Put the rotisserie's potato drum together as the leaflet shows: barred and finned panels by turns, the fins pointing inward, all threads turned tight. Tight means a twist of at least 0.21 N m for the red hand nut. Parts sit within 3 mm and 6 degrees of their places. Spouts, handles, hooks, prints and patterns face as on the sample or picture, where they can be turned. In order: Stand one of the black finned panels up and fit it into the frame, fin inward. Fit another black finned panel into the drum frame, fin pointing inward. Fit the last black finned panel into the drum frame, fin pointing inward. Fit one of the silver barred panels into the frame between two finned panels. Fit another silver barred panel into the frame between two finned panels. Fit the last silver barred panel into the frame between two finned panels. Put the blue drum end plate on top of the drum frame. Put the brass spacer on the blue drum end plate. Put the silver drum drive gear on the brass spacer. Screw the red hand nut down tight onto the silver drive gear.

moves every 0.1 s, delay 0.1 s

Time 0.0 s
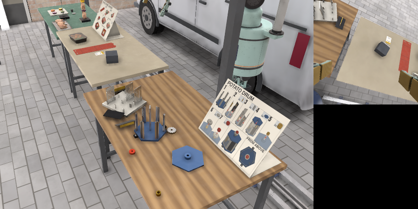C533 R493634740458591498441475577176e592458735

hold
B500498504
B500491514
B500482528
B500473541
B499466553
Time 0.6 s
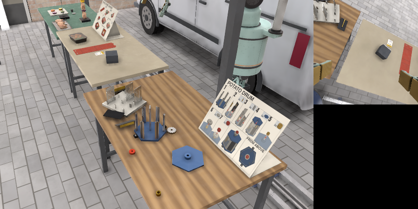C533 R490634735458591496437475574176e590458735

B497460564
B494456572
B492454576
B490454577
B488456577
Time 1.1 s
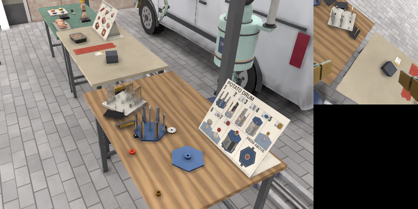C533 R486634714461591487421474556176e582458738

B487460573
B486465567
B486471557
B488477546
B491484534
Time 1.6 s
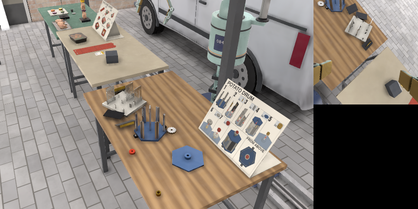C533 R491634695465591478410474536176e577458741

B494492520
hold
hold
hold
hold
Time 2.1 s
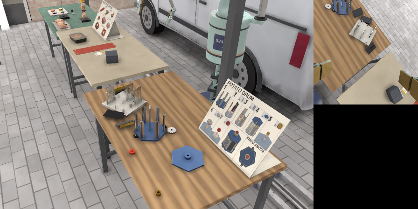C533 R493634691466591475408475531176e578458742

hold
hold
hold
R497503494499501500494
R493506487498502500481
R489508481497503499500
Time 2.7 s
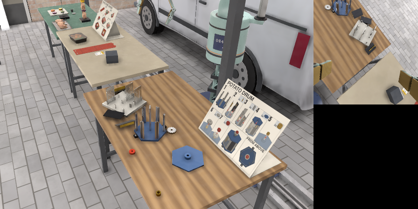C533 R492635689466591475409475532176e577458741

R488508478496503499500
R488507477495503500477
R487507476495503500500
R486507475495503500500
R485508474495504500500
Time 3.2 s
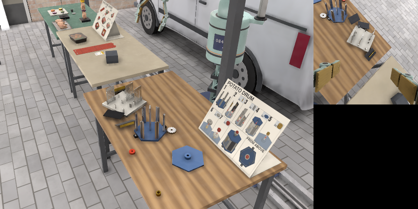C533 R486640678467590471410479539142e569463734

R484508472494504500485
R481510466493505500500
R477513459492506500478
R475516455491506499500
R474515455491506499483
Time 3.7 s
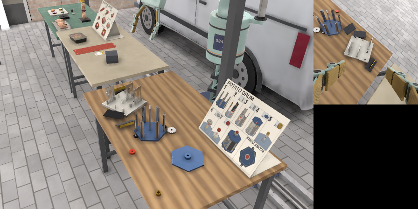C533 R477647660465587466414485549111e559471724

R474515455491506499500
R475515456491506500500
R476514458491506500500
R479513462491506500500
R484510471493504500500
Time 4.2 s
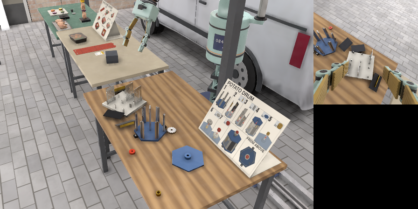C533 R465656638464583458420495560100e546484710

R489505482495502501500
R495501491497501501500
R498500497
hold
hold
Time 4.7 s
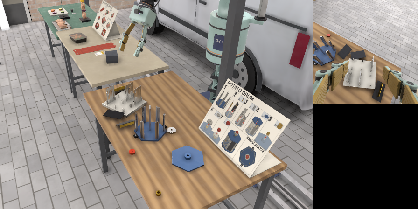C533 R461659631462581455422498563100e542489705

hold
R500501500500500500494
R499507504499501500500
R498516509497502500481
R496529518495504499500
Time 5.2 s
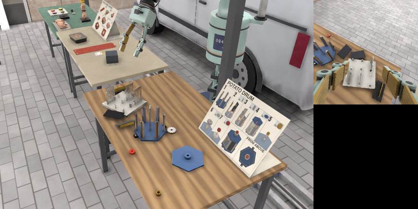C533 R461660632462580455423499564091e542489705

R494537524493506499482
R494544529492507499500
R494546530492507499479
R494547530492507498500
R494548530492507498480
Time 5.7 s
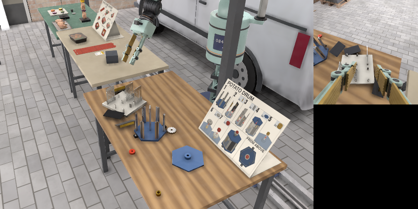C533 R458681646458575449431509571051e526503706

R494548530492507499500
R493548529492507499489
R492548528492508499500
R492549526492507499500
R492544520493506499500
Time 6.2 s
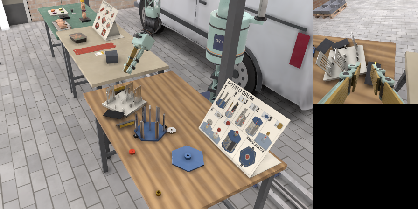C533 R454706661453569445441522578031e503528710

R491538513494506499500
R491526503496504499500
R492516496
R495507495
hold
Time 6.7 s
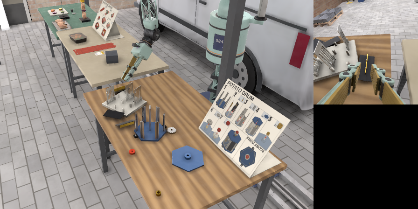C533 R450721664451565442446530579031e491548713

hold
hold
R497504497
R493509493
R490514489499500499500
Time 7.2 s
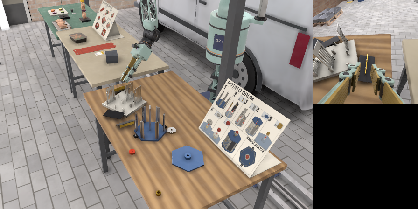C533 R449723663451565442446529579031e491549712

R488515488498501499500
R489514490
R492511491
R496505495500500500500
hold
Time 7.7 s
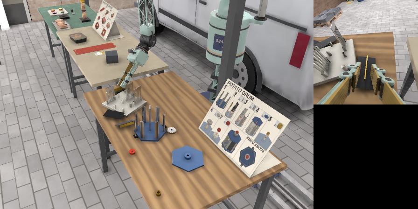C533 R444729657451565441447531579031e490556709

hold
R501500500500500500493
hold
R500500500
hold
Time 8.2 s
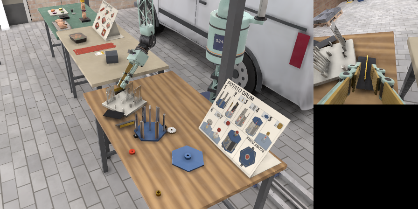C533 R444730657451565442447531579026e490557709

R500500500500500500485
hold
hold
hold
R500500500500500500493
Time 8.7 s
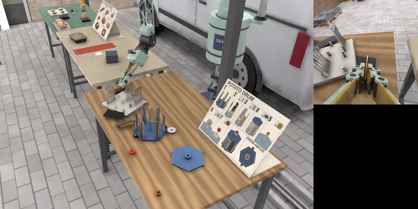C533 R444730657451565442447531579008e490557709

hold
hold
hold
R500491500
R500483500
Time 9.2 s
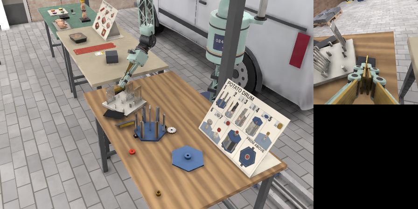C533 R444729657451565442447531579001e490557709

R500477501499497499500
R499477500497493499500
R500478500495487498500
R500479501493483497500
R500481502492480496500
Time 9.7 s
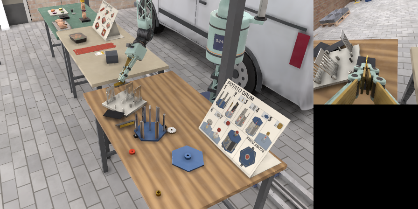C533 R444718657459563434439535571001e490548715

R500481501492480496500
R500481500493480496500
R501481498495480496500
R501481497496480495500
R501482494497480495500
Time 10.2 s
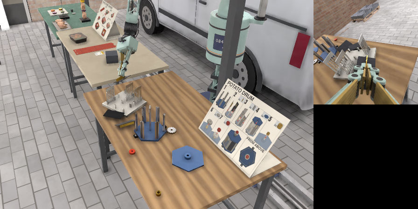C533 R444708657489558419422546543001e486546732

R501483492497481496500
R502485490498481496500
R502485488499481496500
R502487486501481497500
R502488485502481498500
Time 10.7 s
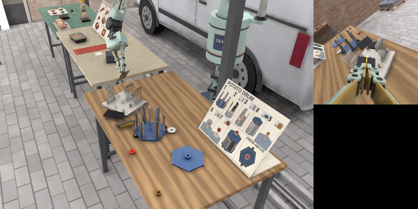C533 R445700652522556420416553514001e484549734

R502488484503482498500
R502489484504482497500
R502491484504482498500
R503491483505483499500
R503493482506483500500
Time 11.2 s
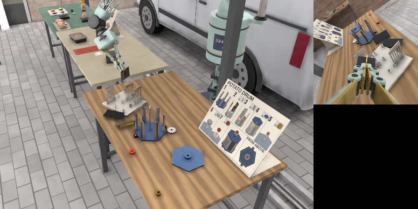C533 R446694644550561438418556489001e484558723

R503492481507483501500
R502494481507483502500
R503494481507484502500
R503494481508484502500
R503495481509484504500
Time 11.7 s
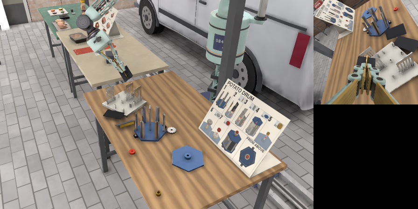C533 R447690635563569465422557473001e486569707

R503496481509484506500
R503496481509485506500
R503497480510485506500
R503499480510485507500
R503500480510485508500
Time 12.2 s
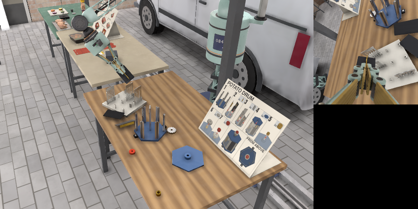C533 R448688625560580496426554461001e492583689

R503500481510487510500
R503501481510487511500
R503500481509487512500
R503503481509487512500
R503504482509487513500
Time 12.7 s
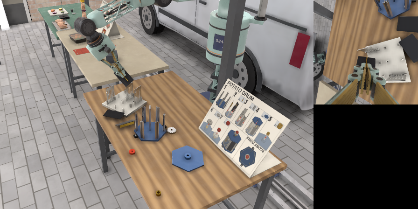C533 R449687615543588522426548453001e503593671

R502505481508487514500
R502506482507488515500
R501508482506489516500
R501510484505489517500
R501511485505489517500
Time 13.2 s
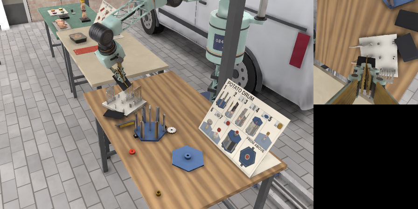C533 R450691607514590541426537444001e517589656

R501512487504488517500
R501514488504489517500
R501515491503489517500
R501516493501490518500
R502517495500490518500
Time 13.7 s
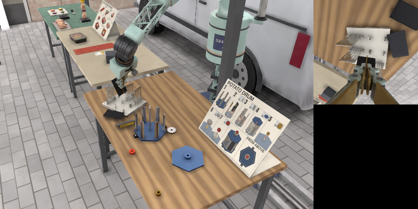C533 R450698601480585548429521433001e531576646

R502516496500490517500
R502516497501490516500
R501516499501491514500
R502517499500494510500
R502517500500497505500
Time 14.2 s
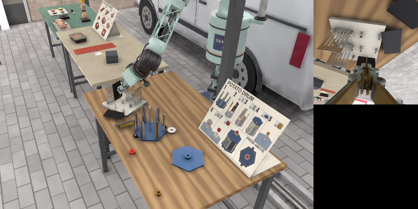C533 R449706600449574543437502422001e543568639

R502511501
R501504501
hold
hold
hold
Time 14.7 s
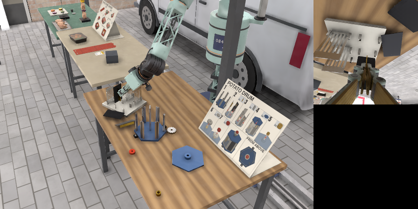C533 R450709600446573542438500421001e544570638

hold
R500503499499500499500
R500507499
R500509499
R500509500
R501505500
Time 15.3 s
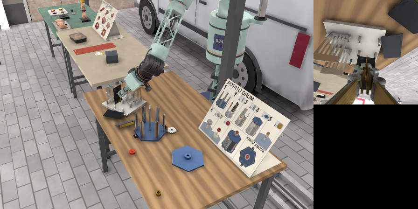C533 R450712599447574542438500422001e544572638

hold
hold
R500500500
hold
hold
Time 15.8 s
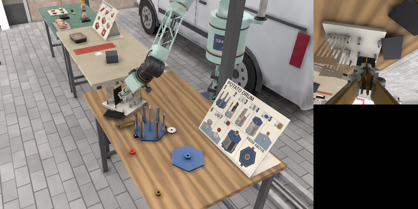C533 R450713599447574542438500421001e544572638

R500504500
R500509500
R500512500
R500510500
hold
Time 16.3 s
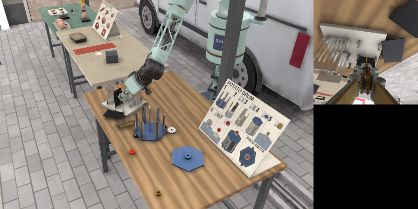C533 R450717599447574542438500422001e543575637

R500502500
hold
R500500500
R500500500500500500512
hold
hold
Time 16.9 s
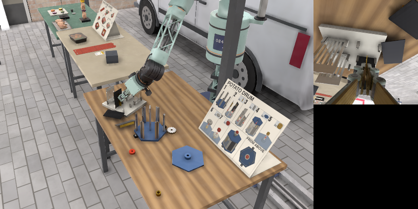C533 R450718599447574542438500421001e543576637

hold
hold
hold
R501499499
R505493496
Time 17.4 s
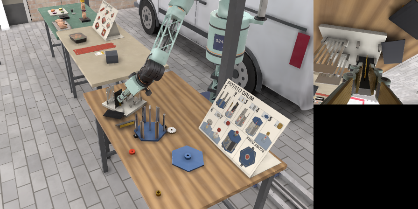C533 R450718599447574542438500421018e543576637

R509487493
R513481490500498498500
R513481489501497495500
R510484492501494491500
R505491496502491487503
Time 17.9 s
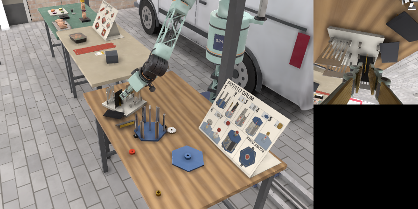C533 R456710595449576540441503419018e547570637

R502492501502489484500
R501493502502489483503
R500492502500488484500
R500493502499487485500
R499493504499487486500
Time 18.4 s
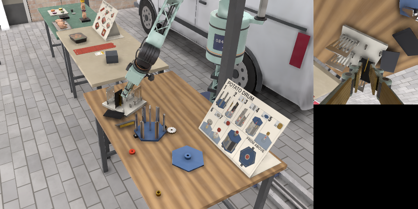C533 R457706595462586533462518409022e543561642

R498493505498487486500
R498493505497486486503
R498492506496485487500
R497493505495485489500
R497493506495485490500
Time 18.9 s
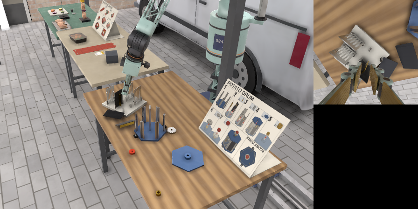C533 R456702597475594522492520402025e536551651

R497493507494484490500
R497493507494484491503
R496493507493484493500
R496494507492483494500
R496494508492483496500
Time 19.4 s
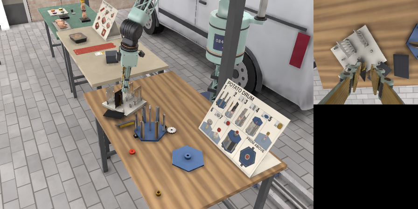C533 R454699601484599506523509403028e531541661

R495493508492483497503
R495494508492482499500
R494494508492483501500
R494494508492483503500
R495494508493483504500
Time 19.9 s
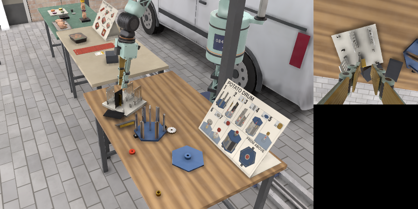C533 R452696605486598488553497415031e526532672

R493494509494483506500
R493496509495484507500
R493498508496485508500
R493501506497488508500
R495506502498492506500
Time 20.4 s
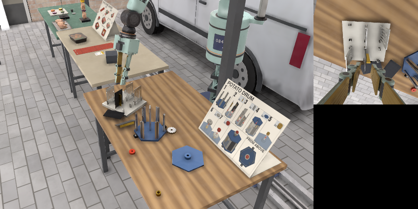C533 R448694609480594474575498434031e524525680

R497510499499496503500
R498508498
hold
hold
hold
hold
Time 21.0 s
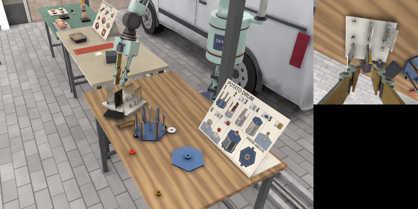C533 R447697609477593471579500438031e523526681

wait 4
R498506498
R496512496
R495519494
R495520493
R496518493
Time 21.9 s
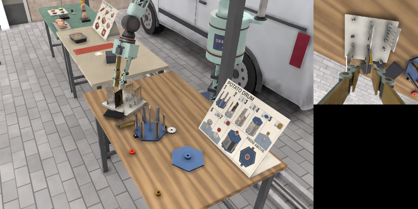C533 R445701607478593471579500438031e521530679

R496515495
R498508498
hold
hold
R500499500500500501493
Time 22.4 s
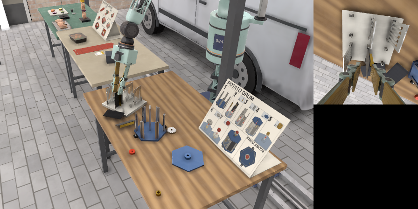C533 R444707605478593471579500438031e519536677

hold
R501500499500500500500
hold
R500500500
hold
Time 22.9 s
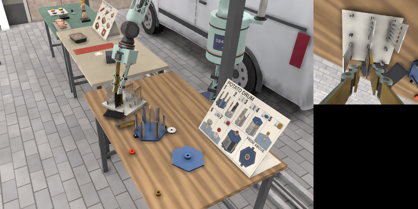C533 R444707605477593471579500438024e520536677

R500500500500500500485
R500500500
hold
hold
R500500500500500500492
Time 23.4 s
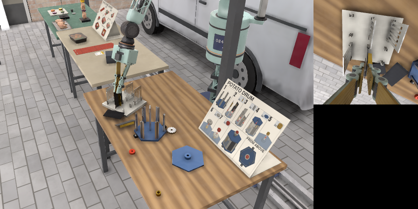C533 R444707605477593471579500438008e520536677

hold
hold
hold
hold
hold
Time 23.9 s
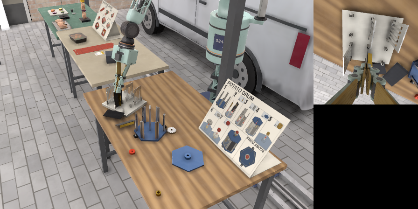C533 R444707605477593471579500438001e519536677

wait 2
R500491500
R500482500
R501475499
R503475497500499500500
R509475488
R516473478500498499500
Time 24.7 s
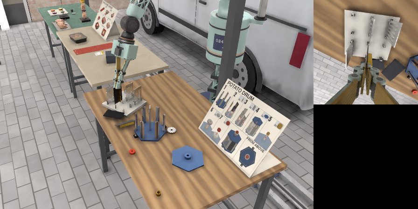C533 R444699605477593471579500439001e522530678

R523475468501498500500
R527475462501497500500
R530474458500497500500
R531477457
R531479457499497500500
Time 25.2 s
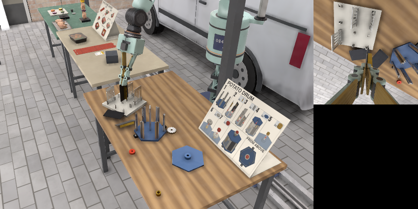C533 R456685588478593471581501442001e534523672

R532480456499497500500
R531484457499497500500
R530488458499497499500
R524495467
R517502476499498500500
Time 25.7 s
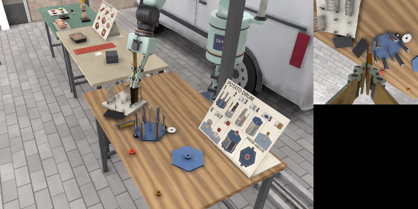C533 R473676566480593471584501445001e546521662

R509509487
R503512496
R500510501
hold
hold
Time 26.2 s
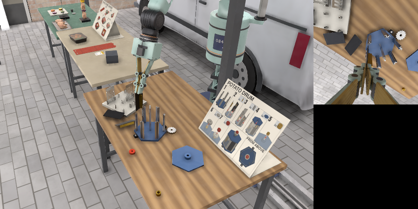C533 R477679559480593469585501447001e548525658

R500499500
hold
R500504500
R500508500
R500510500499500500500
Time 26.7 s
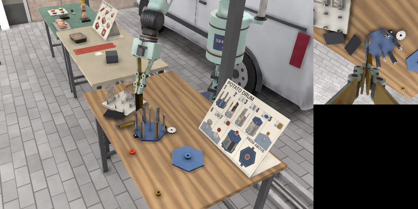C533 R477680559480593469585500447001e548525658

R500508500
R500504500
R500502500
hold
hold
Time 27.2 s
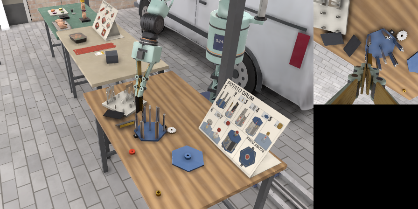C533 R477683559480593469585500447001e547527657

R500509500
R500519500
R500534500
R500543500
R500544500
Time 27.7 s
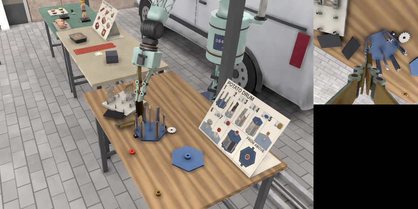C533 R477693559481593469585500447001e545532655

R500538500
R500526500
R500517500
R500508501
hold
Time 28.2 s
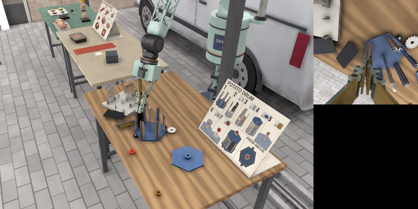C533 R477709559480593468585500447001e542543651

hold
hold
R501500500500500500512
hold
hold
hold
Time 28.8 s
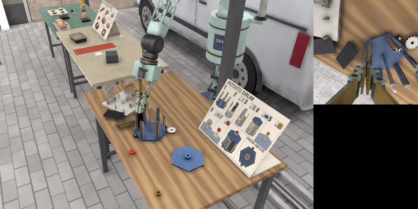C533 R477709559481593469585500447006e542544650

R500499500
R501493503
R502485506500499500510
R501479508500496500500
R498479509501493500521
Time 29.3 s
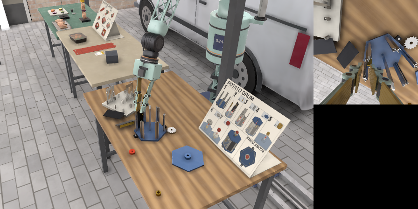C533 R478706560480593468585500447027e543541652

R489484510502488499500
R482489511502484499532
R476495511502481499500
R475498510502481499532
R474502509501481500500
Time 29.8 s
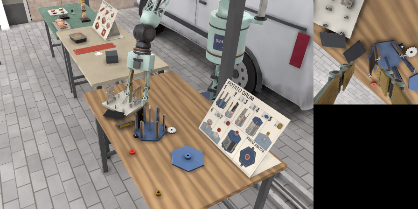C533 R472698566488594468595501468069e537537658

R475507508501482500531
R476511507501482500500
R478515505501482500531
R482521503501482500500
R486523500501482501518
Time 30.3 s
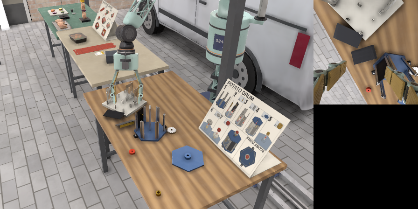C533 R459702570500595469600501502119e525549662

R490526498501482501500
R494527497501482501500
R497525495501483501500
R500524494501485500500
R502521495500490500500
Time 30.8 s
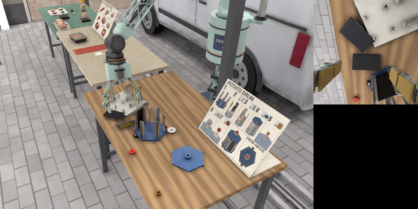C533 R454715569509596473594501535136e517570660

R502517496499495501500
R501509497499498501500
R500503499
hold
R500499500
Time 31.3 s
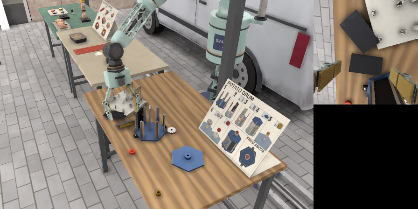C533 R455722567512596475589500545136e517579658

R500501500
R501506499
R502512497
R502518495
R503521494
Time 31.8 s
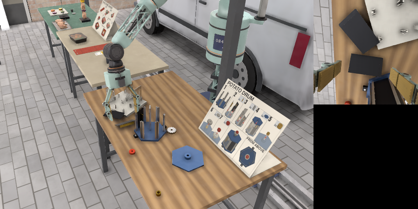C533 R455724567512596475589501545136e517580658

R503520495
R502516496
R501508498
R500503500500500499500
R500500500
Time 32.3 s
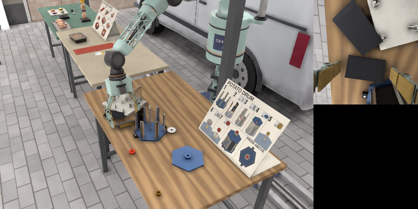C533 R456733565512596475589501545136e517588656

R500500500500500500491
hold
R500499500
hold
R500500500500500500481
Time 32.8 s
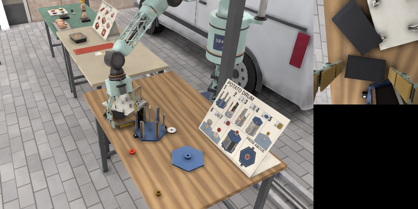C533 R456733565513596475589500545127e517589656

hold
R500500500
hold
R500500500500500500490
hold
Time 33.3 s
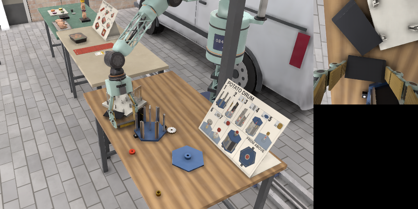C533 R456733565513596475589500545108e517589656

hold
hold
hold
hold
R499494496500501500500
R498487494501502500500
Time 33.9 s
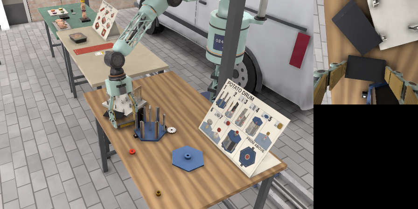C533 R456733564513596475589500545107e517589656

R501482500503503501500
R506483509505504501500
R515485522508507502500
R524487532511509502500
R533491537514510502500
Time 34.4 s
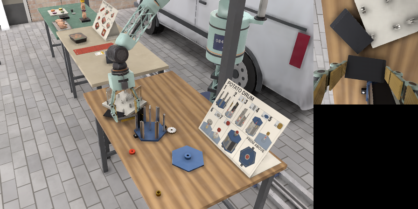C533 R460725569508598481593499536107e520578656

R538494536515511502500
R543499532516511501500
R548501528516512501500
R550504522516512502500
R551506517516511502500
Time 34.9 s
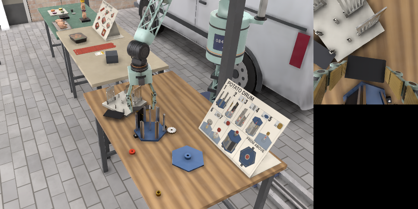C533 R481723586502600501599498515107e532558652

R551509510516511501500
R549512505515511501500
R540513501512509501500
R528514499509507501500
R514514499
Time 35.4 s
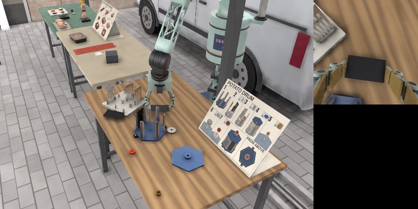C533 R505729590500597523600500497107e547560640

R505513499
R501508500500500499500
R500502500
R500500500
hold
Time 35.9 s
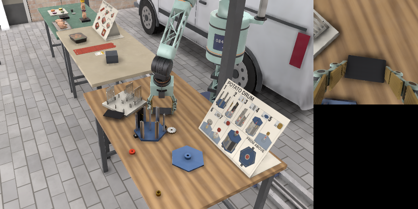C533 R507733590502596526600500494107e548566637

R500500500500500500516
hold
hold
hold
R500499499
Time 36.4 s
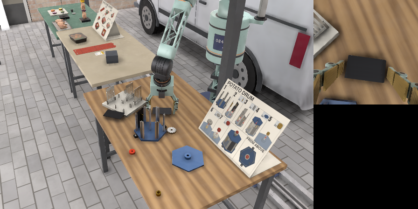C533 R507733590502596526600500494123e548566637

R500492498
R500485496
R499480495498497499500
R498482495497493497495
R498488498495488495500
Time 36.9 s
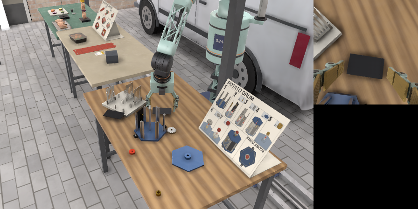C533 R507727588501597524600499497123e549562637

R497493500494485494492
R496495501493484494500
R495496501493484494497
R496497501493485494500
R496496501493484493496
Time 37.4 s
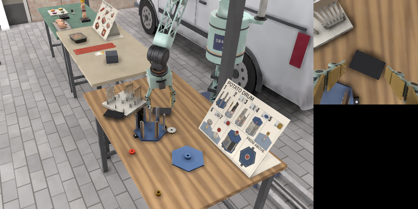C533 R505723588506599515596491526112e546555642

R496496501493484493500
R495497502493484493497
R495497502493485494500
R495497501493485494496
R495497501493484493500
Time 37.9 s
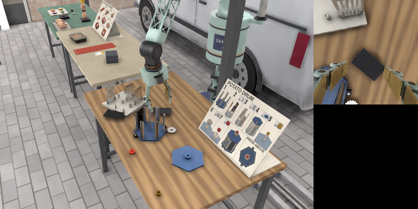C533 R503721588514599506583485554102e540552648

R495497502493484493496
R495497502493484493500
R495497502493484493497
R495498502493484493500
R496498502493484494496
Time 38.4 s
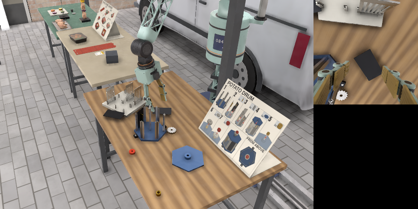C533 R500720589525597500561485578094e533553653

R495498502493485494500
R495498502493485493500
R495498502493484493500
R495498503493484493500
R495499503493484494500
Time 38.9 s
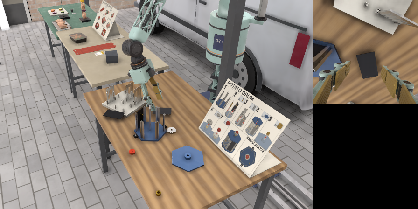C533 R498718590536593497534490593091e527558656

R495499503493485494500
R496500502493486494500
R497503502494487494500
R501507501496491496500
R504509500498496498500
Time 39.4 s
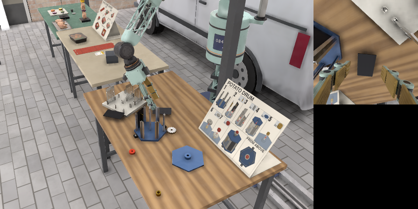C533 R495719592546589497508499600091e521566658

R504507500
hold
R500500500500500500500
hold
hold
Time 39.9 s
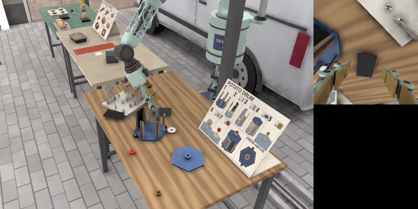C533 R497721592547588497506500600091e520569658

R503504500
R506510499
R510517499
R511519499
R510517500
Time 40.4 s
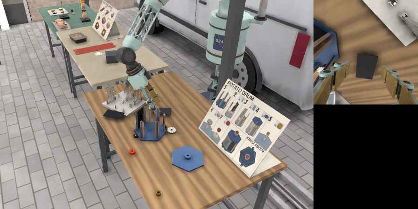C533 R500726591547588497506500600091e521571657

R508514500500500500500
hold
R501502500
R499499500500500500500
R500500500500500500491
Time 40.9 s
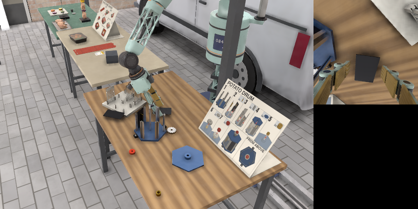C533 R502730591547588498506500600091e521574655

hold
hold
hold
R500500500500500500481
hold
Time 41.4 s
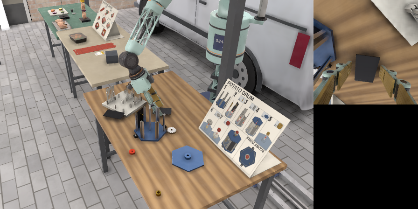C533 R502731591547588498506500600078e521574655

hold
hold
R499500500500500500490
hold
R500500500
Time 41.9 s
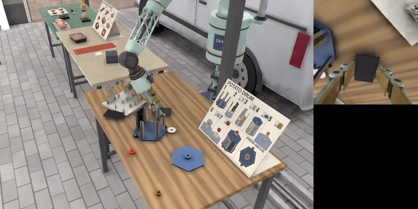C533 R502731591547588498506500600062e521574655

hold
hold
hold
R500492500
R500483500
R499474501501500503500
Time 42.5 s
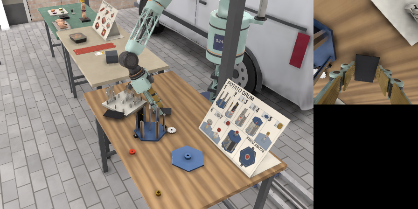C533 R502730591547588498506500600061e521574655

R498471501503501505500
R495467503505503510500
R491465507506504514500
R487464510507505517500
R483465512508505517500
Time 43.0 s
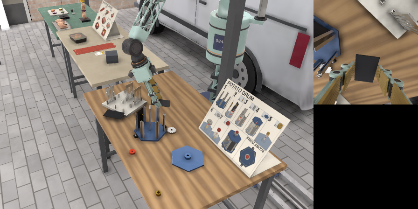C533 R500714593535594499511497599061e528554657

R481468513508504517500
R479470515508504517500
R478471516508505518500
R476472517508505518500
R475474518509505518500
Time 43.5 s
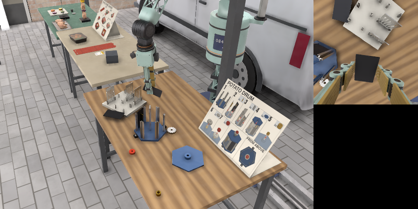C533 R490698600507599508522491597061e539533660

R474476518509505518500
R473479519508505518500
R471480520508505518500
R470483521508505518500
R469486522508505519500
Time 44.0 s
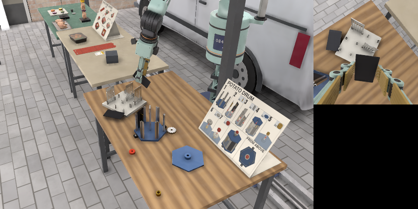C533 R476686610479596520534488593061e546523661

R469491523508505519500
R468495523508506519500
R468504523508506519500
R470511521508505519500
R474521518508505519500
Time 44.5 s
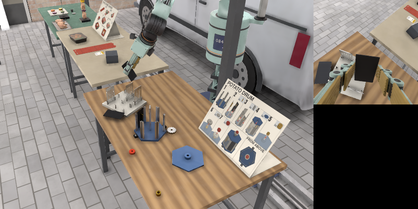C533 R460682622455583534547490587061e547526658

R478528515508505519500
R484535512508505519500
R489537508508504519500
R494536504507504519500
R497535502506503517500
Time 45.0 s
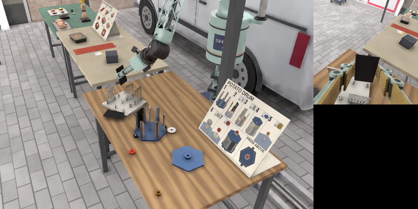C533 R450696630438561548558495581061e543549647

R499529501504502511500
R499522501503500506500
R500512500501500502500
R500505500
hold
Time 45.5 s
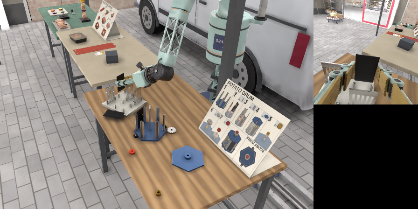C533 R449709630430546555562500579061e544571638

hold
hold
hold
R502504499
R503508499
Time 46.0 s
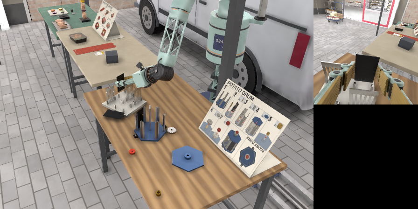C533 R449709630431547555562500579061e543571638

R503511499
R501510500
R500506500
hold
hold
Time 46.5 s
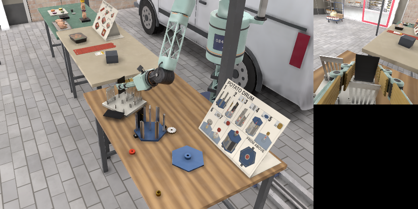C533 R450713630430546555562500579061e544575637

R500499500499500499500
hold
hold
R501505499
R501510499
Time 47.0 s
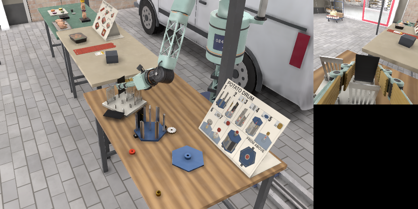C533 R450713630431547555562500579061e543574638

R500512499
R500510500
R501506500
hold
hold
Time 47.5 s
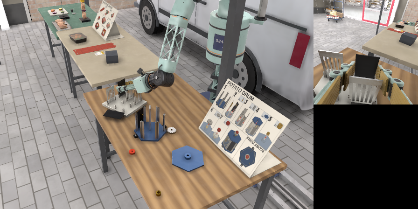C533 R450718630431547555562500579061e543578637

R500500500
R500500500500500500517
hold
hold
hold
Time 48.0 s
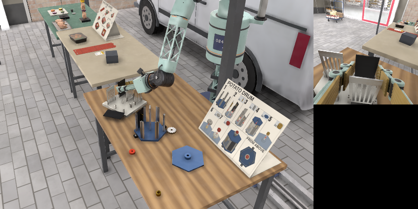C533 R450718630431547555562500578069e543578637

hold
hold
R500498500
R500491500
R500481500
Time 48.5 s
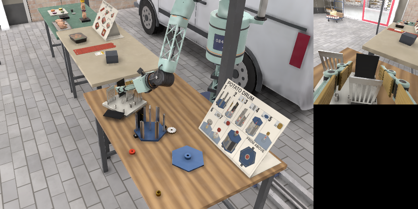C533 R450717630431547555562500579078e543578637

R500471500
R500466500499501500497
R500471500496504499500
R500481500493508499494
R499491501490511498500
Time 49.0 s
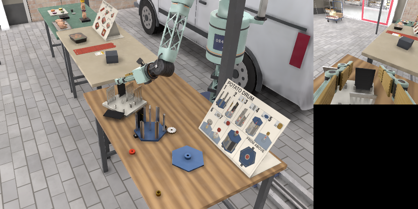C533 R450703630432550554564503577072e544565639

R499494501487513498495
R499495502486514498500
R500496503485514498496
R500496502485513498500
R500496502485513498495
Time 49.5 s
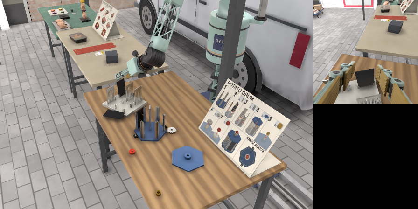C533 R450700631447564555580518557062e541557645

R499497502486513497500
R499496503486513497496
R499496503485513497500
R499496503485513497495
R499496503485513497500
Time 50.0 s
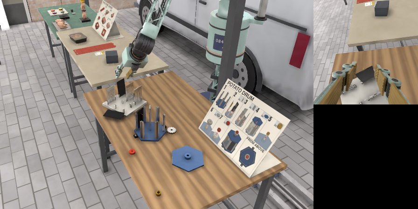C533 R449698632461579547591526531051e535547654

R500496502485513498496
R500496502485513498500
R500497503485513497495
R498497503485513497500
R499496503485513497496
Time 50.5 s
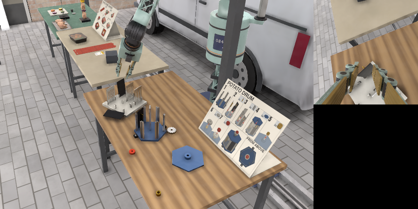C533 R449697633473591533596528502040e531537664

R499496502485513497500
R499496503485513497496
R499497503485513498500
R499496503485513498500
R500497503485513497500
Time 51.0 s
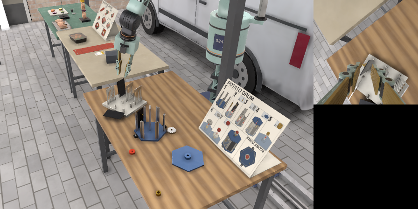C533 R449695634481597514593522472032e526528676

R499496503484512497500
R499497504484512497500
R499497504485513497500
R499499503486512497500
R499501502487511498500
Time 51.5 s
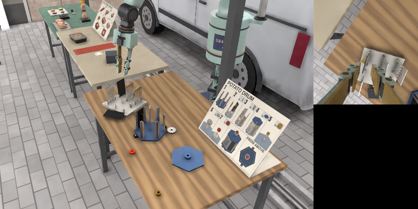C533 R448693636485599492584508447032e522520688

R498506501490508499500
R498509500495504499500
R498508499498501499500
R500503499
hold
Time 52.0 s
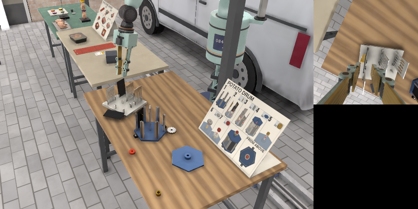C533 R447696636485597482579500438032e519520692

hold
hold
hold
R500506498
R499513497
R498520496
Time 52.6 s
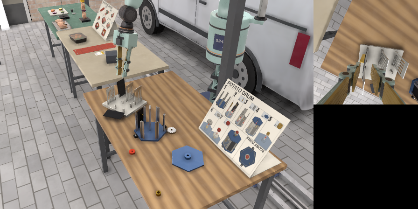C533 R447697636486597482579500438032e519521692

R497521496
R497519496
R498516497
R499508498
hold
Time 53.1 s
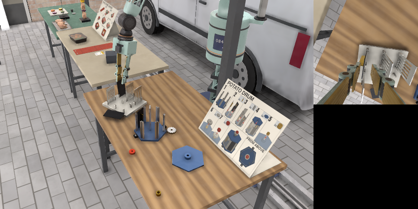C533 R446707634486597482579500438032e515529689

hold
R500500501500500500492
hold
R500500500
hold
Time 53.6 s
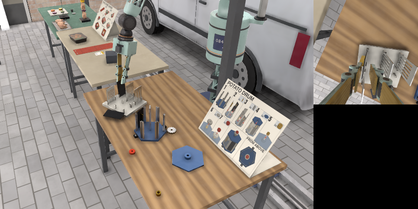C533 R446707634486597482579500438024e515529689

R500500500500500500485
R500500500
hold
hold
R500500500500500500492
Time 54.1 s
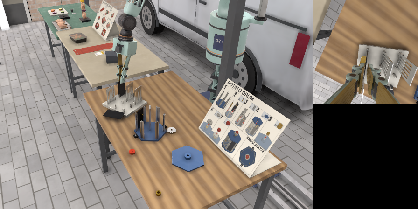C533 R446707634486597482579500438008e515529689

hold
hold
hold
hold
hold
R500491500
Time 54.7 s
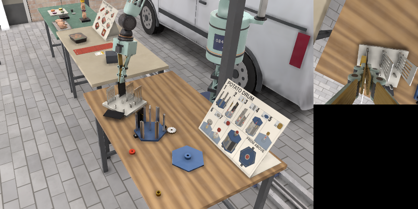C533 R446707634486597482579500438001e515529689

R500482500
R500471500500498500500
R500465499500496500500
R502457497500491499500
R506451493500487499500
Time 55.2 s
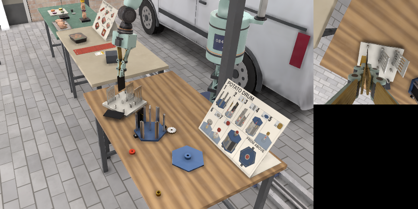C533 R446694634486597481581500442001e518522691

R514454483501484499500
R521462473501484499500
R527473463500484500500
R532481458500483500500
R534486456499483500500
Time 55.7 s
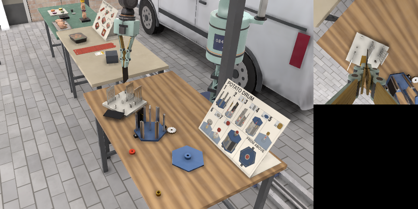C533 R456674621492597479594501467001e528510692

R534489455499483499500
R534493455499483499500
R535496455499483499500
R535498455499484499500
R535499455499484499500
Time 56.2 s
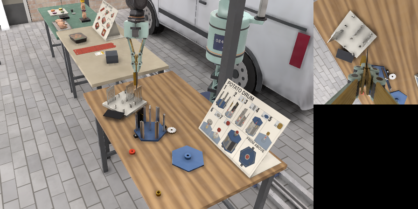C533 R474670598499598478600501497001e538510680

R534501454498483499500
R534503455498483499500
R535505456499484499500
R535506456499484499500
R533509457498484500500
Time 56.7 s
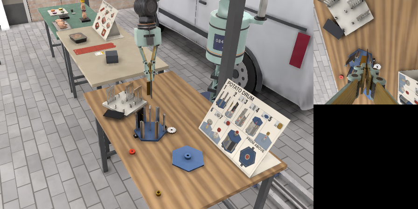C533 R493671574506598479596500527001e546516667

R529511460498485500500
R523513470498489499500
R514515481498492499500
R506516492
R501515498
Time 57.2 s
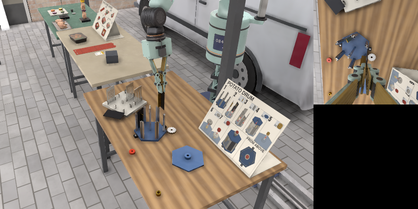C533 R505678558511597480588499547001e551527655

R499514501
R499512501
hold
R500502500
hold
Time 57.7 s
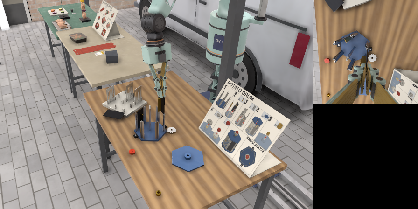C533 R505683558511597479588500547001e549530653

hold
R500509500
R500520500
R500535500
R500542500
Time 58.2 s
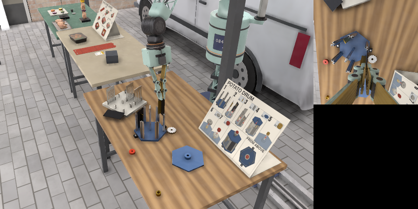C533 R505689558511597480588499547001e549533652

R500543500
R500538500
R500527501
R500518501500500501500
R500508500
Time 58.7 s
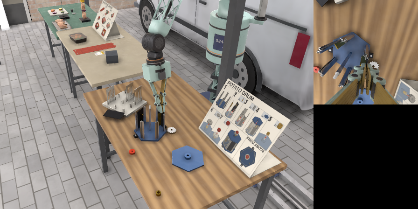C533 R505708558511597479588500547001e545545647

hold
hold
hold
R500501500500500500512
hold
hold
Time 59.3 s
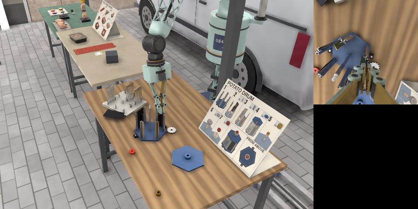C533 R505709558511597479588500547001e545546647

hold
hold
hold
R500499501
R499492502
R498484503500500500505
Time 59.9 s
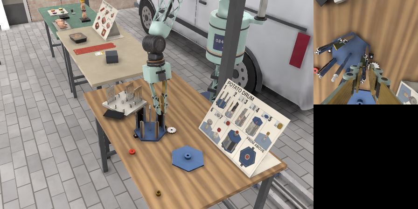C533 R505709558511597480588500547018e545546647

R495476506501498501500
R490475508503495503516
R480480511505491505500
R470488513506489507511
R462497515507487508500
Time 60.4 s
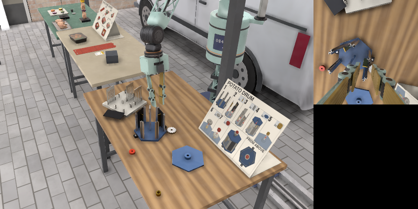C533 R499698562507598484584503555037e546539650

R460503515508486509515
R458508515508486510500
R458511515508486510515
R458513514508486510500
R459514513508486511514
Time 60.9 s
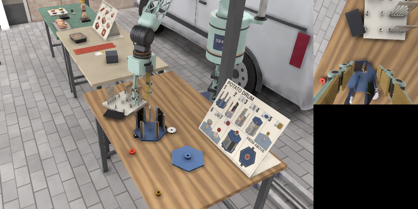C533 R477700570495600497567505574070e540547650

R460516513507486511500
R460516512507486511506
R460519512507486511500
R462520511507486512500
R465521511507487511500
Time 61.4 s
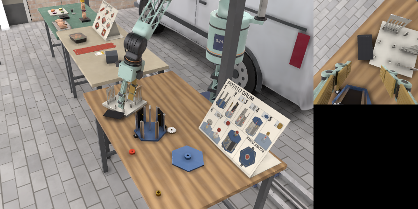C533 R457708577479598506545504589085e535558649

R470521509506488510500
R479520506504492507500
R489517503502496505500
R496511501
hold
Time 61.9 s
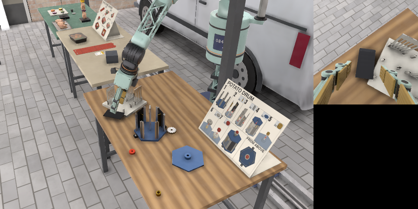C533 R445718581468594510531500595085e532569647

R500499500
hold
R500502500
R498506501
R496512501
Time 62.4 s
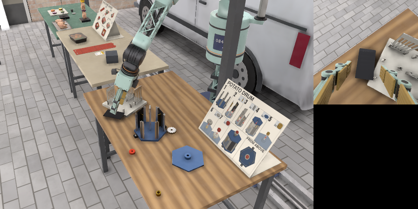C533 R445719581467594510531501595085e532569647

R493518502
R492521502
R493520502500499501500
R495515502
R498508501
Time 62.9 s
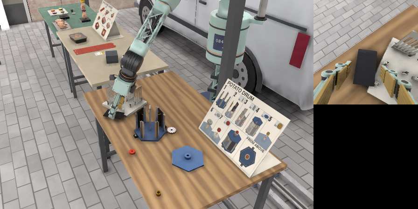C533 R442728582467594510531500595085e530577647

R499502500500500500500
hold
R500499500500500500492
hold
hold
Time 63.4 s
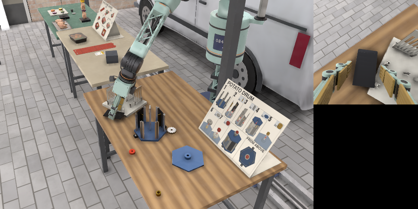C533 R441729582467594510531500595077e529579646

hold
R500500500500500500484
hold
hold
hold
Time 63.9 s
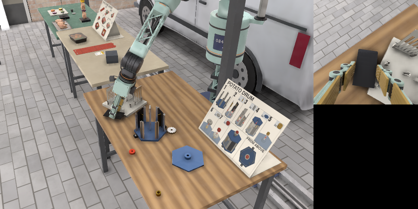C533 R441729582467594510531500595062e530579646

R500500500500500500490
hold
hold
hold
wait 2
R499494495
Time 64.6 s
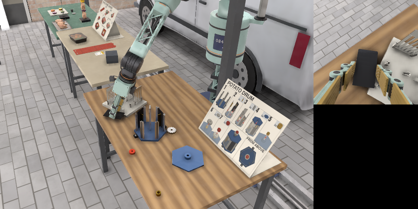C533 R441729582467594510531500595061e530579646

R497487491
R497481490500500499500
R499480492498501497500
R504479500496501493500
R509477509494502489500
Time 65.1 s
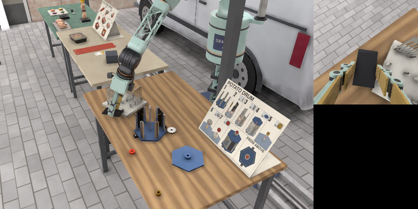C533 R441721578469595509531501595061e530578647

R513476517492503486500
R514473521491503483500
R513473524491503481500
R511474526492503480500
R510476528492503480500
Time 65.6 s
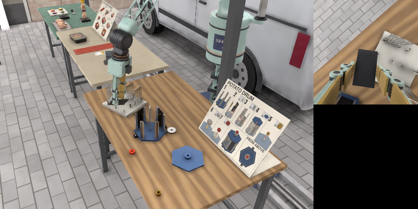C533 R447708588492600496536506593061e524559658

R509476528491503481500
R507476529491503481500
R505477530491503481500
R502479531491503481500
R501479533491503481500
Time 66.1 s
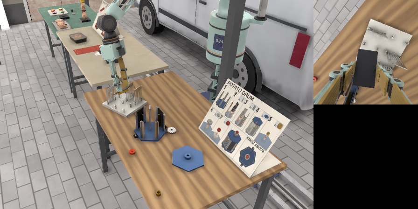C533 R451696602521596481544508590061e512549676

R499481534491503481500
R497484535491503481500
R493488535491503482500
R491492535491503482500
R489499535491503481500
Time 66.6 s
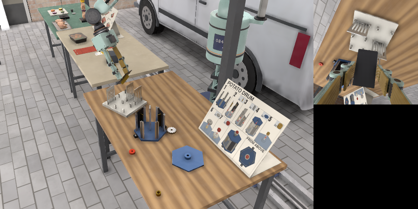C533 R449687619546582465551508586061e499552694

R487507534490503481500
R486516531490503482500
R486524525490503482500
R489529518491503483500
R492530512491504484500
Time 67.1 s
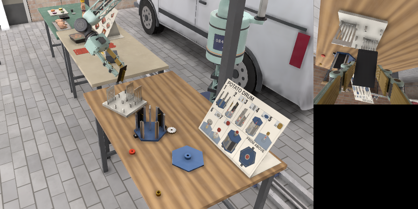C533 R443693634565559452557504582061e483578710

R496529507492504486500
R497528504492504487500
R499527503493503488500
R500525503495503492500
R500522501497502495500
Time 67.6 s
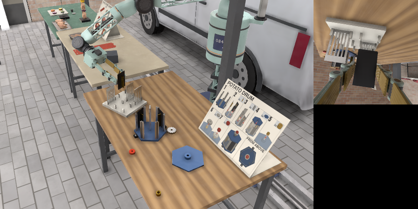C533 R441707637574538444561500579061e477616717

R500513500
hold
hold
R500500500
R500501500500500500500
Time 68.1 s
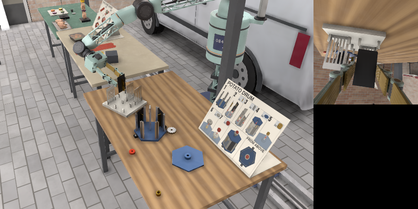C533 R441711637574534442562500578061e478627719

R500504501
R499508501
R499510501499500499500
R499509500
R499506500
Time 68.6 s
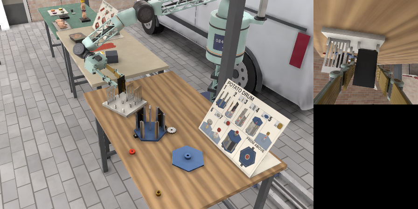C533 R440714637574534442562500579061e478632719

hold
R500500500
hold
R500500500
R500504500
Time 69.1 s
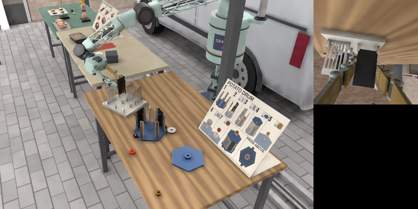C533 R440715637574533441562500578061e478635720

R500509500
R500511500
R501510500
R501506500
hold
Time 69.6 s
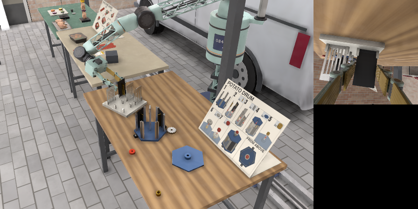C533 R440720638574533442562500579061e480641720

hold
R500500500500500500517
hold
hold
hold
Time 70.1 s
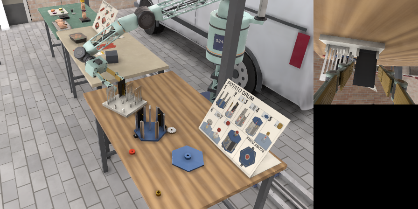C533 R440720637574533441562500578079e480642720

hold
R496499502
R493498505
R491497506
R492495508500501500500
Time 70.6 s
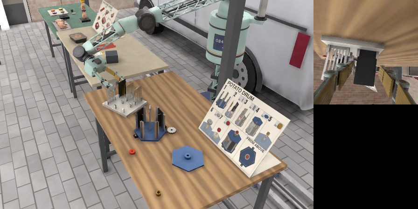C533 R438719639574534442562500579078e480646721

R489494512501502500500
R483489515503504500494
R484495510504505500500
R492495504504504500500
R498497501505504501500
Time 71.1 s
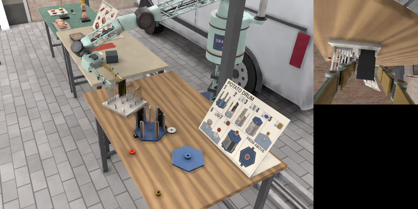C533 R432716644571536439566497575072e479645726

R498497501505504501500
R498496502505504502500
R497497502506504502496
R498493501508505502500
R498492500510508502500
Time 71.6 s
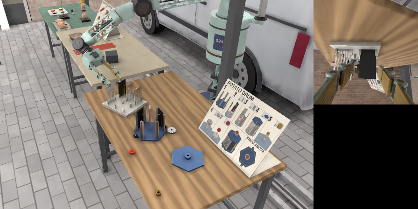C533 R431714645566541437572492569069e475624726

R500489499512510502495
R501487499513511503500
R502487498515512503496
R503487498516512503500
R504487497516512503495
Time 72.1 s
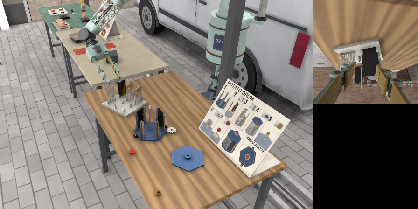C533 R432709644551555434585481550060e476591725

R505487496516513503500
R505487495516513503495
R505488496516512503500
R505489496516512502496
R506489495516513502500
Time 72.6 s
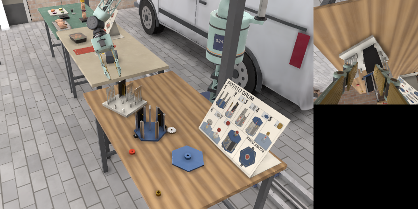C533 R434703642533573440594475522047e484560721

R506488495516513502495
R507489494515513502500
R507490494515513502496
R507490494515513501500
R507490494516513501495
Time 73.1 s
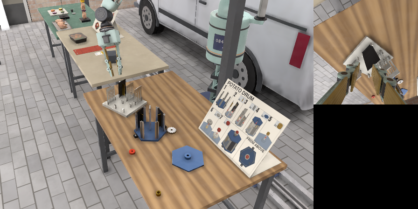C533 R438697639517587454597476491037e496539712

R507490494516513502500
R508491494515513502500
R508492494515513502500
R508493493515513502500
R509494492515513502500
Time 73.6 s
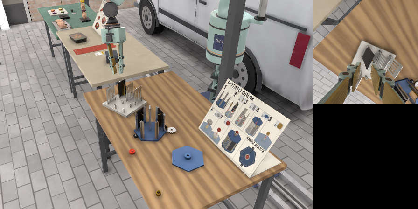C533 R441692636506596474591484462032e508528701

R509496493515513501500
R508502494515513501500
R506507495514512501500
R504512498510508501500
R501513500506504501500
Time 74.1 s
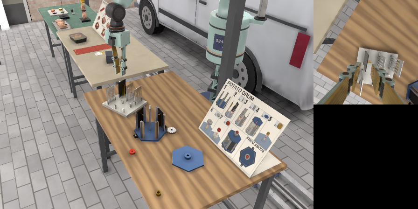C533 R446692633501600496580497440032e516528688

R500510501
hold
hold
hold
R500506500
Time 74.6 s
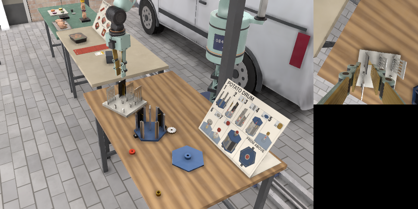C533 R446695633500600500579500438032e516531685

R500513500
R499520500
R499522500
R500520500
R500516500
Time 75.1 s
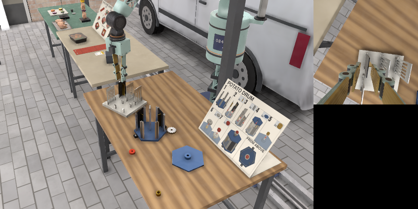C533 R445703633500600500579500439032e514536684

R500509500
hold
hold
R501499501500500500492
hold
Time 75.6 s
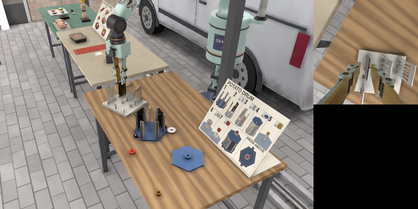C533 R445707633500600500579500439032e513539683

R500500500
hold
R500500500500500500485
hold
R500500500
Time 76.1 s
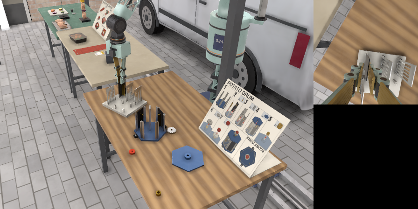C533 R446707633500600500579500439009e513539683

hold
R500500500500500500492
hold
R500500500
hold
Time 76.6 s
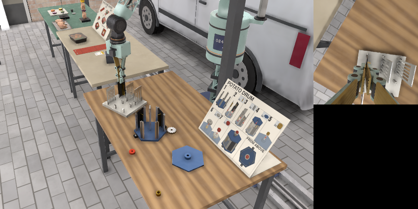C533 R445707633500600500579500439002e513539683

hold
R500491500
R500482500
R500473500500498500500
R500470499500495500500
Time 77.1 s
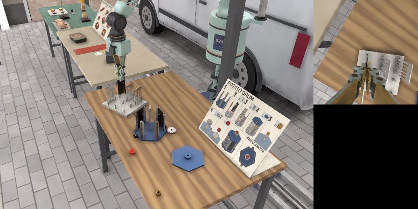C533 R446702633500600500579500439001e514536684

R501465498501490500500
R502462497501485499500
R503462492501482499500
R506465486500481499500
R509469479500481500500
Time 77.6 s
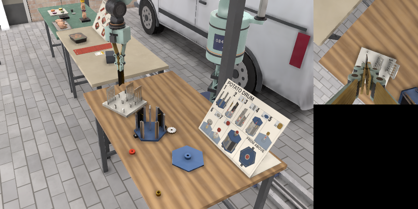C533 R446683631500600500591500459001e519525686

R511473475500481500500
R513477470501481500500
R514480468500481500500
R515485466500481500500
R515486466499481499500
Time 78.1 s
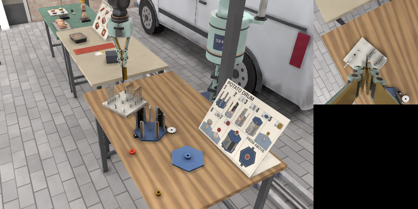C533 R453670616499600500600501493001e527521681

R515489465499482499500
R516490465499482500500
R516491464499481500500
R516492464499481500500
R516494464500482500500
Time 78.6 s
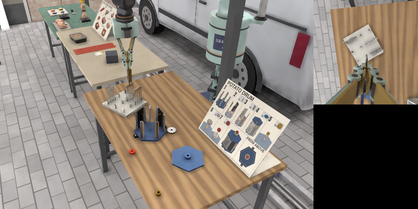C533 R461665598500600500596500528001e533523672

R516495463499482500500
R516496463499481500500
R516496464499481500500
R517497464499481500500
R517499463499481500500
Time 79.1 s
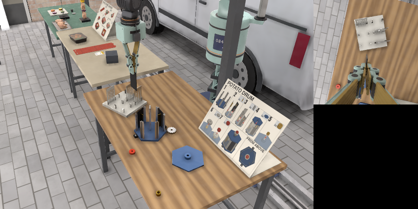C533 R470662579500600501581499559001e539530662

R516500463499481500500
R516501463499482500500
R516502464499482500500
R516503463499481500500
R516505464499481500500
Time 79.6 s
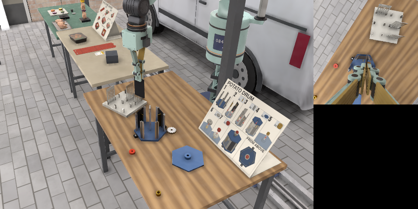C533 R479662560500600501556499583001e544541651

R516507464499482500500
R515510464498482500500
R515513465498481500500
R514519468499481500500
R513523472499482500500
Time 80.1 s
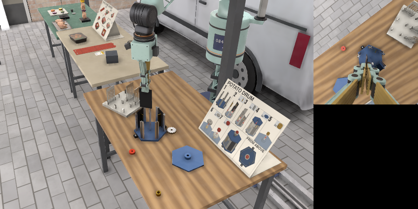C533 R487667541500600501525499597001e548558640

R509526480499485500500
R504524489499488500500
R500521495
R499519498499498500500
R500514500
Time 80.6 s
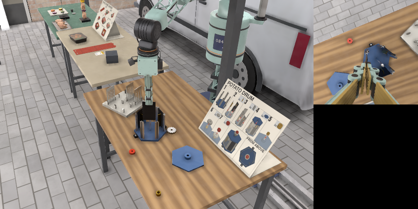C533 R490679534500600501504499600001e550576633

R500511500499500500500
R500507500
hold
hold
hold
R500508500
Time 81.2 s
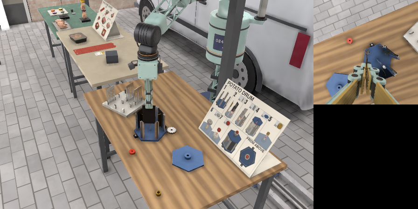C533 R490683534500600500504500600001e549577633

R500519500
R500535500
R500543500
R500543500
R500537500
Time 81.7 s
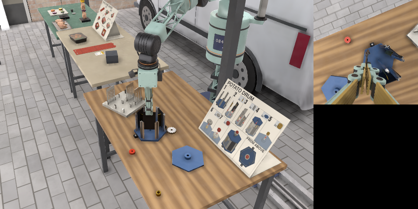C533 R490696534501600500504500600001e548584632

R500526500
R499517499
R500508500
R500502500
hold
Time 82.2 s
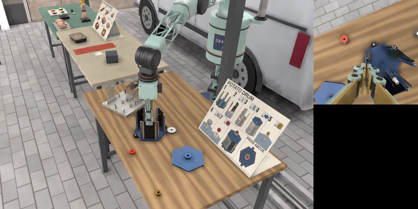C533 R490708534500600500504500600001e548592631

hold
R500501500500500500512
hold
hold
hold
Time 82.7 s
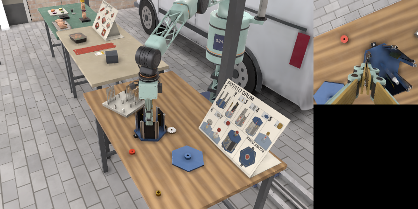C533 R490708534500600500504500600007e548591631

hold
hold
R500495500
R500486500
R500477500500503500500
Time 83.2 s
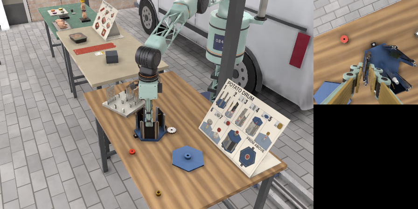C533 R490708534500600500504500600018e548591631

R500471501499507499500
R499470504499512499503
R498470507498517499500
R498472512498519499500
R497474516498519498500
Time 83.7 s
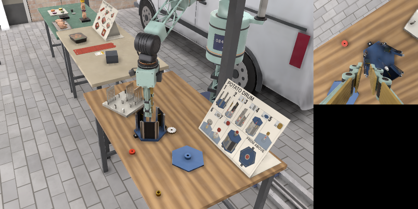C533 R490693535500600497524503597021e548576634

R496477520498519498500
R496481523498519498500
R496484526499519498500
R495487527499519499503
R494491528499519499500
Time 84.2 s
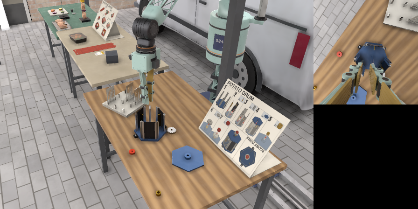C533 R487683547501600492556506583021e547553643

R495492529498519498500
R494495530498519498505
R494496530499519498500
R495498529499519498500
R495499529499519498500
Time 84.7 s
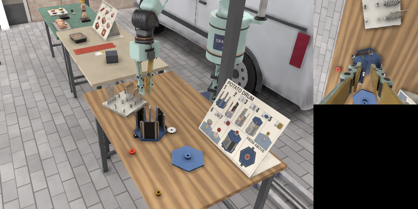C533 R485680562500599487581508558026e545535653

R495500531499519499500
R494501530499519499500
R495502530499519498503
R494503529499519498500
R495504529499518498503
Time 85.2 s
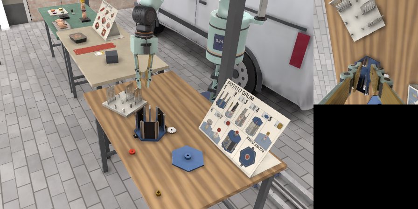C533 R481680578497599484597507525029e543524662

R494505529499518499500
R494505530499519499500
R495505530499519499500
R494506529499519499500
R494507529499519498500
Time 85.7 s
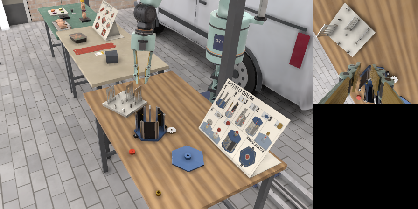C533 R479683593493598481599506491030e541517670

R494509528499519498500
R495510528499519499500
R495510528499519499500
R494510528499519499500
R494512524499518499500
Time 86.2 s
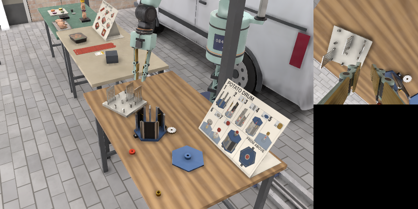C533 R476688608488597481590502457030e538514676

R495513520499516499500
R496514514499512499500
R496515506500506500500
R498512500501502500500
hold
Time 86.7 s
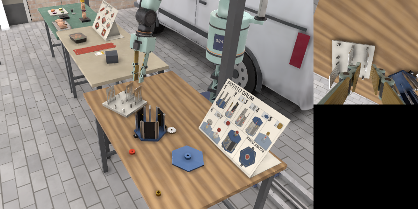C533 R473695616486597481579500438030e534515678

hold
hold
hold
R499506499
R498513498
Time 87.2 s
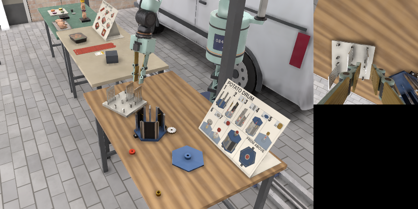C533 R473696616486597482579500438030e534517677

R497520496
R497521496
R498519497
R498516497
R499508498
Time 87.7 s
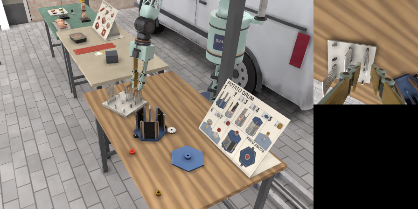C533 R472706614486598483579500438030e531524674

hold
hold
R500499500499500500494
hold
R500500501500500500500
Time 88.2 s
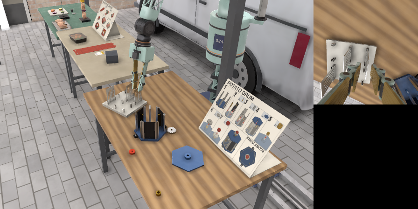C533 R472707613486597482579500438030e530526673

hold
hold
hold
R500500500500500500485
hold
hold
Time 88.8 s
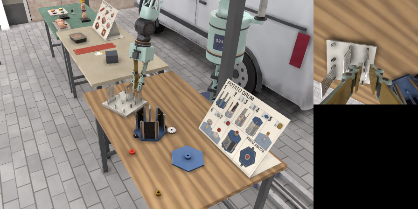C533 R472707614486597482579500438015e530526673

hold
R500500500500500500492
hold
hold
hold
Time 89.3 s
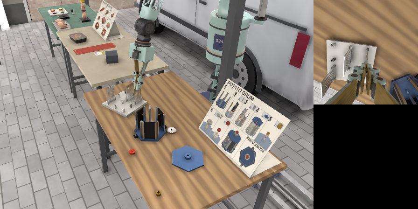C533 R472707614486597482579500438002e530526673

hold
hold
R500491500
R500481499
R502473499
R505472497
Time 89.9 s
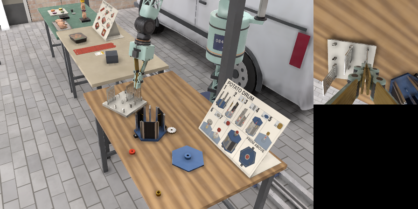C533 R472703614486597482579500438001e531523675

R515471490500499500500
R526471481
R533474471501498500500
R536477464
R536480459501498499500
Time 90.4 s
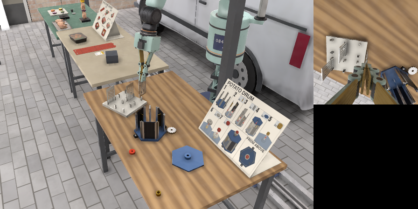C533 R481688606486597481580500440001e542512674

R534482456500498499500
R530484453499498499500
R527486450499498500500
R523488448499497500500
R519490446
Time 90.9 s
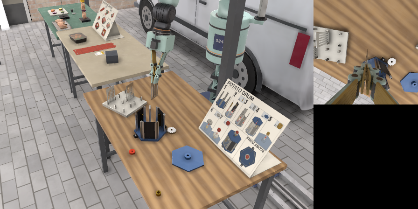C533 R498679583486598483582501442001e556511664

R515492445498498499500
R511494444498498500500
R506496444498497500500
R502499448
R499505460
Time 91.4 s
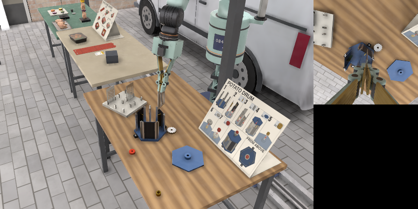C533 R505675554488598483584501445001e563522651

R497510474497499501500
R497514488
R499516497
R500515501
R500512501
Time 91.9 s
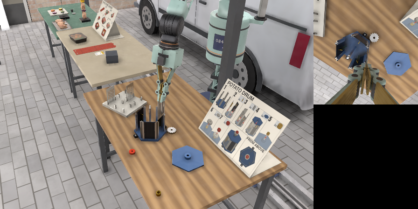C533 R505680542488598482585501447001e562533644

R500507500
hold
hold
hold
R499510500
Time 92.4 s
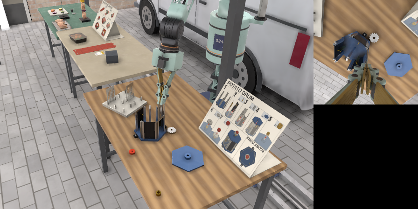C533 R505683542488597481585500447001e562534643

R499520500
R500535500
R500541500
R500543500
R500538500
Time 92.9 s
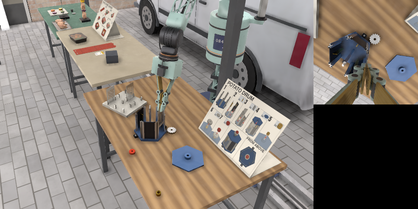C533 R505696542488597481585500447001e560542640

R501527501
R500518501
R500508501
R500502500
hold
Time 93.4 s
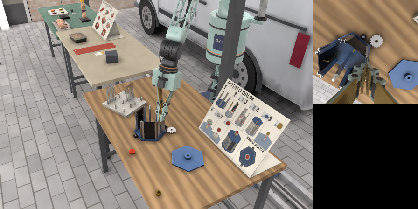C533 R505708542487597480585500447001e558549637

hold
R500501500500500500512
hold
hold
hold
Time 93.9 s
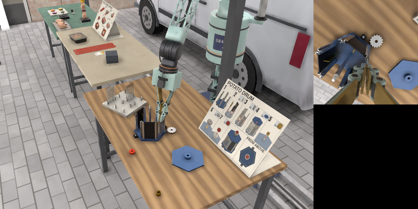C533 R505709542487597481585500447002e558550637

hold
hold
R500498500
R501492502
R502483504
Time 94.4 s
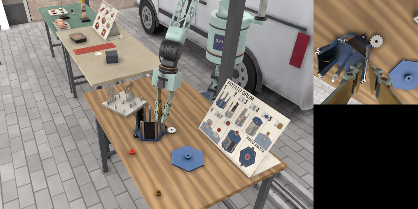C533 R505709542488597481585500447018e558550637

R502473507
R501468513500500499503
R495467524500501499500
R488470535501502499505
R481477542
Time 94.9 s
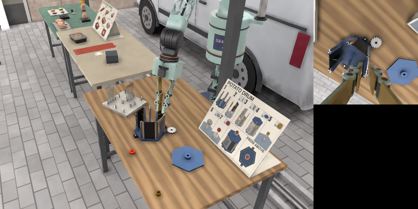C533 R505695548487597480584500446022e560536643

R478483545501501499500
R476488548501502500500
R475491548501502500504
R474495548502502499500
R473497547502502499500
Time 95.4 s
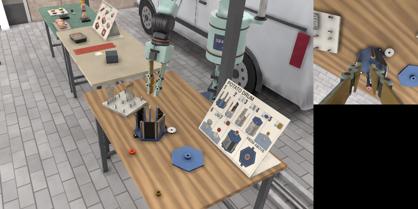C533 R494686571486597479583500444027e553521657

R474499547
R473500547501502500504
R473502547
R473504547502502500500
R473505546502502500500
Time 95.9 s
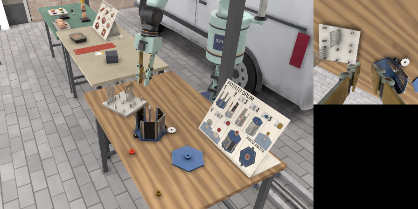C533 R480686596486597480581499441031e543515671

R473506546
R472508545501502500500
R473509542
R478512534
R484513525501501501500
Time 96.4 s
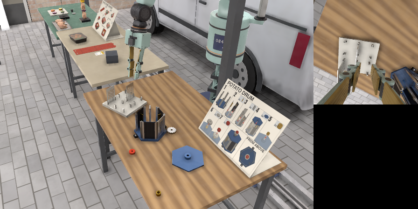C533 R465689619486597481579499439031e531514683

R490514512
R495513503
R498509499501501500500
hold
hold
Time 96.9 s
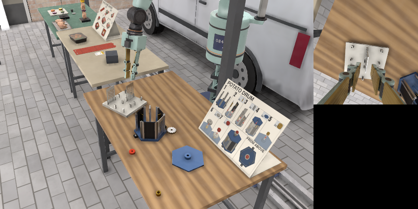C533 R460696626486597481579499438031e526518685

R501500500
hold
hold
R499506499
R498512498
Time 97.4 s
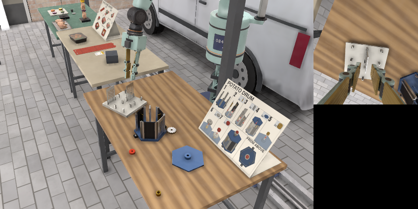C533 R461696626486597482578500438031e526518685

R497519497
R497521496
R497520496
R497515497
R499508499
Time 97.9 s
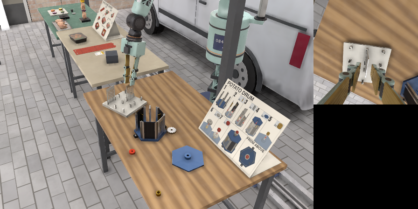C533 R459705624486597482579500438031e523525682

hold
hold
R500499500500500500493
hold
hold
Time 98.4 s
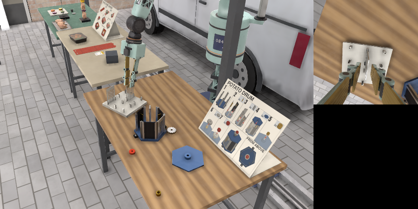C533 R459707624486597482578500438031e522527681

hold
R500500500500500500485
hold
hold
hold
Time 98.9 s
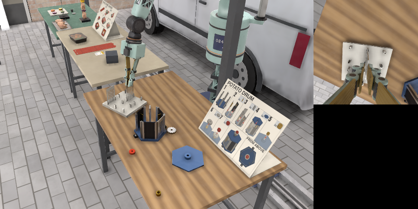C533 R459707624486597482578500438009e522527681

R500500500500500500492
hold
hold
hold
hold
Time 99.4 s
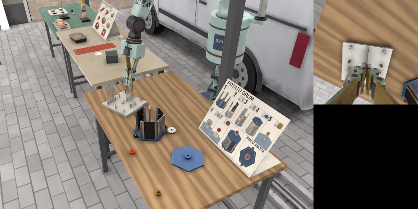C533 R459707624486597482578500438001e522527681

hold
R500492500
R500484500
R501476500500501500500
R502476497500502500500
R506477489501506500500
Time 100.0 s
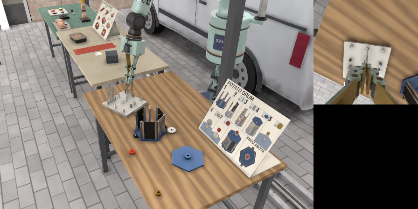C533 R459701624485597481578500438001e524523683

R511478480501510500500
R516480471501515500500
R520479465500517500500
R523480460500518500500
R523482459500518500500
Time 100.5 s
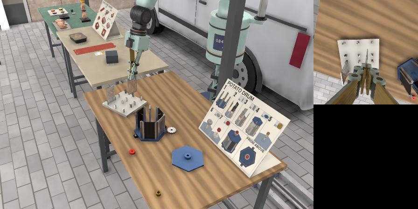C533 R465689613482597485564500423001e535516677

R523484459500519500500
R523484459500519500500
R524485459499518500500
R524487459499518500500
R524488459499518501500
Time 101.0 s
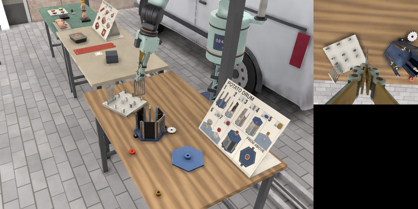C533 R478680591479597493535500406001e548517665

R524489458500518500500
R523491460500517500500
R520495464499515500500
R514504474499511501500
R509509484499507500500
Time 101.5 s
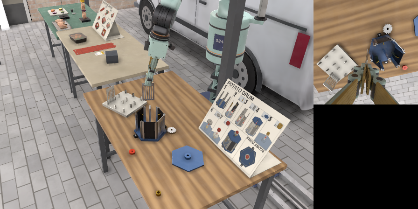C533 R490675570477597500503501400001e559524652

R504514494499504500500
R501514498
R500514500
R500512501
R500507500
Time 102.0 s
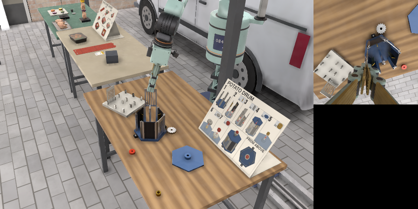C533 R492681566477597502496501400001e559530647

hold
hold
hold
R500508500
R500519500
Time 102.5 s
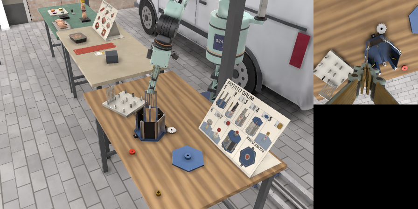C533 R492683566477597501496500400001e559531647

R500535500
R500543500
R500544500
R500538501
R501527501
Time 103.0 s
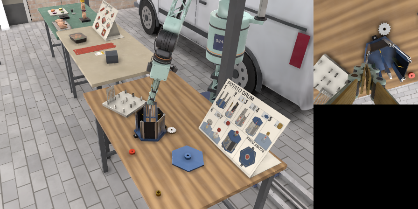C533 R492702566477597502496501400002e556542642

R500518500499500500500
R500508500
hold
hold
hold
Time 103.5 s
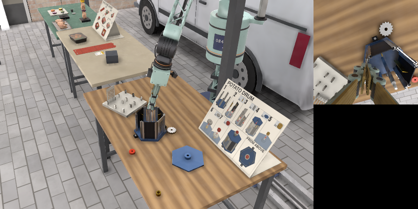C533 R492708566477597501496500400001e555546640

R500501500500500500512
hold
hold
hold
R500498500
R502492499
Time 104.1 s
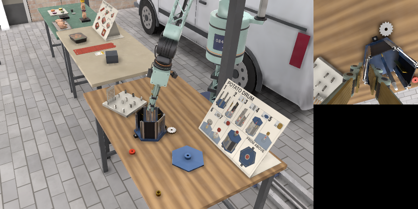C533 R492709566477597501496500400018e555546640

R504485500
R504480501500499500500
R501480503500497500503
R492484510500494501500
R483486518500491501504
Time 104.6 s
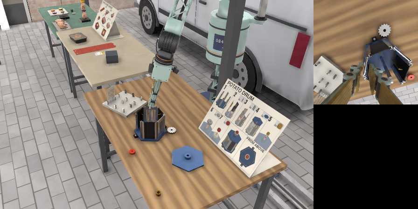C533 R493701567477597500498499400018e557540642

R473487527499487501500
R465489533499484502503
R462490537499483502500
R461492537499483502500
R460492537499483503500
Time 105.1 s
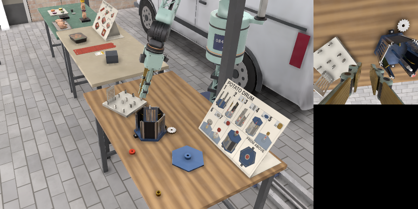C533 R479695581474596492522498403025e549529654

R461493537499483503505
R462495536500483503500
R462497535500483502500
R464497531499485502500
R467497529499487502500
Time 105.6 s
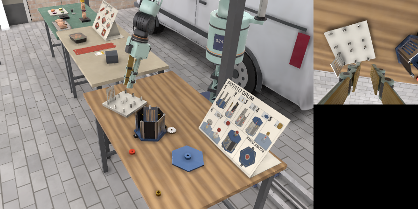C533 R459692600474595482552498414030e535523671

R470499527500487502500
R471501525500487502500
R471501525499487502500
R473503523499488503500
R475506519499489502500
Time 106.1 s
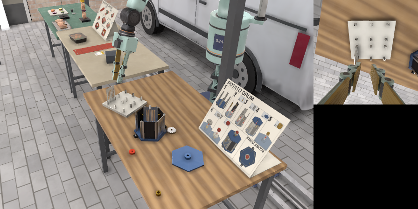C533 R443692614476594475571499429030e523523683

R481510511499492502500
R489512504
R496510499500499501500
R499505498
hold
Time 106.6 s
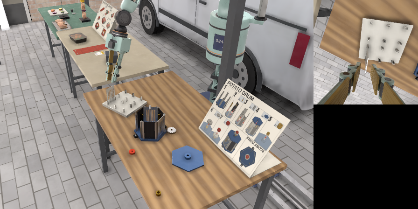C533 R434696619477593471579500438030e516528688

hold
hold
R499506498
R497512496
R495519494
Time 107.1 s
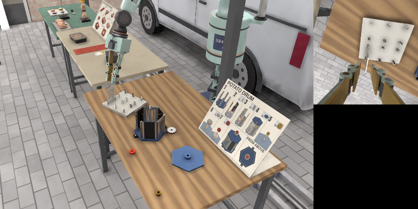C533 R434697618477593471579500438030e516529688

R495520494
R495518494
R497515495
R498507497
hold
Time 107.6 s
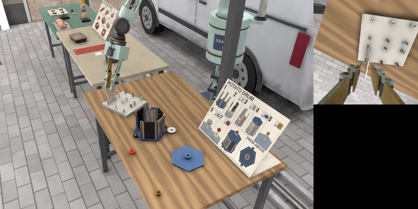C533 R432707615477593471579500438030e512538684

R500500500
R500501500500500500494
hold
R500500500
hold
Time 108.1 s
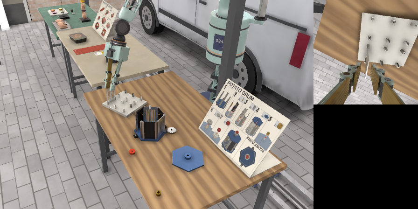C533 R432707615477593471579500438024e512538684

R500500500500500500485
hold
hold
hold
R500500500500500500492
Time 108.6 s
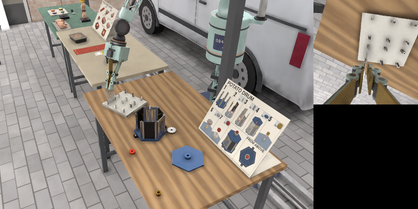C533 R432707615477593471579500438008e512538684

hold
hold
hold
hold
hold
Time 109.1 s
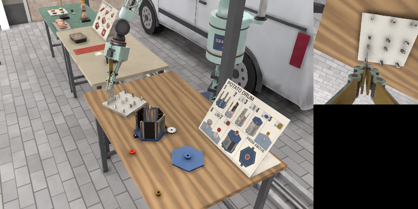C533 R432707615477593471579500438001e512538684

R500491500
R500482500
R501475499500499500500
R502475496500497500500
R507478488500493499500
R514480478500489499500
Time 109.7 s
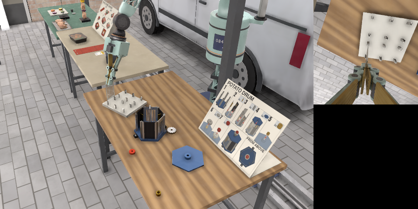C533 R432699615477593470580500440001e515532686

R520482467500485500500
R524482460500482500500
R525482458500480500500
R526484457499480499500
R526485457499480499500
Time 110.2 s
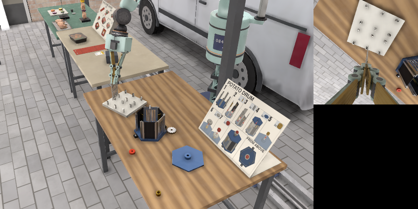C533 R442688598486593467593501464001e521529681

R526486457499480499500
R526487457499481499500
R526488456498481500500
R527488456498480500500
R527489456498480499500
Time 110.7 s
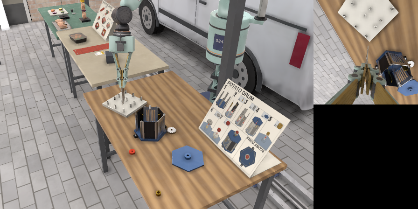C533 R456681576499594465600501498001e527533671

R527491456498481499500
R526492456498481499500
R526494457498481499500
R524497460498483499500
R518503469498487500500
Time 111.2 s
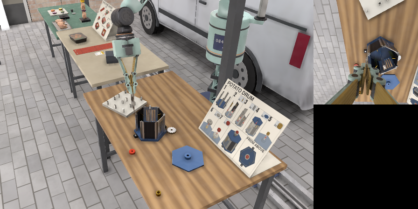C533 R470676553512593466594500533001e531544659

R511507480498491500500
R505512491
R502516497499499499500
R500516500
R499512501
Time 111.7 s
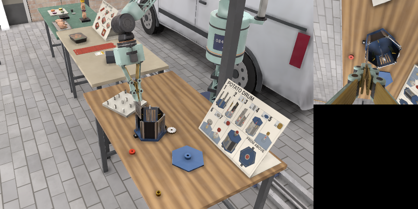C533 R476680543517593468588500547001e532555653

hold
R500502500
hold
hold
R500509500
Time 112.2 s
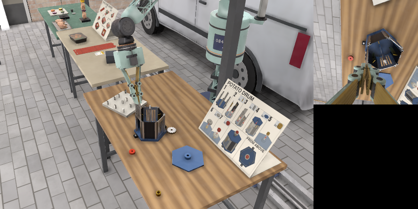C533 R476684543517593467589500547001e531557653

R500520500
R499535501
R500543500
R500543500
R500538500
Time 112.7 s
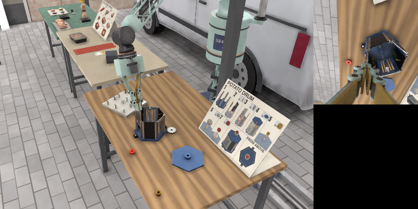C533 R476696543518593468588499547001e529565651

R500526501
R500517500
R500508500
R500503500
hold
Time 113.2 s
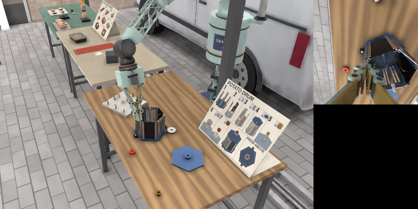C533 R476709543517593467589500546001e528573649

R500501500
R500501500500500500512
hold
hold
hold
hold
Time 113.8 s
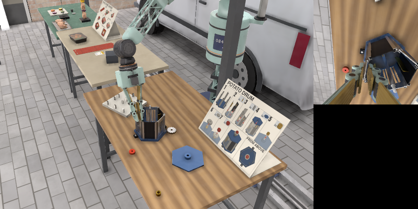C533 R476709543517593467589500546017e528573649

hold
R500499500
R498492503
R497482507500500500503
R496469513
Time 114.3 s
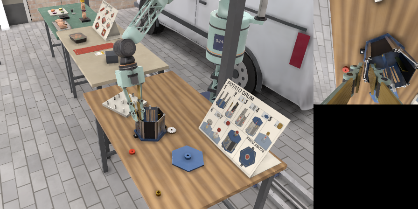C533 R475707544517593467589500546018e528572650

R499461518502501500505
R505457526503502501500
R513458532504502501500
R520462538504501501500
R524466539505501500505
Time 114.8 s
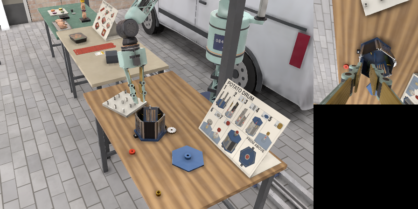C533 R478687557514594468590501544023e531548657

R528469541505502500500
R529471541506502500500
R532474541506501500503
R533476541506501499505
R534478541506501499500
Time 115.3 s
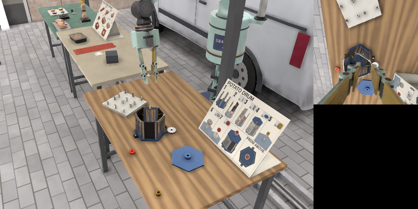C533 R492672578510596472592502540033e542518668

R533478541505501499503
R535480541505501499500
R535480542506502499503
R536481541506502500500
R536482541506501500503
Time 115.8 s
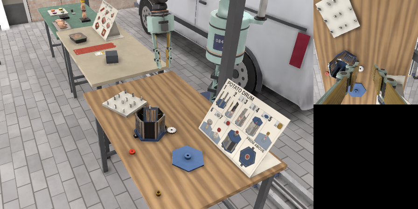C533 R510661600508597477593501536039e555496681

R536482542505501499500
R535482542505502499503
R536483541506502499500
R537483541506502499500
R537484541505501500500
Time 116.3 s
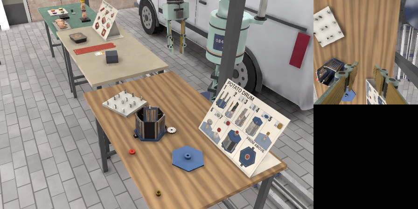C533 R529652621506598482595500532045e569479694

R536484542505501500505
R537484541505502499500
R536484540506502499500
R537483541506502499503
R537483541505502500500
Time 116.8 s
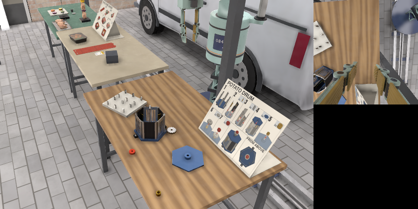C533 R547643643503599487596501529052e585465708

R537484541505502500500
R537483541505502499500
R536482540505502499500
R536481540505502499500
R537481540505502499500
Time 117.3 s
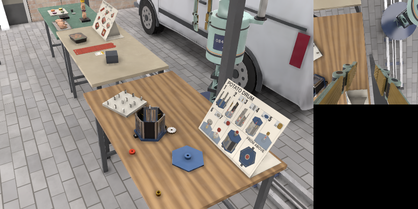C533 R566634665501600492597501525053e602455727

R536480539505502499500
R534479538505502499500
R531480535505502499500
R523485527504501499500
R515489518
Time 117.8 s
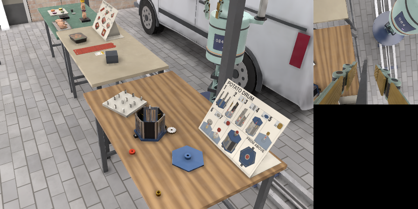C533 R584624684499600497598502521053e619448749

R508495508503500498500
R503498502
hold
R499500500
hold
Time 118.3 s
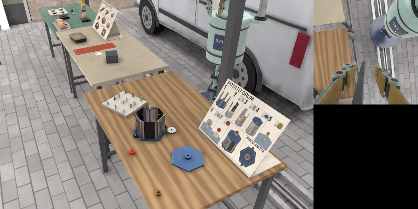C533 R587622688500600500598500521053e623447755

hold
B501501503
B502503512
R500500499 B504505525
B506508539
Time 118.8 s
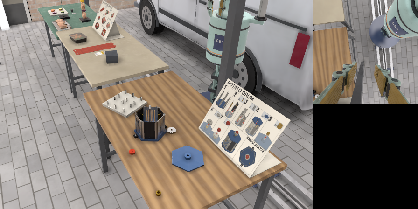C533 R589622686501600500597499523053e623447754

B508511551
B511513561
B513515569
B514516575
B515515578
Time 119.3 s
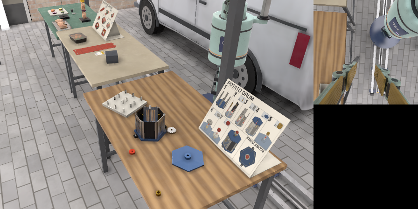C533 R613622671500600501590500543053e631447745

B516514578
B516513575
B516511571
B515509564
B513507555
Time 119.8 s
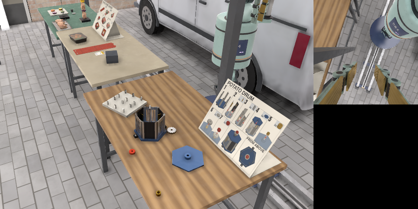C533 R645622657499600501575501566053e643447734

B510505544
B507503532
B504502518
B503501505
B504501496
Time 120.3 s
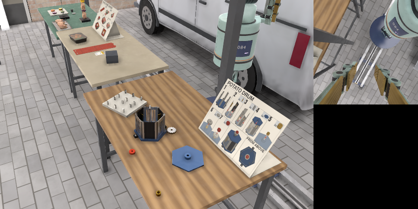C533 R660622654499600500567500574053e650447730

B508503490
B514505486
B520507482
B525510477
B529512472
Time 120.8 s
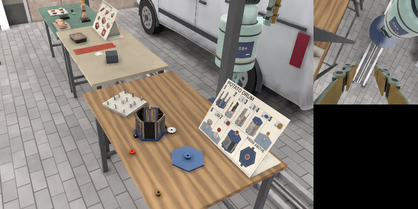C533 R658622648501600500570500571053e651447725

B534514468
B538517464
B542521460
B546524456
R500500500500500501500 B549527453
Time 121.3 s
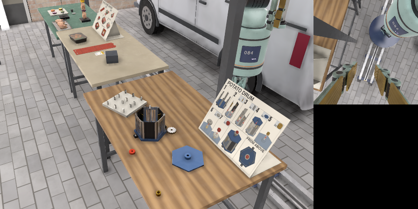C533 R655622629501600500579499562053e657447707

B552531450
R500500500 B554536447
B555540445
B556543443
B556546442
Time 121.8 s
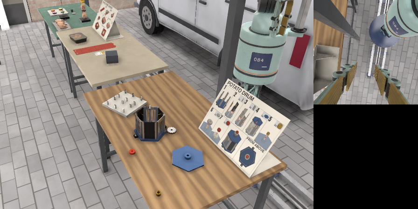C533 R652622602501600500589499546053e668447679

B556550440
B554554440
B552557439
B549558440
B546559440
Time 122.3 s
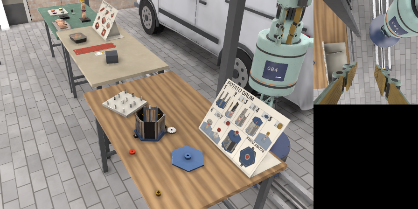C533 R649622574501600500597499525053e681447646

B543560441
B539561442
B534560444
B531558446
B527556449
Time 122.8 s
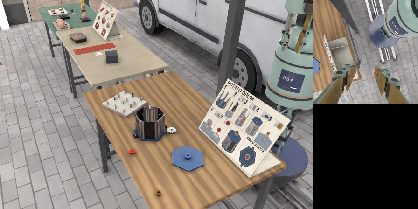C533 R649622552501600500600499504053e694447615

B523554452
B519551455
B516547458
B513542461
B511537466
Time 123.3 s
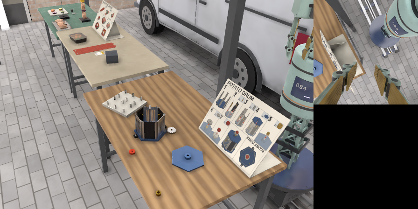C533 R650622538501600500599499487053e705447591

B508532470
B506528475
B505523479
B503518484
B502512489
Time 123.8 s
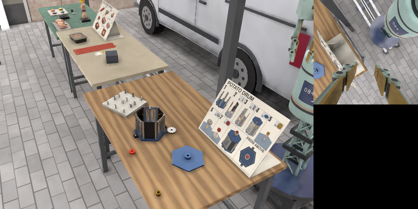C533 R650622532500600500598500478053e711447578

B501506494
hold
hold
hold
hold
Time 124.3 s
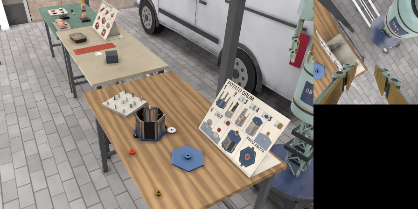C533 R651622531500600500597500476053e712447576

hold
R493506498
R485513496499501501500
R473523494498503501500
R465529493497504501500
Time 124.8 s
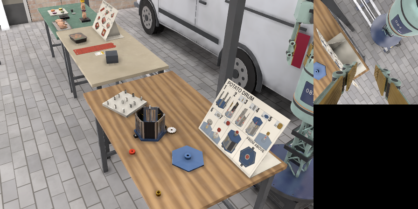C533 R646625530500600499597500475053e708448573

R458535491496504502500
R455536490496504503500
R456536490496504504500
R455536490497504504500
R455536490497505504500
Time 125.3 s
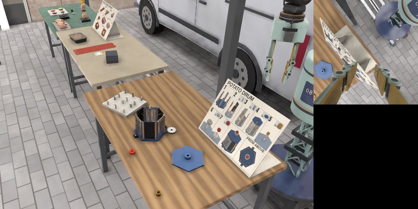C533 R625644525498600493595499468053e680455560

R455536490496505504500
R455537490496504504500
R455536490496504504500
R455536489496505504500
R455536490496505504500
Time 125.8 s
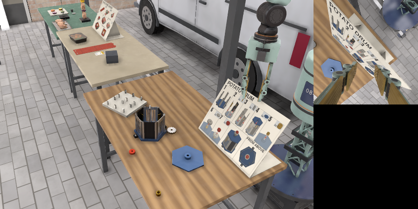C533 R602663520495599488592500461053e651469551

R455536489496504504500
R454535489496504504500
R454534489495504504500
R454534488495504504500
R452534488496505504500
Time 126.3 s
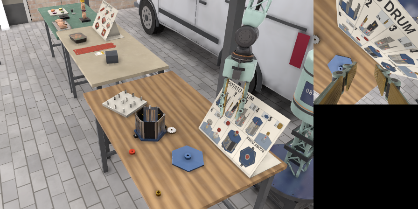C533 R579683515491598482589500454053e626487545

R451534487496505504500
R452533487496505504500
R452532488495504504500
R452534487495504504500
R453534488496504504500
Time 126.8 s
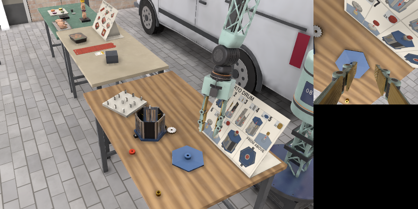C533 R556703509486596477585500448053e607508542

R457532487496504504500
R462529488496504503500
R473523490497503503500
R483517492498502503500
R492507495
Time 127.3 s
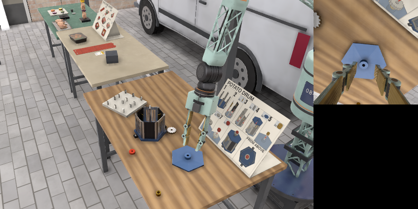C533 R540720505483595473582499443053e593528540

R495501497
hold
hold
R498505498
R497510497
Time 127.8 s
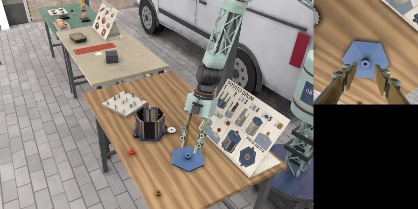C533 R538721503481594473582500442053e592530540

R495517496
R495519495
R495518495
R495513496
R498506498
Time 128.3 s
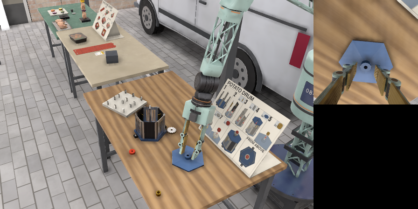C533 R536730501481594473582500442053e589538537

R499502499
hold
R499499500500500500493
hold
R500500500
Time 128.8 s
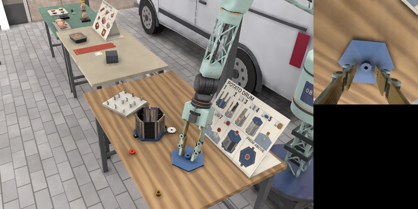C533 R536731501481594473582500442051e588539537

hold
hold
hold
R500500500500500500484
hold
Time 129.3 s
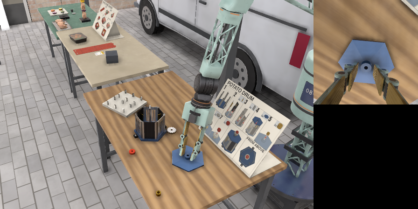C533 R536731501481594473582500442043e588539537

hold
hold
R500500500500500500490
hold
hold
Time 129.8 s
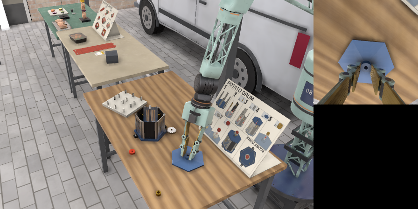C533 R536731501481594473582500442031e588539537

hold
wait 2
R500491500
R500481500
R498468503500503500500
R495461507500505500500
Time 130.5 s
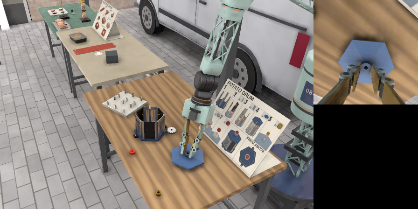C533 R536726501480594473581500442030e589536537

R489457514500507499500
R483457519500508500500
R478461524500509500500
R475463527500509500500
R473465530500509500500
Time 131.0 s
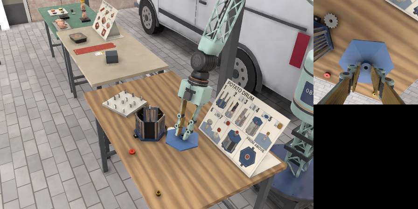C533 R528704510477594475572500431030e597520545

R470467532500509500500
R468468534500510500500
R466470536501510500500
R466473537501510501500
R466476538501510501500
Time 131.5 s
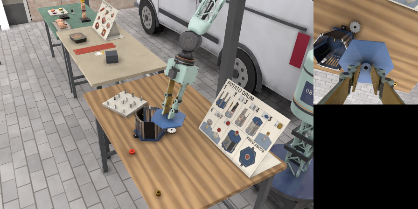C533 R512688528475594479560499420030e599511558

R465480539501510501500
R464484539501510501500
R468493535500509502500
R474503527500507502500
R484512517501505502500
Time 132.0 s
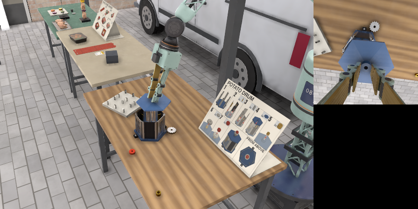C533 R494680547472595484546498411030e597512569

R493517507501503502500
R499514501501502502500
hold
R501501499
hold
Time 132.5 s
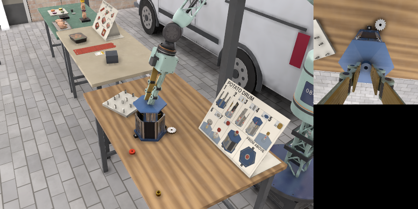C533 R491686550469594486542500409030e593517571

hold
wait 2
R501500500
hold
hold
R500500500
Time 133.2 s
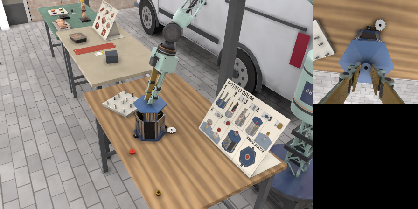C533 R491686550469594486542500409030e593517571

R499504500
R499509500
R499514500
R499515500
R500517500
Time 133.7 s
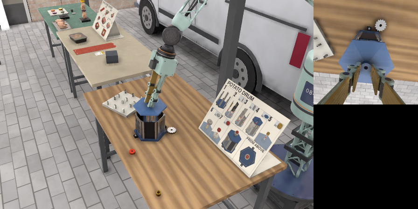C533 R491690550470594486542500409030e592519571

R500519500
R500519500
R500519500
R500515500
R500512500
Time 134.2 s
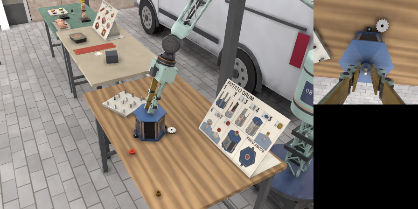C533 R491700550469594486542500409030e588526570

R500506500
hold
hold
R500503500500501500521
hold
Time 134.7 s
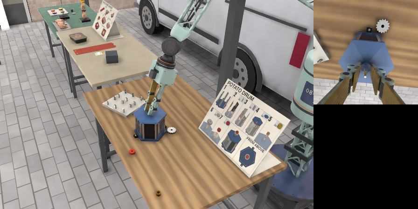C533 R491702550469594486542500409030e586528570

hold
R500500500
hold
hold
R501496501
R504488502
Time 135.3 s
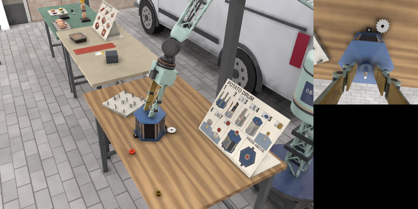C533 R491703550469594486542500409052e586528570

R508477502500499500500
R512466500
R515464493500499499500
R515468482
R514479468500499499497
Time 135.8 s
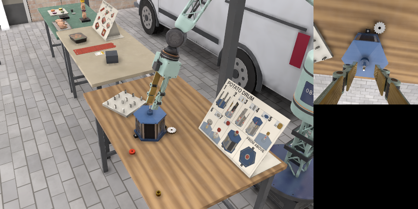C533 R495690550469594485542500409052e593517570

R513490455501498499500
R512499448501498499500
R510506445500498499500
R507511446
R506514446499498500500
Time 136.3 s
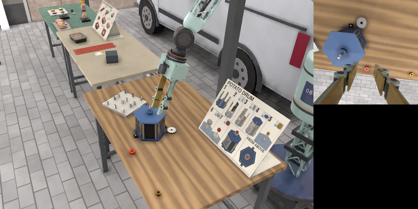C533 R502685527470594486545501411049e599513556

R505516446499498500497
R505518447499498500500
R504519448499498500500
R503520448499498500500
R503522448
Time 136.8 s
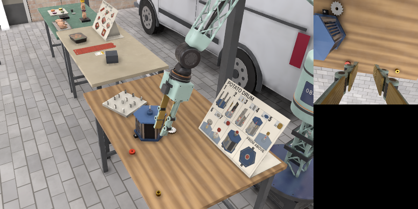C533 R504694500471595485547500412046e598522538

R502523449499498501500
R502524450499498501497
R501524450499498501497
R501526450499498501500
R501527451
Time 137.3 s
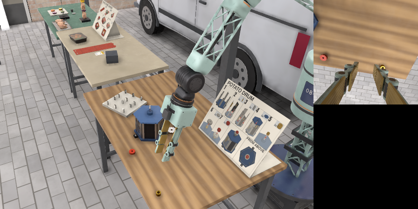C533 R505706473472595485550501413042e597536520

R500527456498498501500
R499526463
R497522475
R496519485499499501500
R496512495
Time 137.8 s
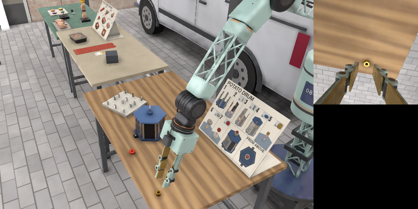C533 R505720452473595484552500414043e596552507

R498506499
hold
hold
hold
hold
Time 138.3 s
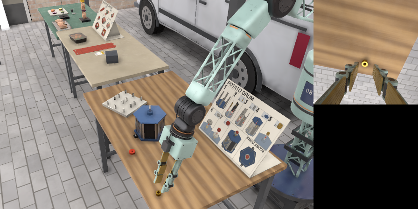C533 R504723451472595483552500415043e596555506

R498505500
R496511499
R494517498
R494520498
R494518499
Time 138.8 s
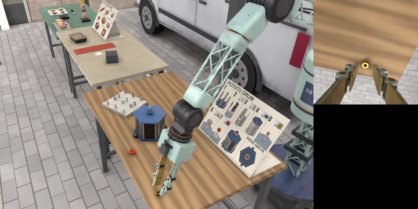C533 R503728450472595483552500415043e594559506

R496514499
R498507499
hold
hold
R500500500500500500493
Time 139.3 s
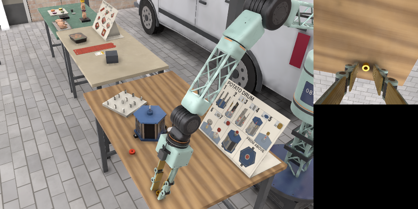C533 R501733450472595483552500415042e592565505

hold
hold
hold
R500500500500500500484
hold
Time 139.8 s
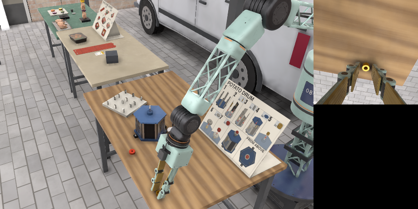C533 R501733450472595483552500415032e592565505

hold
hold
R500500500500500500490
hold
hold
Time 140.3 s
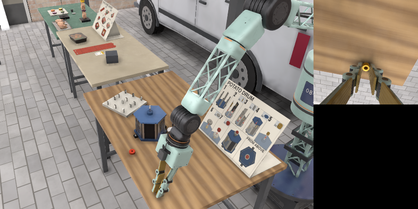C533 R501733450472595483552500415020e592565505

hold
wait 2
R500491500
R500483501
R500478505500501500500
R499481510
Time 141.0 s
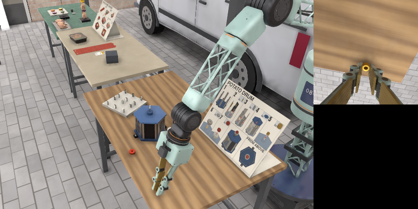C533 R501728450471594483552500415019e593562505

R498481521500502500500
R496476533500504500500
R496474543500505499500
R495475547500505498500
R495476549501506498500
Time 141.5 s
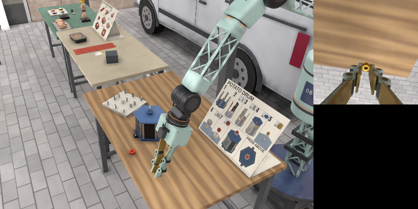C533 R500717465470594484547500412019e594549514

R495476550501506499500
R495477550501506499500
R495477551501506499500
R495479551502506499500
R495478551501505499500
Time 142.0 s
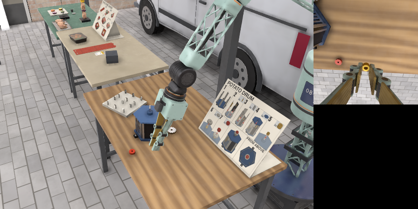C533 R497704491469594486537499407019e593535530

R495479551501505499500
R494480551501506499500
R494481551501506499500
R495481552501506500500
R495481553501506500500
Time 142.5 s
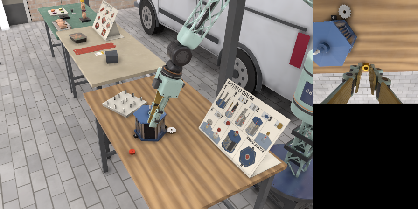C533 R494694518468594490528499404019e594524546

R495482552501506500500
R495485551501505499500
R495487548501505499500
R496492539501505499500
R497499528
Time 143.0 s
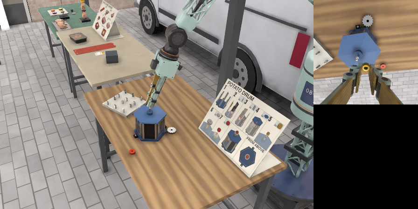C533 R492685544468594492519499402019e595516563

R498507515502502500500
R500511505
R500508500
R500503500
hold
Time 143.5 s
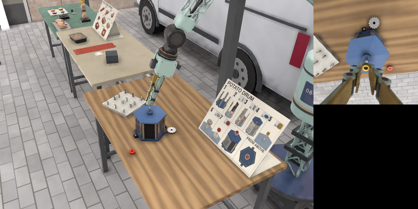C533 R491688550468594495516500401019e593518566

hold
R500505499
R500510499
R499514499
R499515500
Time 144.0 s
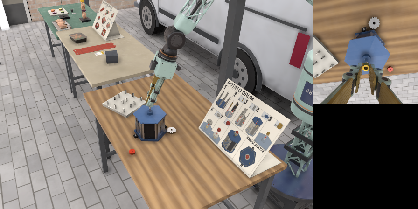C533 R491691550468595495517500401019e593519566

R500515500
R500516500
R500515500
R500511500
R500506500500500500500
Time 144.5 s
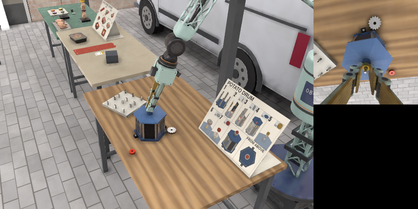C533 R491698550467594495517500401019e589524565

hold
hold
R500503500500500499521
hold
hold
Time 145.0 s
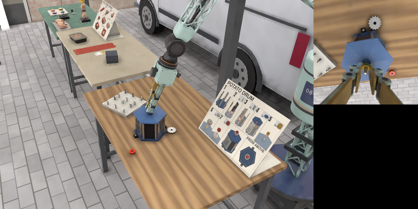C533 R491699550467594495517500401025e589525565

R500500500
R500497500
R502492500
R506485501500500500503
R510481501500502500500
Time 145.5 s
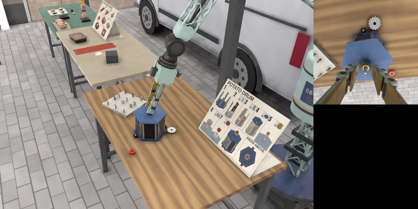C533 R492698550467594495517500401040e589524565

R515483501500504498510
R525492499500508497500
R537503498500511495510
R544515497500514495500
R545525499500516494511
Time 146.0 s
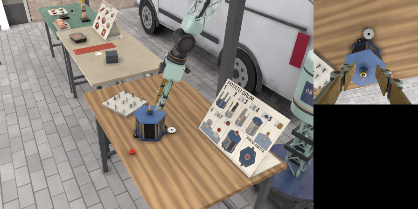C533 R505693550470596498504499400060e595516564

R540535499500517493500
R533542499500517492500
R522547500500516493500
R512546501500515494500
R504536502500510496500
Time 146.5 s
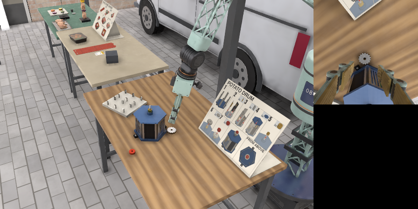C533 R522713549481598504474499403070e591523557

R500525501500505498500
R498511501
R499504500
hold
hold
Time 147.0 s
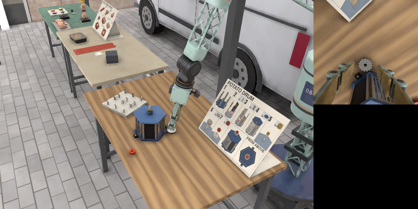C533 R522723550484599506467500406070e586533556

R498506500
R497511501
R496518502
R496520502
R495518502
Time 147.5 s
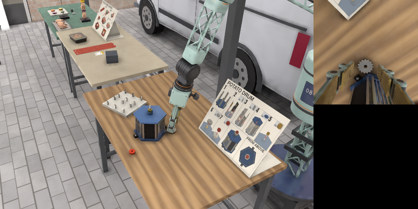C533 R521728550484599506467500406070e584537556

R496514502
R498507502
hold
hold
R500500500500500500493
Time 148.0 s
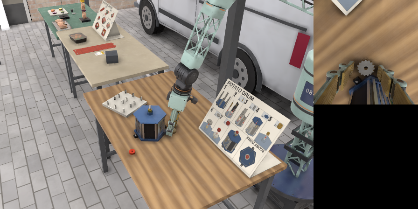C533 R519733551484599506467500406070e581542556

hold
hold
hold
R500500500500500500484
hold
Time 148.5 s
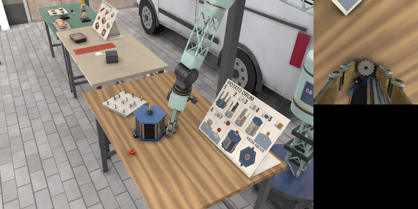C533 R519733551484599506467500406060e581542556

hold
hold
R500500500500500500490
R500500500500500500490
R500500500500500500490
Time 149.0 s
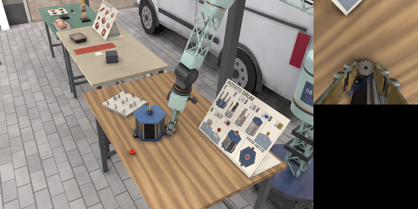C533 R519733551484599506467500406047e581542556

hold
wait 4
R500491500
R501481500
R506470500500498500500
R512465500500495499500
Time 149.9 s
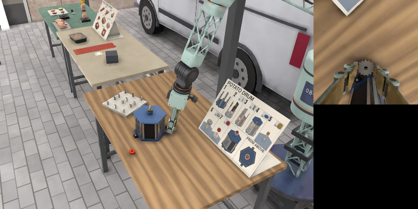C533 R519729551484599506467500406047e582539556

R520459501500492499500
R523455501500491499500
R513455501500491499500
R496458500500491498500
R477462499500491497500
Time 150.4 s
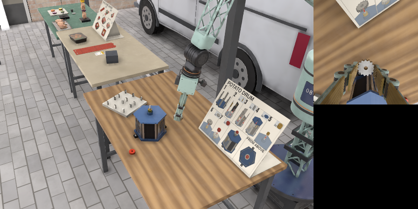C533 R527708551481598503480499402047e594519559

R463464498500490498500
R453468498500490500500
R449472498500490502500
R448476498500490502500
R451481499500490502500
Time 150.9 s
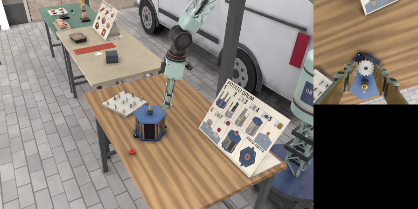C533 R509690550485599501498500400047e595515563

R461489499499492502500
R472496500499495503500
R485505500500497503500
R494512500
R499509500500500502500
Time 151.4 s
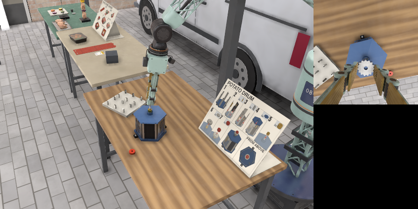C533 R491686550485599498510500401047e590523565

hold
R501499500
hold
hold
hold
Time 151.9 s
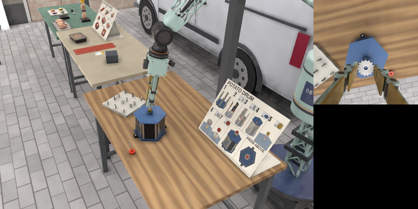C533 R491688550483599498510500401047e590524565

R501504500
R501509500
R500513500
R500514500
R500513500
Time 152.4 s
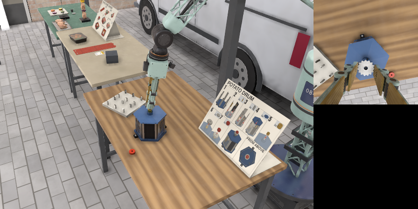C533 R491691550484599498510500401047e588526565

R500511500
R500506500
hold
hold
R500502500500500500521
hold
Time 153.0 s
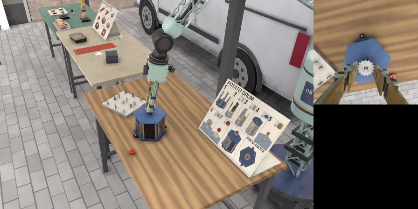C533 R491696550483599498510500401047e587528564

hold
hold
hold
hold
R501496500
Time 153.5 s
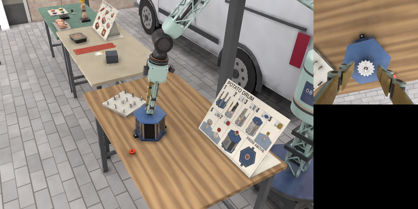C533 R491696550483599498510500401068e587529564

R502489500
R502481498500498500500
R502476495500496499500
R498479488501493498496
R491487478501491497500
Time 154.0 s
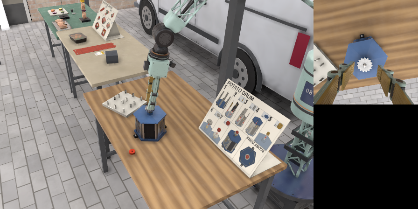C533 R492688549484599498514500401068e589524564

R483499468502488497493
R479508461502486497500
R476516458502485497497
R476523458501484497500
R477528460501484497496
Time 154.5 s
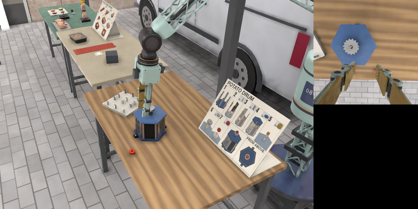C533 R482690530491600498537502407058e585535555

R478532463501484498500
R479537466500484498500
R482541470500484499500
R485544476500484499500
R490544483500485499500
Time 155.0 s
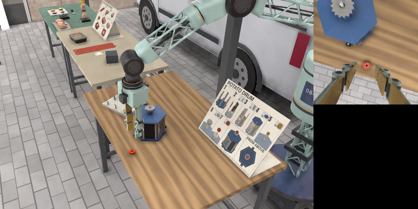C533 R472708513499600500563501422054e575567543

R493540490500489500500
R497530496500494501500
R498517499499497501500
R499508501499499501500
hold
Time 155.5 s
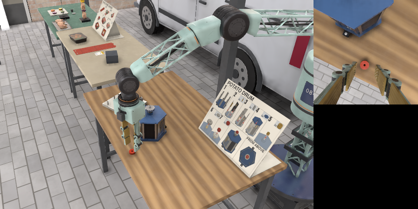C533 R470723509501600500574499432054e572589540

hold
hold
R500506500
R500512500
R500519501
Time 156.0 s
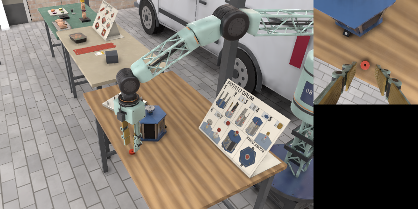C533 R469724509500600500573500432054e572589540

R499520501
R499519501
R499516501
R500508500
hold
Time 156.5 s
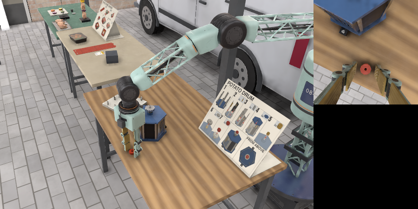C533 R469733510500600500573500432054e571597540

hold
R500500500500500500491
hold
hold
hold
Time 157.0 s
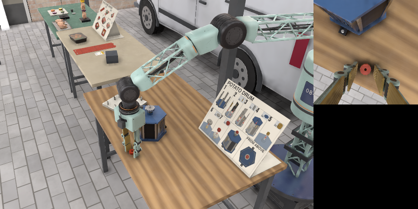C533 R469734510500600500573500432045e571598540

R500499500500500500485
hold
hold
hold
R500500500500500500490
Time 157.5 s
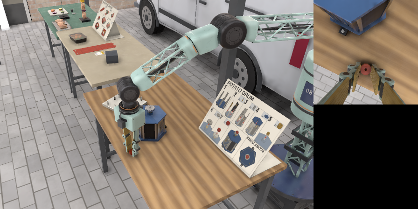C533 R469733510500600500573500432030e571598540

R500500500500500500490
R500500500500500500490
hold
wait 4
R500492500
R500482501500499500500
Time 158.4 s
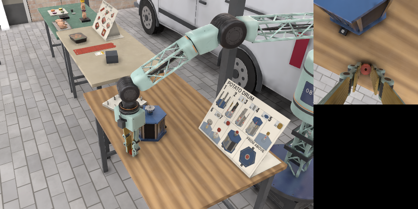C533 R469733510500600500573500432029e571598540

R501471502500494500500
R502466504500489500500
R505462509500485499500
R507461514501482499500
R510462518501481499500
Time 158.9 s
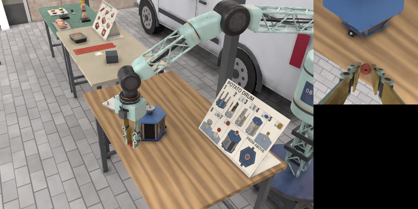C533 R470719511499600500582501443029e572582541

R512464521501481499500
R513466525500481499500
R514469527500481498500
R515471529501481498500
R516472530501481498500
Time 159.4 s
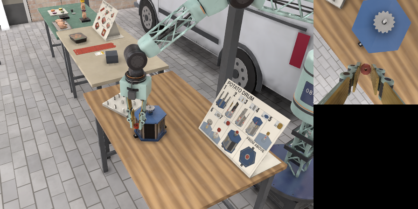C533 R476701523498600499597502475029e577557549

R517474531501481498500
R517476533501481498500
R518480534501481498500
R518483534501482498500
R516490530501484499500
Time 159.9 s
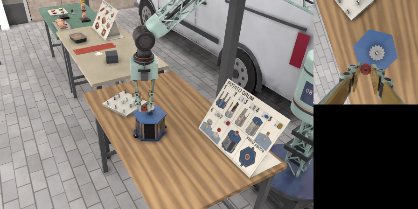C533 R485688539499600500599501510029e583538558

R512497523501487499500
R507507514501492498500
R502512506
R500510501501499499500
hold
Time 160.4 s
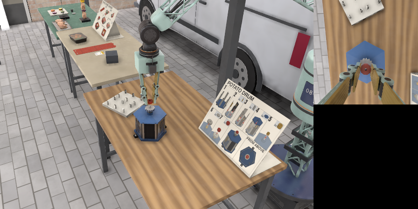C533 R490688550500600500596500529029e584533565

hold
hold
R501505499
R501509499
R500512499
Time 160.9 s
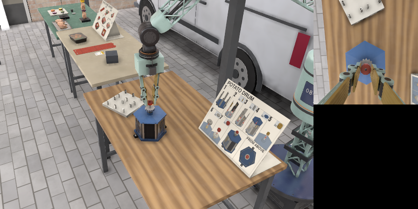C533 R491689550500600500595500530029e584534564

R499510500
R500508500
hold
R500502499500500501500
hold
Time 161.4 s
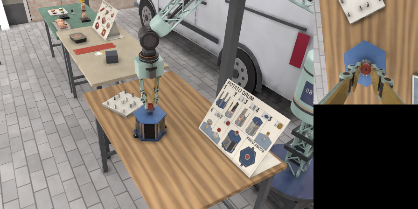C533 R491693550501600500596499530029e582537564

R500502499500502501500
R500502499500511501500
R500502499500522501500
R500502499500532501500
R500502499500539501500
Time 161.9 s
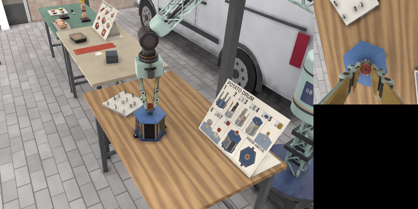C533 R491693550501600500599499514029e582537564

R500502499500542502500
R500502499500543501500
R500502499501543501500
R500502499501543501500
R500502499501543501500
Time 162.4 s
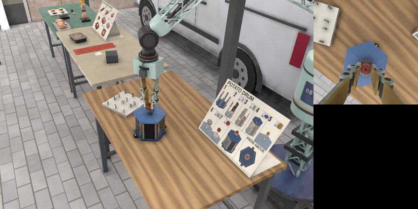C533 R490693550501600499583499444029e582537564

R500502499501543501500
R500502499501543501500
R500502499502543500500
R500502499502543500500
R500502499501543500500
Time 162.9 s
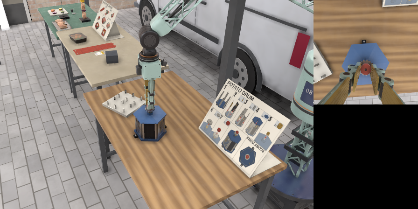C533 R490693550500600499520499402029e583536565

R500502498501543500500
R500502498502543500500
R500502498501543499500
R500502498501543499500
R500502499501543499500
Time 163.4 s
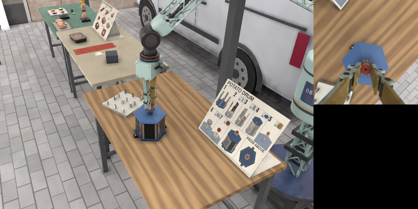C533 R491693550499600499445499417029e583535565

R500502498500543499500
R500502498500543499500
R500502498500543498500
R500502498499543499500
R500502498499543499500
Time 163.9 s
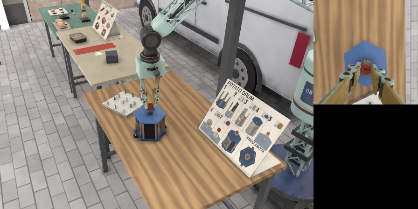C533 R491693550499600500402499479029e583535564

R500502498499543498500
R500502498499543499500
R500502499499541499500
R500502499498536499500
R500502499498529499500
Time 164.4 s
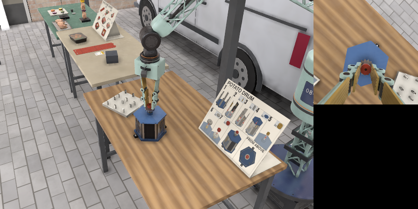C533 R491693550499600501415499553029e583536563

R500502498498517499500
hold
hold
hold
R500502499498500499510
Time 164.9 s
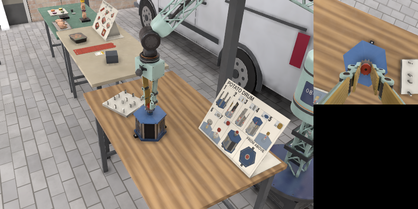C533 R491693550499600502433498574029e583536563

hold
hold
hold
R500499500499495500500
R499499500500485500500
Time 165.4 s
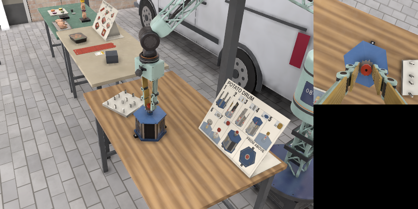C533 R491694550500600500432500574039e583536564

R500499500500474500500
R500500500500465500500
R500500500500460500500
R500500500500458500500
R500500500500458500500
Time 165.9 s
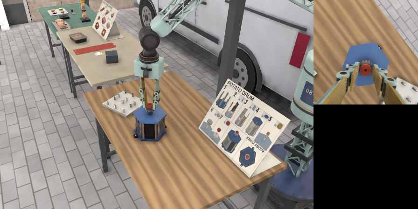C533 R490693550500600500403500526039e583536564

R500500500500458500500
R500500500500459500500
R500500500500459500500
R500500500500459500500
R500500500500458500500
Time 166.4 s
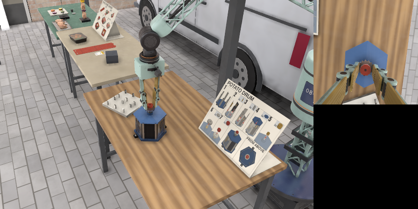C533 R490693550500600500412500452039e583536564

R500500500500458500500
R500500500500459500500
R500500500500459500500
R500500500500458500500
R500500500500458500500
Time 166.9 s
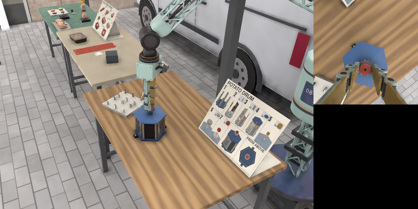C533 R490693550500600500470500405039e583536564

R500500500500459500500
R500499500500459500500
R500499500500459500500
R500500500500458500500
R500501500500458500500
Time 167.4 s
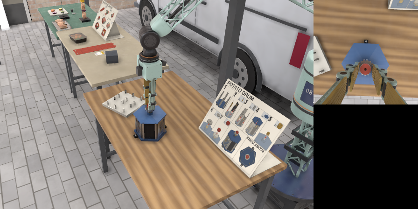C533 R490693550500600500544500410039e583536564

R500500500500459500500
R500499500501459500500
R500500500501459500500
R500500499500459500500
R500500500500458500500
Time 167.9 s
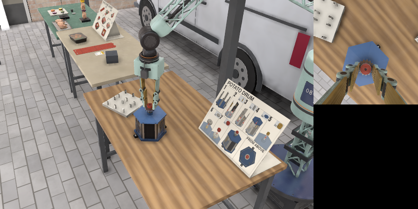C533 R491693550500600500594500466039e583536564

R500499500500458500500
R500500500500459500500
R500500500500459500500
R500500500500459500500
R500500500500458500500
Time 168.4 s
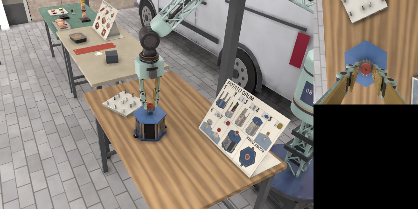C533 R491693550500600500591500540039e583536564

R500500500500458500500
R500500500500459500500
R500500500500459500500
R500500500500459500500
R500500500500465500500
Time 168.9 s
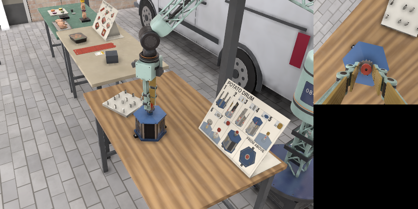C533 R490693550500600500538500593039e583536564

R500500500500472500500
R500500500500484500500
hold
hold
R500500500500500500483
hold
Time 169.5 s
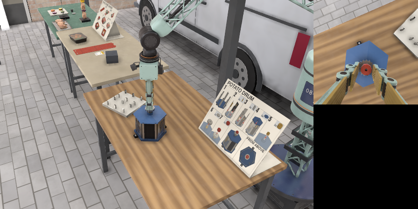C533 R490693550500600500505500600039e583536564

hold
hold
R500500499
hold
R500500499499501500492
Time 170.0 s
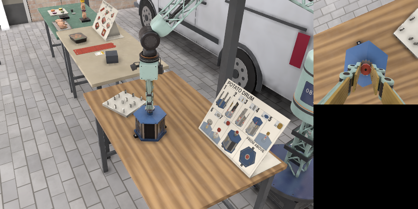C533 R491693550500600501505499600029e583536564

R500500499499509500500
R500500499500520500500
R500500499499530500500
R500500499499538500500
R500500499500541500500
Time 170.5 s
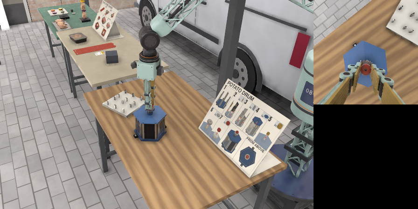C533 R491693550500600500536500593029e583536564

R500500499499542500500
R500500499499542500500
R500500499500542500500
R500500499500541500500
R500500499499541500500
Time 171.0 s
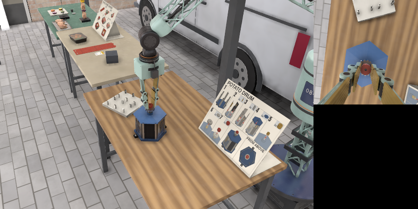C533 R491693550500600500591500542029e583536564

R500500499500541500500
R500500499500542501500
R500500498500542501500
R500500499500541501500
R500500499500541501500
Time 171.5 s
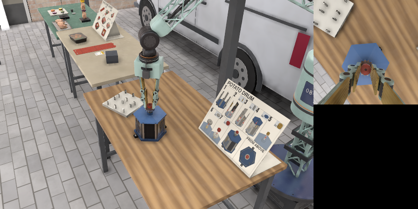C533 R491693550501600500595500468029e583537564

R500500499500542501500
R500500499500542501500
R500500499500541501500
R500500499500541501500
R500500498500541500500
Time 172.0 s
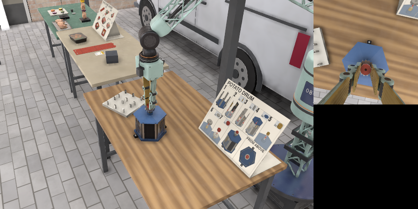C533 R491693550500600500546500411029e583536564

R500500499500541500500
R500500499500542500500
R500500499501542500500
R500500499501541500500
R500500499501541500500
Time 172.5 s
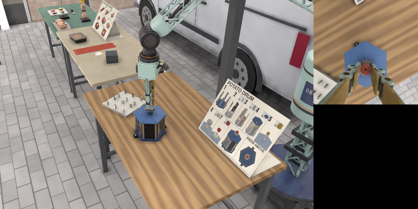C533 R491693550500600500472500404029e583536564

R500500499500542500500
R500500499500542500500
R500500499500541500500
R500500499500541499500
R500500499500541499500
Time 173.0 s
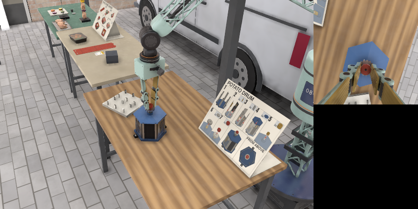C533 R491693550499600500414499449029e583536564

R500500499500542499500
R500500499500542499500
R500500499500541499500
R500500499500541499500
R500500499499542499500
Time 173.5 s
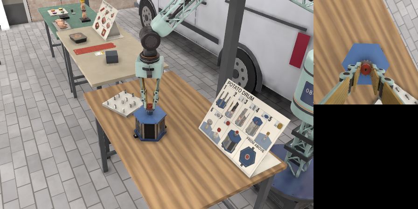C533 R491693550499600501403499523029e583536564

R500500499499539499500
R500500499499532499500
R500500499499523500500
R500500499499512500500
hold
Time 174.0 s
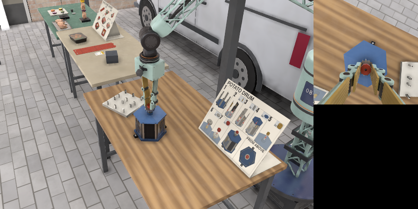C533 R491693550499600501431499572029e583536564

hold
R500500499499500499510
hold
hold
R500500499499499500500
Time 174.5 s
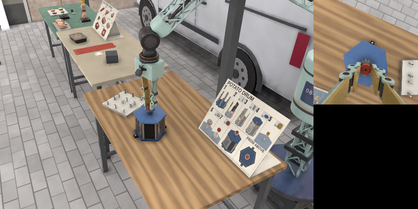C533 R491693549500600501432499573036e583536563

hold
R500500501499491500500
R500500501499481500500
R500500500500471500500
R500500499500463500500
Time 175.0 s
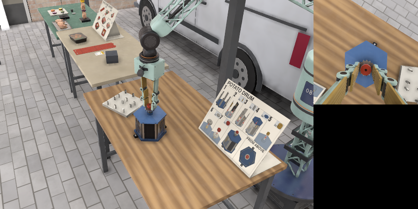C533 R490693550500600500419500559039e583536564

R500500500500459500500
R500500501500458500500
R500500500500459500500
R500500499500459500500
R500500500500458500500
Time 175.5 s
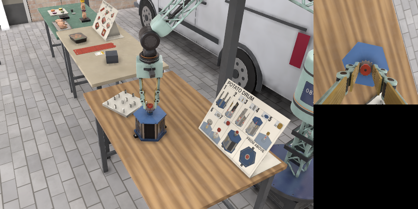C533 R490693550500600500401500489039e583536564

R500500500500458500500
R500500500500459500500
R500500500500459500500
R500500500500459500500
R500500500500458500500
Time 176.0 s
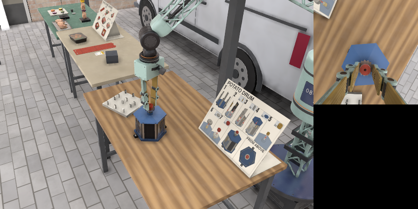C533 R490693550500600500436500423039e583536564

R500500500500458500500
R500500500500459500500
R500499500500459500500
R500500500500459500500
R500500500500459500500
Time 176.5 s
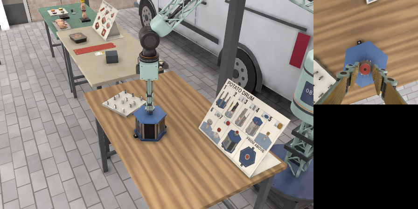C533 R490693550500600500507500400039e583536564

R500500500500458500500
R500500500500458500500
R500500500500459500500
R500500500500459500500
R500500500500458500500
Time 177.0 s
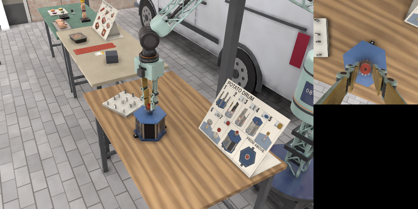C533 R490693550500600500574499433039e583536564

R500499500500459501500
R500500500500459501500
R500500500500459500500
R500500500500458500500
R500500500500458500500
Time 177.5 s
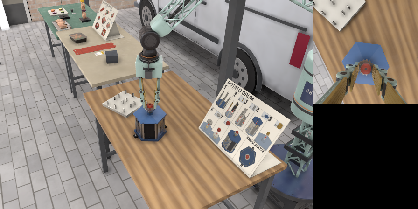C533 R490693550500600500600500502039e583536564

R501499500500459500500
R500500500500459500500
R500501500500458500500
R500500500500458500500
R500500500500459500500
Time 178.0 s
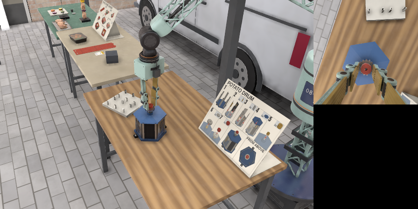C533 R491693550500600500570500571039e583536564

R500500500500459500500
R500499500500460500500
R500500500500467500500
R500500500500476500500
R500500500500487500500
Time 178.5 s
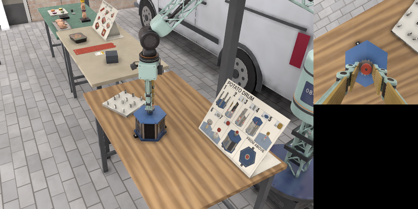C533 R491693550500600500510500600039e583536564

hold
hold
R500500500500501500483
hold
hold
hold
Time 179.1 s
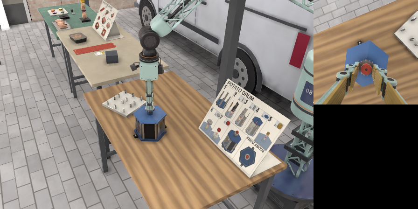C533 R491693550500600500503500600037e583536564

hold
hold
R499500499500503500492
R499500499500512500500
R499500499500522501500
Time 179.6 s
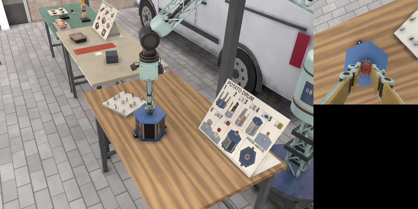C533 R491693550500600500505500600029e583536564

R499500499500533500500
R499500499500539500500
R499500499500542501500
R500500499500542500500
R500500499500542500500
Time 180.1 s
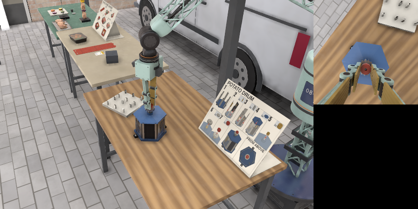C533 R491693550500600500559500581029e583536564

R500500499500542501500
R500500499500542500500
R500500499500542500500
R500500499500542500500
R500500499500542500500
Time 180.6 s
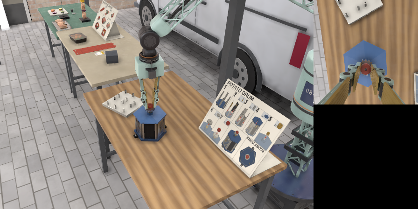C533 R491693550500600500598500518029e583536564

R500500499500542500500
R500500499500542500500
R500500499500542500500
R500500499500542500500
R500500499500542500500
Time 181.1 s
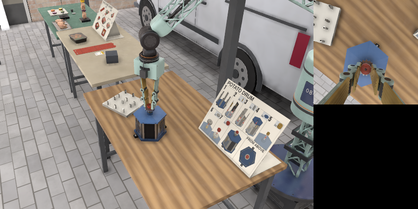C533 R490693550500600500583500445029e583536564

R500500499500542500500
R500500499500542500500
R500500499500542500500
R500500499500542500500
R500500499500542500500
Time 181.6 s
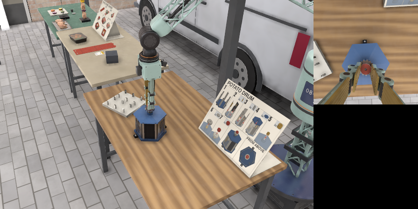C533 R490693550500600500522500402029e583536564

R501500499500542500500
R500500499500542500500
R500500498500542499500
R500500498500542499500
R500500498500542500500
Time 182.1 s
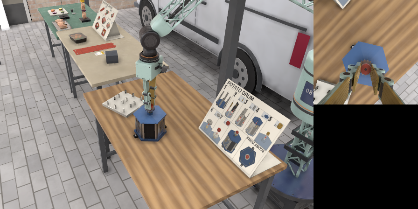C533 R490693550500600500448500415029e583536564

R500500498500542499500
R500500498500542499500
R500500498500542500500
R500500498500542499500
R500500498499542499500
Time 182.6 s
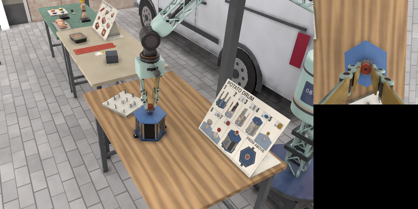C533 R491693550499600500403499474029e583536564

R500500498499542500500
R500500498499542500500
R500500498499541500500
R500500498499537500500
R500500498499531500500
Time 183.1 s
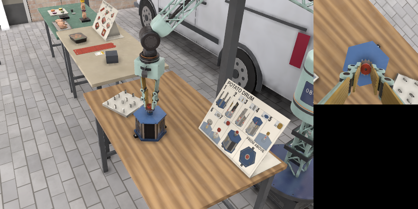C533 R491693550500600501412499548029e583536564

R500500498499521500500
hold
R499500498499502500500
hold
R499500499499500500510
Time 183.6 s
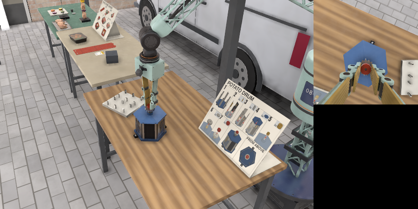C533 R491693550500600501432499573029e583536564

hold
hold
R501500500
hold
R500500500499493500500
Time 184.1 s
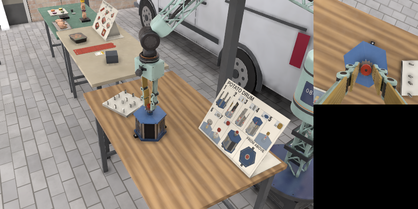C533 R491693549500600501432499573039e583536564

R500500500500484500500
R500500500500473500500
R500500499500464500500
R500500500500460500500
R500500500500458500500
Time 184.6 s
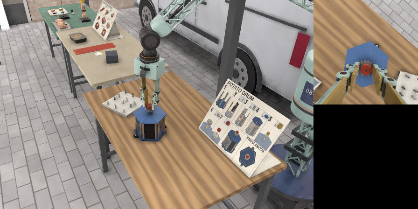C533 R491693550500600500410500544039e583536564

R500500500500458500500
R500500500500459500500
R500500500500459500500
R500500500500458500500
R500500500500458500500
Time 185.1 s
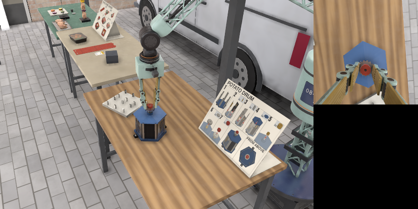C533 R491693550500600500405500470039e583536564

R500500500500459500500
R500500500500459500500
R500500500500459500500
R500500500501458500500
R500500500501458500500
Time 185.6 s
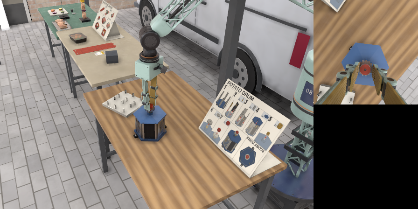C533 R491693550500600500452499412039e583536564

R500500500500459500500
R500500500500459500500
R500500500500459500500
R500499500500458500500
R500500500500458500500
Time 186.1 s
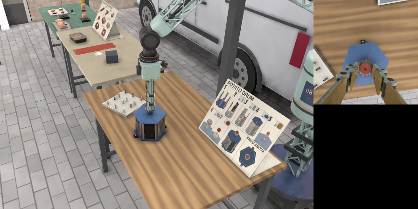C533 R491693550500600500526500403039e583536564

R500500500500459500500
R500500500500459500500
R500500500500459500500
R500500500500458500500
R500500500500459500500
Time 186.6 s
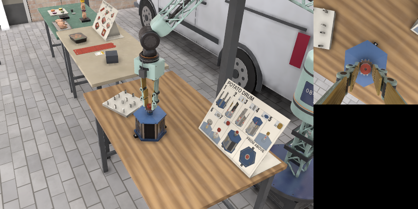C533 R491693550500600500586500448039e583536564

R500500500500459500500
R500499500500459500500
R500500500500458500500
R500500500500458500500
R500500500500459500500
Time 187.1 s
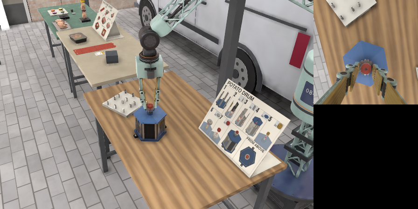C533 R491693550500600500598500522039e583536564

R500500500500459500500
R500500500500458500500
R500500500500458500500
R500500500500459500500
R500500500500460500500
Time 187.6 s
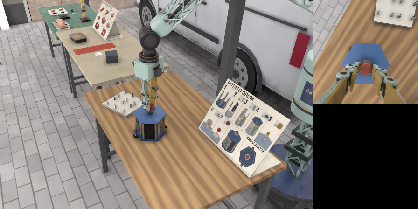C533 R491693550500600500555500583039e583536564

R500500500500465500500
R500500500500473500500
R500500500500485500500
hold
hold
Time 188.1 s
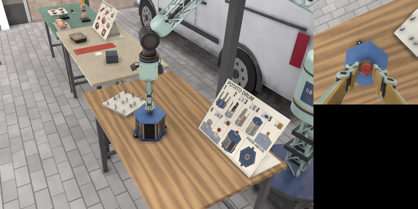C533 R491693550500600500503500600039e583536564

R500500500500501500483
hold
hold
hold
hold
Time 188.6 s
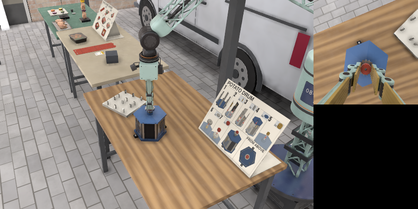C533 R491693550500600500504500600030e583536564

hold
R500500499500501500492
R500500499500510500500
R500500499499521500500
R500500499500531500500
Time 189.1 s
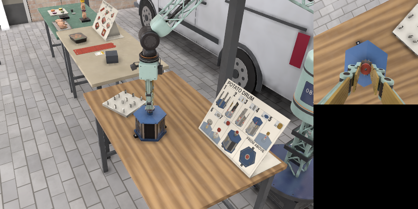C533 R491693550500600500513500599029e583536564

R500500499500538500500
R500500499499541501500
R500500499500542501500
R500500499500542500500
R500500499500542501500
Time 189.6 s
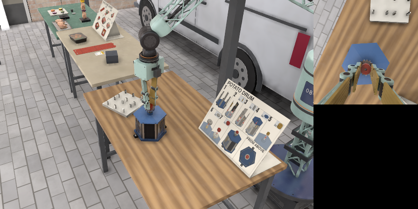C533 R491693550500600500574499567029e583536564

R500500499500542501500
R500500499500541500500
R500500499500541500500
R500500499500542501500
R500500499500542501500
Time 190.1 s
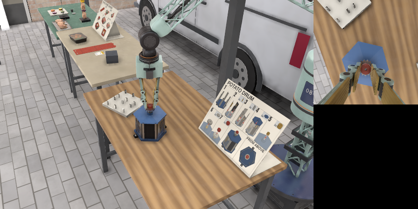C533 R491693550501600500600500497029e583537564

R500500499500542501500
R500500499500542501500
R500500499500542500500
R500500499500541501500
R500500499500541501500
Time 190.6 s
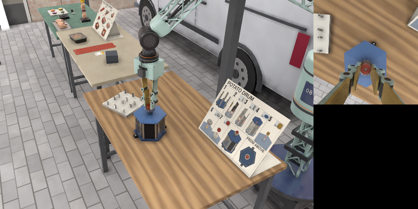C533 R490693550501600500570499429029e582537564

R500500499500542500500
R500500499501542500500
R500500499501541500500
R500500499500541500500
R500500499501542500500
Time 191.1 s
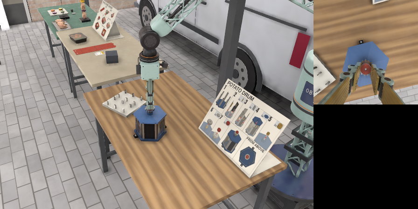C533 R490693550500600499502499400029e583536564

R500500499501542499500
R500500498500542499500
R500500498500542499500
R500500498500541499500
R500500499500541499500
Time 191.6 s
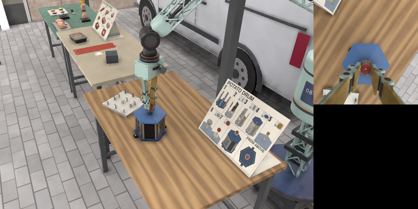C533 R490693550499600500432499427029e583536564

R500500498500542499500
R500500498500542499500
R500500498500541499500
R500500498500542499500
R500500498499542499500
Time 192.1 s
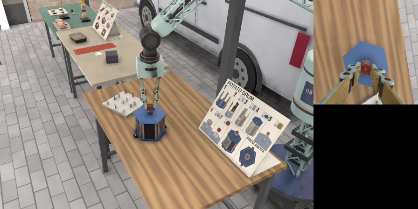C533 R491693550499600500400499494029e583536564

R500500498499542499500
R500500499499541499500
R500500498499538500500
R500500498499532500500
R500500498499523500500
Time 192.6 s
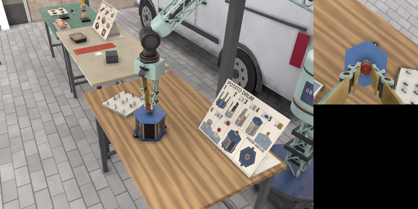C533 R491693550500600501422499562029e583536564

R500500499499511500500
hold
hold
R500500498499500500510
hold
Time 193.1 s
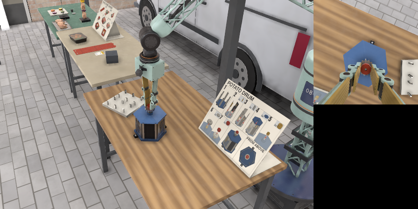C533 R491693550500600501432499573029e583536563

hold
hold
R500500501499495500500
R500500501499485500500
R500500501500475500500
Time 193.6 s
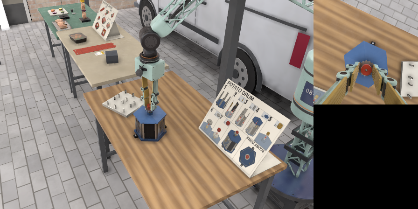C533 R491693549500600500429500570039e583536564

R500500500500466500500
R500500499500460500500
R500499500500458500500
R500500500500459500500
R500500500500459499500
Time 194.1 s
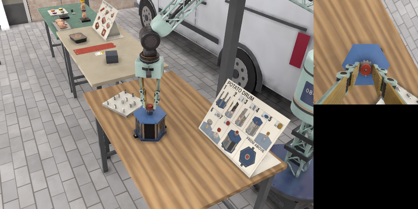C533 R491693550499600500401499511039e583536564

R500500500500458499500
R500500500500458500500
R500500500500459501500
R500500500500459500500
R500500500500458500500
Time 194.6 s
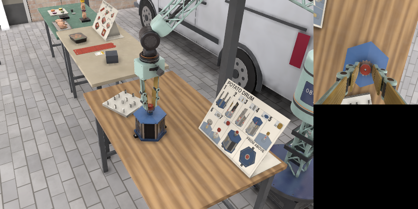C533 R491693550500600500420500439039e583536564

R500500500500458500500
R500500500500459500500
R500500500500459500500
R500500500500459500500
R500500500500459500500
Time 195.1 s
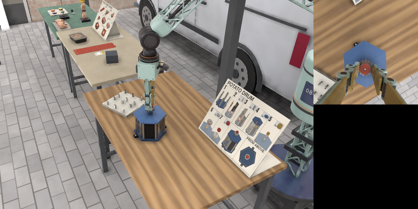C533 R491693550500600500485500401039e583536564

R500500500500458500500
R500500500500458500500
R500499500500459500500
R500500500500459500500
R500500500500458500500
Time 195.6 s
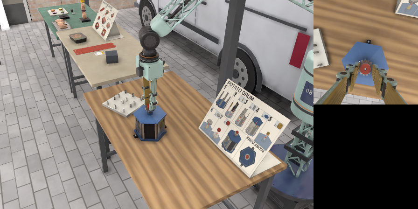C533 R491693550500600500557500418039e583536564

R500500500500458500500
R500500500500459500500
R500500500500459500500
R500500500500459500500
R500500500500458501500
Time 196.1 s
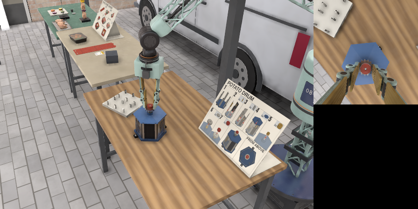C533 R491693550500600500598499481039e583536564

R500500500500458501500
R500500500500459500500
R500500500500459500500
R500500500500459500500
R500499500500458500500
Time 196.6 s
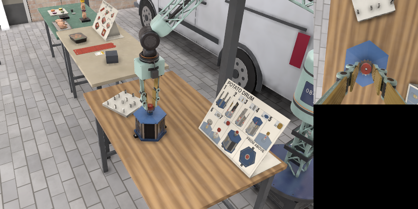C533 R491693550500600500584500554039e583536564

R500500500500458500500
R500500500500459500500
R500500500500460500500
R500500500500464500500
R500500500500471500500
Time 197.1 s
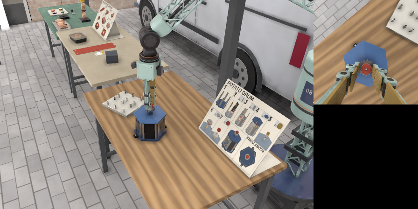C533 R490693550500600500525500597039e583536564

R500500500500482500500
hold
hold
R500500500500501500483
hold
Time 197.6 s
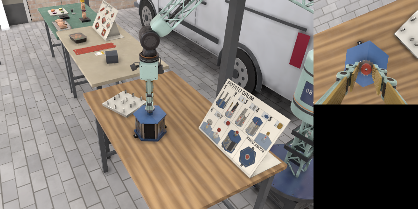C533 R491693550500600500503500600039e583536564

hold
hold
hold
hold
R500500499500501500492
R500500499500508500500
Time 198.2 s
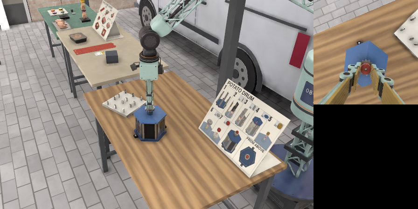C533 R491693550500600500504500600029e583536564

R500500499500518500500
R500500499500529500500
R500500499500537500500
R500500499500541500500
R500500499500542500500
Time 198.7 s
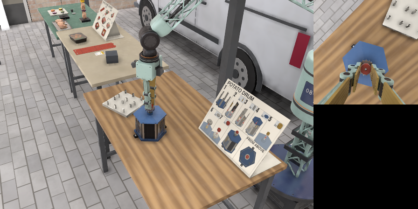C533 R491693550500600500548500588029e583536564

R500500499500542500500
R500500499500543500500
R500500499500543500500
R500500499500542500500
R500500499500542500500
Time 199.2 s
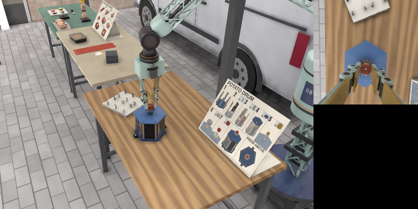C533 R491693550500600500595500531029e583536564

R500500499500543500500
R500500499500543500500
R500500499500543500500
R500500499500544500500
R500500499500545500500
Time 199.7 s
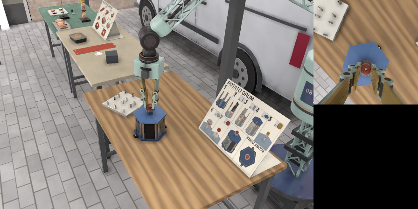C533 R491693550500600500591500458029e583536564

R500500499500545500500
R500500499500545501500
R500500499500546501500
R500500499500547500500
R500500499500547500500
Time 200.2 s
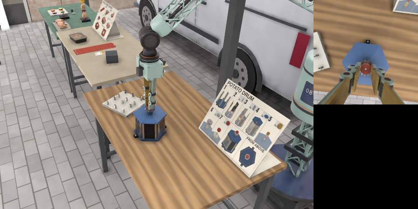C533 R491693550500600500538500408029e583536564

R500500499500547500500
R501500499500547500500
R501500499499548500500
R501500499499548500500
R501500499499548500500
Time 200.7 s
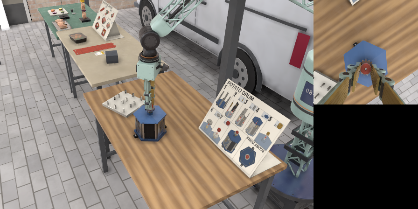C533 R490693550499600500464500407031e583536564

R500500498500547499500
R500500498499545500500
R500500499499545500500
R500500499499546500500
R500500499500547500500
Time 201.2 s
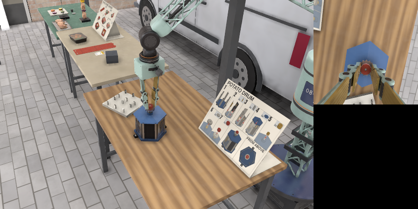C533 R491693550500600500410500457031e583536564

R500500499500547500500
R500500500500546501500
R500500501499544501500
R501500501499545501500
R501501501500545501500
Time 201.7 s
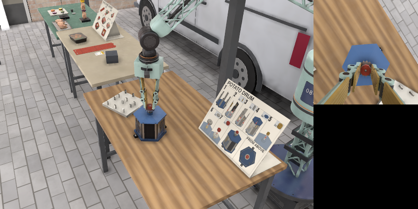C533 R490693549500600500405500532031e582537564

R501501501500539500500
R501501501500530500500
R501500501500517499500
R501500500
hold
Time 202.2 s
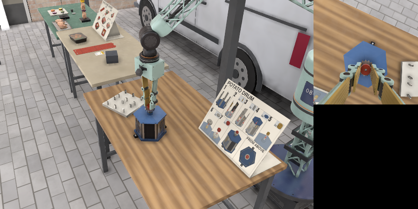C533 R490693550500600500431500572028e583536564

R501500500500502499504
hold
R501500500500503500500
R501500500500509500500
R501500500500516500500
R501500500500525499500
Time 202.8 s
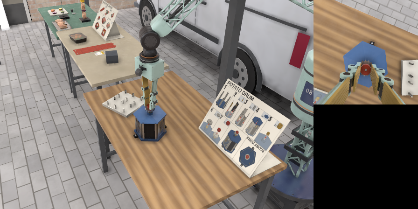C533 R490693550499600500435500576029e583536564

R501500500500530499500
R501501500500527500490
R501501499500521500500
hold
hold
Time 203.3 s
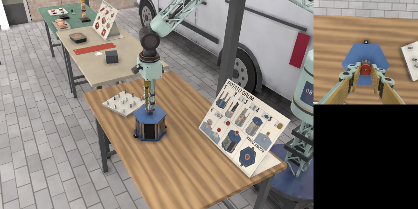C533 R490693550500600500464500593030e583536564

hold
hold
R502500500499505500510
hold
R502500500500504500515
hold
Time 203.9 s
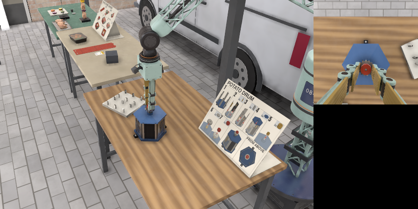C533 R491693550500600500467500594041e583536564

R500500500500501500507
R499500500
hold
hold
R501498500
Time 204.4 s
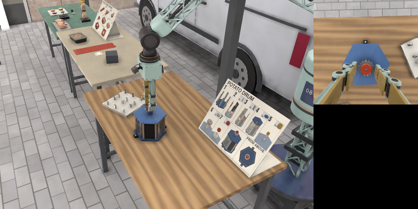C533 R490693550500600500468500595053e583536564

R500490500
R501480500500500500504
R505468501500500502500
R511463502499500505514
R518462503498500509500
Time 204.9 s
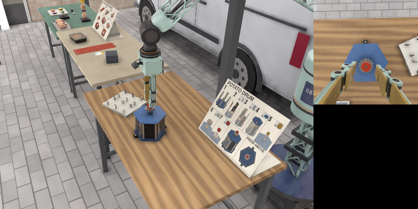C533 R491686550499600500469499595057e586530564

R522467504498500512505
R521475503498500511500
R516481502498500508500
R507491502
R502497501
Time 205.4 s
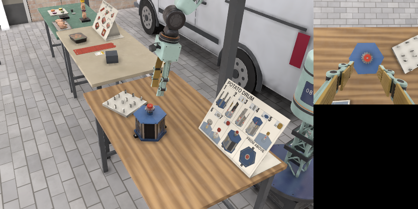C533 R501670551479598496469497595072e602506567

hold
hold
hold
R500500500
hold
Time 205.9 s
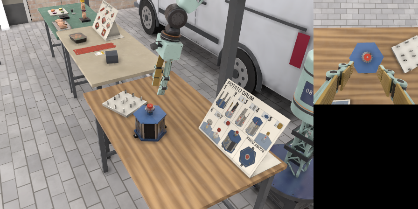C533 R501670551480598496469497595072e603505567

hold
hold
hold
hold
hold
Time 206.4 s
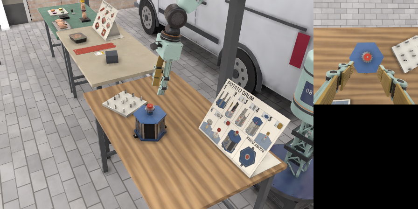C533 R501670551480598496469497595072e603505567

hold
hold
hold
hold
hold
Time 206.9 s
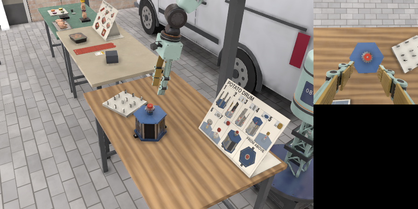C533 R501670551480598496469497595072e603505567

done
